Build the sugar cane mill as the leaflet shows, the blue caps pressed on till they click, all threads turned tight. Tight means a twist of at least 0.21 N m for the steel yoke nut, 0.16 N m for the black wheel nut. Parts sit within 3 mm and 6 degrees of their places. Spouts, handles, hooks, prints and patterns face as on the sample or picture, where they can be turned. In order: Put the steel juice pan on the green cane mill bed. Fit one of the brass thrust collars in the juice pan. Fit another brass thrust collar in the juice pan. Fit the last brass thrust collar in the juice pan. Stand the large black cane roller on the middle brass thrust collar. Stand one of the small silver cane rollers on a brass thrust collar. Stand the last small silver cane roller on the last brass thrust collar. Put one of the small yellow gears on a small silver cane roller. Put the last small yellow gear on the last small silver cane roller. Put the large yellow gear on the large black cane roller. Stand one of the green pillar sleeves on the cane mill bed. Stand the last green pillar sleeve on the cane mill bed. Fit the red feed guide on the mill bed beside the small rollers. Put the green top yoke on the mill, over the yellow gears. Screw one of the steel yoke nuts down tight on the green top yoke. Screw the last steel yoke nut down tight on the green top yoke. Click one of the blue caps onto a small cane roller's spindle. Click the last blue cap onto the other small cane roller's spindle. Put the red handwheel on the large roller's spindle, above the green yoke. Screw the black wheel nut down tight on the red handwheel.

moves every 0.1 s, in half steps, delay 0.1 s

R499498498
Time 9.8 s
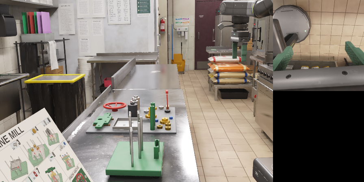C512 R617542605500600500499500600110e633478514

R499494498
R499480498e500482500
R498462496e499464498
R500450496e501454497
R500448496e500456500
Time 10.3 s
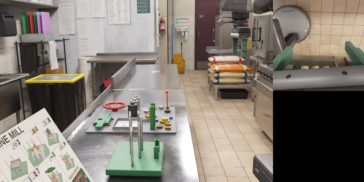C512 R617537605500600500499500600110e633474515

R499452498e500458500
R499460498e500458500
R499472498e500458500
hold
hold
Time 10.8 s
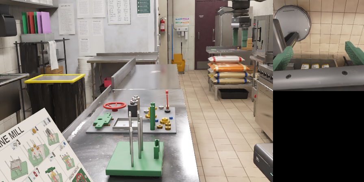C512 R617526605500600500499500600110e633463514

hold
hold
hold
B500499500
B501493500
B502484500
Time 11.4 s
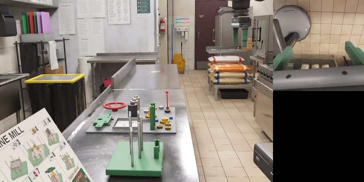C512 R617526606500600500499500600110e633462515

B503473500
B504463500
B505454500
B506447500
B506441501
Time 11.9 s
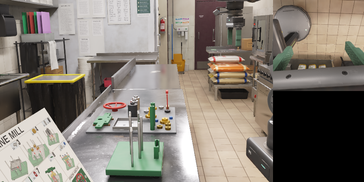C512 R615526623500600500499500600110e631462530

B507436501
B507433500
B508431500
B508431500
B508433500
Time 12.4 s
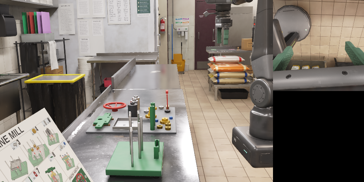C512 R610527662500600500499500600110e626462571

B507436500
B506440501
B505446501
B505454500
B504463500
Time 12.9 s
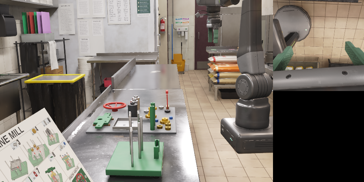C512 R606527693500600500499500600110e623462602

B503472500
B502482500
B501492500
hold
hold
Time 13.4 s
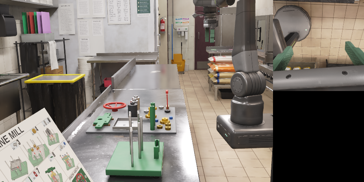C512 R605527701500600500499500600110e622462610

hold
hold
hold
hold
hold
R486494473500500500460
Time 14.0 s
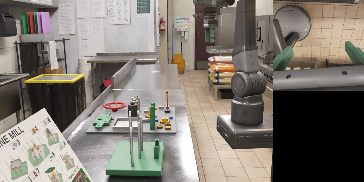C512 R605527701500600500499500600110e622462610

R470490445499502498460
R454498413501502497460
R443512394501502497500
R439518383499502498460
R436520382499502498460
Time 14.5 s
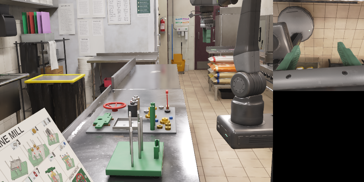C512 R596527685502600500500500600070e626461598

R436520382499502498471
R436520382499504498500
R436520382499504498500
R434520382497502499500
R434520381497502499500
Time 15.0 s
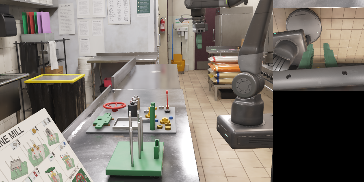C512 R580532654505600501503499600021e640463587

R434520381497504499500
R434520382499504498500
R434520382498502496500
R434522381497502497500
R432522381497504499500
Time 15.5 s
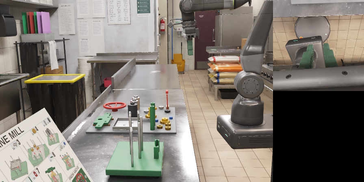C512 R563537623507600501505499600021e645463595

R434522381497504499500
R434520381497502499500
R434520381497502497500
R434520382497504497500
R434522381
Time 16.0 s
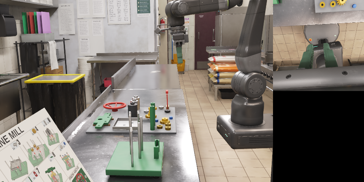C512 R544544589510599500508499600021e625461597

R434522381499502498500
R434520382498504496500
R434520382
R435520384497502499500
R437520390497502499500
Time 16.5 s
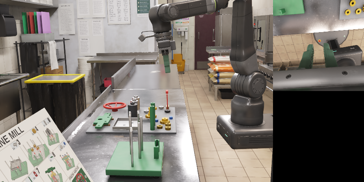C512 R529548561512599500510499599021e607464587

R449518411499502498500
R463512435499502498500
R481506465
hold
R501498502
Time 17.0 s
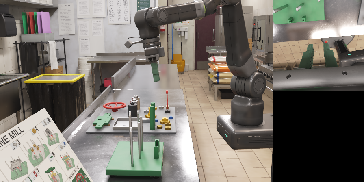C512 R517553540514599499512499599021e592469575

hold
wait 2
R503498503
hold
R503496503
hold
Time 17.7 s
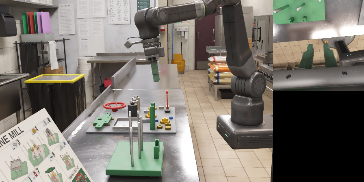C512 R518552540514599499512499599021e592469575

R502498504
hold
R497494508499508503540
R486482517501524506540
R473468529502540510540
R463458540504556515540
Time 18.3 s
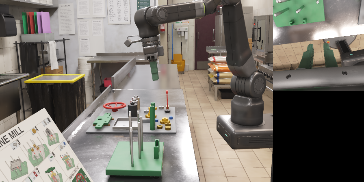C512 R515550543511599498523500597021e593469577

R457454547507566517540
R456452549509568516540
R455452552511568515540
R455452552514570513525
R457452553516570513500
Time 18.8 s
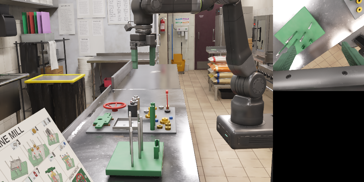C512 R503538555497600504574500567110e592468580

R459452552517568510500
R460452554518568507500
R461452551518568506500
R467458545517560504500
R476468536513546501500
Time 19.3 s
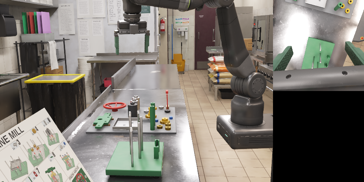C512 R492525568498598522599500510110e581473578

R488480523509528501500
hold
R503496503
R503498501500500500500
hold
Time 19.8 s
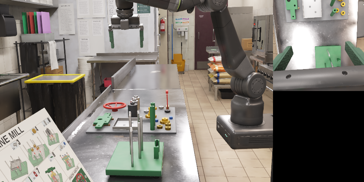C512 R489521572502596527600500493110e577475577

hold
R505524517498500501460
R511552535494500501460
R515580555491500499460
R515598565490500502460
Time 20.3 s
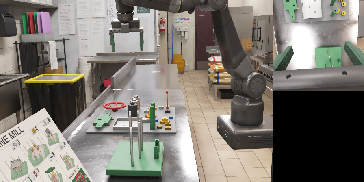C512 R490529577502597525600500492087e580473581

R515608570490502502460
R516608572489502500463
R515610570487502501500
R517610569488500503500
R518608568490500502500
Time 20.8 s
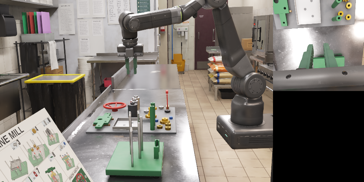C512 R493555593502599516600499491021e581472587

R517608569490502502500
R515610570489502500500
R515608570489502500500
R516608567490502502500
R516604563490500502500
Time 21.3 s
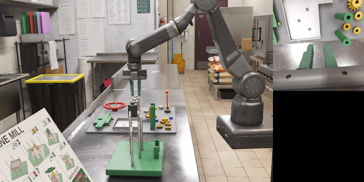C512 R497585612501600506599499490021e572476595

R513586546493500503500
R507564525496500502500
R504532509
R503510501
hold
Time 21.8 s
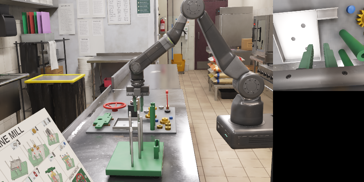C512 R499606622500600500599500490021e562482602

hold
hold
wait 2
R501498497
hold
hold
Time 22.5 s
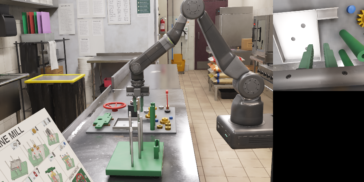C512 R499606622500600500599500490021e562482602

hold
R502520499
R501544497
R501558497500502500500
R504560498
R504550498
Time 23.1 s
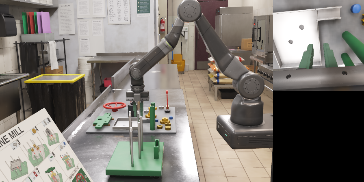C512 R499615622500600500599500489021e556488602

R502538499
R502526499
R503518501
R502510499
R502502499
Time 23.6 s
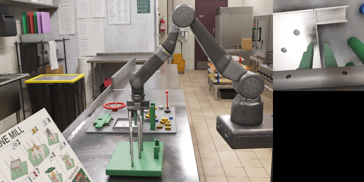C512 R499623622500600500599500489021e552491602

hold
hold
R502502499500500500480
hold
hold
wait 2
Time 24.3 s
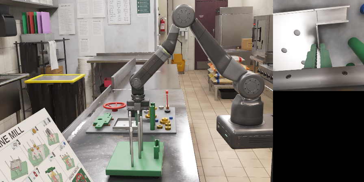C512 R499623621500600500599500489003e552491602

hold
R502500499499500498500
R500496500500500496500
R500492500498500490500
R500484500498500486500
R500480500498500481500
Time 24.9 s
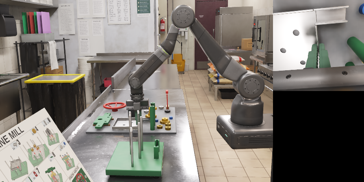C512 R499622622504600500599496489003e552492602

R500474500496500476500
R498472501497500473500
R496470500496500469500
R494468501496500469500
R494470501496500471500
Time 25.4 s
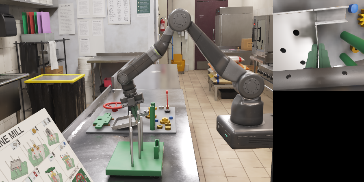C512 R498615622526596497596474489003e548495603

R496466500497500477500
R496458500497500482500
R498444494498500490500
R500430485501500497500
R504422468
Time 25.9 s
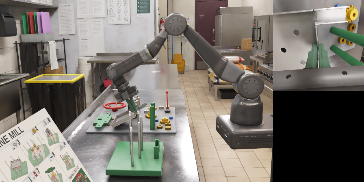C512 R496605621543590495590457490003e544499603

R504422455
R507424445
R507424445
R506424443
R508426442
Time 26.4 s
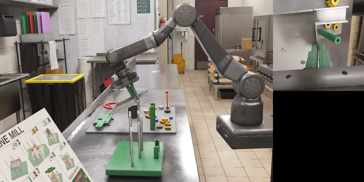C512 R498585608543590495590457490003e553490597

R508430438
R508434433
R509438429
R510444426
R510452422
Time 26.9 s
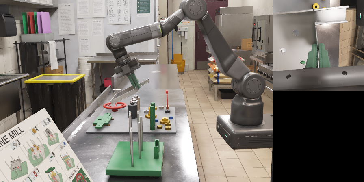C512 R500569591543590495590457490003e561484589

R510462417
R511472415
R510482413
R512490410
R512494410
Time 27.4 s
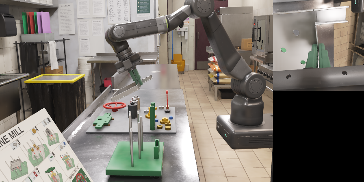C512 R502562565543590495590457490003e566482579

R512496410
R512496412
R512496412
R510494413499502503500
R510494413
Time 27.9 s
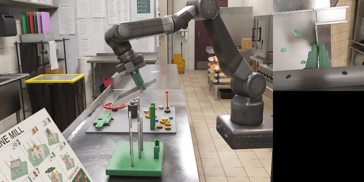C512 R505562543543590495590457490003e567483571

R510494413
R511496419
R510496433
R508498447
R507502460
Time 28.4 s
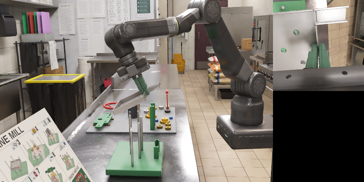C512 R507562522543590495590457489003e567487560

R504506474
R503508486
R502506495
hold
hold
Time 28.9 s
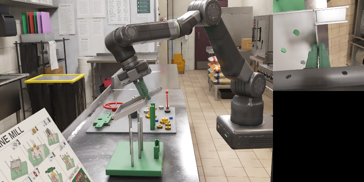C512 R508565516543590495590457489003e566489557

hold
hold
R502494504502500504500
R501494506
hold
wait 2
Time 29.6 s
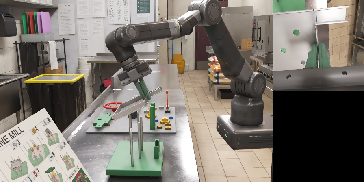C512 R508565517542591495590458489003e566489557

hold
R502496506
R501500508498500501500
R501504508499500503500
R501506508
R502504506500500504500
R502504504501500506500
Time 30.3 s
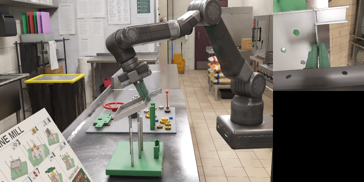C512 R508567518542591495590458489003e566489557

R503504501501500506500
R503506501501500506500
R503506503501500508500
R503506503502500510500
R503504503502500510500
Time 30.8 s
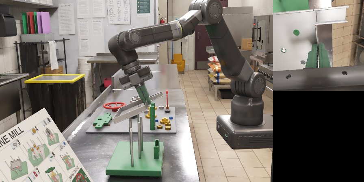C512 R508570518538592495592462489003e568488557

R503504501500500511500
R503506503500500511500
R503504503501500513500
R505504502502500510500
R505504502502500510500
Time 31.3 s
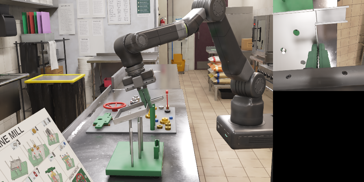C512 R509573518529596496595471489003e572485558

R501506502502500510500
R501506502499500509500
R503506503501500506500
R503504503501500508500
R503504501501500508500
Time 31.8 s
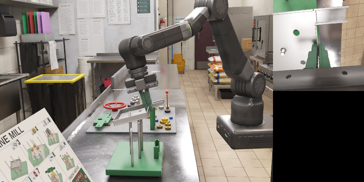C512 R509576518524597497596476489003e573484558

R503504501501500508500
R502506504501500508500
R502506504
R501504502501500506500
R501506502501500506500
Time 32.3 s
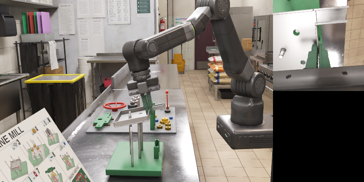C512 R510579518519598497597481489003e575483557

R503506503501500506500
R503504503
R501504502500500504500
R501504502
hold
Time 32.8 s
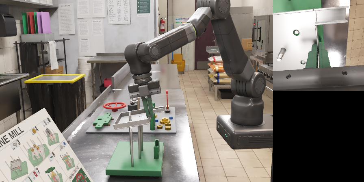C512 R510582518517599497598483489003e575483557

R503496503
hold
R501494502
R501496502
R501508502502500504500
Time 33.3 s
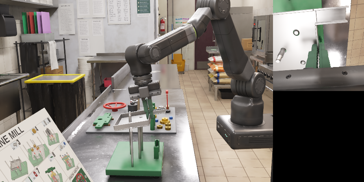C512 R510583518516599497598483489003e575483557

R502522504
R501534502501500506500
R501540502501500508500
R503544503502500510500
R503546503500500511500
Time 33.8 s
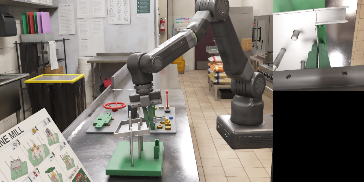C512 R510592518513599498598487489003e573485555

R503546503501500513500
R502544504501500513500
R501540502500500511500
R501538502501502508500
R503534503
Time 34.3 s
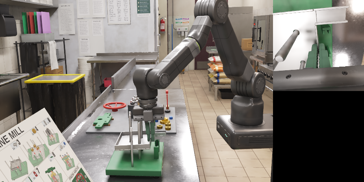C512 R510606518505600499599495489003e572488552

R503528501501500506500
R501524502
R502524504
R501518502500500504500
R501510502501500506500
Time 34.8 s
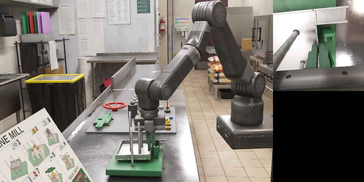C512 R510615518503600499599497488003e569492548

R503504501
R503504503502500506500
hold
R501498502499500503500
hold
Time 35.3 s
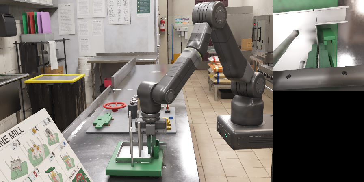C512 R510617518500600500599500488003e569493547

hold
R501498502499500498510
R501498502499500498508
hold
R503498503
R503494503
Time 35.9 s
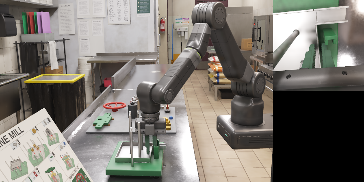C512 R510617518501600500599499488011e568493547

R503468503
R501436502
R501400502
R502378504
R504368514498498501500
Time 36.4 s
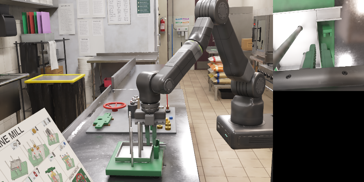C512 R510602518501600499599499488011e576484554

R509374531494498501531
R513394562487496501500
R520418592483494501500
R525448613481492502500
R527472623479492502500
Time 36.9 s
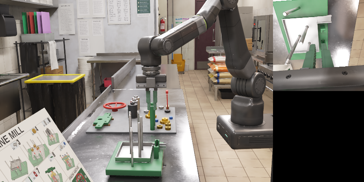C512 R513574533500599489600499492019e590471574

R528488627478492501500
R528494627478492501500
R527496628477492501500
R528498627477492501500
R528498627478492499500
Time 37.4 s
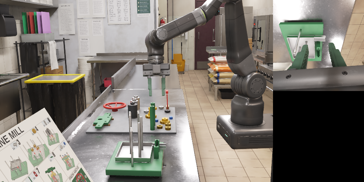C512 R520571566500595468600500499042e599465591

R528498627480492498500
R526496626478492499500
R528496627478490499500
R528500627478490499500
R528506627480490498500
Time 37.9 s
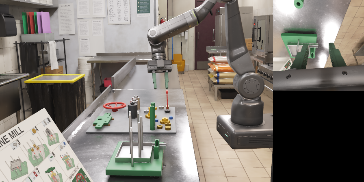C512 R526571597503587451600500506042e597465601

R527520623479492496500
R526538615479492496500
R522570591484492498500
R516600563490494498500
R509622531
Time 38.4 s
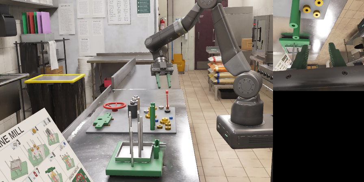C512 R533579627508576435599501513042e583473620

R503624507
R503602488
R505570481
R504534485
R504510494
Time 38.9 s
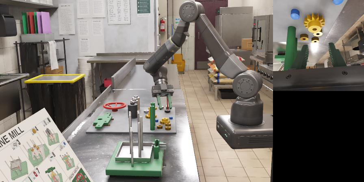C512 R534608629510574434599500514042e566486631

hold
hold
hold
hold
R500498496
hold
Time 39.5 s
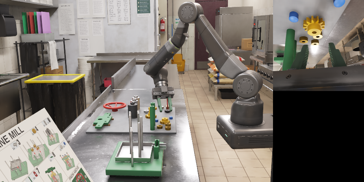C512 R534608629509574434599500514042e566486631

R502500495
hold
hold
R502498499
R503506492
R503522477
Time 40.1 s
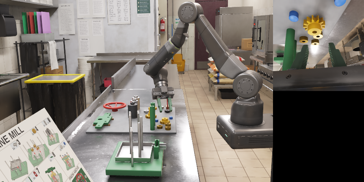C512 R534608628509574434599500514042e566486631

R506536463
R507544456
R506544458
R507536466
R507526475
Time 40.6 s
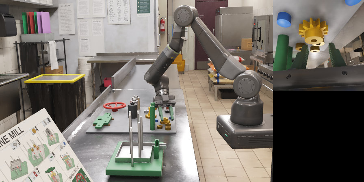C512 R535619619510574434599500514042e560490629

R506516482
R503510488
hold
hold
hold
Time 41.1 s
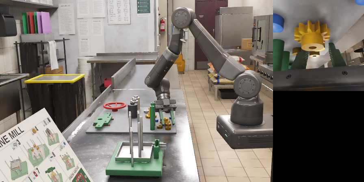C512 R536622616509574434599500514042e557492628

R502498499498500501460
R502498499500500500460
R502498499500500500460
R501498497500500500465
hold
hold
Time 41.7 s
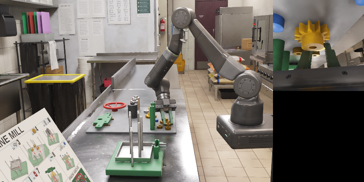C512 R536622616509574434599500514026e557492629

R504496498
R503472497
R499442492500498500500
R492416477500496500500
R485400461500494500500
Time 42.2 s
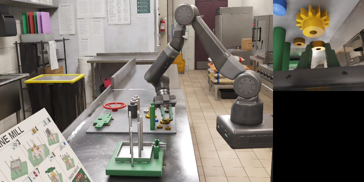C512 R535612614510574434599500515026e563486624

R477390442500492500500
R471388432500490500500
R468390426498488501500
R469392422498488501500
R465400413498486501500
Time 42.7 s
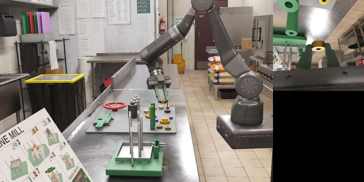C512 R528586599516575435597500524026e576475611

R460412406498486501500
R455430395498484501500
R452446388497484499500
R449468381497482499500
R446488379500482500500
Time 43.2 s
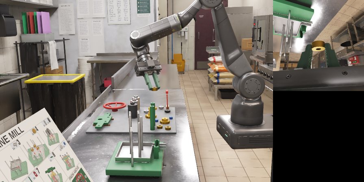C512 R516566572525574438593500537026e580472598

R445498378500482500500
R445500378498482501500
R445500378498482501500
R448500379498482501500
R448504385498482501500
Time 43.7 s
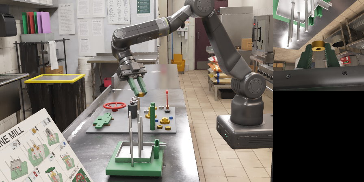C512 R501566539536574444585499553026e566481583

R452510394498484501500
R466524425498490501500
R483536460498494501500
R494528487
hold
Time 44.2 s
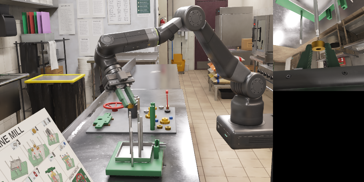C512 R492572518542574447578500562026e553495569

hold
hold
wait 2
R502500506
hold
R502498506
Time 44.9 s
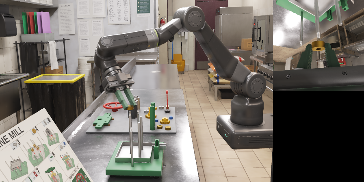C512 R492572518542574447578500562026e553495569

hold
hold
hold
R501500502
R501504502501500502500
R503506501
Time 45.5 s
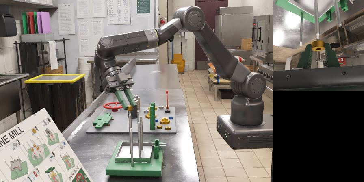C512 R492573519542574447578500562026e553495569

R503508501
R503508501
R502508504
R503508503
R503508503
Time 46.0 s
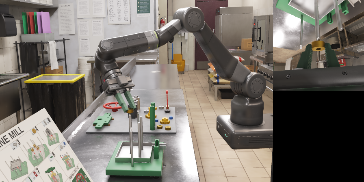C512 R492575519541574448578500562026e553496569

R503508501
R501508502
R501508502
R503508501
R503506501
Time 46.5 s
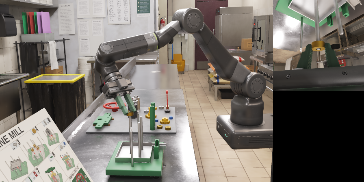C512 R492578519541574448578500562026e552496569

hold
hold
hold
R503522503
R503548503
R501568502
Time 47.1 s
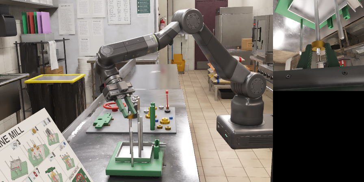C512 R492584519541574448578500562026e550498568

R501574502
R503578501
R503576501
R501574502
R502568504
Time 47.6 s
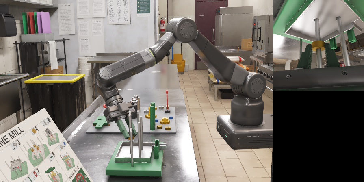C512 R492604519542574448578500562026e544507566

R503556503
R503540501
R501526502
R501516502
R502508504
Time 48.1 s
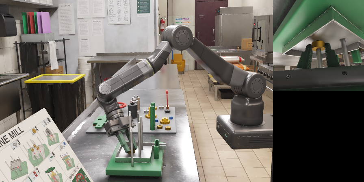C512 R492615519542574448578500562026e541513564

hold
hold
R503498501500500500510
hold
hold
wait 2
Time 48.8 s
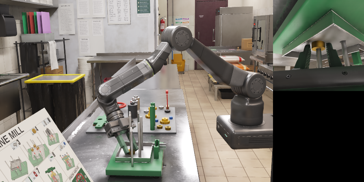C512 R492615519541574448578500562036e540513564

hold
R500494504
R488476518
R477450534
R478416544503502503500
R486388548507502506500
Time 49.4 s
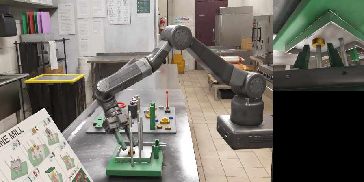C512 R489609523541575448578500562036e542509568

R504374544510504509500
R519374540515508511506
R536382548522512517500
R548396562531514522500
R563418580542518526500
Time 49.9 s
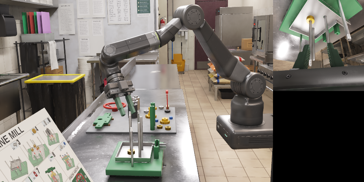C512 R492577536529586457583501556042e563485575

R573440593549522529500
R580464605556524528500
R583482612562524528500
R586502615565524524500
R588516614564526523500
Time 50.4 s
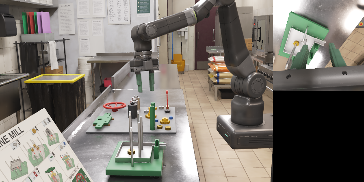C512 R510566559502600494592500540042e591469581

R584538610561524520500
R578560599557522517500
R562588578546518511500
R544610557534512507500
R531624541523508503500
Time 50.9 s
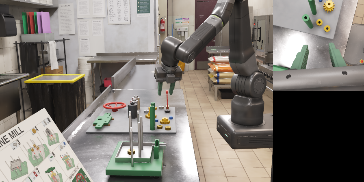C512 R530578585490589545598501520042e601466582

R524622531518506501500
R516598526512504502500
R508570525505502502500
R504536515
hold
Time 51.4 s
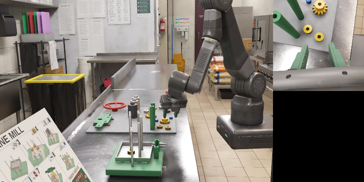C512 R535606594491581558599500515042e579476569

R503498501
hold
R500502504
R497518514500502500500
R497534528
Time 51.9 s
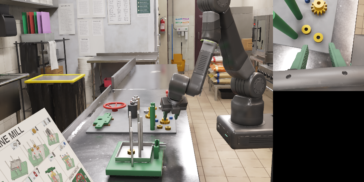C512 R536607595491581558599501515042e578477569

R494546537
R495550539499500498500
R497544534
R498532527
R499522518
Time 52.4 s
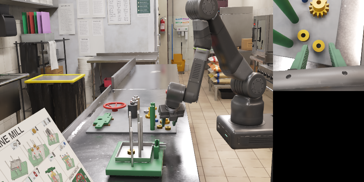C512 R534619603492581558599499514042e565484571

R501514513
R502508506
hold
hold
R501498502
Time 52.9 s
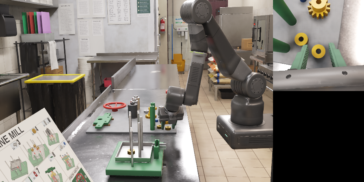C512 R534622606492581558599500514042e561487572

R501498502500500500460
R501498502500500500460
R502498499500500500460
hold
R503500501500500500462
hold
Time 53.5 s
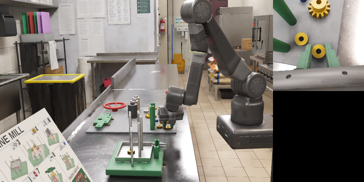C512 R534622606492581558599499514026e561487572

R503494501
R499470498
R497442493501496502500
R492414477501490502500
R486400456500482500500
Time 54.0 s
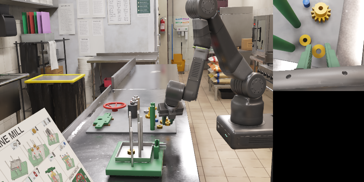C512 R533614605491581558599500516026e567483573

R475394437500476500500
R470394426500470500500
R466396417500466500500
R463402409500462500500
R458416398500458500500
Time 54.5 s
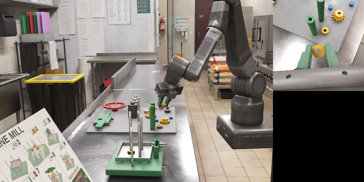C512 R526586586476581553591500541026e592469576

R456432388500456500500
R452454379501452502500
R449476372501450502500
R450492369500448500500
R450498367500446500500
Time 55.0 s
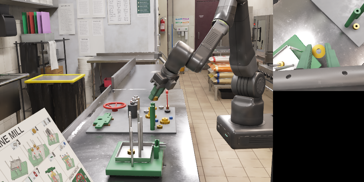C512 R513573554456581539566499575026e598468572

R449500365498446501500
R451502366498446501500
R454506372498448501500
R459510385498454501500
R471526421498468501500
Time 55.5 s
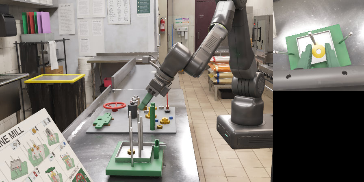C512 R500574519443581514524499597026e592474559

R484538459498482501500
R494528487
R500510500
hold
hold
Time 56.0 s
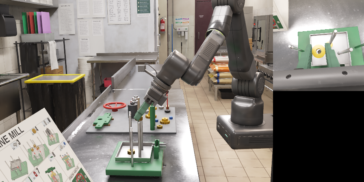C512 R497579510441581507512500599026e588478553

hold
R502502504
R502506504
R502508504
R501508502
R501508502
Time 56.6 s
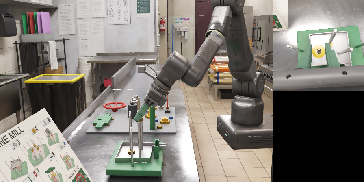C512 R497581510441581507512500599026e587479553

R501508502
R502508504499498498500
R503508503
R503504503500500500500
hold
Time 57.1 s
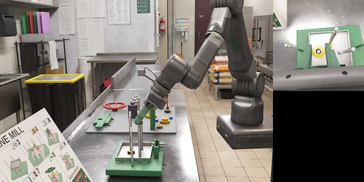C512 R497584510442581506511500599026e586480552

hold
R501520502
R501542502
R501560502
R503566501
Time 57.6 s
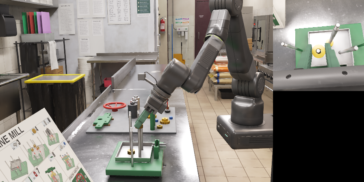C512 R497588510442581507512500599026e584482550

R503568503
R502568504
R502566504
R503560501
R503544501
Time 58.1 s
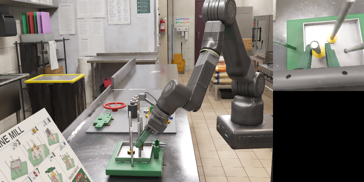C512 R497607510442581507512500599026e576490544

R503530501
R502520504
R502514504
hold
R503500501
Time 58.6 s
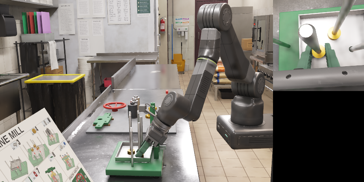C512 R497615510442581507512500599026e572495541

hold
hold
R501500502500500500510
hold
hold
hold
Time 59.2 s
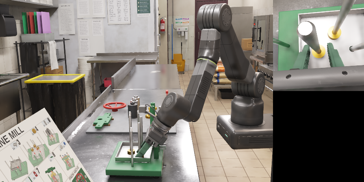C512 R497616510442581507512500599036e572495541

R512486502
R526464500
R540432496
R544402496498500496500
R537382499499500492500
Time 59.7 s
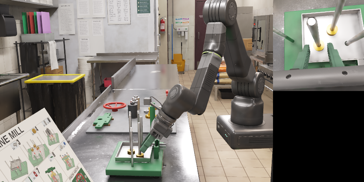C512 R503606509442581507511500599036e578490543

R522374506500500489500
R513376520500498489506
R515380539500494489500
R521396565500492489500
R527418588499488494500
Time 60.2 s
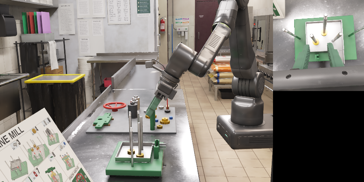C512 R508574515450586504508500600041e594474559

R531444607501486497500
R533468618500484500500
R535486622501484502500
R536496624501484502500
R536498624501484502500
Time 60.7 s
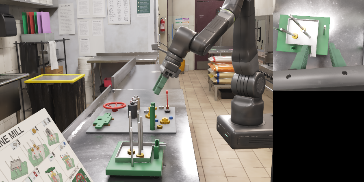C512 R518564547451587496492500600042e614463587

R536498624501484502500
R536498624502484504500
R535500622502482504500
R535500622501482502500
R535500622499484503500
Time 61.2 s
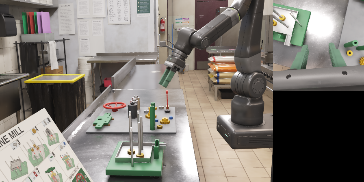C512 R526564577449586488478500598042e628461598

R533506623499484503500
R532516621502484504500
R528538612500484504500
R526564600499486507500
R517590575498490510500
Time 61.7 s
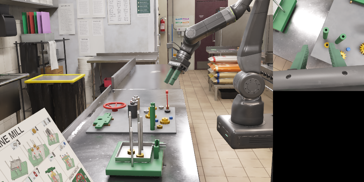C512 R536571610447582478462501593042e632461596

R509610542498494510500
R501622517498498510500
R498624505496498511500
R493608499497500508500
R485580496498500505500
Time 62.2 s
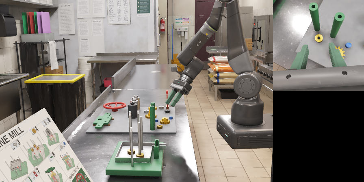C512 R537599616441577474460501592042e602465609

R488548492
R496520495
R501502497501500502500
hold
hold
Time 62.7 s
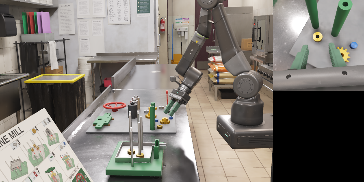C512 R534608615440576474460500592042e587471620

hold
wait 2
R500500496
R499500494
hold
hold
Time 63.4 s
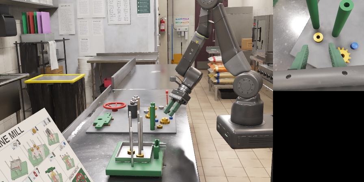C512 R534608614440575474460500592042e586471619

hold
R488516492
R472534486
R462546483
R462546483
R470538485
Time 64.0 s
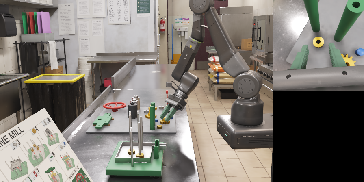C512 R528616611440576474460500592042e577476622

R477528486
R485520491
R491514495
R495506498
hold
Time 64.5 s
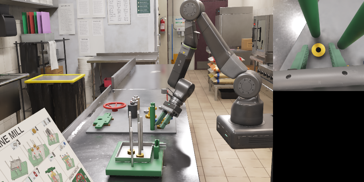C512 R523622609440576474460500592042e567484625

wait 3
R501500497500500500460
R501500497500500500460
R502498499500500500460
hold
R502498499500500500469
hold
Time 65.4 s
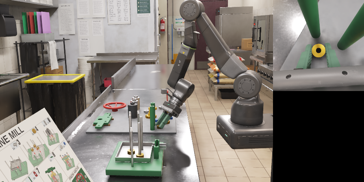C512 R523622609440576474460500592027e567484625

R502494499
R502472499
R502444499
R504416498502500499500
R504398498503500497500
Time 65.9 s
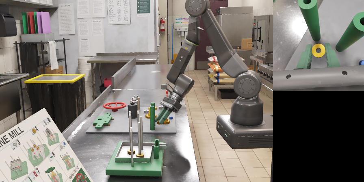C512 R523612609440576474460500592027e578475617

R503386497504500494500
R501382497505500491500
R498378490504502489500
R495376478504506489500
R488386453505510491500
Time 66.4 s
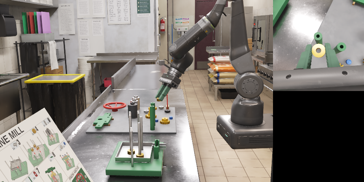C512 R523584608446581476460501592027e605463602

R480402428504514494500
R472428405502518495500
R469454392501522497500
R465478382499522498500
R465492378498522501500
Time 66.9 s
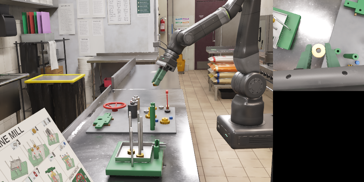C512 R517564585447584487475499597027e624461597

R464498376498524501500
R464500376498524501500
R465504378498524501500
R466504380498522501500
R466508380497522503500
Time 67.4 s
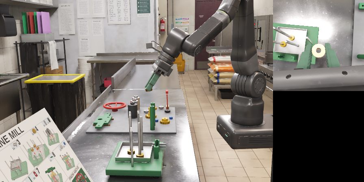C512 R508564552445584499496499600027e610463586

R465514382498522505500
R469536409499518513500
R477560442502512521500
R491566473502506519500
R499558494498502512500
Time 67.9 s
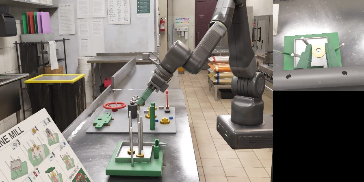C512 R500575527436576509512499599027e593472565

R502536506
hold
R502502504
hold
hold
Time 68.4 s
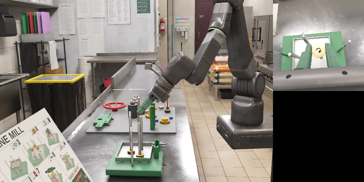C512 R500580527435575508512500599027e590473563

R502500506
R503504507
R503508507
R501508506
R500508504499500498500
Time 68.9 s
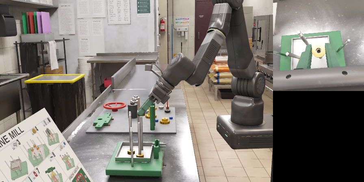C512 R500581528435575508512500599027e590474563

R501508502
R503508501
R503508501
R502506504
hold
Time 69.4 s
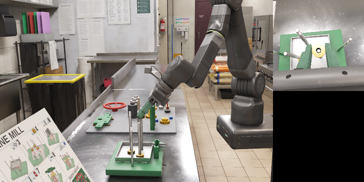C512 R500584528435576508512500599027e588475562

hold
R503520503
R503542503
R503560503
R503566503
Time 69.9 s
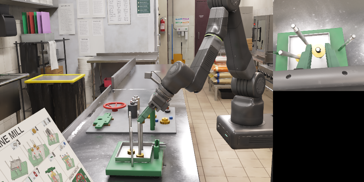C512 R500590528435576508512500599027e586476561

R503572503
R503570503
R503566503
R503560503
R503546503
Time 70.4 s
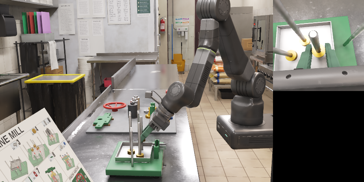C512 R500610528435576508512500599027e572487554

R503532503
R503520503
R503514503
R503506503
hold
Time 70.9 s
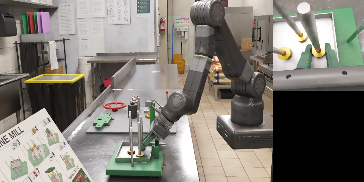C512 R500616528435576508512500599027e568490552

hold
R503498501500500500500
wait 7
R501498502500500500510
hold
hold
hold
hold
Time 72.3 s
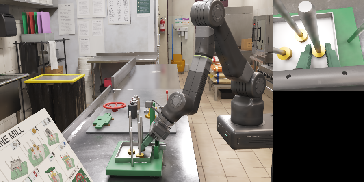C512 R500616528435576508512500599036e568491552

hold
R507494501
R524474501
R539450505
R543426529500498496500
R534416559500498489500
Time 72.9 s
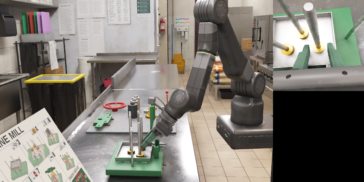C512 R504611528435576508512500599036e573486553

R513420590498498486500
R494432607497500484500
R484442616499500483500
R483448618499500483500
R483456623498498481500
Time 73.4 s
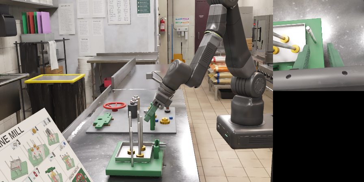C512 R506591551445583506510500599036e588471573

R482464625500498480500
R483472627500498480500
R483480627500500480500
R482490630499500478500
R482496632499498478500
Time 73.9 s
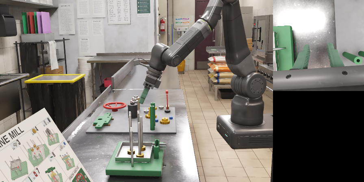C512 R501582584460592503508501600036e593467587

R482500632499498478500
R482502632501498478500
R482502632502498480500
R482502632500500480500
R484500631500500480500
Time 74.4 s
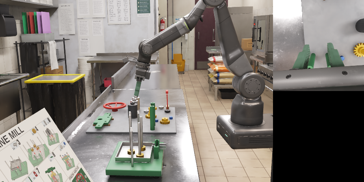C512 R496582622480598501506500600036e579472602

R484500631500498480500
R485502628500498480500
R486506619500498480500
R490516589501500487500
R495522554501500491500
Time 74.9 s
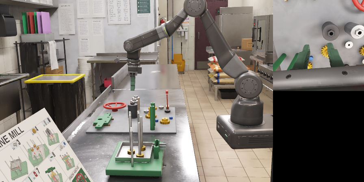C512 R492583652496600500505501600036e567481614

R499514522
R502504504502500499500
hold
hold
R500522496500506500500
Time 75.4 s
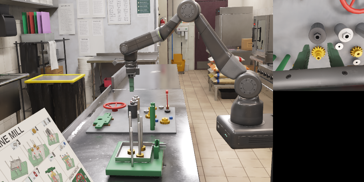C512 R491586660500600500505500600036e562485619

R502546495501510502500
R504560494501510502500
R505558496501508502500
R503550497
R501540497500502500500
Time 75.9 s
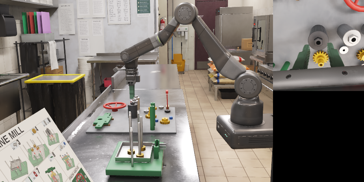C512 R491598659500600500511500599036e558488620

R501528497
R504518498
R504508498
hold
hold
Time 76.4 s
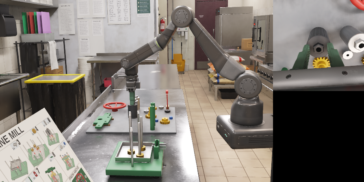C512 R491605659500600500512500599036e555491620

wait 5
R502496499500500500464
hold
hold
hold
hold
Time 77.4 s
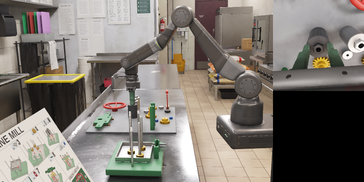C512 R491605659500600500512500599021e555491621

hold
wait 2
R503488497
R502466495
R502442480
R502428454
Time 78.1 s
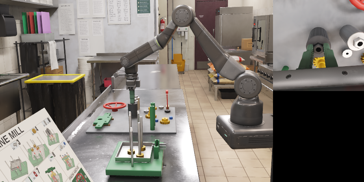C512 R491601658500600500512500599021e556490620

R503426420
R500438393
R502448377
R503454375
R503452375
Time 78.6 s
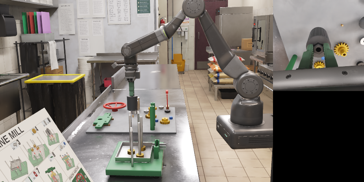C512 R491586634500600500512500599021e565481608

R501452376
R501452376
R501452376
R501452376
R501454376
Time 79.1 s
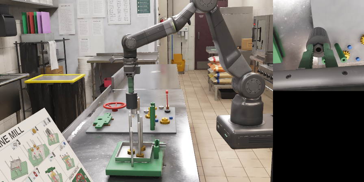C512 R491574597500600501512499599021e574475591

R501452376
R501452376
R501452376
R501454376
R501454376
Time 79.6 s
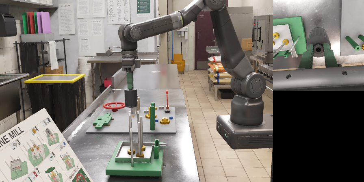C512 R491564567500600501512499599021e578474581

R501454376
R501452376
R500452378
R501458386
R502470399
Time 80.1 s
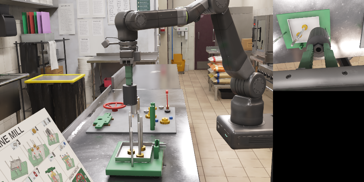C512 R491553534500600501512499599021e577478568

R503488425498498501500
R502512458
R500518485
R501508497
R503496503
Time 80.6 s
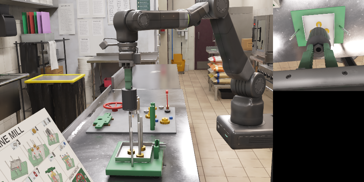C512 R491555519500600500511500599021e574483559

hold
hold
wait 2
R502492506
hold
R502494506
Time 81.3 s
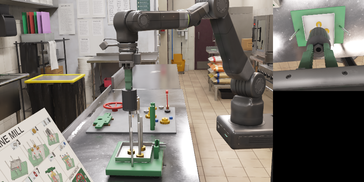C512 R491555520500600500511500599021e574483560

R502494504
hold
hold
R503496503
R503500503499502498500
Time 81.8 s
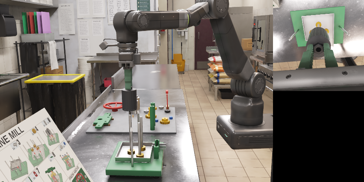C512 R491555520500600500511500599021e574483560

R503502501
R501504502500500500500
R502504504
R503502503
R503502503
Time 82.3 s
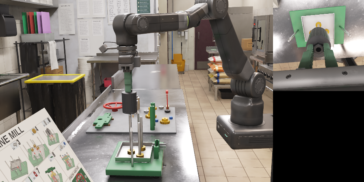C512 R491558520500600500512500599021e574483559

R503504503
R503504503
R503502503
R503502501
R501502502
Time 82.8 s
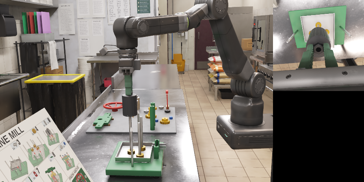C512 R491560520501600500512500599021e573483559

hold
hold
R503494503
hold
R503496503
R503512503
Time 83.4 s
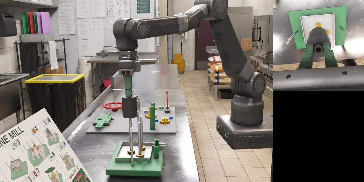C512 R491562520501600500512500599021e573484559

R503534503
R503554503
R503562501
R503566503
R503566503
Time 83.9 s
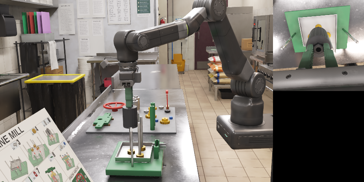C512 R491573520500600500512500599021e571486558

R502562504
R502556504
R503544503
R503530503
R503518503
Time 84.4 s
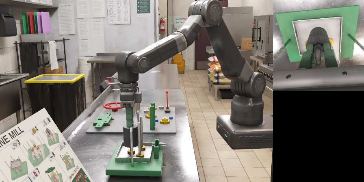C512 R491592520500600500512500599021e566491554

R503510503
R501502502
hold
hold
hold
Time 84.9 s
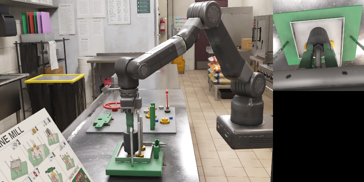C512 R491595520501600500512500599021e565492554

R503498503500500500510
R503498503500500500508
hold
hold
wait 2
R501486502
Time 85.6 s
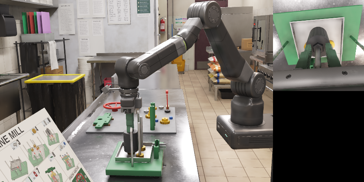C512 R491595520501600500512500599029e565492554

R501458502
R502422504
R503392507
R504390529
R503416573
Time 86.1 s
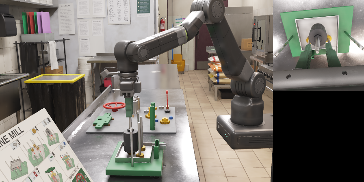C512 R491577521500600500512500599029e569487557

R504450611500500500506
R503474629
R505486633
R505494633
R505498633
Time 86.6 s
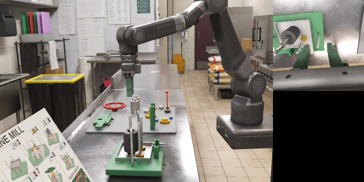C512 R491567551500600500512500599035e575478572

R503498634
R503498634
R505498633
R504500631
R504498631
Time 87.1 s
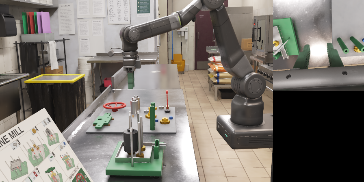C512 R492567590500600499512501599035e577473589

R505498633
R505498633
R504498631
R504498631
R504498631501498502500
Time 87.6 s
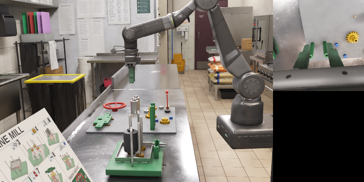C512 R493567621501600499512501599035e576474599

R504500631
R504500631
R503500629502500499500
R503504629
R503510629
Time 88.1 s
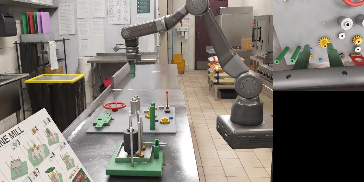C512 R493568657500600499511501599035e571478614

R504528616
R503560588
R503578553
R503574523
R503550503
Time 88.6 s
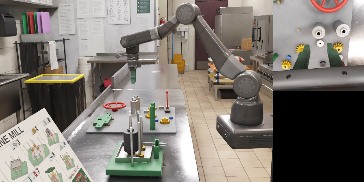C512 R493581681500600499511501599035e563488628

R503524497
hold
R501498497
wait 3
R502498495
R503498492
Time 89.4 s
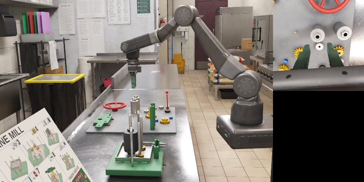C512 R493586681500600500511500599035e561490630

hold
hold
hold
R501520497
R501544497500498500500
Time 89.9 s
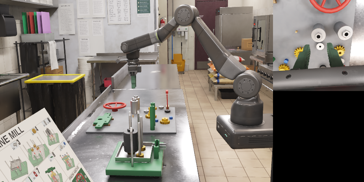C512 R493586680500600500511500599035e561489629

R502560499
R502560499
R504552498501500502500
R503540497
R501526497
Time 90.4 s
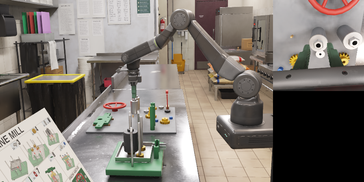C512 R493601680500600500510500600035e557494631

R501518497
R502508499
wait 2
R503498497
R501498497500500500465
R501498497
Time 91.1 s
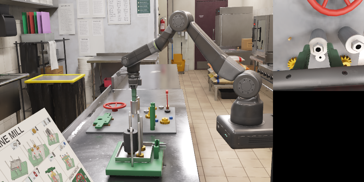C512 R493605680500600500510500600035e555496632

hold
hold
hold
hold
R504494498
R503474497
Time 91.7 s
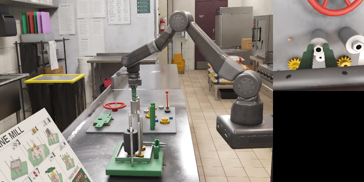C512 R493605680500600500510500600021e555496632

R502450490
R503424471
R503410446503502501500
R504404418503504501500
R504408398500506500500
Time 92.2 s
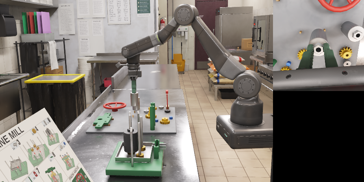C512 R494589672500600501511499599021e560489627

R505412391
R505414389500504500500
R506418387500506500500
R506424382498506501500
R505434376498506501500
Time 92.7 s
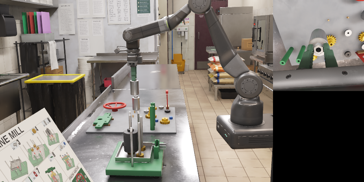C512 R495566640500600500516500599021e575475607

R506444371500506500500
R506456367500506500500
R505466365500506500500
R504478363500506500500
R506486362498506501500
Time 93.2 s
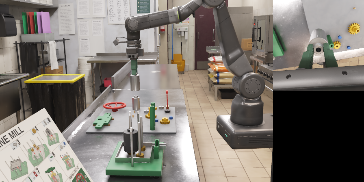C512 R496556605500600501522499598021e584470594

R506494362498506501500
R505496361500506500500
R505498361500508500500
R505498361498508501500
R506496362498506501500
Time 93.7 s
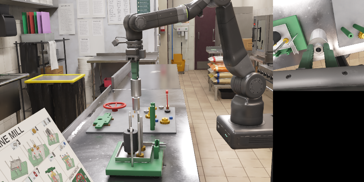C512 R497556568500600501528499596021e585471582

R506496362500506500500
R504496363500506500500
R504498363498506501500
R504498363498506501500
R506498367500506500500
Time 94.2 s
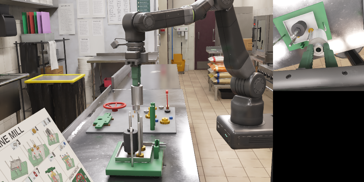C512 R498556536500600501533500594021e582474571

R505502380500506500500
R504510403498506501500
R504522439
R503530471
R501522493
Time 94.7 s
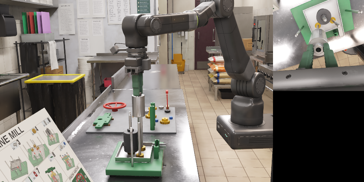C512 R499560510500600500537500593021e578482556

hold
R501494502
hold
hold
R502498504
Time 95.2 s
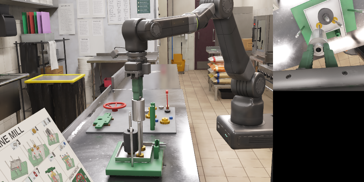C512 R499562509500600500537500593021e577483555

R502502506
R502504506
R504504505
R503504503
R503506503
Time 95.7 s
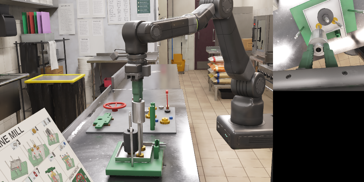C512 R499564510500600500537500593021e577483555

R503506503
R502504504
hold
hold
R503494501
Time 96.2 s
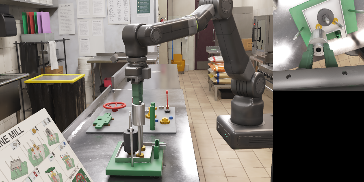C512 R499566510500600500537500593021e577483555

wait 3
R504494505498500501500
R503494507
R503494507
hold
hold
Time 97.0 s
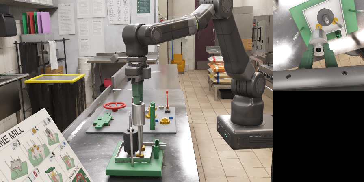C512 R499566510500600499537501593021e577483555

R503520503
R503546503
R502566504
R502570504
R504572505
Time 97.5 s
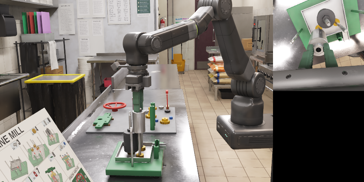C512 R499575510500600499537501593021e575485554

R504568505
R502554506
R502540506
R504526505
R504516505
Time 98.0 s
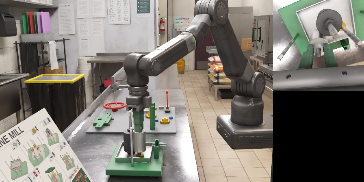C512 R499592510500600499537501593021e571489550

hold
hold
R502496506
hold
R503494503500500500500
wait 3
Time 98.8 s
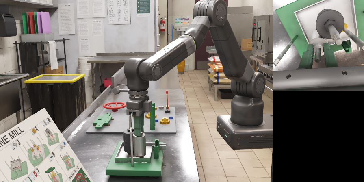C512 R499595510499600499537501593021e570490550

R503494501
hold
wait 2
R502494504498500501510
R502498504498500501508
hold
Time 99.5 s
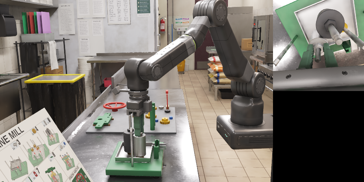C512 R499595510499600498537502593021e570490550

hold
R503498501
R503478503502500499500
R502448506
R502418514
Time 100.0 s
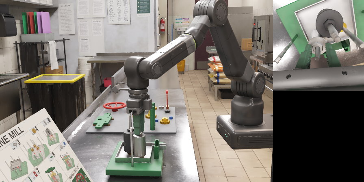C512 R499592510500600499537501593029e571490550

R502398530
R502410565500498500500
R500446607502494499506
R498478633502494499500
R498490638500494500500
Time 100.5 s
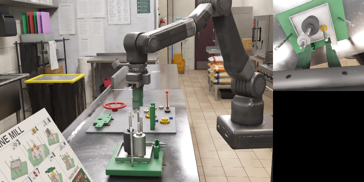C512 R499573531500600500534500594029e578479565

R500496637500494500500
R501498639500494500500
R499498640503494501500
R499498640503494501500
R500498637502494499500
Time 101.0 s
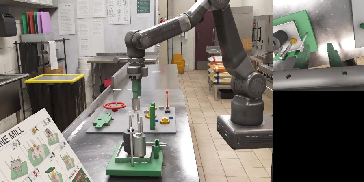C512 R498572563499600500529500596035e580474578

R500498637500494500500
R500500637500494500500
R500498637
R498498638503496501500
R498498638503494501500
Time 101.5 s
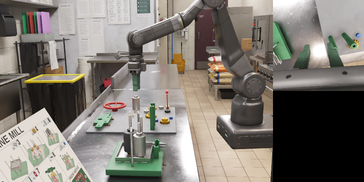C512 R498572600500600499524501597035e580472591

R500498637502492499500
R499498635502494499500
R499500635502494499500
R499500635501494502500
R500498637501494502500
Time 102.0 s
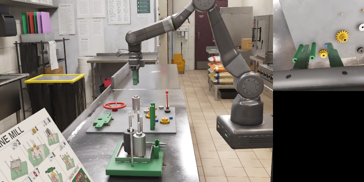C512 R497573640500600499518501598035e575475608

R500498637502494499500
R499498635502494499500
R498500633
R499500635503496501500
R499502635502494499500
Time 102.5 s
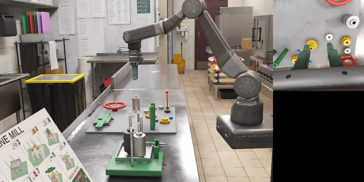C512 R496573673500600499514501599035e569481622

R500518626500494500500
R500538611501494502500
R500554576
R501560532
R501546502
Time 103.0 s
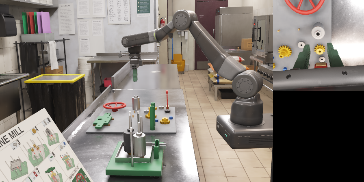C512 R495584701500600499509501600035e560496641

R502520495
hold
hold
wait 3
R502496495
R501496493
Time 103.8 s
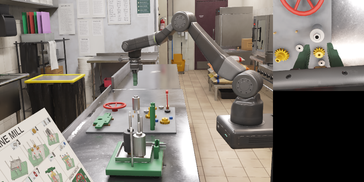C512 R496586701500600500509500600035e559497641

hold
hold
hold
R503522497
R503546497
R502560495
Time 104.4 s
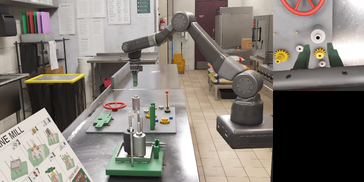C512 R495591700500600500509500600035e558498641

R503560497
R503552497502502499500
R503540497
R501528497500500500500
R502518499
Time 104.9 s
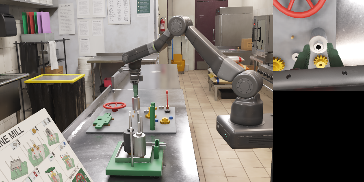C512 R495603700500600500510500600035e555502642

hold
hold
R501498497
hold
R501498497500500500465
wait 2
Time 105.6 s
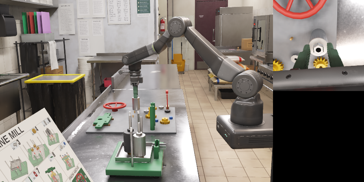C512 R495605700500600500510500600035e554503643

hold
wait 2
R504494498
R503476497
R503452492
R502428475
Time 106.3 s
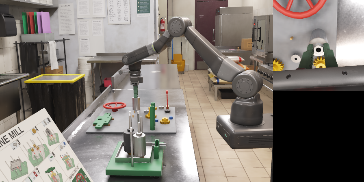C512 R496604700501600500510500600021e555502643

R502412454501498502500
R503410427500496500500
R505414406500496500500
R505418395500496500500
R505416395500496500500
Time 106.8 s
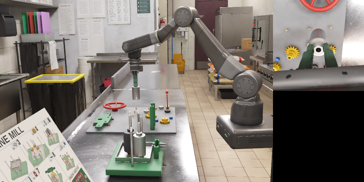C512 R496584685500600500507500600021e562489631

R506420393500496500500
R505424391500496500500
R505432385500494500500
R503440381
R506450378500496500500
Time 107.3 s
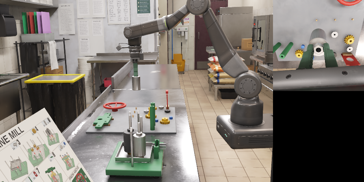C512 R497564654500600500503500600021e576475611

R507458375500494500500
R506470371500494500500
R505480369498494501500
R505488369
R508494371500496500500
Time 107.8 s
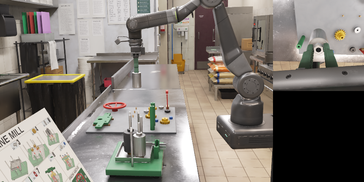C512 R498556620500600500498500600021e585470598

R507496369500494500500
R505496369500494500500
R505494369498494501500
R505496369498494501500
R505496369
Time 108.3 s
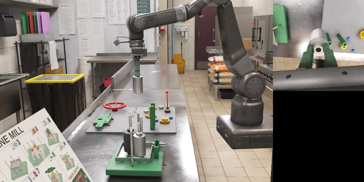C512 R499556589500600500494500600021e587469590

R506496371500496500500
R506496371500494500500
R506496371500494500500
R506496371498494501500
R505498374498494501500
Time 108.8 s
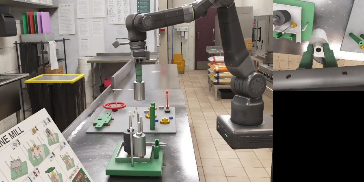C512 R500556555501600501489499599021e586471578

R505504391
R504512413500498500500
R503522446498498501500
R502530475
R502518495
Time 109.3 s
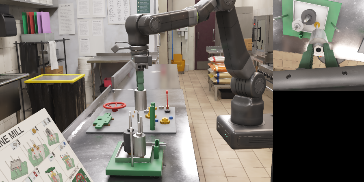C512 R501559528500600500486500599021e582476566

hold
hold
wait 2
R502496504
R501496508
hold
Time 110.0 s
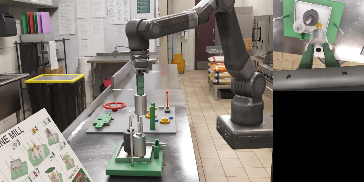C512 R501562528500600500486500599021e582476565

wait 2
R503496501
R503500501
R504502500501500502500
R503504503
R503504503
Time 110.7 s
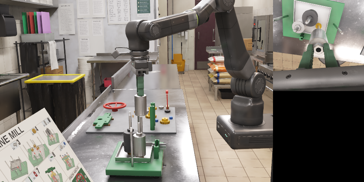C512 R501563528500600500486500599021e582476565

R502504504
R503504501
R503504503
R503504503
hold
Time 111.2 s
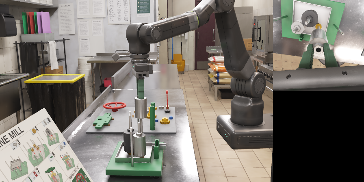C512 R501566528500600500486500599021e581477565

hold
hold
R503518501
R503544501
R503566503
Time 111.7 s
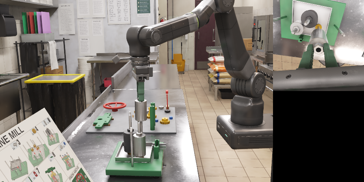C512 R501571528499600500486500599021e580478564

R503572503
R503572503
R503566503
R503554503
R503540503
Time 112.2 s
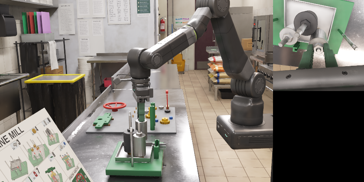C512 R501589528499600500486500599021e575482560

R503524501
R503512501
R503504503
R503498503
hold
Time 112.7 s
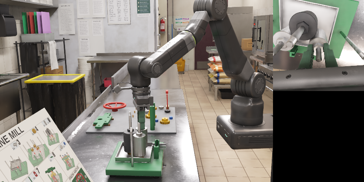C512 R501595528499600500486500599021e572484558

hold
R503498501500500500510
R503498501500500500508
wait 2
R502482504
R502456504
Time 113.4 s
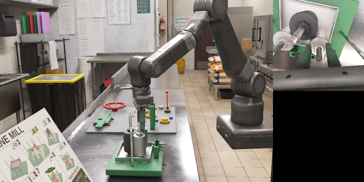C512 R501594528500600500486499599029e573484559

R502422506
R504396509
R514400538
R526430580
R535460613499500498516
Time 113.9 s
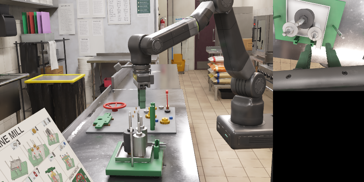C512 R503574533499600500486500599029e580477565

R539480622
R540492624
R540498624
R540498624
R540498624
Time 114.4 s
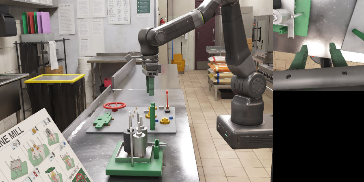C512 R513570565500600499486501599045e592468581

R540498624
R540500624
R538500625
R538500625
R538506623
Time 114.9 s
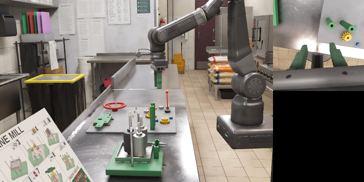C512 R523570598500600499486501599045e602464593

R539516622
R536536613
R529562598
R518590568
R507612532
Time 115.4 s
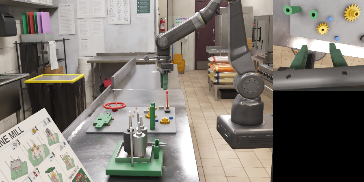C512 R533583628500600499486501599045e598465602

R501608508
R502586499503498501500
R502552499
R502522499
hold
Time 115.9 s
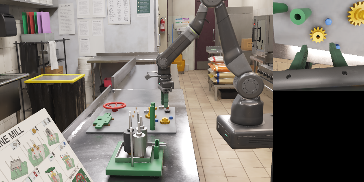C512 R533602629500600500485500599045e584470604

hold
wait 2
R501498497
R500498496
R500500496
hold
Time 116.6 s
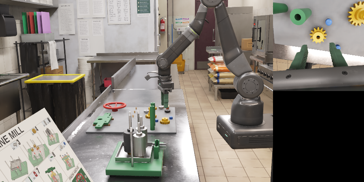C512 R533602629500600500485500599045e584470604

hold
hold
R503522501
R503546501499502498500
R503560501
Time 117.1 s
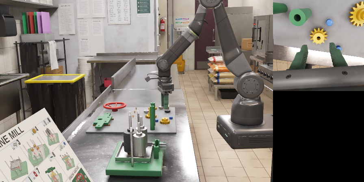C512 R533605629500600500485500599045e582471604

R502560499
R504552498
R502540499
R503528501
R503518501
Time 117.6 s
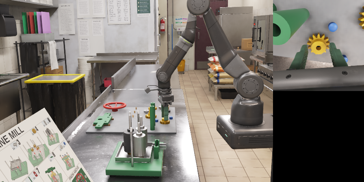C512 R533619629501600500486500599045e570478607

R502508499
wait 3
R502498499500500500460
R502498499500500500460
R502498499500500500460
hold
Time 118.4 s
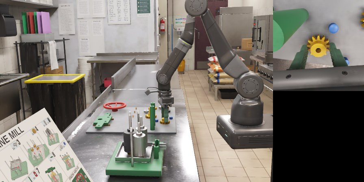C512 R533621629501600500486500599045e568479607

R502500499501500502470
hold
R501484497500500500500
R500458496
R497430482
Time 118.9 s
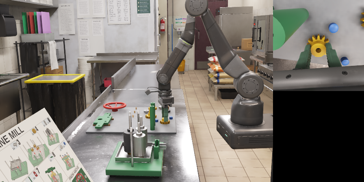C512 R533620629500600500486500599030e568479607

R492412462500498500500
R485404439500496500500
R480402424500494500500
R477404412500494500500
R477408405498494501500
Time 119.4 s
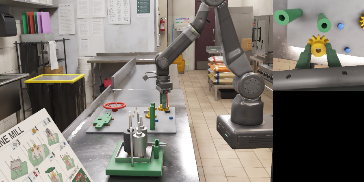C512 R529598617500600500483500599030e587469599

R473416403498494501500
R471424397500494500500
R469436387500494500500
R468450381498492501500
R467466377498492501500
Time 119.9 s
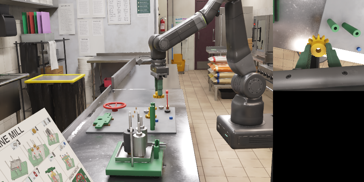C512 R522576591500600501478499598030e598465591

R463480374497492499500
R463492372497492499500
R464498372500492500500
R466500371500492500500
R464502372498492501500
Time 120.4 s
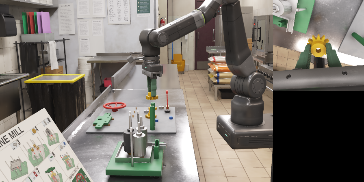C512 R513571557500600501471499596030e591469579

R463502372498492501500
R465500373498492501500
R467502377498492501500
R468508385498492501500
R475520411498494501500
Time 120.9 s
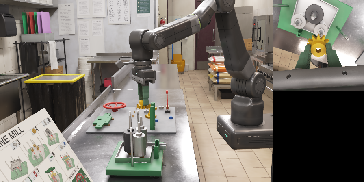C512 R502572520500600501463500593030e578481558

R486532447
R495530478
R500516496
hold
hold
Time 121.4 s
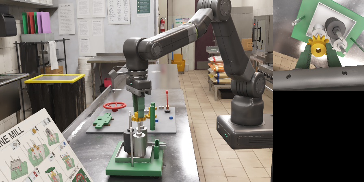C512 R499578510500600500461500592030e575486553

hold
hold
hold
R502496506
hold
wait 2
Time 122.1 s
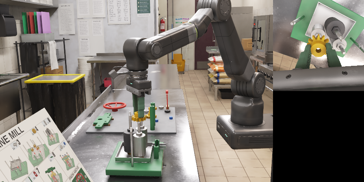C512 R499578510500600500461500592030e575485553

R503498501
R503502501
R503506501
R501508502502500499500
R501508502
R501508502
R503508501
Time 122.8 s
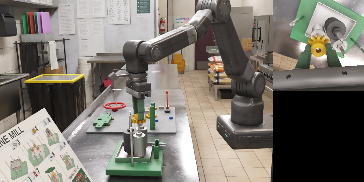C512 R499580510501600501461499592030e574487552

R503508503
R503508503
R502508504
R501508502
R501508502
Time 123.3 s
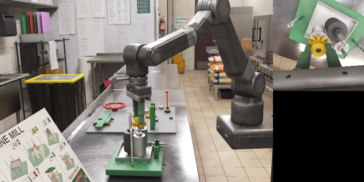C512 R499583510500600501461499592030e573487551

R503508501
R503508501
R503508503
R503510503
R501510502
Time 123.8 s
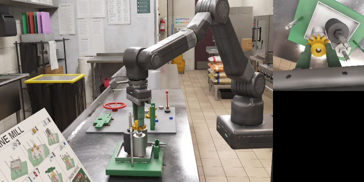C512 R499586510500600501461499592030e572488551

R501508502
R501508502
R503508503
R503508503
R503506501
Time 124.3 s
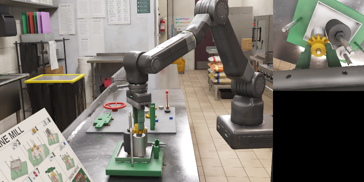C512 R499589510500600501461499592030e571489550

R501508502
R501510502
R501498502
hold
hold
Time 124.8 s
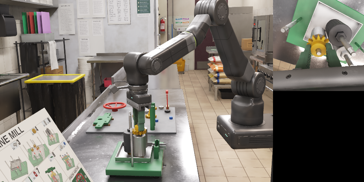C512 R499590510500600501461500592030e571489550

hold
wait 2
R503498503501504502500
R503498503499518503500
R502500504498530501500
R501500502500536500500
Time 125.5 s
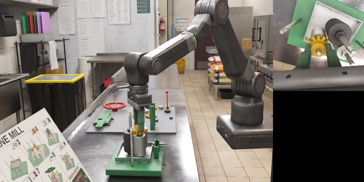C512 R499590510500600500469500595030e572489550

R501500502500538500500
R503500501500538500500
R502500504500538500500
R502500504500536500500
R502498504500536500500
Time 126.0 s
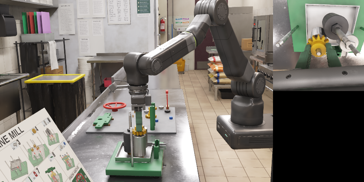C512 R499590510500600501507499600030e571489550

R503498501500538500500
R503498501498538501500
R503500501498536501500
R502500504500536500500
R503502501500538500500
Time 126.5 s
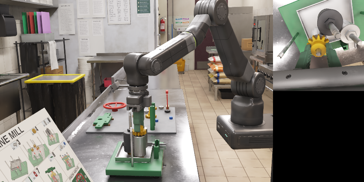C512 R499591510500600500537500593030e571489550

R503502501500534500500
R503500501500518500500
hold
hold
R502500504
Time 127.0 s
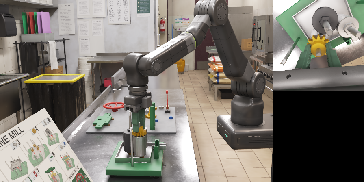C512 R499591510500600500554500584030e571490550

hold
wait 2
R503498501
R503502503497502499500
hold
R502500504
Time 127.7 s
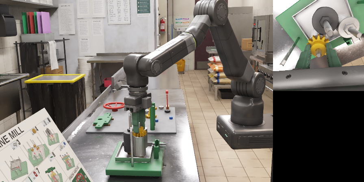C512 R499592510501600499554500584030e571490550

hold
hold
R503500501500500500510
hold
hold
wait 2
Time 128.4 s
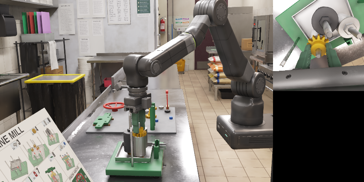C512 R499592510501600499554500584031e571490550

hold
R502496504
R503476507
R504448514500498500500
R507430543500494500500
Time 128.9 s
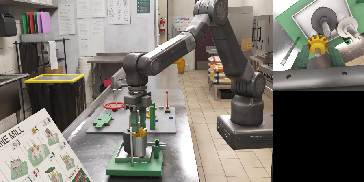C512 R499589510501600499554500584040e571489551

R511426580500490500500
R512432610498490501500
R515442622500488500505
R517450626502486499500
R517452626502486499500
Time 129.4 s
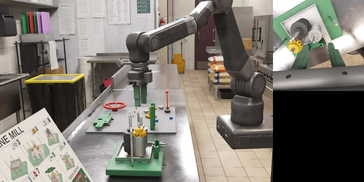C512 R502572535501600499546501589040e579477566

R518456627500486500500
R517462630500486500500
R517468632502486499500
R517474632503486501500
R517480632503486501500
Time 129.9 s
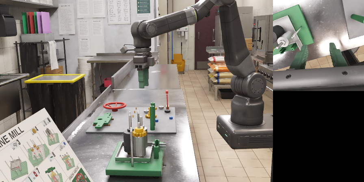C512 R506562572501600499533501595045e591468585

R516484633502486499500
R516492634502486499500
R516496634501486502500
R516500634501486502500
R516502634502486499500
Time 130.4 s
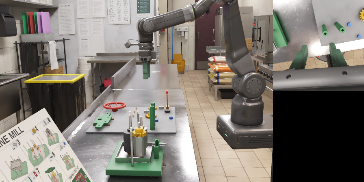C512 R511560607500600499520501598045e595466596

R516508634502486499500
R516514633503486501500
R515524631503486501500
R514534629502486499500
R513546627502486499500
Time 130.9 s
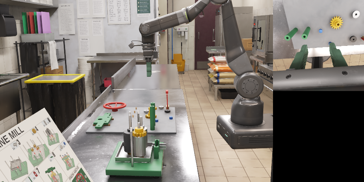C512 R514563638500600499508501600045e593467604

R513554623503486501500
R516562617501486502500
R514570614500488500500
R513574612502488499500
R512576610503488501500
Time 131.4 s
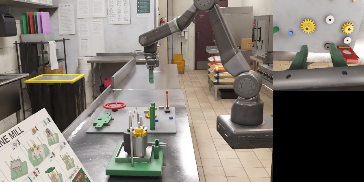C512 R518579670501600499496501600045e582473619

R513576607503488501500
R513576606503488501500
R509570583503492501500
R507560551501494502500
R503538523
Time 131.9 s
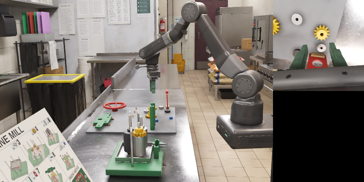C512 R521599696500600499487501599045e571485638

hold
hold
R501498497
hold
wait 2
R501498493
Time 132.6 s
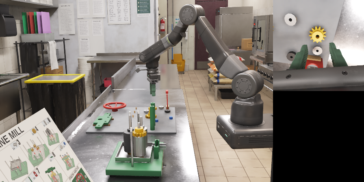C512 R521602698500600500486500599045e569488641

hold
hold
hold
R501522497
R499546498502500499500
R499560498
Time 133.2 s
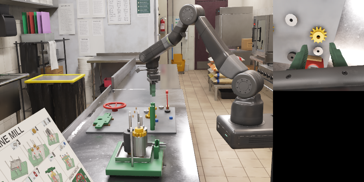C512 R521605697500600500486500599045e567490642

R501560497
R504550498500500500500
R502538499
R502526499
R501518497
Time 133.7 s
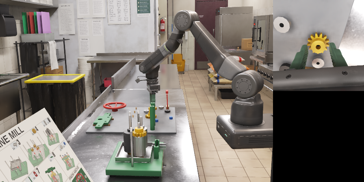C512 R520618697500600500486500599045e563496645

R501508497
hold
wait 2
R504498498500500500460
R504498498500500500460
R502498499500500500460
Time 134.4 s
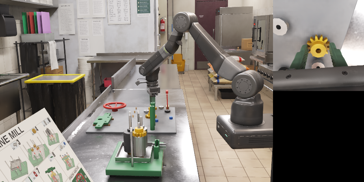C512 R520621697500600500486500599045e562497645

R501498497
R501498497500500500490
R501498497500500500490
R501484497500500500490
R501456493
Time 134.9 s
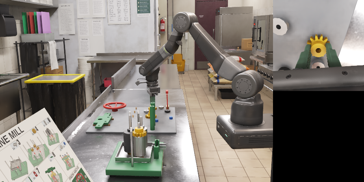C512 R520621697501600500486500599030e562497646

R499430477
R498414451
R494410424500498500500
R489412404500496500500
R490416395500496500500
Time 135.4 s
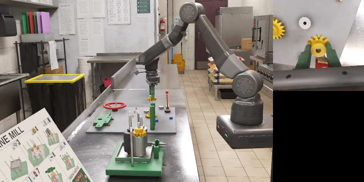C512 R519602685500600500485500599029e569486635

R489418394
R490422391498498501500
R489426387498496501500
R489434383500496500500
R489444378500496500500
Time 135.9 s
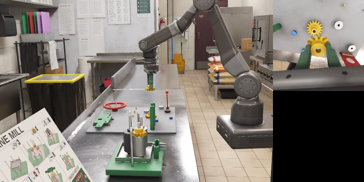C512 R516581657500600500482500598029e580473616

R488454375
R486464371498496501500
R487476368
R486486367498496501500
R486494367498496501500
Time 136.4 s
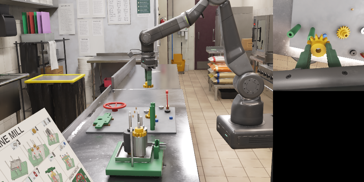C512 R512572620500600501478499598029e590468599

R485498365500496500500
R485498365499496498500
R486498367497496499500
R484500367498496501500
R484500367498496501500
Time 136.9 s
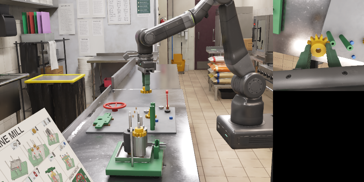C512 R508571588501600501475500597029e589468590

R485500365498496501500
R486500367498496501500
R486500367498496501500
R484500367498496501500
R486502371498496501500
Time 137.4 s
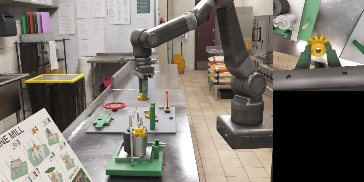C512 R504571549500600500471500596029e584473574

R487506379500496500500
R489518404
R495532443498498501500
R499530477
R500516496
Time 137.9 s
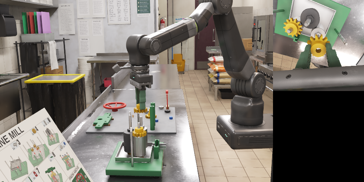C512 R501577528500600500469500595029e578479563

hold
hold
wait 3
R502496506
R503496507
hold
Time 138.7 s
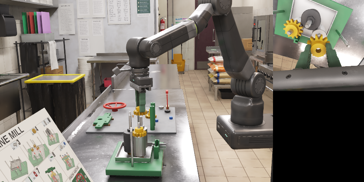C512 R501578528500600500469500595029e578479562

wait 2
R503500501
R503504501
R503508503499498498500
R503508503
R503508501500500500500
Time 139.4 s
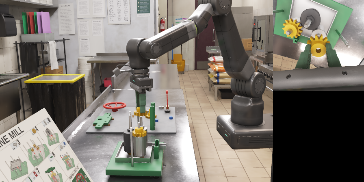C512 R501579528500600500468500595029e577480562

R503508501
R503508503
R502508504
R502508504
R503508501
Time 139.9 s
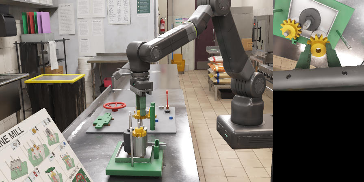C512 R501582528500600500468500595029e576481562

R503508501
R503508501
R502510504
R502510504
R503508501
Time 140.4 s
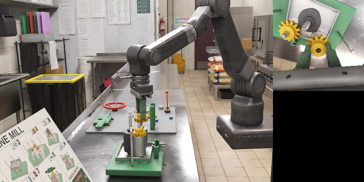C512 R501585528500600500468500595029e575481561

R503508501
R503508501
R502508504
R502508504
R503508503
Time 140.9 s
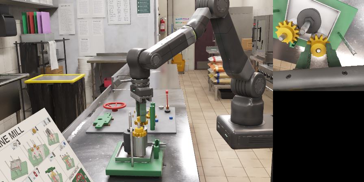C512 R501588528500600500468500595029e574482560

R503508501
R503508501
R501508502
R501510502
R503508501
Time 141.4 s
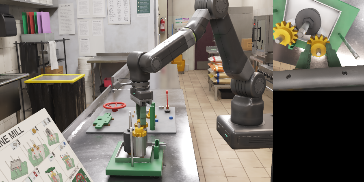C512 R501591528500600500468500595029e573483559

hold
R503498503
hold
hold
R503498501500500500510
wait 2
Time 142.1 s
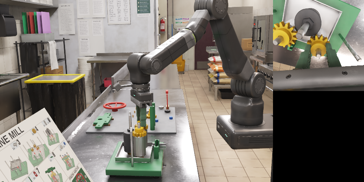C512 R502592528500600500468500595029e573483559

hold
hold
hold
R502488506
R502460510
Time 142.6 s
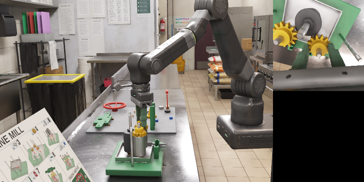C512 R502592528500600500468500595039e573483559

R504438531500502500500
R508434570500506500500
R513446607500510500500
R516466628500514500500
R516484634500514500493
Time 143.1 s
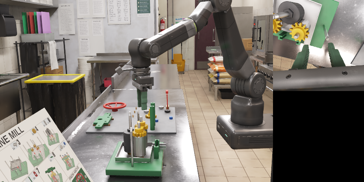C512 R504578548500600500475500597039e581474572

R517494636500512500500
R517496636500512500500
R517498636502514499500
R517498636502514499500
R517498636503514501500
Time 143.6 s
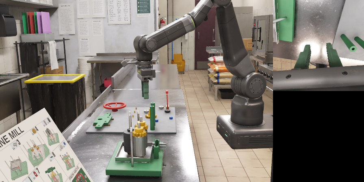C512 R507577581501600499486501599032e585470585

R517500636503512501500
R517498636502512499500
R517500636500514500500
R517504636500514500500
R516508634502512499500
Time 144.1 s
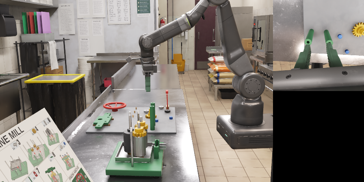C512 R512578620500600499499501600032e587469600

R516516633502512499500
R516532628503512501500
R514554618503512501500
R511568597503510501500
R506568565502506499500
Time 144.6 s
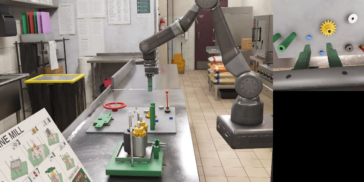C512 R516586650500600499509501600032e581472611

R503552533
R502526510
hold
hold
hold
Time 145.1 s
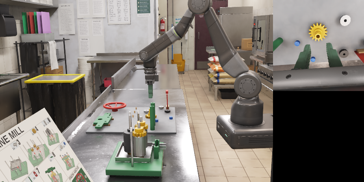C512 R516595656500600500510500599032e574477617

hold
hold
R501498497
R502498495
hold
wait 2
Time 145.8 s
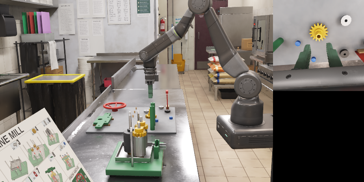C512 R516595656500600500510500599032e575477617

R502522499501502502500
R503546501
R501560502
R500562500
R502552499
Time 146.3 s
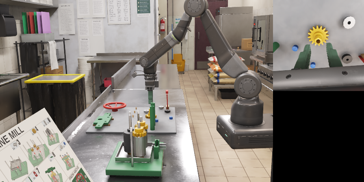C512 R516605656500600500511500599032e570480618

R504540498
R504528498
R501518497
R501508497
hold
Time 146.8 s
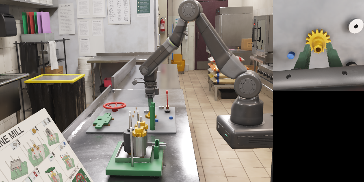C512 R516614656500600500511500599032e564484621

hold
hold
R502498499500500500468
hold
hold
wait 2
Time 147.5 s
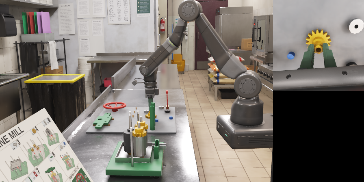C512 R516614656500600500511500599018e564484621

hold
R503484497
R502456495
R498426481
R493406459
R490398437
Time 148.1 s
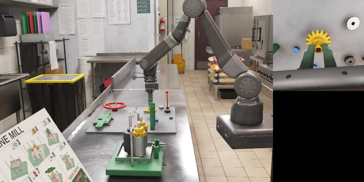C512 R516604654500600500511500599018e569480618

R488396420
R486398410
R484398407
R483402405
R483410399
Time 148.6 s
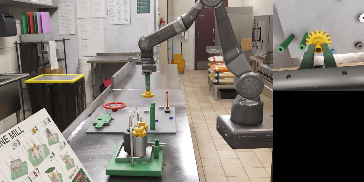C512 R511575629500600501511499599018e587469603

R481422390498500501500
R480432382
R479448376
R477464371
R476478367
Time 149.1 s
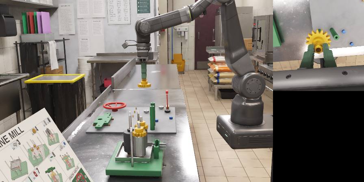C512 R506560602500600500511500599018e592467595

R475490365
R477496364
R477500364
R477500366
R477500366
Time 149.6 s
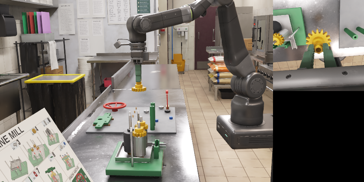C512 R499558563500600501511499599018e586471581

R477500364
R477500366
R477502371
R478506379
R482518403
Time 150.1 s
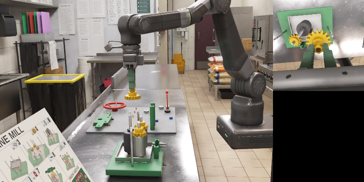C512 R493558528500600501511499599018e576480564

R490532441
R496532476
R500516496
hold
hold
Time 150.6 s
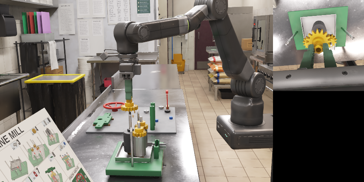C512 R491564520500600500511500599018e573484559

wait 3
R502496506
R503496507
R502496506
hold
hold
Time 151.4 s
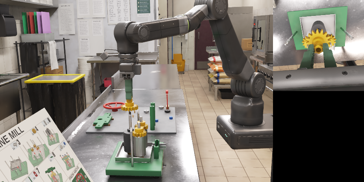C512 R491564520500600500511500599018e573484559

R503498501
R503502501
R503506501500502500500
R501508502
R501508502
R503508503
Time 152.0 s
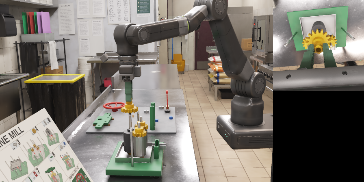C512 R491566520500600500512500599018e572484558

R503508503
R503508503
R501508502
R501506502
R503506503
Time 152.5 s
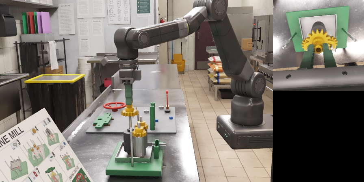C512 R491570520500600500512500599018e572485558

R503508503
R503508503
R503508501
R503508501
R501508502
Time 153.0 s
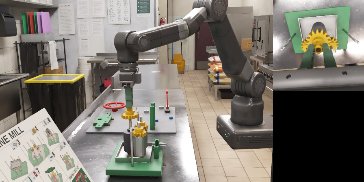C512 R491572520500600500512500599018e571485558

R502508504
R503508503
R503508503
R503506501
R501506502
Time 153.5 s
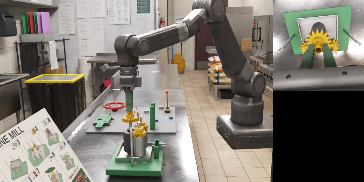C512 R491576520500600500512500599018e571486557

R501508502
R502508504
R502508504
R503508503
R503508501
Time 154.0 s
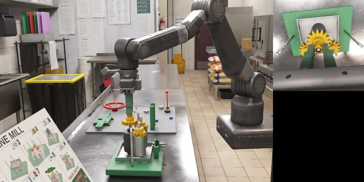C512 R491578520500600500512500599018e570487557

R503506501
R501506502
R502508504
R501508502
R503508501
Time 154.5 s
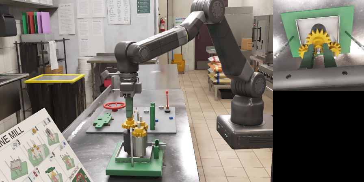C512 R491582520500600500512500599018e569488556

R503508501
R503508503
R502508504
R502508504
R503508501
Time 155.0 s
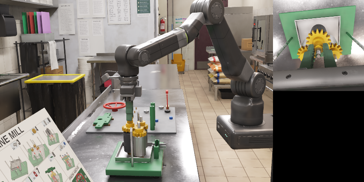C512 R491584520500600500512500599018e569488556

R503506501
hold
R503496501
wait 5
R502498504500500500510
R502498504500500500508
hold
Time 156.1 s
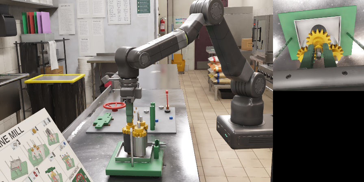C512 R491586520500600501512500599018e568489555

hold
R503496503
R504474505
R505444511
R511418536
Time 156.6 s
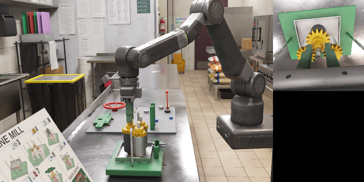C512 R491582520500600501512500599026e570487557

R520404567
R528404595
R532416606500500500510
R533434612
R535446618
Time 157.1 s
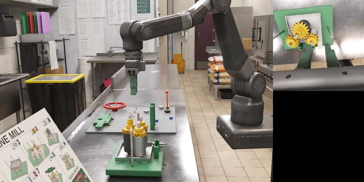C512 R496561538499600500512500599026e580476569

R537466626
R538484629500498500500
R538508629
R537530628
R535554618
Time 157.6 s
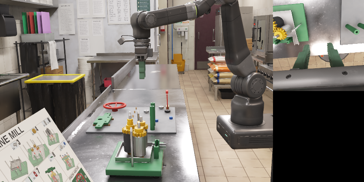C512 R506555574499600499511501599036e594467587

R531570608
R529584598
R526590591
R521582569
R514566542
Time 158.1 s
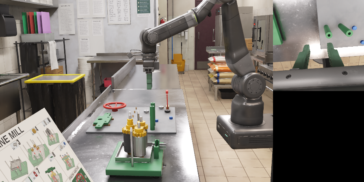C512 R514576601500600499511501599036e591467594

R508540518
hold
R503500501500500500500
R502498499
R502500499
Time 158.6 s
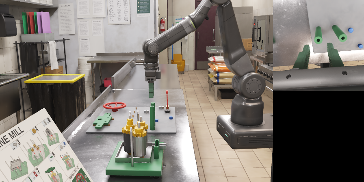C512 R515583605500600500511500599036e588468594

R504516498
R504538498
R504556498
R504562498502500499500
R504554498
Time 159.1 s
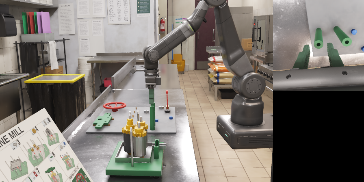C512 R515594605500600500511500599036e581471594

R502540499500500500500
R503528501
R503520501
R503510501
hold
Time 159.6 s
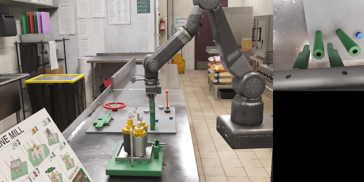C512 R515601605501600500511500599036e576474593

hold
hold
hold
R502500499
R501500497
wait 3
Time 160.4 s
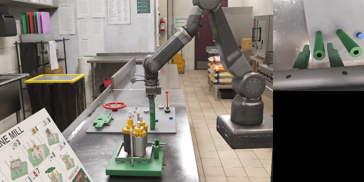C512 R515602604500600500511500599036e576474593

R502498499500500500464
hold
hold
hold
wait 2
R504488498
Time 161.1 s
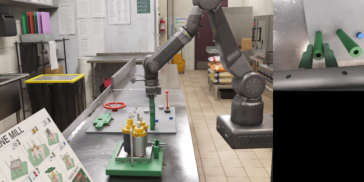C512 R515602604501600500511500599022e576474593

R502460495
R500430485
R495410463
R491400439
R486392426
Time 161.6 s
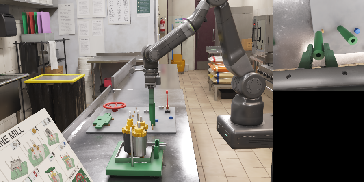C512 R514584597500600500511500599022e587469592

R483394416
R482400408
R482408401
R480418393
R479432385
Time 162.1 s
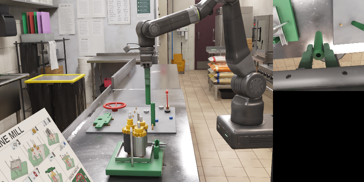C512 R509560575500600501511499599022e594467587

R476452378
R476470373
R474486369498500501500
R476494367
R476498367
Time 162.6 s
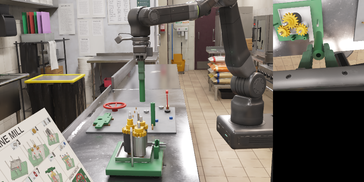C512 R503551541500600501512499599022e588471575

R474500368
R474500368
R475502371
R478504377
R480514398
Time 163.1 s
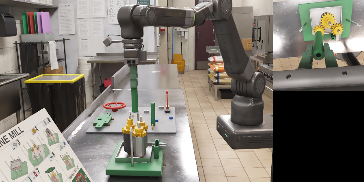C512 R495551506500600501512499599022e576484555

R488528436
R496532471
R499518494
hold
hold
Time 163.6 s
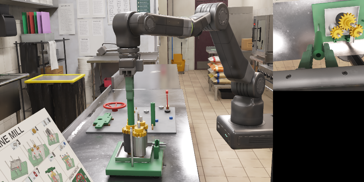C512 R493557493500600500511500599022e570494544

R503498503
hold
R503498503
R502502504
R502506506
R502508506
R502506504498500501500
R501506502
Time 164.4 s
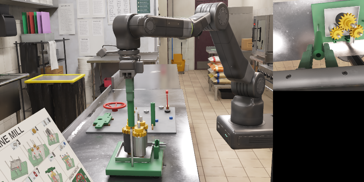C512 R493559493500600500511500599022e570494544

R503508503
R503508503
R503506501
hold
hold
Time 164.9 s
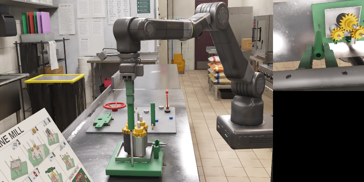C512 R493562493500600499511501599022e570494544

R502496504
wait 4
R504496505
hold
hold
R502498504
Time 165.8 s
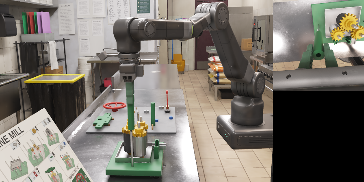C512 R493562494500600499511501599022e570493545

R502500504
R502516504
R503538503
R503558503
R503584501
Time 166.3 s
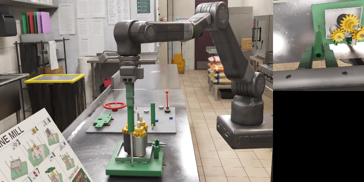C512 R493567494499600498511502599022e570494544

R501588502
R503572503
R503566503
R503564503
R502554504
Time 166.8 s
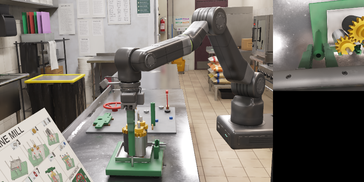C512 R493588493500600499511501599022e567499541

R503538503
R504524505
R504516505
R504508505
hold
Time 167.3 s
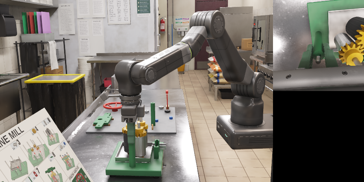C512 R493595493500600499511501599022e565501540

hold
R503496503
hold
hold
hold
R503498501
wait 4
R502496504500500500510
R502496504500500500509
hold
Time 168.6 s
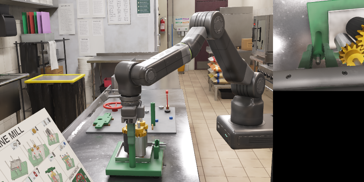C512 R493596493500600500511500599022e565501540

hold
hold
hold
R503484501
R503458503
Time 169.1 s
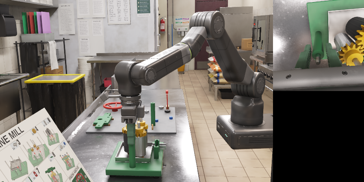C512 R493595493500600500511500599031e565501540

R505428511
R507404525
R512408554
R518440592
R523472621500500500505
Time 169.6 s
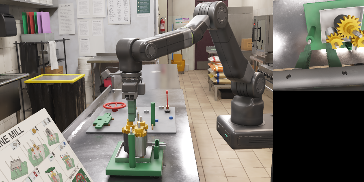C512 R494576501500600499511501599031e570493546

R526490631
R528496632
R528498632
R528498632
R527498630
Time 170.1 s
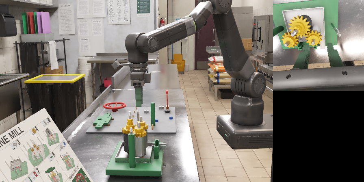C512 R501574536500600499511501599036e579478565

R527498630
R526498631
R526498632
R526498631
R527498630
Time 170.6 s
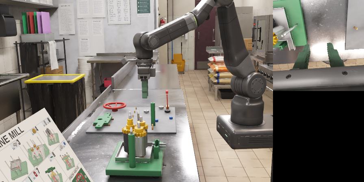C512 R507574570500600499511501599036e586470581

R527498630
R527498630
R526500631
R525504629
R524510627
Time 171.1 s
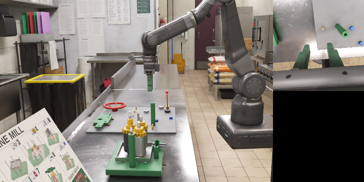C512 R514574604500600499511501599036e592467594

R520522602503500501500
R510542554
R504544514
R499526498
hold
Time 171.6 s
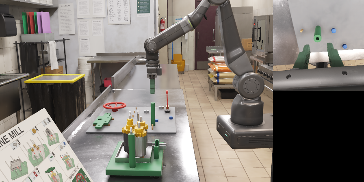C512 R517583621500600499511501599036e589468600

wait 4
R501500497
hold
hold
hold
R502522499
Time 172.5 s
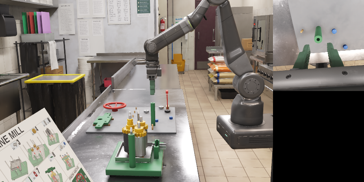C512 R517583621500600500511500599036e588468600

R501546497
R501560497502500499500
R502560499
R502552499
R502540499
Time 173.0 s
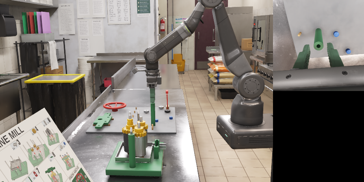C512 R517594621500600500511500599036e581471600

R502528499
R503518501
R502508499
hold
hold
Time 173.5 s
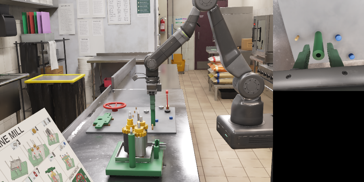C512 R517602621500600500511500599036e576474601

hold
R503498501500500500465
hold
hold
hold
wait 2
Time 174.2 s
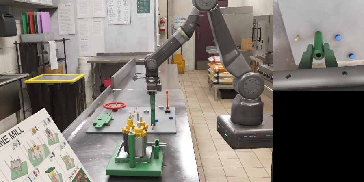C512 R517602621500600500511500599022e576474601

R501484497
R499456494
R494432472
R487424440498500501500
R480424408
R476428393
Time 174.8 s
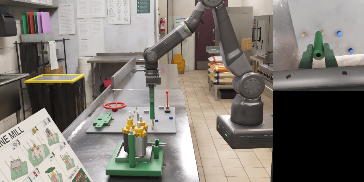C512 R515590615500600501512499599022e583470598

R474434385
R474436383
R474436383
R472436384
R472438384
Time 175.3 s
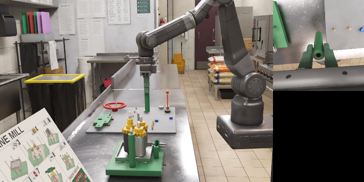C512 R508572585500600501512499599022e589468588

R474438383
R474438385
R474442389
R478466409
R487500438
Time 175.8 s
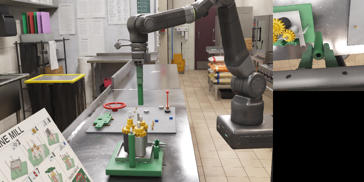C512 R501556554500600501512499599022e586471578

R496518469
R501512491
hold
hold
hold
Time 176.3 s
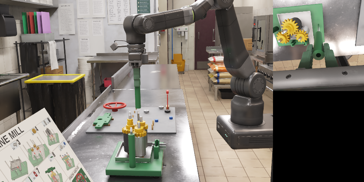C512 R499558545500600500512500599022e583473573

R501498502
hold
R503502503
R503506503498500501500
R503508503
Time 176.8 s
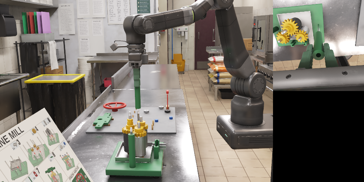C512 R499558545500600500512500599022e583473573

R503508503
R503508503
R501506502
R501506502
R503506501
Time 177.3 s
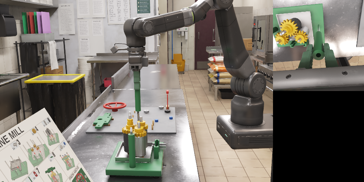C512 R498561546500600500512500599022e583474573

R503504503
hold
hold
R503498501
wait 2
R503498503
R504496505
hold
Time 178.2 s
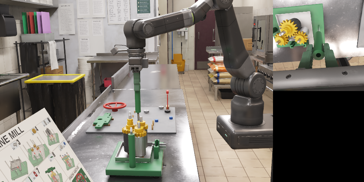C512 R499562546500600500512500599022e582474573

hold
hold
R503520503
R503544503
R503564501
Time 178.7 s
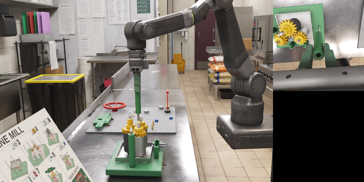C512 R499564546499600499512501599022e582474573

R503590501
R499598503
R501574502
R503566503
R503562503
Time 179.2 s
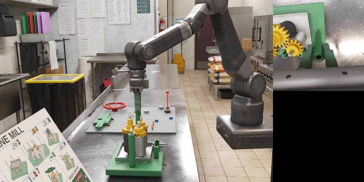C512 R499586546500600499512501599022e575479569

R503550503
R503536503
R503522503
R503516503
hold
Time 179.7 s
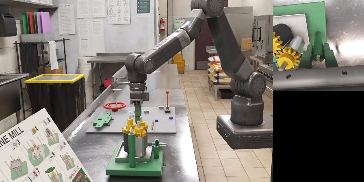C512 R499595546500600500512500599022e571481567

hold
hold
R503498501
hold
hold
hold
R503496503500500500510
R503496503500500500509
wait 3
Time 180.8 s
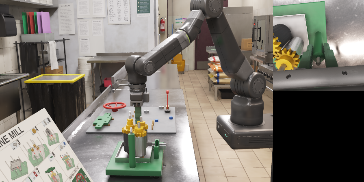C512 R499596546500600500512500599022e571482567

R501498502
R501498502
R501476502
R503444503
R506414515498498501500
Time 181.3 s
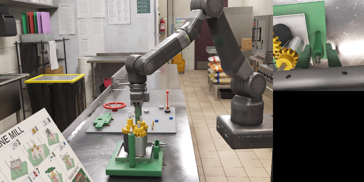C512 R499592546500600500512500599031e573480568

R510400528500492500500
R519418564500482500500
R530454600500470500497
R538480623500464500500
R540490629500462500500
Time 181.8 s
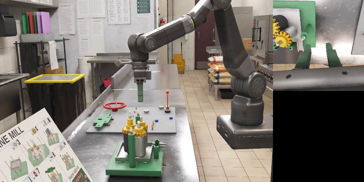C512 R503574562500600499495501600031e585471581

R540496629502462499500
R539500627502462499500
R539500627503462501500
R539500627503462501500
R539500627502462499500
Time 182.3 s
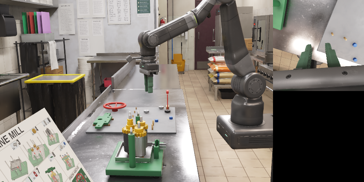C512 R512574592500600499465501594028e592467591

R537500628502464499500
R539500627502464499500
R539500627501462502500
R537500628501462502500
R537500628502462499500
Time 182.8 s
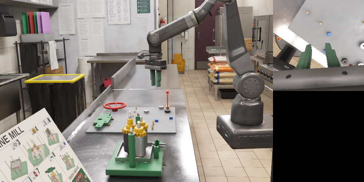C512 R523574629500600498432501574028e597465603

R537500626504462498500
R537500626502462499500
R539500627502462499500
R539500627503462501500
R537500628503462501500
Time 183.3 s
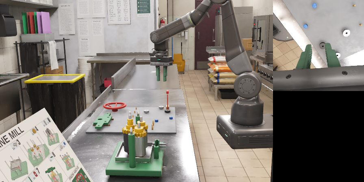C512 R533574662500600499411501546028e595467614

R537502626502462499500
R536508624502464499500
R535516618502466499500
R526532580502476499500
R510548533
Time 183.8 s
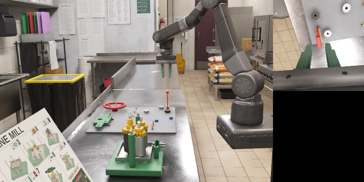C512 R542575691500600499402501518028e591472628

R501538502503498501500
hold
hold
R502498499500500500500
hold
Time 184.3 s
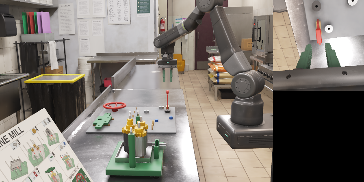C512 R543582696500600500401500513028e589474632

R501502497
R499518494500498500500
R499538492500496500500
R497556493500496500500
R498562494501496502500
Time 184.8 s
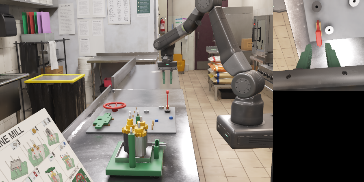C512 R543588695500600500401500511028e586476634

R499556494
R503542497
R503530497
R502518499
R501510497
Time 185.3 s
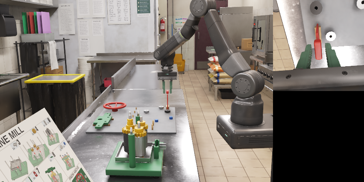C512 R543600695500600500400500510028e582479638

hold
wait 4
R501498497
R500498496
hold
hold
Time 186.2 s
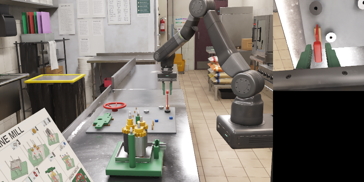C512 R542601694500600500400500510028e581480638

hold
R502498499500500500473
hold
hold
hold
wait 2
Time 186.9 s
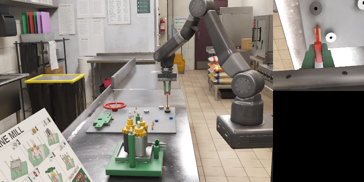C512 R542601694500600500400500510013e581480638

R501488497
R501462497
R502436488
R497424467
R492434436
R485458400
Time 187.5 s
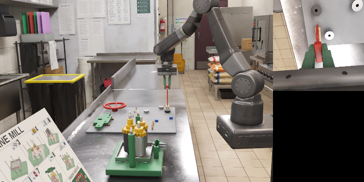C512 R542590692500600500400500510013e586475632

R483480374
R481490364
R481490364
R481490364
R481490364
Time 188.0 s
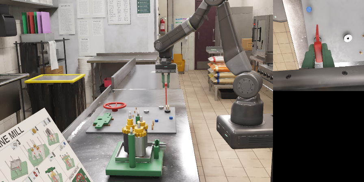C512 R537584661500600500400500510013e593468614

R481492365
R481492365500502500500
R479490365
R479490365
R479490365
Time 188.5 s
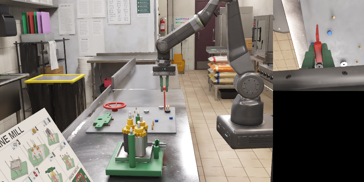C512 R531581621500600501401500511013e600465598

R481492365
R479492365
R479492365
R479490365
R479490365
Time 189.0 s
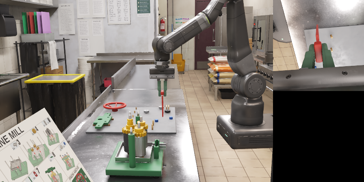C512 R526580590500600501401500511013e600465591

R479490365
R479492365
R477492366498502501500
R477490366
R479490365
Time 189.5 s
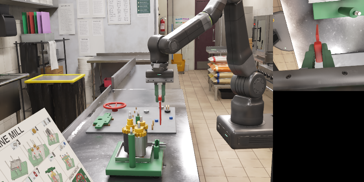C512 R521577554500600501401500511013e594468578

R480494367
R481498375
R483508394
R488526431
R495532467
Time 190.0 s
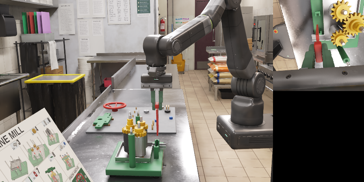C512 R516577521500600501401500512013e587475562

R499518492
hold
hold
hold
hold
R501500506
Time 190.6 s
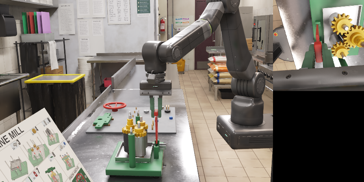C512 R515581516500600501401500512013e584478558

hold
hold
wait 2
R503502503
R502506504498500501500
R502508504
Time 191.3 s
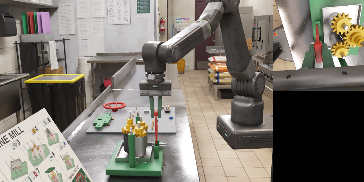C512 R515582517500600501401500512013e584478558

R502508504
R503508501
R503508501
R503508503
R502506504
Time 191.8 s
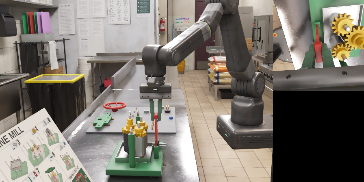C512 R515585517500600500401500512013e583478558

hold
hold
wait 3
R504496500
hold
hold
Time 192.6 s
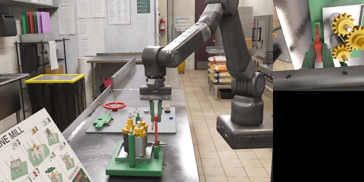C512 R515586517500600500401500512013e583479558

hold
R502518504
R502536504
R501538502
R503528501
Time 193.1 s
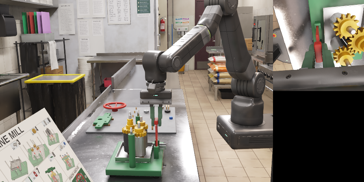C512 R515591517500600500401500512013e581480556

R503520503
R503514503
hold
hold
hold
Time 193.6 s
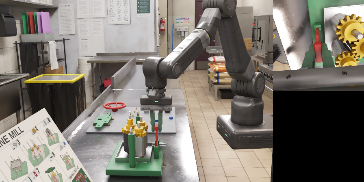C512 R515595517499600500401499512013e580482555

R501498502501500502510
R501498502500500500509
hold
hold
hold
hold
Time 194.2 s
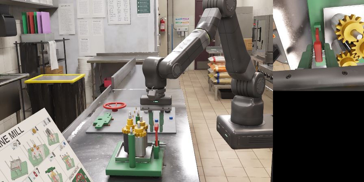C512 R515595517500600500401500512023e580482555

R502484504
R499456509
R490432528
R474420557
R461422582
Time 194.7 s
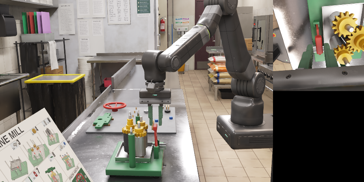C512 R514587519499600500401499512022e582479558

R452430597
R448442603500500500540
R445448606500500500540
R447454610500500500540
R446462612503500501540
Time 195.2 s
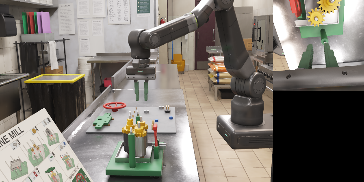C512 R501570544500600499401500512022e582474572

R444470613503500501540
R444478613500500500540
R442488614500500500528
R443496616
R444506613
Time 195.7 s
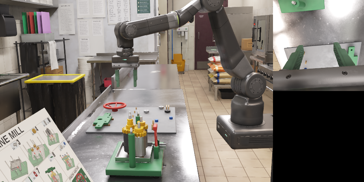C512 R486563573500600499401500511062e574476582

R444516613
R445530611
R446544608
R450554602500498500500
R452566597
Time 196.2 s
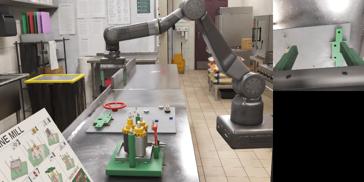C512 R469571606500600499401500511090e555488595

R454574591
R456582586
R459584583
R460586580
R467578566
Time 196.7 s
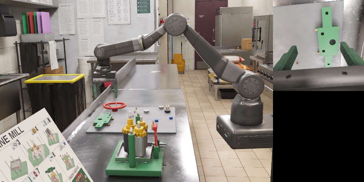C512 R458590627501600499401501510090e542502604

R480564544
R492540521
R499516507
hold
hold
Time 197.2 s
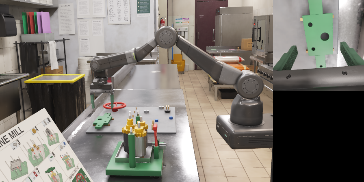C512 R452604638500600499401500511090e535513610

hold
hold
R502500495
hold
hold
hold
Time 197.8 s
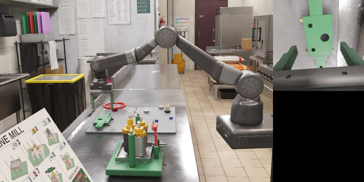C512 R452604638500600499401500511090e535513610

R500520500
R500544500
R500560500502500499500
R500558500
R502552499
R502540499
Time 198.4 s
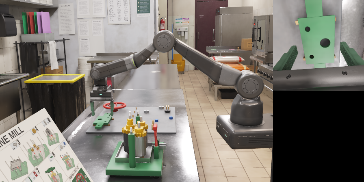C512 R452615638501600500401501511090e532519610

R502526499
R504516498
R504508498
R502502499
hold
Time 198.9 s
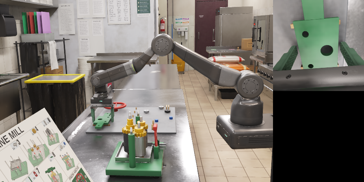C512 R452623638500600500401500511090e530522610

hold
R502498499500502500460
R502498499500502500460
R502498499500500500460
hold
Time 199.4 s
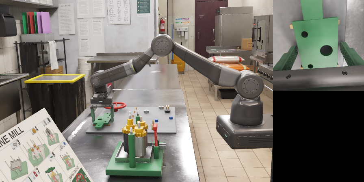C512 R452623638501600500401500511086e530522611

R502498499500500500460
R502498499500500500490
R504494498501500502490
R505470496501500502490
R505438491
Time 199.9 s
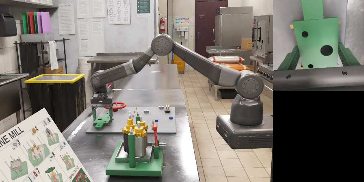C512 R452622638500600500401500511076e530522611

R510410474500500500500
R519398453
R525390432
R529390420
R533394414
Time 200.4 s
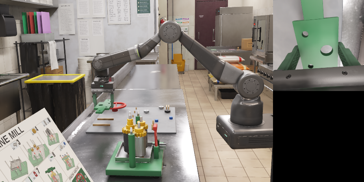C512 R456598627500600500401500511076e538507605

R534398411
R538404405
R539414398
R541428389
R544444383
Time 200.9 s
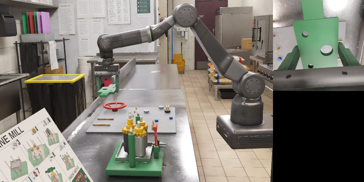C512 R465574602500600501401500511076e552491593

R546462378
R549478375
R550490372
R550494372
R548496373498500501500
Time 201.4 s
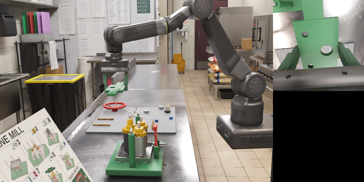C512 R478567565500600501401500511076e566482577

R549496375
R549496375
R549498375
R547502377
R544508390
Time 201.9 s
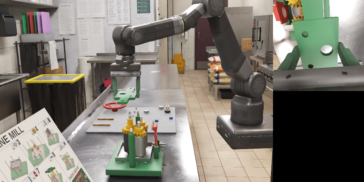C512 R489567534500600501401500511076e572481566

R531528421
R519548457
R509556485
R504550498
R503528501500502500500
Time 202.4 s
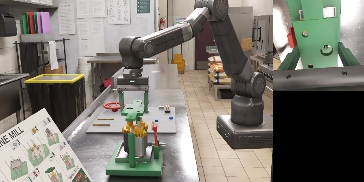C512 R495580519500600500401500511076e572485557

hold
hold
R502496504
hold
hold
R502496506
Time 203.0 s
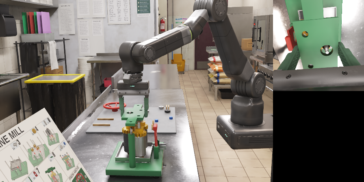C512 R495581519500600500401500512076e572486556

R501496508
hold
hold
R503496501
hold
R503498501
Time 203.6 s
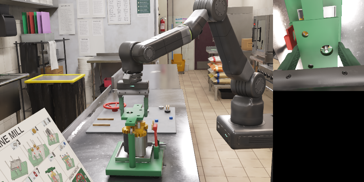C512 R495581520500600500401500512076e572485557

R503502501
R504506500498498501500
R504508500
R503506501
R501506502
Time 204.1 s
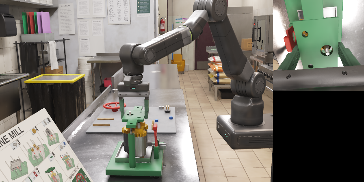C512 R495583519500600500401500511076e572486556

R502508504
R503508503
R503508503
R503506501
R501506502
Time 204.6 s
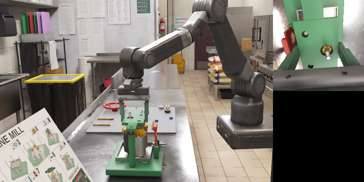C512 R495587519500600500401500512076e571487556

R501506502
R503508503
R503508503
R503506501
hold
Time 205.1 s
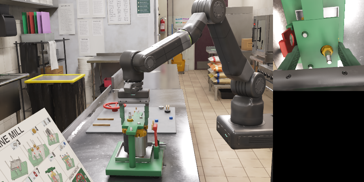C512 R495589519500600500401500512076e570488555

hold
hold
R502500504500500500510
R502500504500500500509
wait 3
R503498501
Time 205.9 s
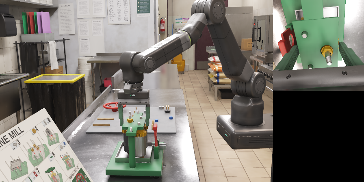C512 R495590519500600500401500512085e569488555

R503488501
R503462501
R502430506
R503400512
R505392533
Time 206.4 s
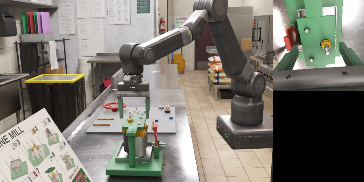C512 R495580520500600500401500512085e572486556

R510418574
R511454613500500500460
R513480632
R514490633
R516496633
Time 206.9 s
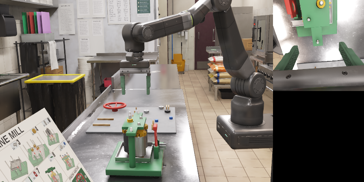C512 R497565544500600500401500512076e580476570

R516498634
R516498633
R516498633
R516498633
R514498633
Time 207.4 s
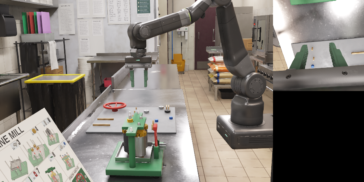C512 R501565579500600499401500511045e586470585

R514498633
R514498633
R516500633
R515500631
R515498631
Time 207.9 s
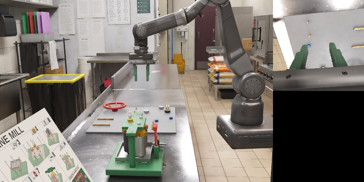C512 R504565615500600499401500511045e588468597

R513498632
R513500632
R513500632
R515504631
R514512629
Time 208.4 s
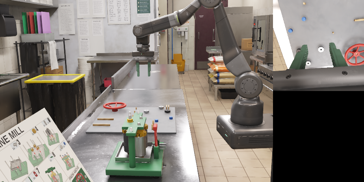C512 R508565650500600499401500511045e584471609

R514532624
R512554610
R510586579
R506610545
R503624516
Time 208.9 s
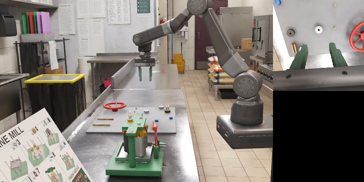C512 R510583678500600499401500511045e573480626

R501618502
R503594497
R503564497
R503530497
hold
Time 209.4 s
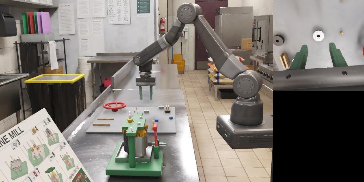C512 R510605679500600500401500511045e565487631

hold
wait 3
R502498495
hold
hold
R501496497
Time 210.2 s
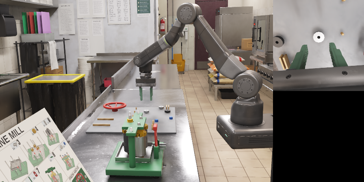C512 R511605678500600500401500512045e564487631

hold
hold
R501516497500486500500
R501534497500472500500
R501552497500464500500
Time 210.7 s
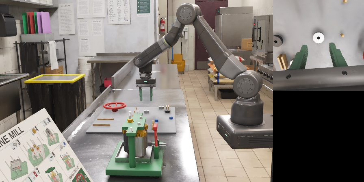C512 R510607678500600500400500505045e564488631

R501560497500466500500
R503558497500480500500
R503548497501492502500
R503532497
R502520499
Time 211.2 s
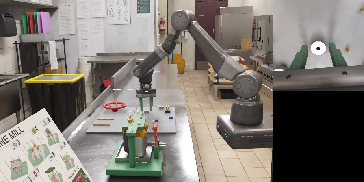C512 R510622678500600500401500485045e557495634

R502508499
R502502499
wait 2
R501498497500500500460
R501498497500500500460
R502498499500500500460
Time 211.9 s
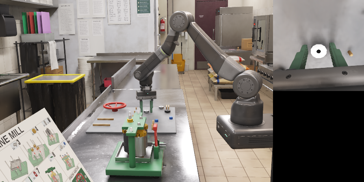C512 R510624678500600500401500485045e556496635

R502498499500500500460
hold
hold
R500482496
R501456493
R501430476500496500500
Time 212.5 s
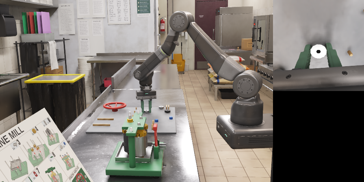C512 R510623678500600500401500485031e556496635

R498418449500492500500
R495414422500488500500
R493416403500484500500
R491418393500482500500
R492420390499482498500
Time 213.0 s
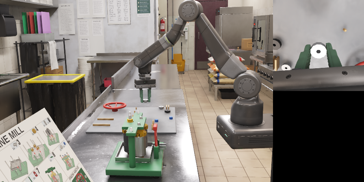C512 R508600660500600500403500475031e569480618

R492424390499482498500
R491426388500482500500
R491432382498482501500
R489440378498482501500
R490452376500480500500
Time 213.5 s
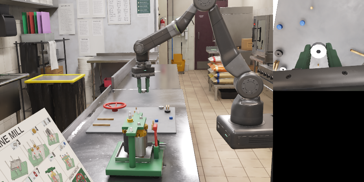C512 R506583633500600500408500461031e578473605

R489460372499480498500
R490470369497478499500
R489480368498478501500
R489490368498478501500
R489496368498480501500
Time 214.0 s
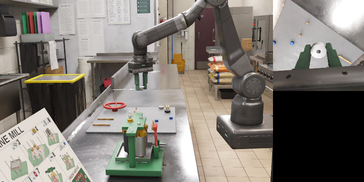C512 R502573596500600500418500442031e584470590

R489500368498480501500
R489500368500478500500
R489500368500478500500
R489500368498478501500
R489500368498478501500
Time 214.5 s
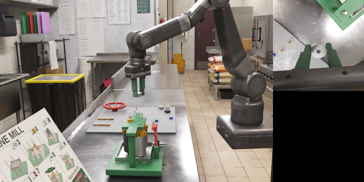C512 R499573560500600501431501428031e580474576

R489498368497478499500
R489498368498478501500
R490498369498480501500
R490498369500480500500
R488498370500478500500
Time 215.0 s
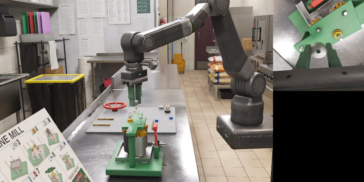C512 R496573525500600500447500415031e574483559

R489502374498478501500
R491506382498480501500
R493516407498486501500
R496532445498492501500
R499530478498496501500
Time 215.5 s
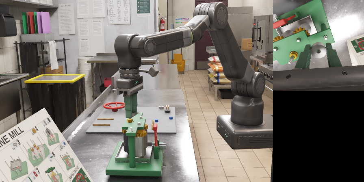C512 R493575496500600501461501408031e569495544

R500514496
R503502501
hold
hold
hold
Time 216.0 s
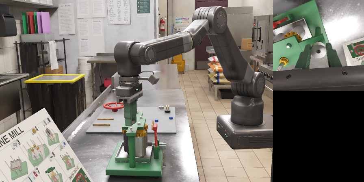C512 R493580493500600500463500407031e568497542

hold
R502496506
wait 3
R502498504
R502502504
R501506502
R503510501
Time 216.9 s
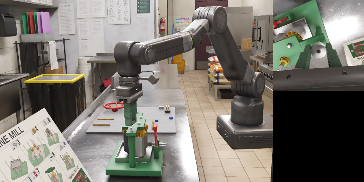C512 R493580493500600500463500407031e568497542

R503510501
R503510503
R502510504
R502510504
R503508503
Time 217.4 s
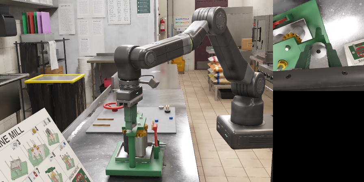C512 R493583493500600500463500407031e567498542

R503508501
R501508502
R502508504
R502498504
hold
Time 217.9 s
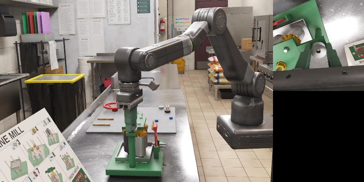C512 R493584493500600500463500407031e567498541

hold
hold
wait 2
R502498504500546500500
R502498504500592500500
R502498504500612500500
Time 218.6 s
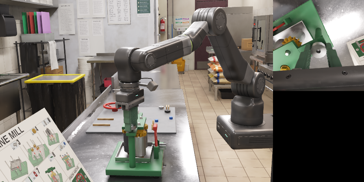C512 R493584493500600500444500417031e567498542

R502498504500612500500
R502498504500614500500
R502498504500614500500
R502498504500614500500
R503498503500614500500
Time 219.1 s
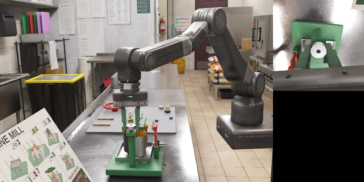C512 R492584493500600500400500505031e567498541

R503498503500614500500
R503498503500614500500
R503498503500616500500
R503498503500616500500
R503498503500614500500
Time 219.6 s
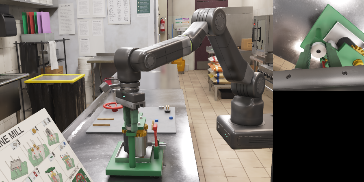C512 R492584493500600500464500593031e567498541

R503498503500612500500
R503498503500612500500
R503498503500614500500
R503498503500614500500
R503498503500612500500
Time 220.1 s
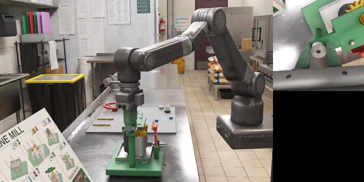C512 R492585493500600500562500579031e567498541

R503498503500612500500
R503498503500614500500
R503498501500614500500
R503498501500606500500
R503498501500566500500
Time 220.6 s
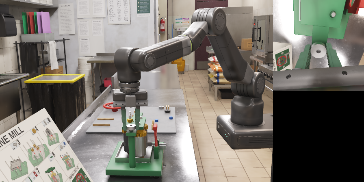C512 R493585493500600500600500498031e567498542

R503498501500524500500
hold
hold
R503498501500500500510
R503498501500500500508
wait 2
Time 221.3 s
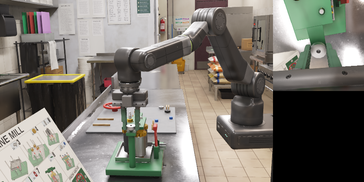C512 R493585493500600500598500478031e567498541

R502498504500492500500
R502498504500452500500
R502498504500410500500
R503498503500388500500
R503498503500384500500
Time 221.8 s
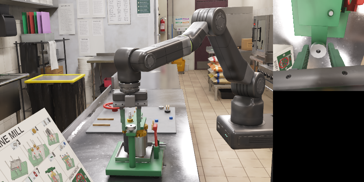C512 R493585493500600500598500522039e567498541

R501496502500384500500
R501496502500384500500
R503498501500384500500
R503498503500382500500
R503498503500382500500
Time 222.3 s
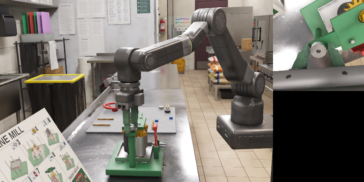C512 R493585493500600500538500593039e567498541

R501498502500384500500
R501498502500384500500
R501498502500384500500
R503498503500384500500
R503498503500382500500
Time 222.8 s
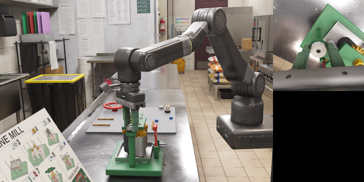C512 R492585493500600500429500570039e567498541

R503498501500382500500
R501498502500384500500
R501498502500384500500
R503498503500384500500
R503498503500384500500
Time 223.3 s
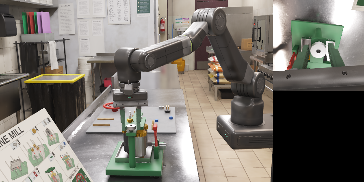C512 R492585493500600500404500471039e567498541

R503498503500382500500
R501498502500382500500
R501498502500392500487
R501496502498432501500
R503496503498474501500
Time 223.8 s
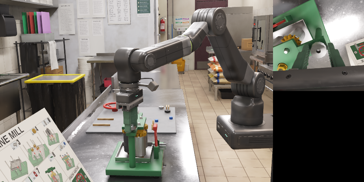C512 R492585493500600501467501406039e567499541

hold
hold
R502498504500500500500
R502498504500508500500
R502498504500548500492
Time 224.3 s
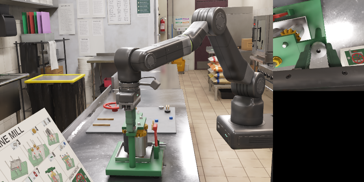C512 R493584493500600500478500402031e567498542

R503498503500590500500
R503498503500612500500
R503498503500616500500
R503498503500618500500
R503498503499618498500
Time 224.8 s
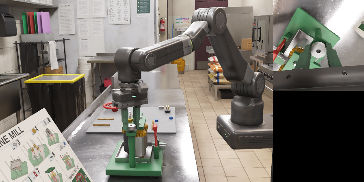C512 R493585493500600500412500453031e567498542

R503498503499618498500
R503498503500618500500
R503498503500616500500
R503498503499616498500
R503498503499618498500
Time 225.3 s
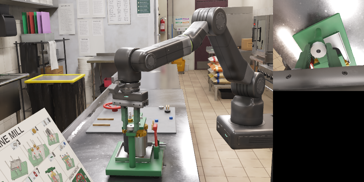C512 R492585493500600500423500564031e567498542

R503498503500618500500
R503498503500618500500
R503498503499616498500
R503498503499616498500
R503498503500618500500
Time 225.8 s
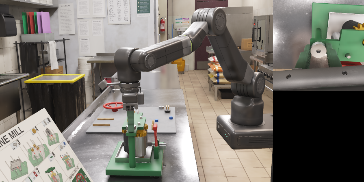C512 R492585493500600500519500598031e567498541

R503498503500618500500
R503498503500616500500
R503500503500616500500
R503500503500618500500
R503498503500618500500
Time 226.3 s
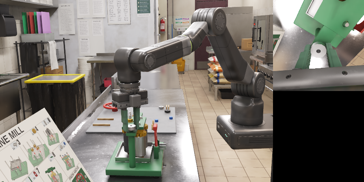C512 R492585493500600500592500540031e567498541

R503498503500608500500
R503498503500570500500
hold
hold
hold
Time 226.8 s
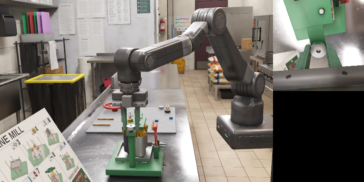C512 R493585493500600500598500478031e567498542

R503498501500500500510
R503498501500500500508
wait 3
R502498504
R502498504500474500500
R502498504500428500500
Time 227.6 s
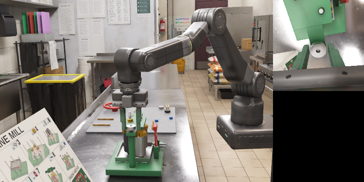C512 R493585493500600500598500478039e567498541

R503498501498396501500
R503498501498384501500
R502496504500384500500
R502498504500384500500
R501498502500384500500
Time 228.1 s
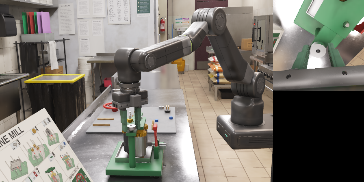C512 R493585494500600500573500569039e567498542

R503498501500382500500
R503498501500382500500
R503498503500384500500
R502498504500384500500
R501498502498384501500
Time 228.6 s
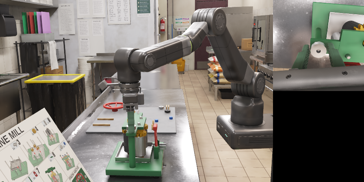C512 R493585493500600500485500599039e567498541

R503498501498382501500
R503498503500382500500
R503498503501384502500
R501498502500384500500
R501496502500384500500
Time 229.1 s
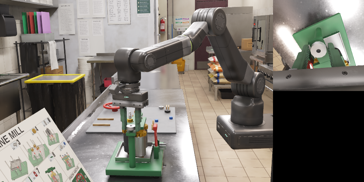C512 R493585494500600500406500534039e567498542

R501498502500384500500
R503498503500382500500
R503498503500382500500
R503498501498384501500
R503498501498384501500
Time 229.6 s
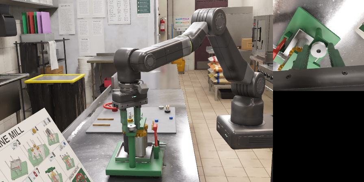C512 R493585493500600500425501434039e567499541

R502498504500408500488
R502496504500454500500
hold
R503498501
hold
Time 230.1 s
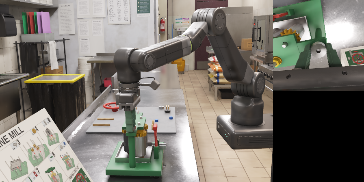C512 R493585493501600500479500402031e567498541

hold
R503498503500526500494
R503498503500570500500
R503498503500604500500
R503498503500616500500
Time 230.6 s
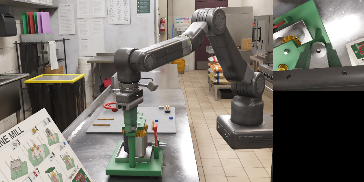C512 R493585493500600500448500415031e567498541

R503498503500616500500
R503498503500616500500
R503498503500618500500
R503498503500618500500
R503498503500616500500
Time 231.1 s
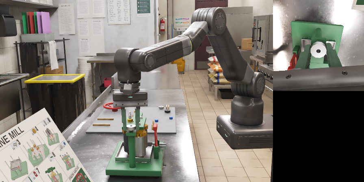C512 R493585493500600500401500516031e567498542

R503498503500616500500
R503498503500618500500
R503498503500618500500
R503498503500616500500
R503498503499616498500
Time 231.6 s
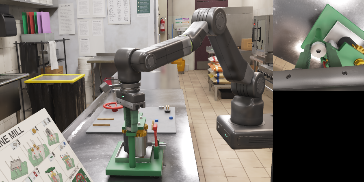C512 R493585493500600500457500590031e567498542

R503498503499616498500
R503498503500618500500
R503498503500618500500
R503498503500616500500
R503498503500616500500
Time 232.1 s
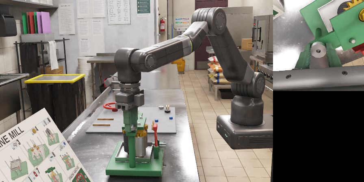C512 R493585493500600500558500581031e567498542

R503498503500618500500
R503498503500618500500
R503498503500616500500
R503498503500590500500
R503498503500546500500
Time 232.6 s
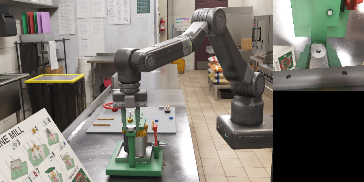C512 R493585493500600500599500484031e567498541

hold
hold
R503498503500500500510
R503498503500500500508
hold
hold
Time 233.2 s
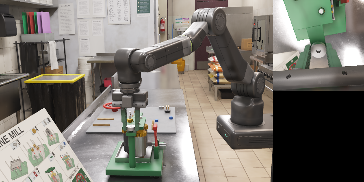C512 R493585493500600500597500478035e567498541

R501498502500490500500
R501498502500452500500
R501498502498410501500
R503498501498388501500
R503498501500384500500
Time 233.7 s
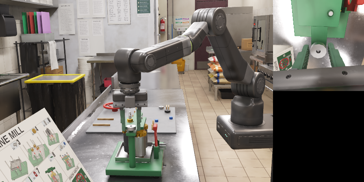C512 R493585493500600500599500511039e567498541

R503498501500382500500
R501498502500382500500
R502496504500384500500
R502498504500384500500
R503498503500382500500
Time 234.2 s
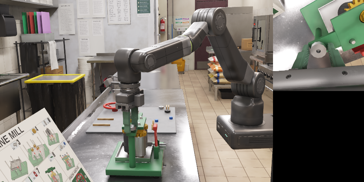C512 R493585493500600500538500593039e567498541

R503498501500382500500
R503496501500384500500
R501498502500384500500
R502498504500384500500
R502498504500384500500
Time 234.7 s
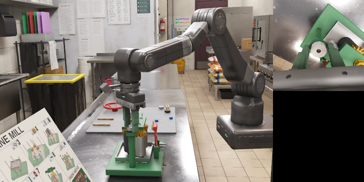C512 R492585493500600500429500570039e567499541

R503498503500382500500
R503498501498382501500
R503498501498384501500
R502498504500384500500
R502498504501384502500
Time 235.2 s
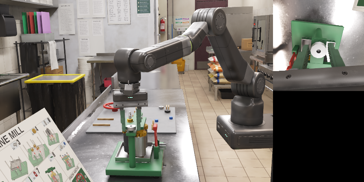C512 R493585493500600500402500481039e567498541

R503498501500384500500
R503496501500382500500
R501498502498390501489
R502498504498430501500
hold
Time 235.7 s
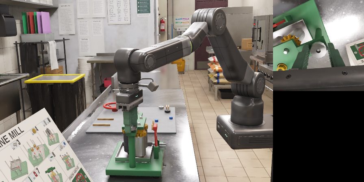C512 R492585493500600500468500405039e567498541

hold
R503498501
hold
hold
hold
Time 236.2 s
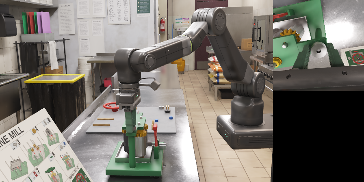C512 R493585493500600500478500402031e567498542

R503498503500508500500
R503498503500548500495
R503498503500590500500
R503498503500612500500
R502498504500616500500
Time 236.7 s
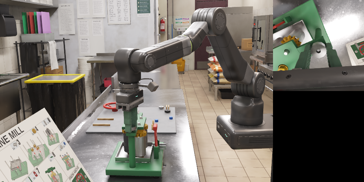C512 R493585493500600500447500415031e567498542

R503498503500618500500
R503498503500618500500
R503498503500616500500
R503498503500616500500
R503498503500616500500
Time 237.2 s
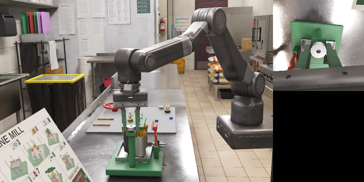C512 R492585493500600500400500505031e567498542

R503498503500618500500
R503498503500618500500
R503498503500616500500
R503498503500616500500
R503498503500618500500
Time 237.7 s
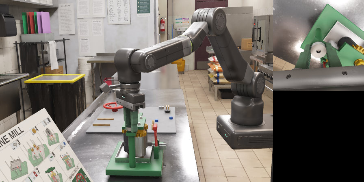C512 R492585493500600500457500590031e567498541

R503498503500618500500
R503498503500616500500
R503498503500616500500
R503498503500616500500
R503498503498618501500
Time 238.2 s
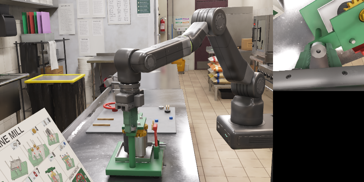C512 R492585493500600500567500575031e567499541

R503498503498618501500
R503498503500616500500
R503498503500608500500
R503498503500570500500
hold
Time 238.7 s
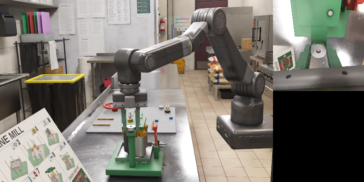C512 R493585493500600500600500490031e567498541

R503498503500504500500
hold
R503498503500500500510
R503498503500500500508
hold
R503498503500498500500
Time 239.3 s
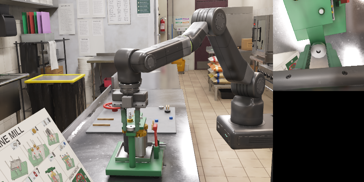C512 R493585493500600500597500478031e567498541

hold
hold
R501498502500492500500
R501498502500452500500
R501498502500410500500
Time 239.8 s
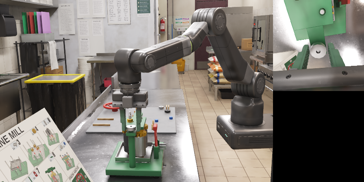C512 R493585494500600500599500484039e567498541

R503496501500388500500
R503496501500384500500
R503498501498382501500
R502498504500382500500
R502498504500384500500
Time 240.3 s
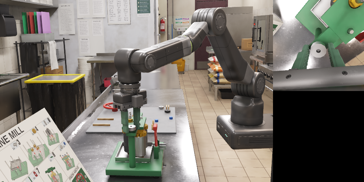C512 R493585493500600500565500576039e567498541

R503498501500384500500
R503498501500384500500
R503498503500384500500
R502498504500382500500
R501498502500382500500
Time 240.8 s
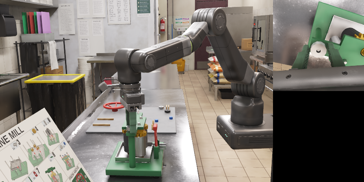C512 R493585493500600500454500589039e567498541

R501498502500384500500
R503498501500384500500
R503498503500384500500
R503496503500382500500
R502496504500382500500
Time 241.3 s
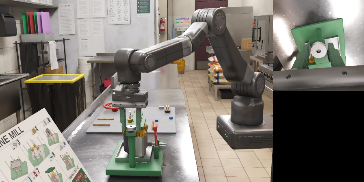C512 R493585493500600500400500503039e567499541

R501498502498384501500
R503500501498384501500
R503498501500384500500
R503496501500384500500
R502498504500390500489
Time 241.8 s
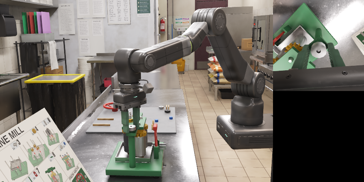C512 R493585493501600500449500414039e567499541

R502498504500430500500
hold
R503498501498496501500
R503498503498508501500
R503498503500548500500
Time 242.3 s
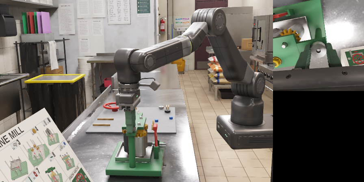C512 R492585493500600500478500402031e567499541

R503498503500590500495
R503498503500612500500
R503498503500618500500
R503498503500618500500
R503498503500618500500
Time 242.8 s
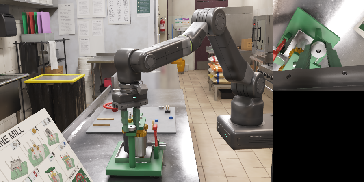C512 R492585493500600500407500463031e567498542

R503498503500618500500
R503498503500618500500
R503498503500616500500
R503498503500616500500
R503498503500618500500
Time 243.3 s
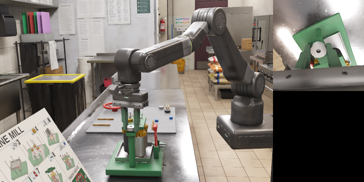C512 R493585493500600500416500555031e567498542

R503498503500618500500
R503498503500618500500
R503498503500618500500
R503498503500616500500
R503498503500616500500
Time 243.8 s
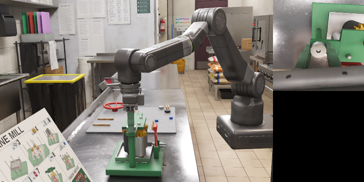C512 R493585493500600500509500600031e567498541

R503498503500618500500
R503498503500618500500
R503498503500618500500
R503498503500618500500
R503498503498616501500
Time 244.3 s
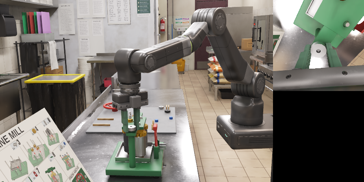C512 R493585493500600500595500530031e567498541

R503498503498608501500
R503498503500570500500
R503498503500528500500
hold
hold
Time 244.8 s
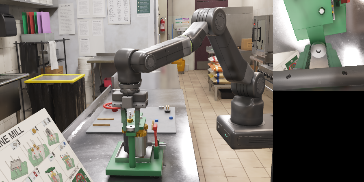C512 R492585493500600500598500478031e567498541

R503498503500500500510
R503498503500500500508
hold
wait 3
R501498502500492500500
R501498502500456500500
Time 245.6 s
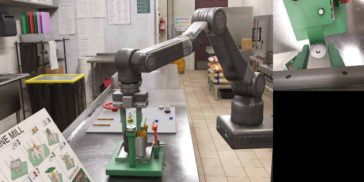C512 R493585493500600500598500478039e567498541

R501498502500416500500
R503498501500396500500
R503498503500394500500
R503498503500394500500
R501496502500394500500
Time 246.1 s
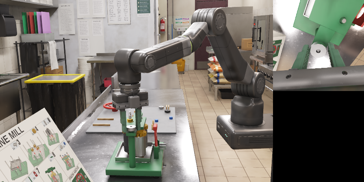C512 R493586493500600500584500555039e567498541

R501498502500392500500
R502498504500392500500
R503498503500394500500
R503496501500394500500
R503498501500392500500
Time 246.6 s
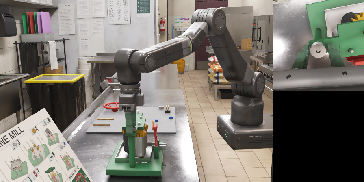C512 R493585493500600500501500600039e567499541

R501498502500392500500
R502498504500394500500
R503498503500394500500
R503498503500394500500
R503498501498400501489
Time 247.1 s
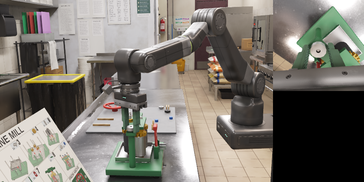C512 R493586494500600500423500564039e567499541

R501498502498436501500
R501498502500476500500
hold
hold
hold
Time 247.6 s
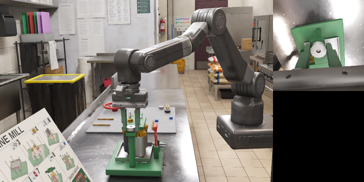C512 R493586493500600500402500522031e567499541

R503498501500508500500
R503498501500546500495
R503498501500588500500
R503498501500608500500
R503498501500612500500
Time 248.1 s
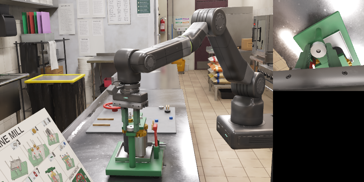C512 R493586493500600500420500560031e567499541

R502498504500612500500
R502498504500612500500
R502498504500614500500
R503498503500614500500
R503498503500612500500
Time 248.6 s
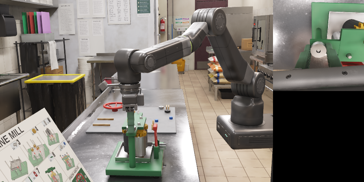C512 R493586493500600500511500599031e567499541

R503498503500612500500
R503498503500614500500
R502498504500608500500
R502498504500570500500
hold
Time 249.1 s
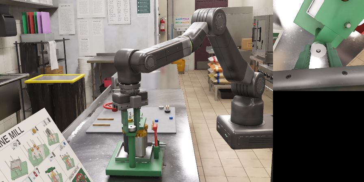C512 R493586493500600500588500547031e567498541

hold
hold
R503498503500544500500
R502498504500588500500
R503498503500606500500
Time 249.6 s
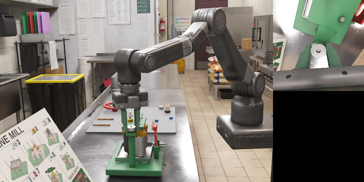C512 R493586493500600500597500523031e567498541

R503498503500602500500
R503498501500566500500
R503498501500526500500
hold
hold
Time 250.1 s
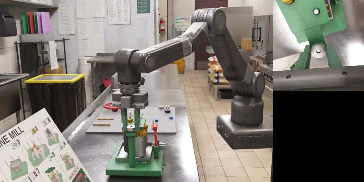C512 R493586493500600500594500466030e567499541

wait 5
R504498500500500500510
R504498500500500500509
hold
hold
hold
hold
R501482506
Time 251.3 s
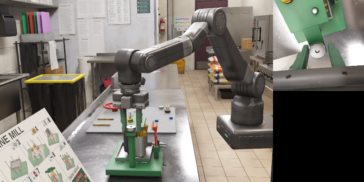C512 R493586493500600500594500466039e567499541

R503456512498498501500
R508442540498492501500
R518450582500482500500
R523464614500476500500
R527476628500472500500
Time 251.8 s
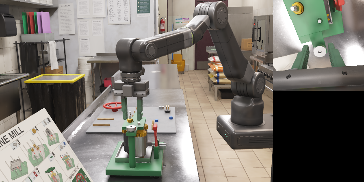C512 R494576502500600500596500472039e571491548

R528486632500472500506
R527488630502472499500
R527488630502472499500
R527490630502472499500
R528492632500472500500
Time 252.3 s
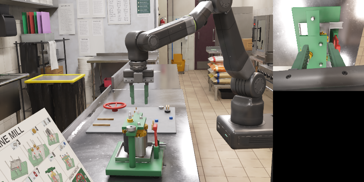C512 R501572535500600500600500498039e580477567

R528492632500472500500
R528492632502474499500
R526494631503474501500
R526496631501472502500
R527498630500472500500
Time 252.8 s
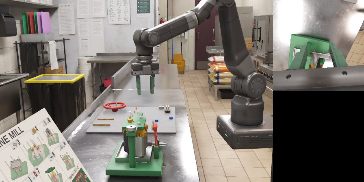C512 R508571570500600500597500523045e589469583

R527498630502472499500
R527498630502472499500
R527498630502472499500
R526502631502472499500
R526506631502472499500
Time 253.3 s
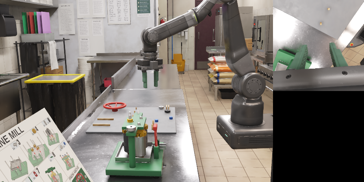C512 R515571604500600499588500547045e595466595

R525512629503472501500
R525518629503472501500
R524526627502472499500
R523534625502474499500
R522540623502474499500
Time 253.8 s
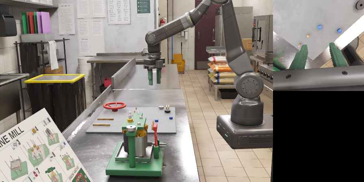C512 R522576642500600499571500570045e591468608

R524546622502474499500
R523552619500474500500
R522556617501474502500
R522558617503474501500
R524556616502476499500
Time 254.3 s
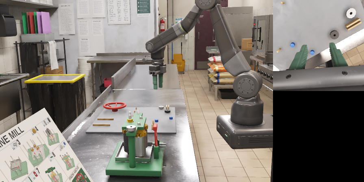C512 R528587671500600499555501584045e583473622

R523558614502476499500
R519556594503480501500
R512552562503486501500
R506538530
R502518510502498499500
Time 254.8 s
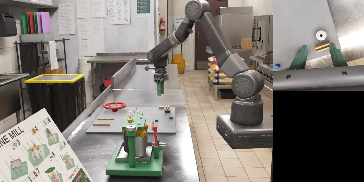C512 R533602697500600499538501593045e575484640

hold
hold
hold
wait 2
R500498496
hold
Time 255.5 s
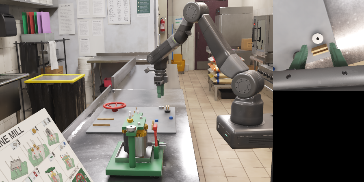C512 R533605698500600500537500593045e574486641

hold
hold
R505516496500484500500
R505534496500470500500
R505552496500466500500
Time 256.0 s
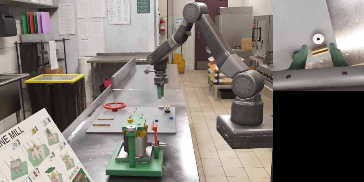C512 R533609697500600500527500596045e573487642

R506560498501468502500
R506558498500480500500
R503546497500492500500
R501532497
R501522497
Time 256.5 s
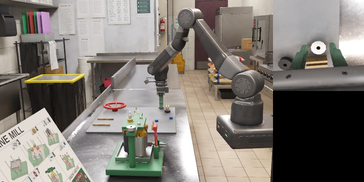C512 R533622697500600500511500599045e568493646

R502510499
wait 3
R501498497500500500460
R501498497500500500460
R502498499500500500460
hold
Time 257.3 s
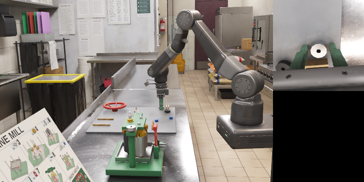C512 R533624697500600500511500599043e567494648

R504498498501500502467
hold
R502482495500498500500
R498456490500496500500
R492436466500484500500
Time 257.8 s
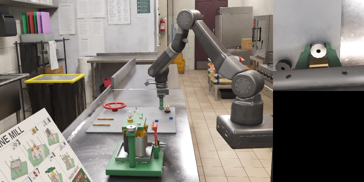C512 R533622697500600500511500599030e569492646

R487436429500466500500
R479446396500450500500
R474456378500442500500
R473462370500438500500
R473464370500436500500
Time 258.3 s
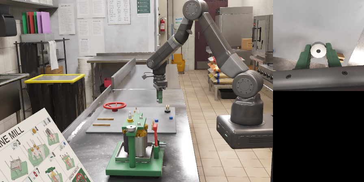C512 R529608677500600500477500597030e572482631

R473464370498436501500
R472464368498436501500
R472464368500436500500
R472464368500436500500
R472464368498436501500
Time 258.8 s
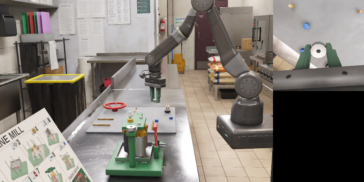C512 R521599643500600501427499568030e577474611

R470464369498436501500
R471464371500436500500
R470464369500436500500
R472464368497436499500
R472464368497436499500
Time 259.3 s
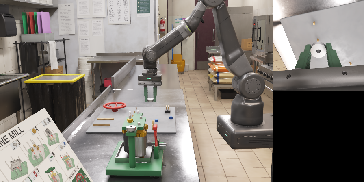C512 R513590609500600501401499516030e582471595

R471464371498436501500
R470464369498436501500
R470464369498436501500
R470466369500436500500
R472468373500436500500
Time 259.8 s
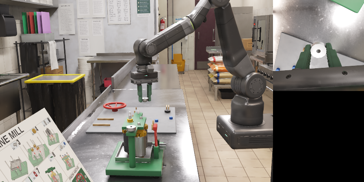C512 R505581574500600500409500458030e583472583

R472472379498440501500
R478488403498452501500
R487516438498468501500
R494526470498484501500
R499516492
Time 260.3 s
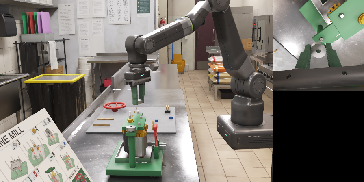C512 R499577546500600500439500421030e578476571

hold
R503498503500500500500
hold
R503500503
R503504503
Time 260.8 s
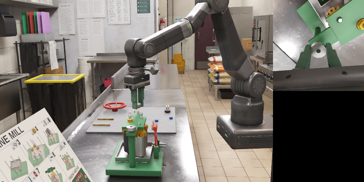C512 R499580545500600500441500420030e577477570

R502508504
R502510504
R502510504
R503510503
R503510501
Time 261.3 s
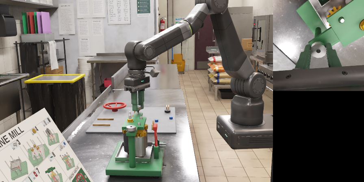C512 R499582545500600500440500420030e576478570

R503510501
R503510501
R503510501
R503498501
hold
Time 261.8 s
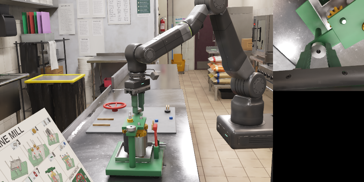C512 R499584545500600500440500420029e575479569

hold
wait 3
R503498501500546500500
R503498501500592500500
R503498501500610500500
R503498501500612500500
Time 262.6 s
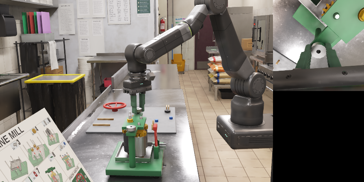C512 R499584545500600500413500451029e575479569

R503498501500612500500
R503498501500612500500
R503498501500614500500
R503498501500614500500
R503498503500612500500
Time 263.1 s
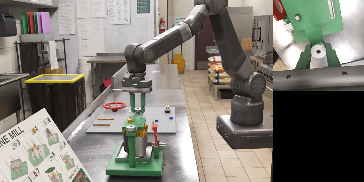C512 R499585545500600500414500550029e575479569

R503498503500612500500
R504498500500612500500
R504498500500614500500
R504498500500614500500
R504498500500612500500
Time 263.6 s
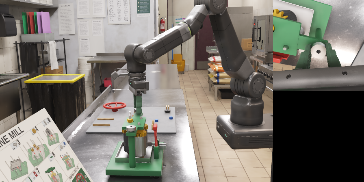C512 R498585545500600500499500600029e575479569

R504498500500612500500
R504498500500612500500
R504498500500614500500
R504498500500614500500
R504498498500612500500
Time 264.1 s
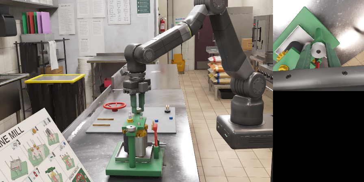C512 R499585546500600500579500561029e575479569

R504498498500612500500
R504498498500612500500
R504498498500606500500
R502498499500568500500
hold
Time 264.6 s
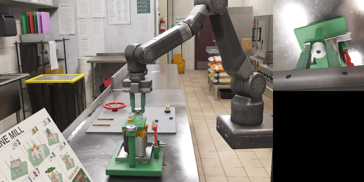C512 R499585546500600500591500459029e575479569

hold
hold
R503498501500500500500
hold
hold
hold
R503498501500500500510
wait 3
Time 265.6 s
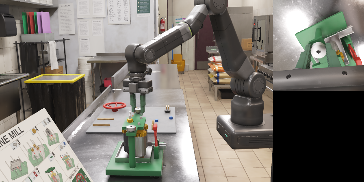C512 R499585546500600500589500454029e575479569

hold
hold
R501500502500482500500
R502498499500438500500
R502498499500400500500
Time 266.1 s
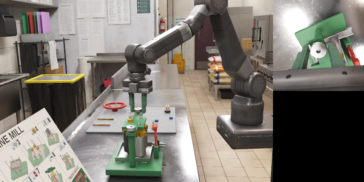C512 R499585546500600500593500464039e575479569

R503498501500386500500
R503498501500384500500
R503498501500382500500
R503498501499382498500
R502498504499384498500
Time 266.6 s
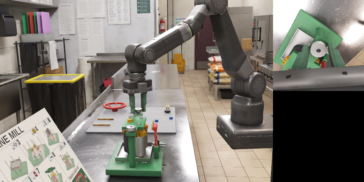C512 R499585545500600500571500571039e575479569

R502498504500384500500
R503498501498384501500
R503498501498382501500
R501498502500382500500
R501498502500384500500
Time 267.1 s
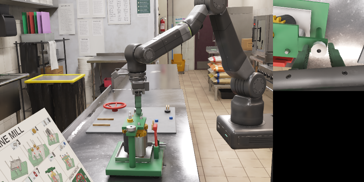C512 R499585545500600500482500598039e575479569

R503498501500384500500
R503498503500384500500
R503498501501384502500
R501498502498382501500
R503498501500382500500
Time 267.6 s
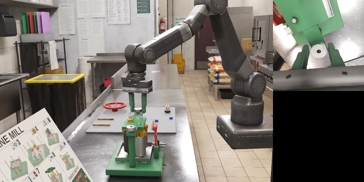C512 R499585545500600500402500521039e575479569

R502500504500384500500
R503500501500384500500
R503498501500384500500
R503498501498382501500
R501498502498400501485
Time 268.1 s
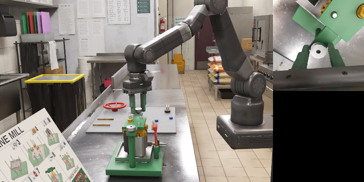C512 R499585545500600500427501432039e575479569

R502498504500446500500
R503498501500484500500
R503498501
hold
hold
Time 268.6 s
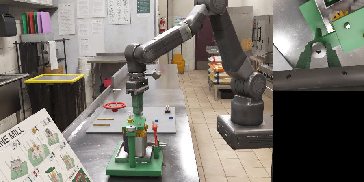C512 R499585545500600500455500411029e575479569

R501498502501518502500
R501498502501562502492
R501498502500598500500
R503498501500614500500
R503498501500616500500
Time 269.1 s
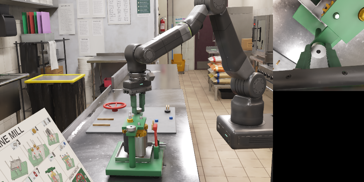C512 R499585545500600500417500444029e575479569

R503498501500616500500
R503498501500618500500
R503498501500618500500
R503498501500616500500
R503498503500616500500
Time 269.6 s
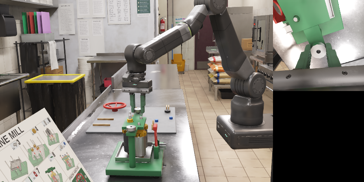C512 R499585545500600500416500555029e575479569

R503498503500618500500
R503498501500618500500
R504498500500616500500
R504498500500616500500
R504498500500616500500
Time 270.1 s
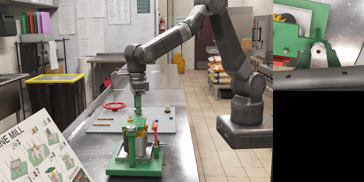C512 R498585546500600500508500600029e575479569

R504498500500618500500
R504498500500618500500
R504498500500616500500
R504498500500616500500
R504498498500618500500
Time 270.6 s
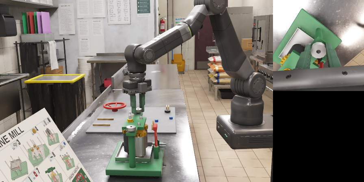C512 R499585546500600500591500541029e575479569

R504498498500618500500
R504498498500616500500
R502498499500598500500
R502498499500556500500
hold
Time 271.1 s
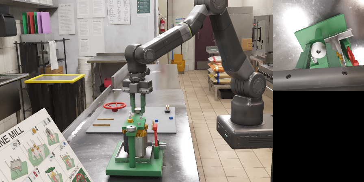C512 R499585546500600500590500457029e575479569

hold
R502498499498500501510
hold
R502498499500498500500
hold
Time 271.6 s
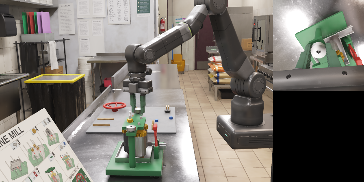C512 R499585546500600500589500454029e575479569

hold
hold
R503498501500496500500
R503498501500462500500
R503498501500416500500
R503498503500390500500
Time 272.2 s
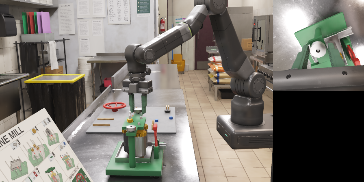C512 R499585545500600500596500473039e575479569

R503498503500384500500
R501498502500384500500
R501498502499384498500
R501500502499384498500
R503498501498382501500
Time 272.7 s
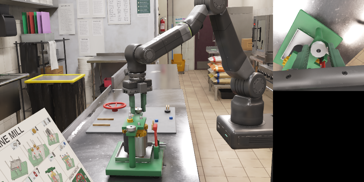C512 R499585545500600500578500563039e575479569

R503498501498382501500
R503498503500384500500
R502498504500384500500
R501498502500384500500
R503498501500384500500
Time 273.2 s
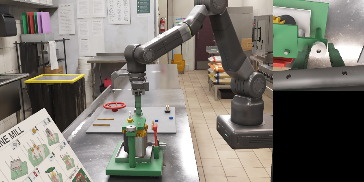C512 R499585545501600500472500596039e575479569

R503498501501382502500
R503498501498382501500
R503498501500384500500
R501498502500384500500
R503498501500384500500
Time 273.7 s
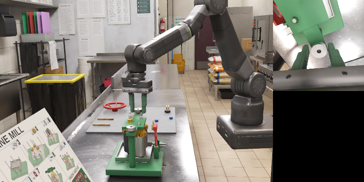C512 R499585545500600500402500522039e575479569

R503498503500384500500
R503498501498382501500
R501498502498382501500
R501498502501386502486
R501498502501422502500
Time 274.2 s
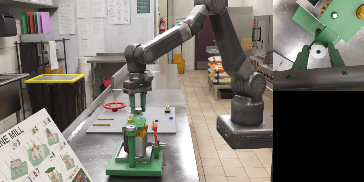C512 R499585545500600500427500432039e575479569

R503500501500468500500
hold
R503500501500502500500
R503500501500538500500
R503500501500584500494
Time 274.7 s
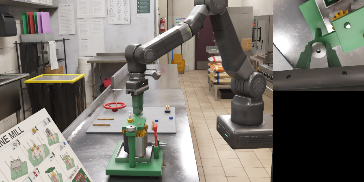C512 R499585545500600501452500412029e575479569

R503500501498612501500
R503500501500616500500
R503500501500616500500
R503500501498618501500
R503500501500618500500
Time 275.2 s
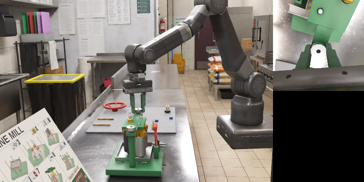C512 R499585545500600500401500483029e575479569

R503500501500616500500
R503500501500616500500
R503500501500618500500
R503500501500618500500
R503500501500616500500
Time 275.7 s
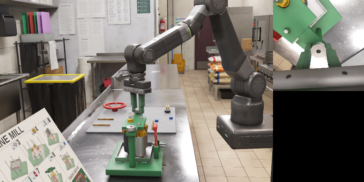C512 R499585545500600500447500585029e575479569

R503500501500616500500
R504500500500618500500
R504500500500618500500
R504500500500616500500
R504500500500616500500
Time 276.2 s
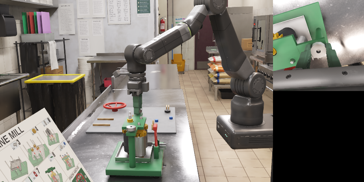C512 R499585546500600500540500592029e575479569

R504500500500616500500
R504500500500618500500
R502500499500618500500
R502500499500616500500
R502500499500614500500
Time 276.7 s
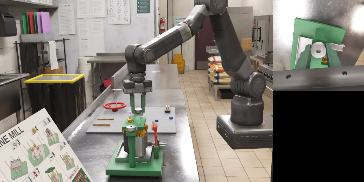C512 R499585546500600500600500499029e575479569

R502500499500578500500
R502500499500534500500
hold
hold
R503498501500500500500
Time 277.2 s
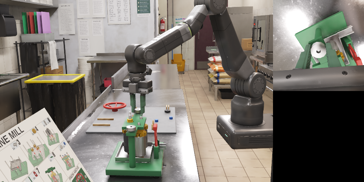C512 R499585546500600500589500454029e575479569

hold
hold
hold
R503498501500500500510
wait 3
R503498501500498500500
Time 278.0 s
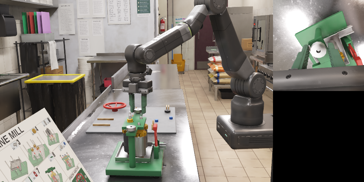C512 R499585545500600500589500454039e575479569

R503498501500468500500
R503500501500422500500
R503500501500394500500
R501498502500384500500
R501498502500382500500
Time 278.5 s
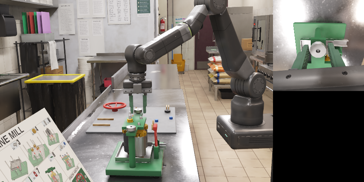C512 R499585545500600500598500520039e575479569

R503498501500384500500
R503498501500384500500
R503498501500384500500
R501498502500384500500
R501498502500382500500
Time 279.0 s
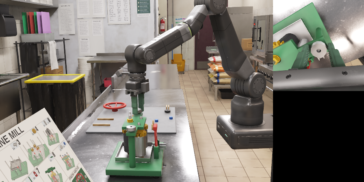C512 R499585545500600500539500592039e575479569

R503498503500382500500
R503500503500384500500
R503498501500384500500
R501498502500384500500
R501498502500384500500
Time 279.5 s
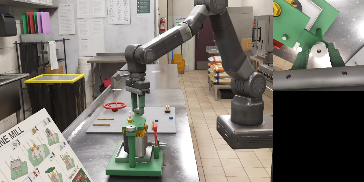C512 R499585545500600500438500578039e575479569

R503498501500382500500
R503498501500382500500
R503498501500384500500
R502500504500384500500
R501500502500384500500
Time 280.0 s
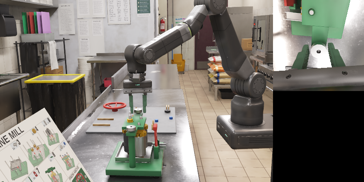C512 R499585545500600500401500483039e575479569

R503498501500384500500
R503498501498384501486
R503498503498412501500
R502498504500458500500
hold
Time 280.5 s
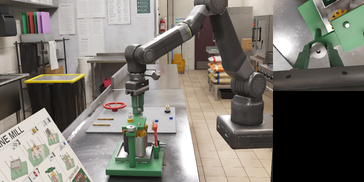C512 R499585545500600500454500411029e575479569

hold
R501498502500530500500
R501498502500576500495
R501498502500608500500
R503498501500616500500
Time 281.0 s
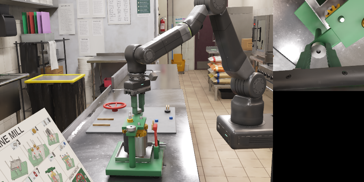C512 R499585545500600500427500432029e575479569

R503498501500616500500
R503498501500616500500
R503498501500618500500
R503498501500618500500
R503498503500616500500
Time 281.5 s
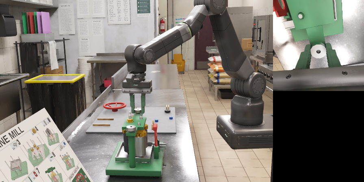C512 R499585545500600500405500532029e575479569

R503498503500616500500
R503498503500618500500
R503498501500618500500
R504498500500616500500
R504498500500616500500
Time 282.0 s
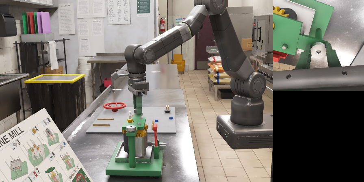C512 R498585545500600500493500600029e575479569

R504498500499618498500
R504498500499618498500
R504498500500616500500
R504498500500616500500
R504498498500618500500
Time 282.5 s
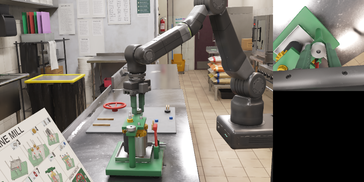C512 R499585546500600500578500563029e575479569

R504498498500618500500
R504498498500616500500
R504498498500616500500
R502498499500588500500
R502498499500542500500
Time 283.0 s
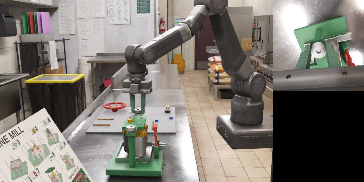C512 R499585546500600500593500463029e575479569

hold
hold
R502498499500498500510
hold
hold
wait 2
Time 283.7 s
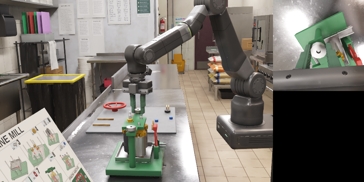C512 R499585546500600500589500454033e575479569

hold
R503498501498488501500
R503498501498448501500
R503498503500406500500
R501498502500388500500
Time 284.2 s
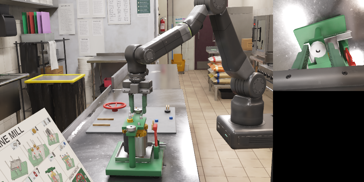C512 R499585545500600500599500489039e575479569

R501498502500384500500
R503498501500384500500
R503498503500382500500
R503498501500382500500
R501498502500384500500
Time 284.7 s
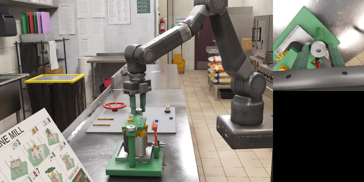C512 R499585545501600500566500575039e575479569

R501500502500384500500
R503500503498384501500
R503498503498384501500
R503496501500382500500
R501498502500382500500
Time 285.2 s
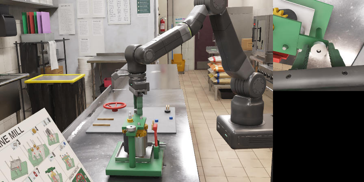C512 R499585545500600500456500590039e575479569

R501500502500384500500
R503498501501384502500
R503498501501384502500
R503498501500384500500
R502498504500382500500
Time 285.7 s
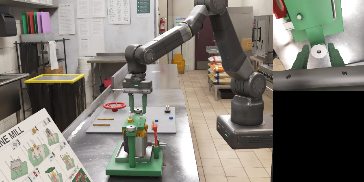C512 R499585545500600500401500515039e575479569

R503498503500382500500
R503498501500384500500
R503498501500384500500
R501498502500394500486
R503498501500436500500
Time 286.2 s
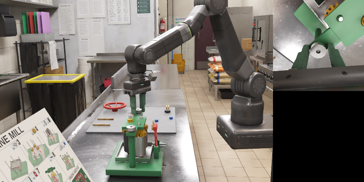C512 R499585545500600500439500421039e575479569

R503498501498476501500
R503498501498496501500
R503498501500512500500
R503500501500554500495
R503500501500594500500
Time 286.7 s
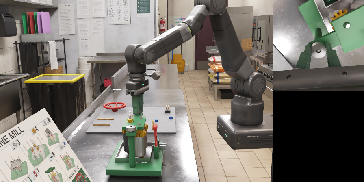C512 R499585545500600500448500414029e575479569

R503500501500612500500
R503500501500616500500
R503500501500618500500
R503500501500618500500
R503500501500616500500
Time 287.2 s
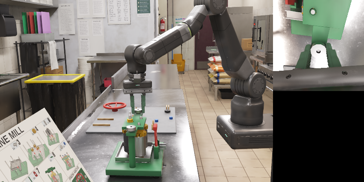C512 R499585545500600500400500501029e575479569

R503500501500616500500
R503500501500616500500
R503500501500618500500
R503500501500618500500
R503500501500616500500
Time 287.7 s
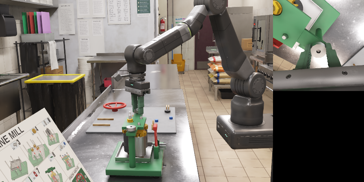C512 R499585545500600500462500593029e575479569

R504500500500616500500
R504500500500618500500
R504500500500618500500
R504500500500616500500
R504500500500616500500
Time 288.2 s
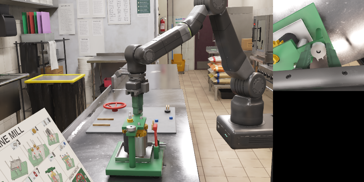C512 R499585546500600500555500584029e575479569

R504500500500616500500
R504500498500618500500
R504500498500618500500
R504500498500616500500
R502500499500606500500
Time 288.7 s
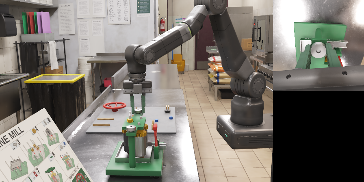C512 R499585546500600500600500492029e575479569

R502498499500564500500
R502498499500524500500
hold
hold
R502498499500498500510
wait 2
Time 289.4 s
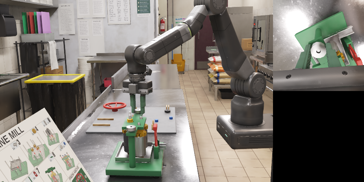C512 R499585546500600500589500454029e575479569

hold
hold
hold
R503498501498490501500
R503498501498452501500
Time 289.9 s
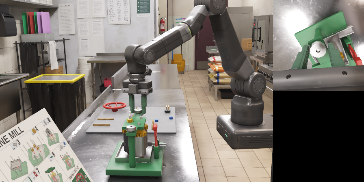C512 R499585545500600500589500455039e575479569

R503498503500414500500
R502498504500396500500
R501500502500394500500
R501500502500394500500
R503498501500392500500
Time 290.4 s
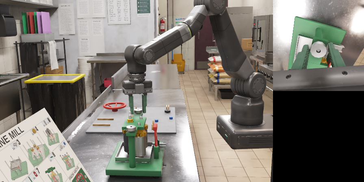C512 R499586545500600500590500543039e574479569

R503498501500392500500
R503498501500392500500
R503498501500394500500
R503498503500394500500
R503498503500394500500
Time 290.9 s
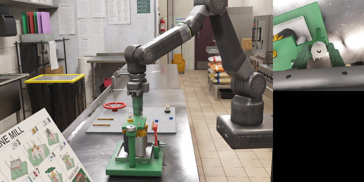C512 R499586545500600500515500599039e575479569

R501498502500392500500
R501498502500392500500
R503498501500394500500
R503498501500394500500
R503498501500402500486
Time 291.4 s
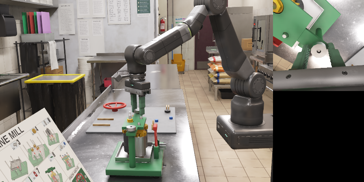C512 R499585545500600500426500567039e575479569

R501500502500440500500
hold
hold
R503498501498510501500
R503498501498550501495
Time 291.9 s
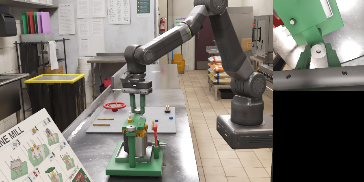C512 R499586545500600501411500546029e574479569

R503498501500592500500
R503498501500610500500
R504498500500612500500
R504498500500614500500
R504498500500614500500
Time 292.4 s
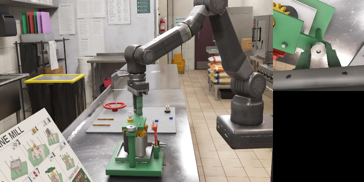C512 R498586545500600500476500597029e575479569

R504498500500612500500
R504498500500612500500
R504498500500614500500
R504498500500614500500
R504498500500614500500
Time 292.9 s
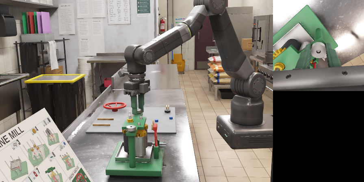C512 R499586546500600500571500570029e574479569

R504498498498604501500
R504498498498566501500
hold
R502498504
R502498504500502500492
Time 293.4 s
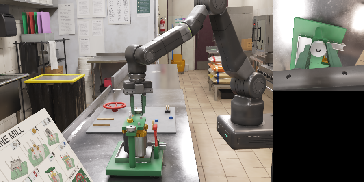C512 R499586545500600500598500519031e575479569

R502498504500502500510
R502498504500502500508
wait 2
R502492504
R503470507
R509454522
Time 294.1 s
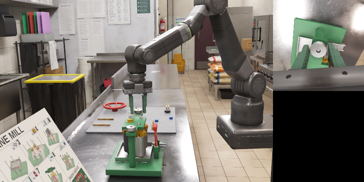C512 R499585546500600500598500518039e576478570

R519466559500496500500
R527492597500492500500
R530514616500492500500
R531526617500492500493
R533532617502492499500
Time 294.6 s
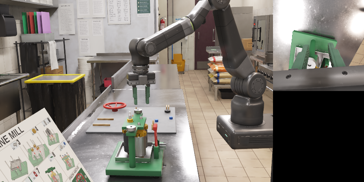C512 R504581566500600499597500523039e581473581

R533532617502492499500
R533530617500492500500
R533530618500492500500
R533532617503492501500
R531532617503492501500
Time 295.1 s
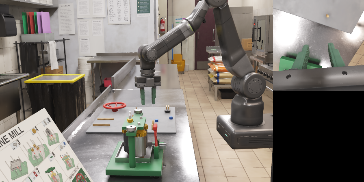C512 R511589594500600499596500530039e582471590

R531530617502490499500
R533532617502492499500
R531532613502492499500
R529534603500492500500
R521536574
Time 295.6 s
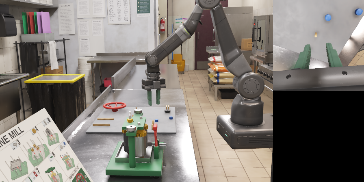C512 R519598625501600500593500537032e579472602

R514534544503498501500
R505520517503498501500
hold
hold
R502500499500498500500
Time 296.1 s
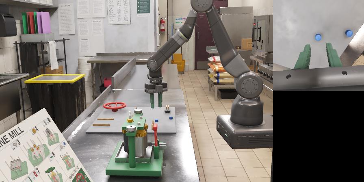C512 R522605636500600500592500540032e575475608

R503516497500486500500
R503534497502474499500
R502550495502466499500
R500560496500468500500
R501558497500480500500
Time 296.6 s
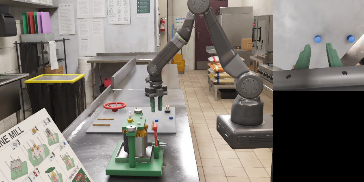C512 R522611636501600500584499554032e570478609

R502548499501492502500
R502534499
R504522498
R502510499500500500500
hold
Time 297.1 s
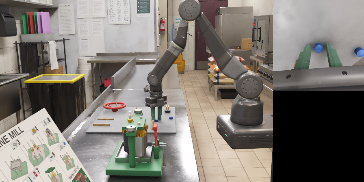C512 R522623635500600500579500562032e561484611

hold
hold
hold
R502498499500500500468
hold
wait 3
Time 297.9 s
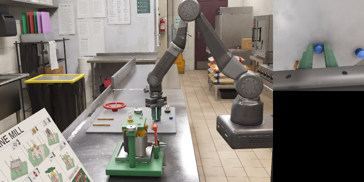C512 R522624635500600500578500562017e561484611

hold
R504494498
R503470497
R500442489500498500500
R496418469500494500500
R492408447500490500500
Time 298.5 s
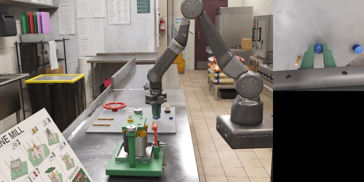C512 R522618635500600500578500562017e565481609

R489402424500488500500
R486404410500484500500
R482406403500482500500
R483412399497482499500
R482420392497482499500
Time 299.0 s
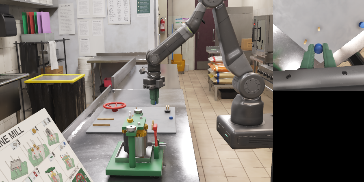C512 R519593615500600501570499572017e584470598

R482430386498480501500
R478446379500478500500
R479460374500476500500
R477476371497476499500
R476488369497476499500
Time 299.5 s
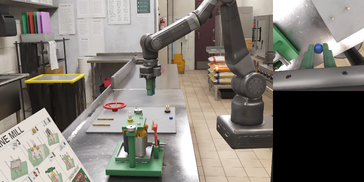C512 R512575581500600501553499585017e590468586

R476496367498476501500
R476500367498476501500
R476502367498476501500
R476502367498476501500
R478500368498476501500
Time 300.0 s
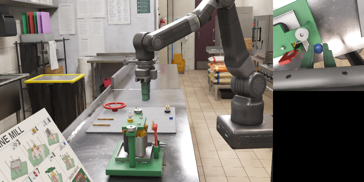C512 R506574545500600501533499594017e583474570

R477500371498478501500
R478504377498478501500
R481512389498480501500
R489526424498486501500
R494536461500492500500
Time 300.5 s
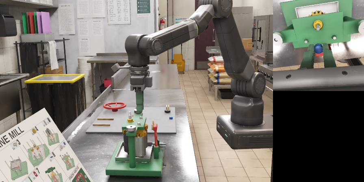C512 R500576512500600500514500599017e575485554

R497524488
hold
R503498503498500501500
hold
hold
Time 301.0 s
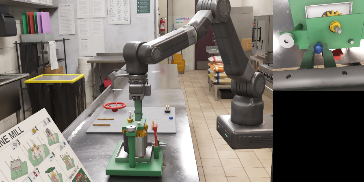C512 R499581509500600500512500599017e574487552

hold
hold
R502498506
R503498507
hold
hold
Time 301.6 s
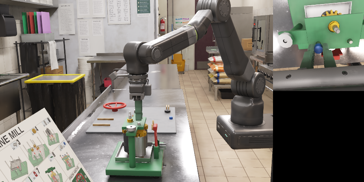C512 R499581510500600500512500599017e574486552

R501498502
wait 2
R501504502
R500508500499500498500
R502510499
R503508501
R503508503
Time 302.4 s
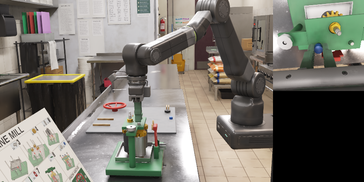C512 R499582510501600500512500599017e573487552

R502508504
R501510502
R503508501
hold
R501498502
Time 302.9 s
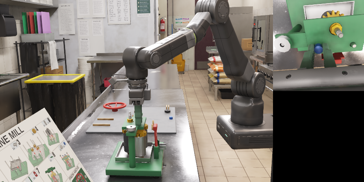C512 R499585510501600500512500599017e572488551

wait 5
R503498501500500500510
R503498501500500500509
hold
hold
hold
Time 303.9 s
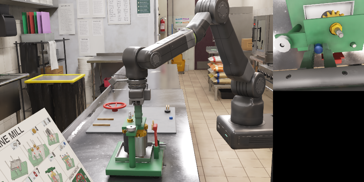C512 R499585510501600500512500599026e572488551

R502498504
hold
R503484503499500503500
R503470503499500503474
R503472503
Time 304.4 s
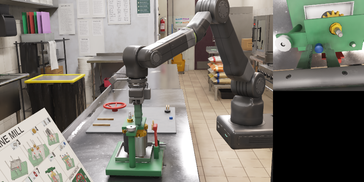C512 R499582510500600500512500599017e573487552

R501486502501500502500
R501500502
R503508501
R503510503
R503512501
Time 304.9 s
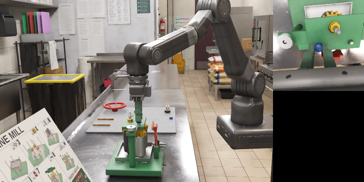C512 R499582510499600500512500599017e574487552

R501512502
R502514504
hold
R503510503
hold
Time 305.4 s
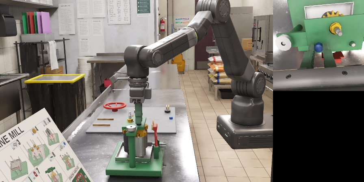C512 R499584510499600500512500599017e573487552

hold
R503506503501500497510
R503500503501500497509
R502478506500500500500
R507454517
R519452555
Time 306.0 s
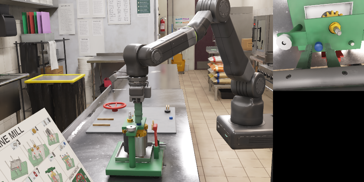C512 R499581510499600500512500599027e573487552

R532472595
R538498619
R541516626500500500506
R543524625
R543524625
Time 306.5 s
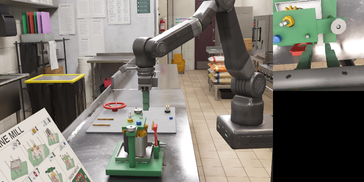C512 R508579537499600499512501599028e582476566

R541522626502500499500
R541524626
R540524624
R540524624
R541524626
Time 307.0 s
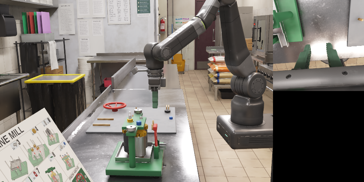C512 R518586570499600499512501599032e589469581

R543524625
R540524624
R540524624
R540524624
R540524624
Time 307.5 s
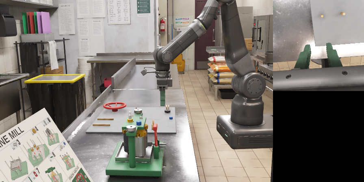C512 R530593606499600499512501599032e592467595

R538526625
R538526625
R538526625
R537526617
R527532588
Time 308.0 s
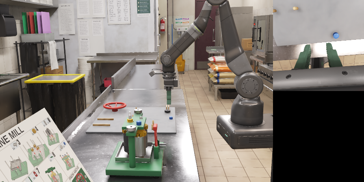C512 R539600635499600499512501599032e590468605

R517534556
R507522525
R501508508
hold
hold
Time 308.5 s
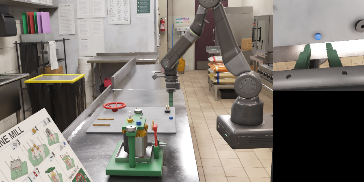C512 R543605646500600500512500599032e585471613

hold
hold
R500500496
hold
hold
hold
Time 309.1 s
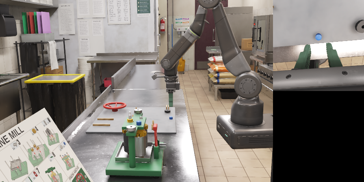C512 R542605645500600500512500599032e585471613

R502520499
R502544499
R502560499
R501560497
R501552497
R502540499
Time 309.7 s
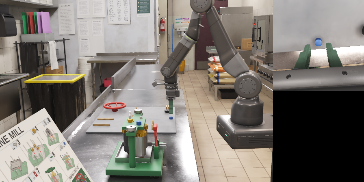C512 R542616645500600500512500599032e575476616

R502526499
R502516499
R502508499
R502502499
hold
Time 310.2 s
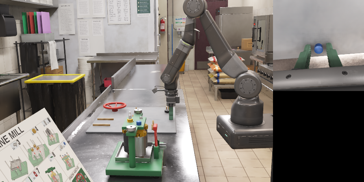C512 R542624645500600500512500599032e569480619

hold
R502498499500500500468
hold
hold
hold
hold
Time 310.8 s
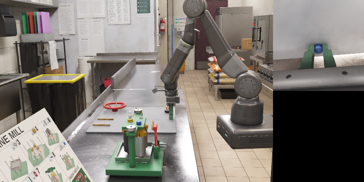C512 R542624645500600500512500599017e569480619

hold
R500484496
R499456492
R491438469
R481434434
R470442404
R462452386
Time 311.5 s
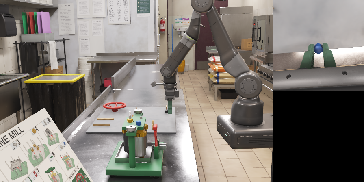C512 R540613639500600500512500599017e578474611

R459458378
R460460376
R460460376
R458460377
R458458377
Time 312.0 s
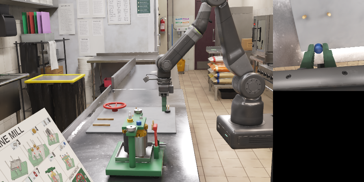C512 R528600604500600501512499599017e586469592

R458458377
R458460377
R458460377
R458460377
R458460377
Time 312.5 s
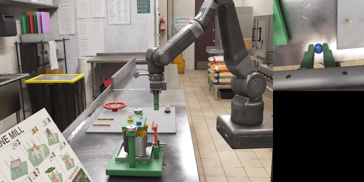C512 R518590575500600501512499599017e587470583

R456460377
R457460379
R460462380
R462466386
R469484407
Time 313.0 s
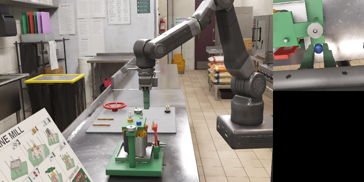C512 R506579542500600501512499599017e582475570

R481512441
R493524473
R499514494
R501502502500500500500
hold
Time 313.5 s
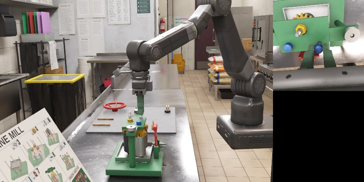C512 R501581527500600500512500599017e577480562

hold
R502500504
R504504505
R504506505497500499500
R503508503
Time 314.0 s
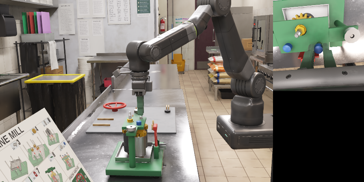C512 R501581528500600501512499599017e576480561

R502508504
R503508503
R503508503
R503508503
R501506502
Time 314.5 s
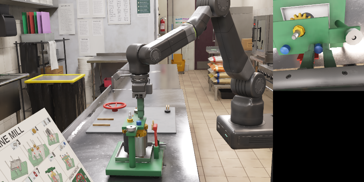C512 R501584528501600500512500599017e575481561

hold
R503500501
hold
hold
R503498501500500500510
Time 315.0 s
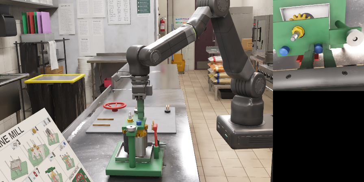C512 R501585528501600500512500599017e575481561

R503498501500500500509
hold
hold
R502490504
R500474504
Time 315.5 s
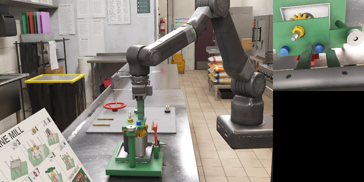C512 R501585528501600500512500599026e575481561

R502470504500500500474
R502482504
hold
hold
R503500501
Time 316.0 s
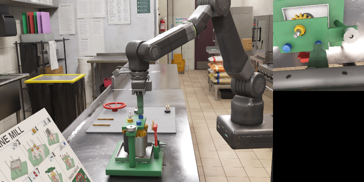C512 R501581528501600500512500599000e576480562

R503504501
R503510501
R503512503
R503514503
R503520503500500500500
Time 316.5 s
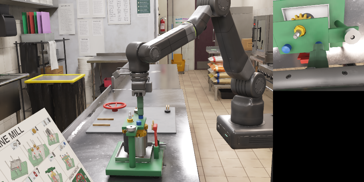C512 R501582528500600500512500599000e576481561

R503524503
hold
hold
R503528503
R503532503
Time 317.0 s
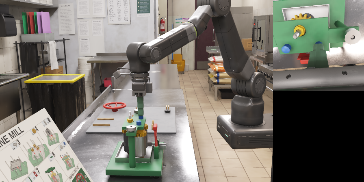C512 R501582528499600499511501599000e576481561

R503536503
R503540503
hold
R503542503
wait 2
R502538504503500497526
R502532504
R502508504
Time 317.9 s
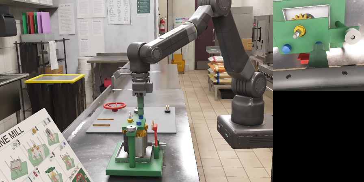C512 R501582528499600499511501599000e576481561

R500482511
R491462545500496500500
R484452585498492501500
R480476615500490500500
R475504628500490500538
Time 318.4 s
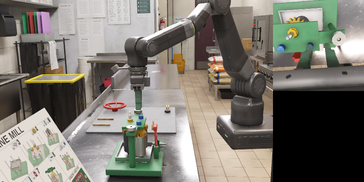C512 R499577537500600500509500600026e577478567

R471518630500490500500
R474518631500488500500
R474518631503488501500
R474518631503488501500
R473518629500488500500
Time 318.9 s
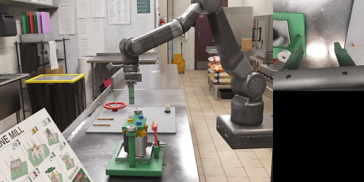C512 R491580571500600499498501600064e573477580

R473518629500488500500
R473520629503490501500
R473518629503490501500
R473520629500488500500
R473518629500488500500
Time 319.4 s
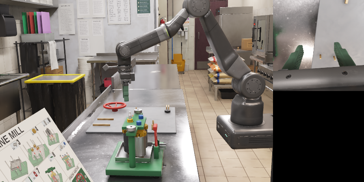C512 R484585605501600500488500599064e564481594

R473518629501488502500
R475518628501488502500
R475520628502490499500
R472520627502490499500
R472518627501488502500
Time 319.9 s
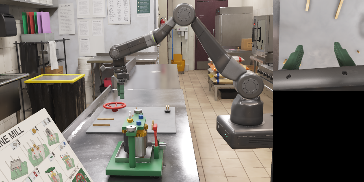C512 R476590640501600499477501597064e553491610

R473518629501488502500
R475518628501488502500
R474520627503488501500
R473518625503490501500
R474520618500490500500
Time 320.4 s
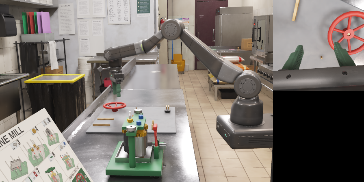C512 R467596678500600500465500594064e541512632

R481528589500492500500
R489532555
R494518522503498501500
R501504506
hold
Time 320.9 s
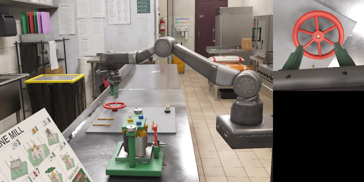C512 R463603695501600499461501592064e537527641

hold
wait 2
R503498497
hold
R503496497
hold
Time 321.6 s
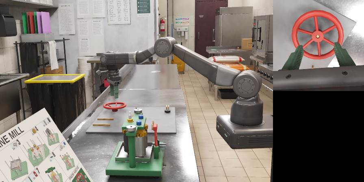C512 R464603695501600500461500592064e537527641

hold
hold
R503522497
R502546495501498502500
R502560495
R501558497
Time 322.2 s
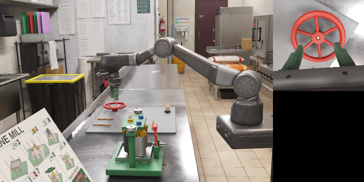C512 R464609694500600500460500592064e536529641

R501552497
R501542497
R503526497
R504518498
hold
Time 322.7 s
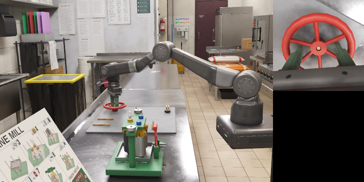C512 R463620694500600500460500592064e535533642

hold
hold
hold
R503500497498500501460
R501500497498500501460
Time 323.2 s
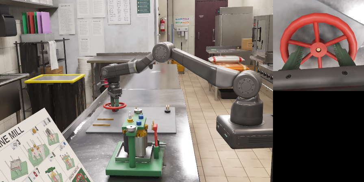C512 R463621694500600500460500592064e535533642

R502500499500500500460
hold
R503498497501500502460
R503498497501500502460
R504498498500500500460
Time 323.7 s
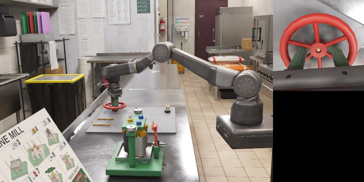C512 R464622694499600500460500592050e535533642

R502492499
R502466499
R502436495
R505418476
R509420450
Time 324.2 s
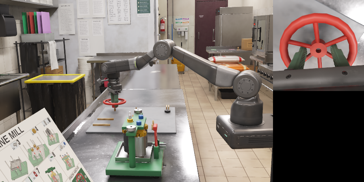C512 R464613694499600499460500592050e536530641

R515436413
R519454383
R524464368
R524464368
R522464369
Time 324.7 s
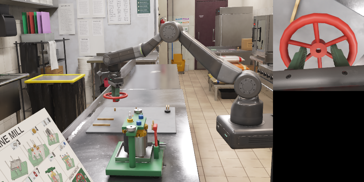C512 R468600667499600500460500592050e542508627

R522466369
R524466368
R524466368
R522466369
R522466369
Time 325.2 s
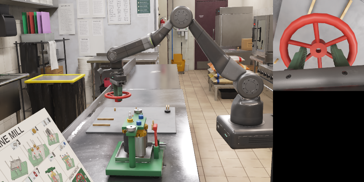C512 R474591629499600500460500592050e553490605

R522466369
R524466368
R522466369
R522466369
R522468369
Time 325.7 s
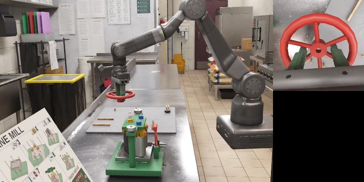C512 R479583597499600500460500592050e561483592

R523466371
R523466371
R523466371
R522466369
R523466371
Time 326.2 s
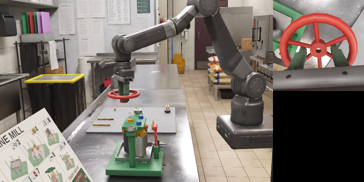C512 R484575562499600500460500592050e569480578

R521468371
R522468373
R521472378
R521480387
R515504419
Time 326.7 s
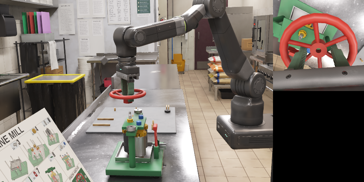C512 R490568525500600500460500592050e572483561

R508524457
R503522488
R502506499
hold
hold
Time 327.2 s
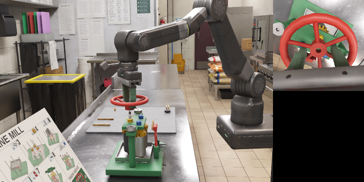C512 R491571519500600500460500592050e572485558

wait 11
R503498503
R502502506499502498500
R502504506501502497500
R502506504
R503508503499500498500
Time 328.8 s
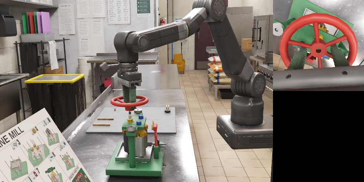C512 R491573520501600500461500592050e571486557

R503508503
R502508504500500500500
R502508504
R501508502
R503506501
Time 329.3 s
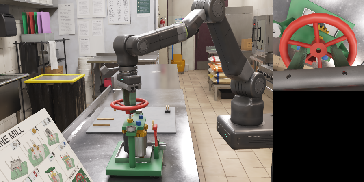C512 R491575520501600500461500592050e570486557

R503506503
R503506503
R501508502
R501508502
R503508503
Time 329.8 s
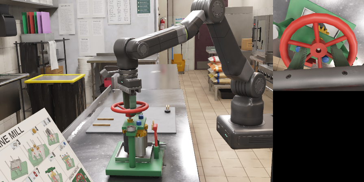C512 R491578520501600500461500592050e569487556

R503506503
R503506503
R501508502
R501508502
R501508502
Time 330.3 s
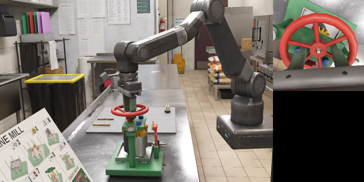C512 R491581520501600500461500592050e569488556

R503506503
R503502503
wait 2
R503496501500500500510
R503496501500500500508
hold
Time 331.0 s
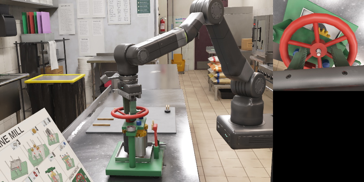C512 R491583520501600500461500592050e568488556

hold
hold
hold
R502498504
R502476504
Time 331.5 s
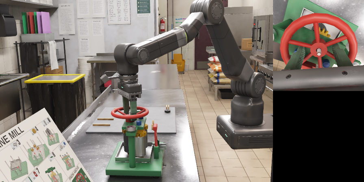C512 R491583520501600500461500592058e568488556

R502446506
R512428534500498500500
R524430570500496500500
R534452605500496500500
R541480622500494500490
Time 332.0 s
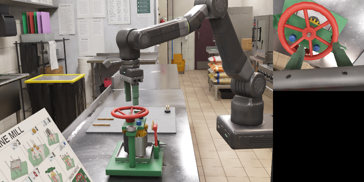C512 R495568533501600500459500591058e576479565

R542496628500494500500
R542498628500494500500
R543498630500494500500
R543498632500494500500
R543498630501494502500
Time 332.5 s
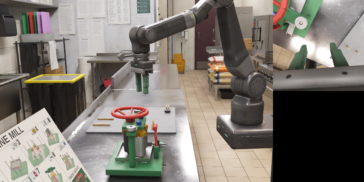C512 R506568567501600499454501589048e588470582

R543498630503494501500
R544498629502494499500
R542500628502494499500
R542502628502494499500
R543504630502494499500
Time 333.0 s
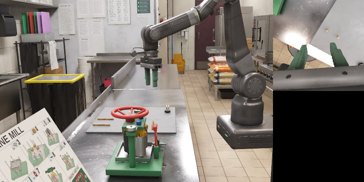C512 R517568601501600499449501586048e598465594

R542510628500494500500
R539518627501494502500
R539530627503494501500
R538538625502494499500
R538548619502494499500
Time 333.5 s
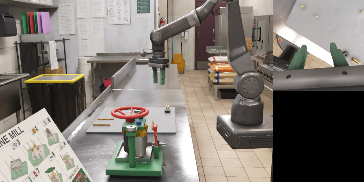C512 R527573631500600499444501583048e600465601

R537556617502494499500
R535566613503494501500
R534570609503494501500
R533572608
R532574604502496499500
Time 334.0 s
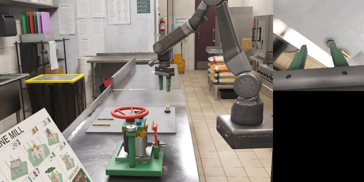C512 R537591664500600499440501580048e588470618

R524568581502496499500
R515558550
R508536523
hold
hold
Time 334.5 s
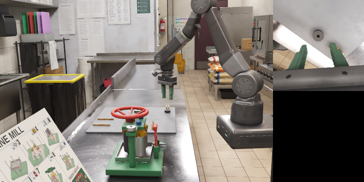C512 R541604676500600500438500579048e581476629

hold
hold
hold
R500500500
hold
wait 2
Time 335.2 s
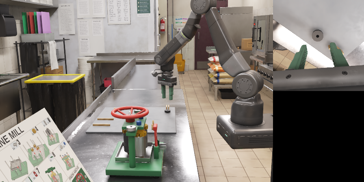C512 R541604677500600500438500579048e581477629

R500522496
R501546493501498502500
R501560493
R502560495
R501552497
R501540497
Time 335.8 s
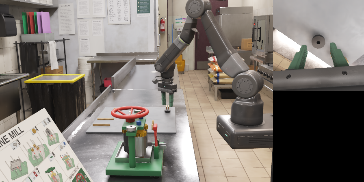C512 R541615676500600500438500578048e574481633

R501526497
R503518497
hold
R502502499
hold
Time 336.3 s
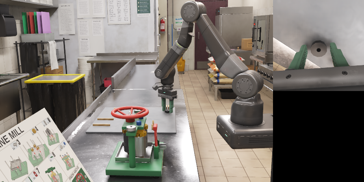C512 R541622676500600500438500578048e570485636

hold
R501498497500500500460
R501498497500500500460
R501498497500500500460
hold
R504498498500500500461
hold
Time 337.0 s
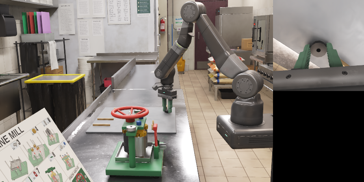C512 R540622676500600500438500578033e570486636

R501494497
R500470496
R499442487500496500500
R493420468500490500500
R486412447500482500500
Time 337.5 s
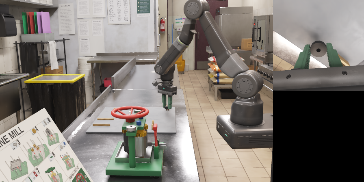C512 R540615674500600500436500577033e574482633

R479408426500476500500
R474408413500472500500
R471408408498470501500
R473408407498468501500
R472412405498468501500
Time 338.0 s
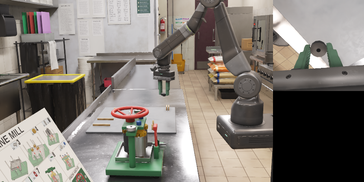C512 R534590654500600500420500560033e587470615

R470418400500468500500
R468428394500464500500
R465436389498462501500
R463448383497462499500
R461460379497460499500
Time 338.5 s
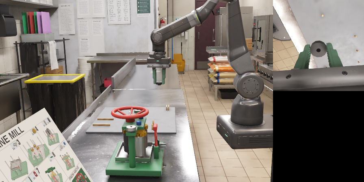C512 R524570623500600500404500528033e601464600

R460474376498458501500
R462486375498458501500
R461494373500458500500
R459498374498458501500
R458500372498458501500
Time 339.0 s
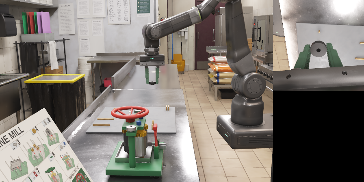C512 R514565590500600500401500490033e597466591

R459502374498458501500
R461502373498456501500
R461502373498456501500
R458502372498458501500
R459502374500458500500
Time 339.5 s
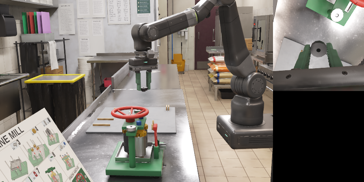C512 R503566556500600500412500452033e586471578

R462500375500458500500
R462500377498458501500
R465504382498460501500
R468512396498464501500
R478526429498476501500
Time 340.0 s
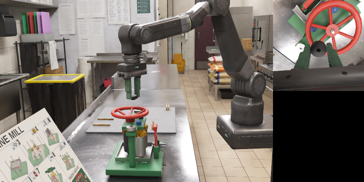C512 R494566527500600500433500425033e576480564

R489534465498488501500
R498524490
hold
R502500504
hold
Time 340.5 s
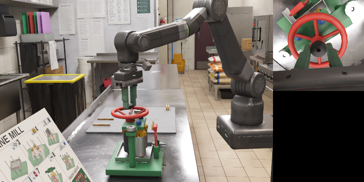C512 R491572519500600500440500420033e571485558

hold
hold
hold
R502496506
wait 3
R503500503
R503504503
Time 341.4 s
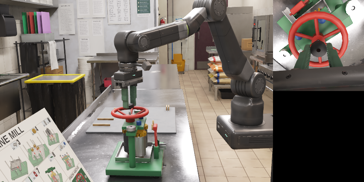C512 R491572520500600500440500420033e571485558

R503506503
R503508501
R503510501
R503510501
R503510503
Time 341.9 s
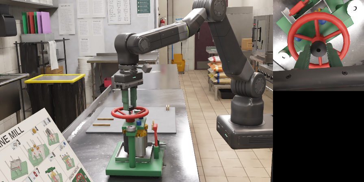C512 R491575520500600500440500420033e571486557

R503510503
R501510502
R501510502
R503508503
R503498503
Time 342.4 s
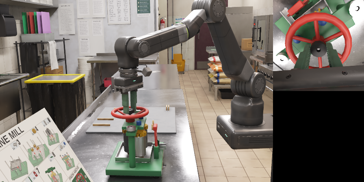C512 R491577520500600500440500420033e570486557

hold
hold
hold
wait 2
R503498503500544500500
R503498503500588500500
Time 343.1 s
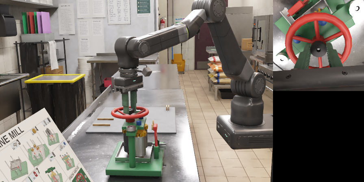C512 R491577520500600500440500420033e570486557

R503498503500608500500
R503498503500610500500
R503498503500610500500
R503498503500610500500
R503498503500612500500
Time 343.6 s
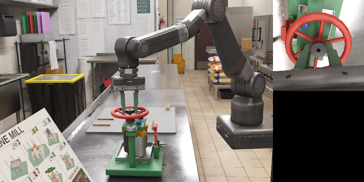C512 R491577520500600500400500498033e570486557

R503498503500612500500
R503498503500612500500
R505498502500610500500
R505498502500610500500
R505498502500612500500
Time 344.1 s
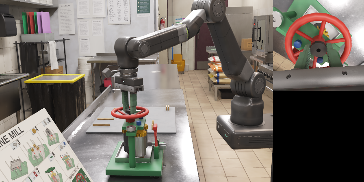C512 R491577520500600500445500583033e570486557

R505498502500612500500
R505498502500610500500
R505498502500610500500
R505498502500612500500
R505498502500612500500
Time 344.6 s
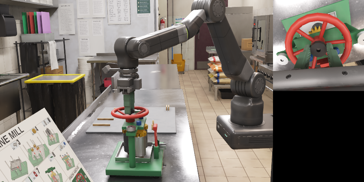C512 R491577520500600501550500587033e570486557

R505498502500610500500
R504498500500610500500
R504498500500610500500
R504498500500612500500
R504498500500604500500
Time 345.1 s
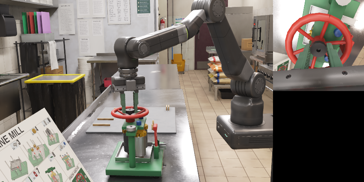C512 R491577520500600500599500515033e570486557

R504498500500566500500
R504498500500526500500
hold
hold
R503498501
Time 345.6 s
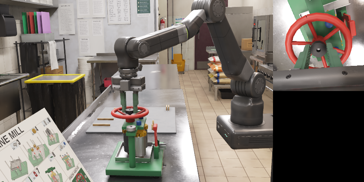C512 R491577520500600500594500466033e570486557

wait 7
R503498501500500500510
R503498501500500500508
hold
hold
R502498504
R502498504500470500500
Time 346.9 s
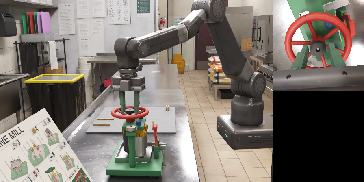C512 R491577520500600500594500466041e570487557

R503498503500424500500
R503498501500394500500
R503498501500386500500
R503498501500384500500
R503498503499382498500
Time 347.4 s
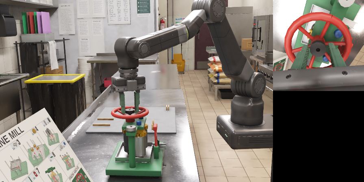C512 R491577520500600501591499542041e570487557

R502496504499382498500
R501498502500384500500
R501498502500384500500
R503498501500384500500
R502498504500384500500
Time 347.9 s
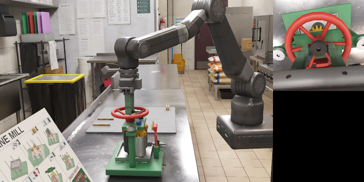C512 R491577520500600501507499600041e570487557

R503498503500382500500
R503498503500382500500
R503498501500384500500
R501498502500384500500
R501498502499384498500
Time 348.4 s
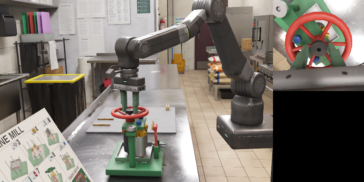C512 R491577520500600501410499544041e570486557

R502498504499384498500
R503498503500382500500
R503498501500382500500
R503498501500384500500
R501498502498384501500
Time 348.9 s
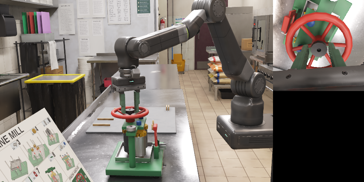C512 R491577520500600501413501451041e570486557

R502496504498384501486
R503496503500412500500
R503498503500458500500
hold
hold
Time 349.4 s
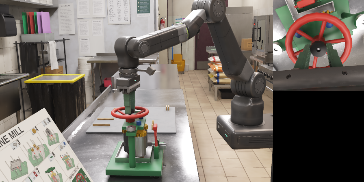C512 R491577520500600500466500406033e570486557

R501500502500530500500
R501500502500576500492
R502500504500608500500
R502500504501616502500
R503500503501616502500
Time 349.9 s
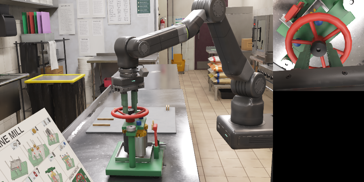C512 R491577520500600500415500448033e570486557

R503500503500618500500
R503500503500618500500
R504500505501616502500
R504500505501616502500
R504500505500618500500
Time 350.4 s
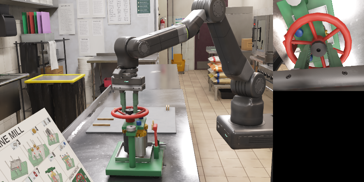C512 R491577520500600500408500540033e570486557

R504500505500618500500
R506500504500616500500
R506500504502616499500
R506500504502618499500
R505500502502618499500
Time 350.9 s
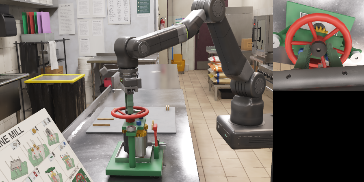C512 R491577520500600500492500600033e570486557

R505500502502616499500
R505500502500616500500
R505500502500616500500
R505500502502618499500
R504500500500618500500
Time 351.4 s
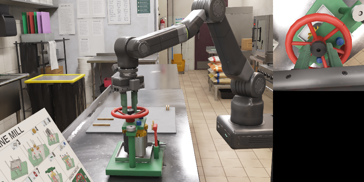C512 R491577520500600500589500546033e570486557

R504500500500616500500
R504500500499616498500
R504500500500588500500
R504500500500542500500
hold
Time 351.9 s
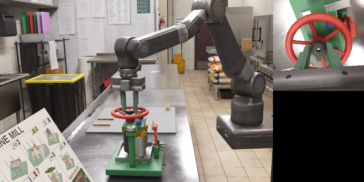C512 R491577520500600501594500466033e570486557

hold
R504500500499498498510
R504500500499498498508
hold
hold
hold
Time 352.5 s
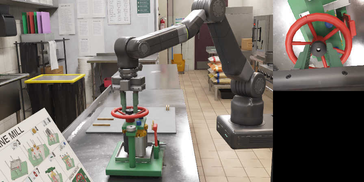C512 R491577520500600501594500465037e570486557

hold
R501496502500488500500
R501496502500448500500
R501498502498406501500
R502498504498388501500
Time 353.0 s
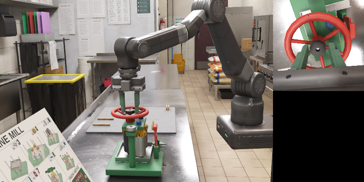C512 R491577520501600501598499481041e570487557

R503498503500384500500
R503498503500384500500
R503498501500382500500
R501498502500382500500
R501498502500384500500
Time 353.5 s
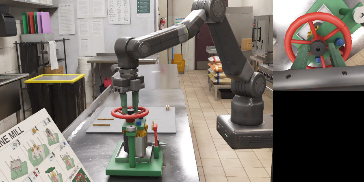C512 R491577520500600501565499576041e570486557

R502498504500384500500
R503498503500384500500
R503498503500384500500
R503498501500382500500
R501498502500382500500
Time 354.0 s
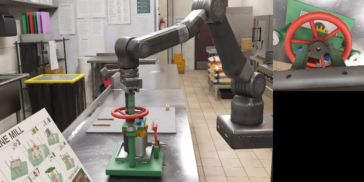C512 R491577520500600500455499589041e570486557

R501498502500384500500
R503498503500384500500
R503498503500384500500
R503498503500384500500
R501498502500382500500
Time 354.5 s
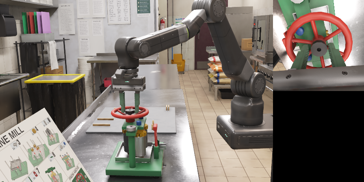C512 R491577520500600500401500514041e570486557

R501498502500382500500
R503498501500384500500
R503498503500384500500
R503498503500394500488
R501498502500436500500
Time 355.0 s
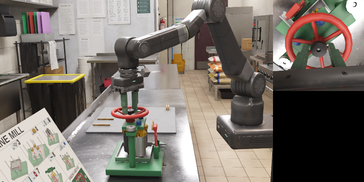C512 R491577520500600500441500420041e570486557

R501498502500476500500
hold
hold
hold
R503498503498512501500
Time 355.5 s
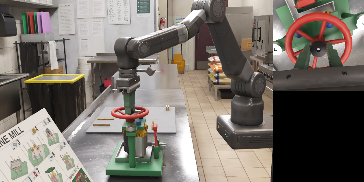C512 R491577520500600500466500406033e570487557

R503498503498554501494
R503498503500594500500
R503498503500614500500
R503498503500616500500
R503498503500616500500
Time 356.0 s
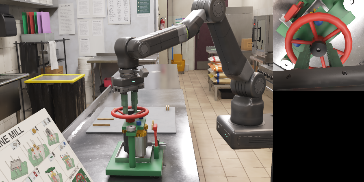C512 R491577520500600500421500439033e570486557

R503498503500616500500
R503498503500618500500
R503498503500618500500
R503498503500616500500
R503498503502616499500
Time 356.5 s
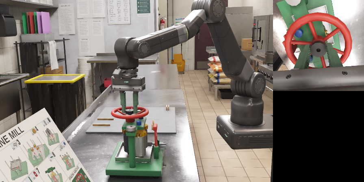C512 R491577520500600500409500541033e570486557

R503498503502618499500
R505498502500618500500
R505498502500616500500
R505498502500616500500
R505498502500618500500
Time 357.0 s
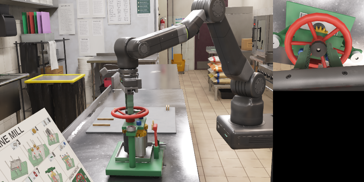C512 R491577520500600500492500600033e570487557

R505498502502618499500
R505498502502616499500
R505498502500616500500
R505498502500616500500
R504498500500616500500
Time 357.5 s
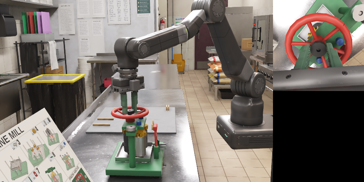C512 R491577520500600500583500555033e570486557

R504498500500618500500
R504498500500606500500
R504498500500564500500
R504498500500524500500
hold
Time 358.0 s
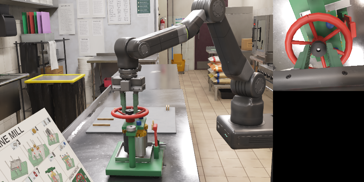C512 R491577520500600500595500467033e570486557

hold
R504496500500498500510
R504496500500498500508
hold
hold
R501498502500488500500
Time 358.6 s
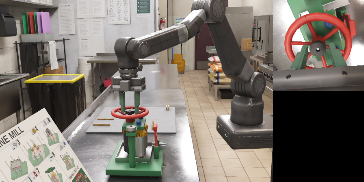C512 R492577520500600500594500465043e570486557

R500500504500448500500
R502500504500406500500
R503498503500386500500
R503496501500384500500
R501498502499384498500
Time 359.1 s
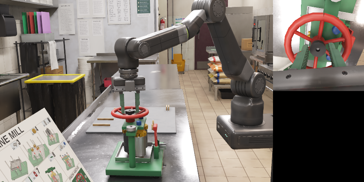C512 R491577520500600501598500522041e570486557

R501498502499384498500
R502498504500382500500
R503498503500382500500
R503498501500384500500
R501498502500384500500
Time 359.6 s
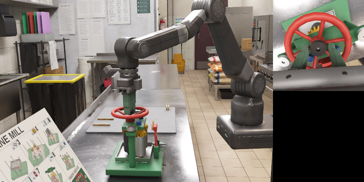C512 R491577520500600501527499596041e570487557

R501498502500384500500
R503498503500384500500
R503498503500382500500
R503498501500382500500
R501498502500384500500
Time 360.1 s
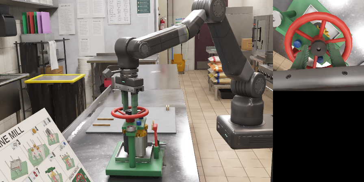C512 R491577520500600501422499562041e570486557

R501498502500384500500
R503498503500384500500
R503498503500384500500
R503498503500382500500
R501498502500382500500
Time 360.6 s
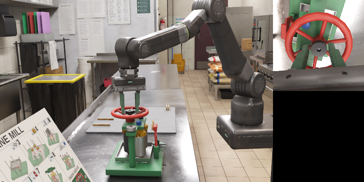C512 R491577520500600500408500461041e570486557

R501498502500384500500
R503498501500394500488
R503498503500436500500
R503498503500478500500
hold
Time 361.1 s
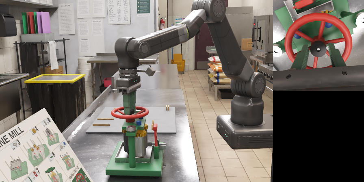C512 R491577520500600500464500407041e570486557

hold
hold
R501498502500510500500
R501498502500552500495
R502498504500594500500
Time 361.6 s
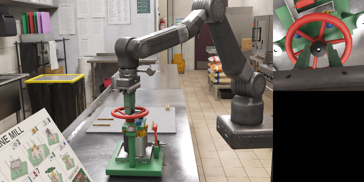C512 R491577520500600500459500409033e570486557

R502498504500614500500
R502498504500616500500
R503498503500616500500
R503498503500616500500
R503498503500618500500
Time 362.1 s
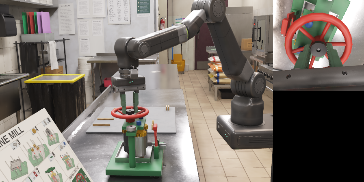C512 R491577520500600500401500488033e570486557

R504498505501618502500
R504498505501616502500
R504498505500616500500
R506498504500618500500
R506498504500618500500
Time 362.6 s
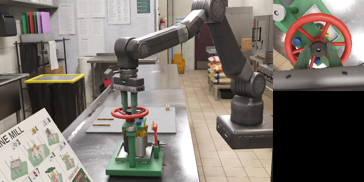C512 R491577520500600500434500575033e570486557

R506498504502616499500
R506498504502616499500
R505498502500616500500
R505498502500618500500
R505498502499618498500
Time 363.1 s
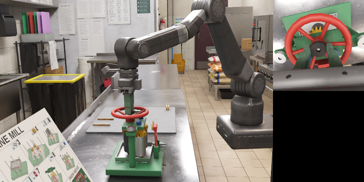C512 R491577520500600501534500594033e570486557

R505498502499616498500
R504498500500616500500
R504498500500616500500
R504498500500618500500
R504498500500606500500
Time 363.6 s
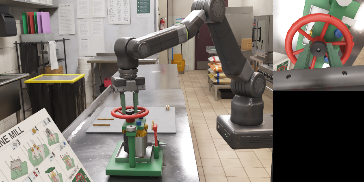C512 R491578520500600501599500516033e570487557

R504498500500564500500
R504498500500524500500
hold
hold
R504498500500498500510
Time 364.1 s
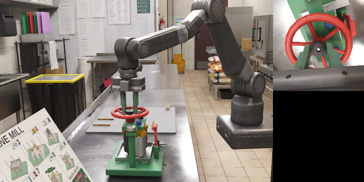C512 R491578520500600501594500465033e570487557

R504498500500498500508
hold
hold
R501496502500488500500
R501498502500448500500
R501498502498406501500
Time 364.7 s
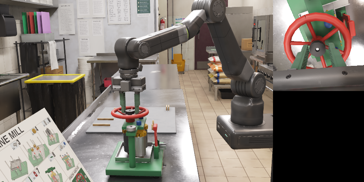C512 R492577520501600501595500468041e570487557

R503498501498386501500
R502496504500384500500
R502498504502384499500
R503498503500382500500
R503498501499382498500
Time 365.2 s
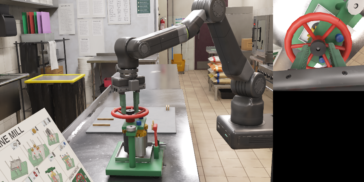C512 R491577520500600501573499568041e570486557

R503498501500384500500
R501500502500384500500
R502498504500384500500
R502498504500384500500
R503498503500382500500
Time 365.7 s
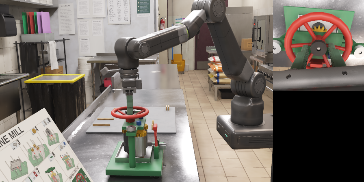C512 R491577520500600501475499597041e570486557

R503498501500382500500
R503496501500384500500
R501498502500384500500
R502498504500384500500
R503498503500384500500
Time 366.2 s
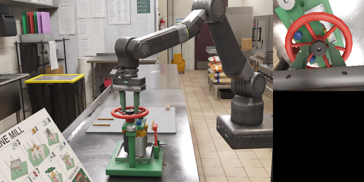C512 R491577520500600500406500534041e570486557

R503498501500382500500
R503498501500382500500
R501498502500384500500
R502498504500384500500
R503498503500394500488
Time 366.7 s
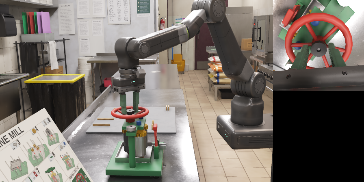C512 R491577520500600500425500434041e570486557

R503498503500436500500
R503498501500476500500
hold
R501498502498512501500
R501498502498554501495
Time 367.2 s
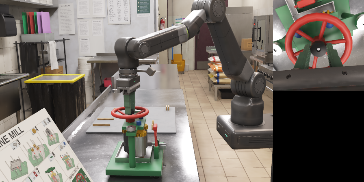C512 R491577520500600500466500406033e570486557

R502498504500594500500
R502498504500612500500
R502498504500616500500
R502498504501618502500
R503498503501618502500
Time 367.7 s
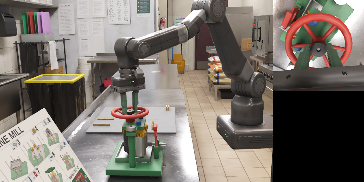C512 R491577520500600500410500457033e570486557

R503498503500616500500
R504498505500616500500
R504498505500618500500
R504498505500618500500
R506498504500616500500
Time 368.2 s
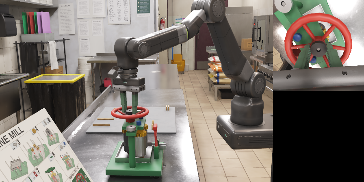C512 R491577520500600500419500559033e570486557

R506498504502616499500
R506498504502616499500
R506498504500618500500
R505498502500618500500
R505498502502616499500
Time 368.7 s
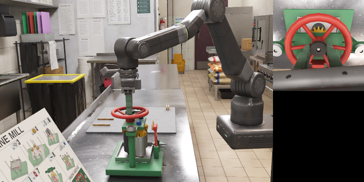C512 R491578520500600500513500599033e570486557

R505498502500616500500
R505498502500616500500
R504498500499618498500
R504498500499618498500
R504498500500616500500
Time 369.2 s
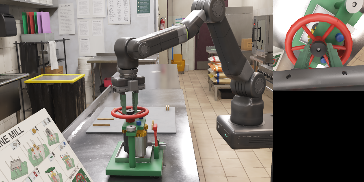C512 R491578520500600500593500536033e570487557

R504498500500606500500
R504498500500564500500
R504498500500524500500
hold
hold
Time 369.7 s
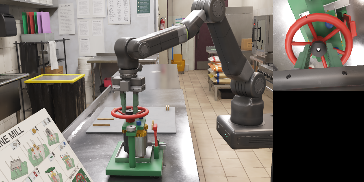C512 R491578520500600501594500465033e570487557

R504498500500498500510
R504498500500498500508
hold
hold
R501498502500488500500
R501498502500452500500
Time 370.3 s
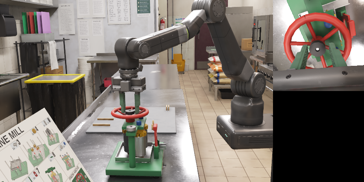C512 R492578520500600501594500466043e570487557

R501498502500414500500
R503498503499396498500
R502498504499394498500
R501498502498394501500
R501498502498392501500
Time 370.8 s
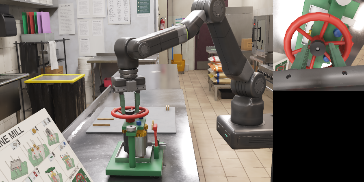C512 R491578520501600501589499545041e570487557

R503496503500392500500
R503498503500394500500
R503498501500394500500
R501498502500394500500
R501498502500392500500
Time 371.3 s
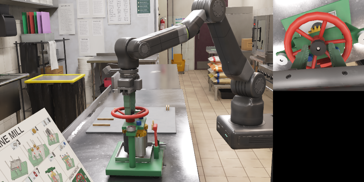C512 R491577520500600501512499599041e570487557

R503498503500392500500
R503498503500394500500
R503498503500394500500
R501498502500392500500
R501498502500402500488
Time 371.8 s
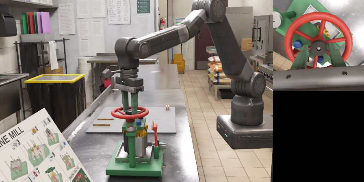C512 R491578520500600500431500572041e570486557

R501498502500442500500
R503498503500480500500
hold
hold
hold
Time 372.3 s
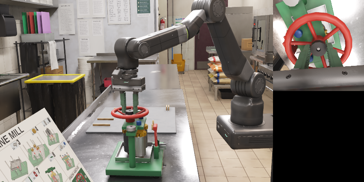C512 R491578520500600500406500534033e570486557

R503498503500510500495
R503498503500546500500
R503498503500582500500
R503498503500600500500
R503498503500604500500
R503498503500604500500
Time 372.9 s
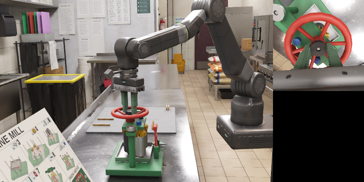C512 R491578520500600500441500580033e570487557

R505498502500602500500
R505498502500602500500
R505498502500604500500
R505498502500604500500
R505498502500604500500
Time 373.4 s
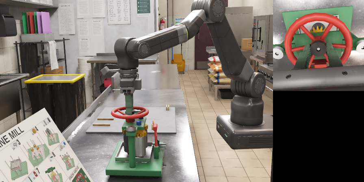C512 R491578520500600500530500596033e570486557

R505498502500604500500
R503498503500594500500
R502498504502558499500
hold
R502498506500504500500
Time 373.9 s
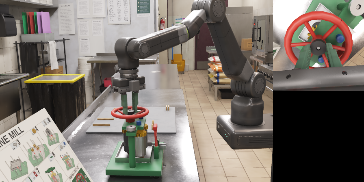C512 R491578520500600500584500554031e570487557

hold
hold
R502498506500546500500
R502498506500588500500
R502498506500608500500
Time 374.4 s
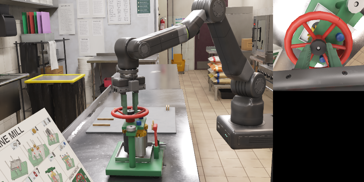C512 R491578520500600500594500534034e570486557

R504498505502602499500
R503498503502566499500
R503498503500526500500
hold
hold
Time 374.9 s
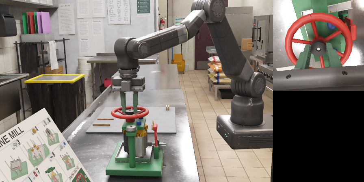C512 R491578520500600500597500477031e570487557

R503498501500500500510
hold
hold
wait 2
R503498503
R503486503
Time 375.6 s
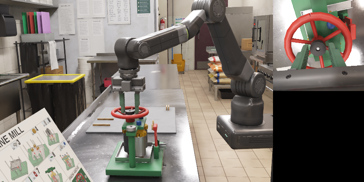C512 R491578520500600500597500477041e570487557

R503462503
R512438503500500500540
R529424503500500500540
R551418502500500500540
R571418502500500500540
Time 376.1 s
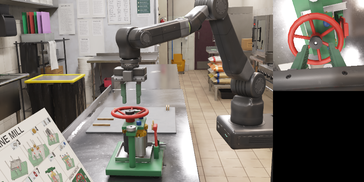C512 R494567520500600500597500477043e574483559

R571426502500500500540
R556444504499500498529
R534468503
R514486503
hold
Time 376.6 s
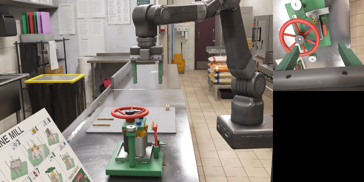C512 R509550520501600500597499477085e587474565

hold
hold
hold
hold
hold
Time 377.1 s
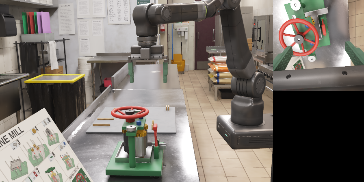C512 R509550520501600500597499477110e587474565

hold
hold
hold
hold
hold
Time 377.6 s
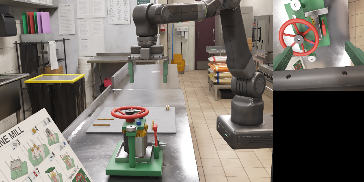C512 R509550520501600500597499477110e587474565

done
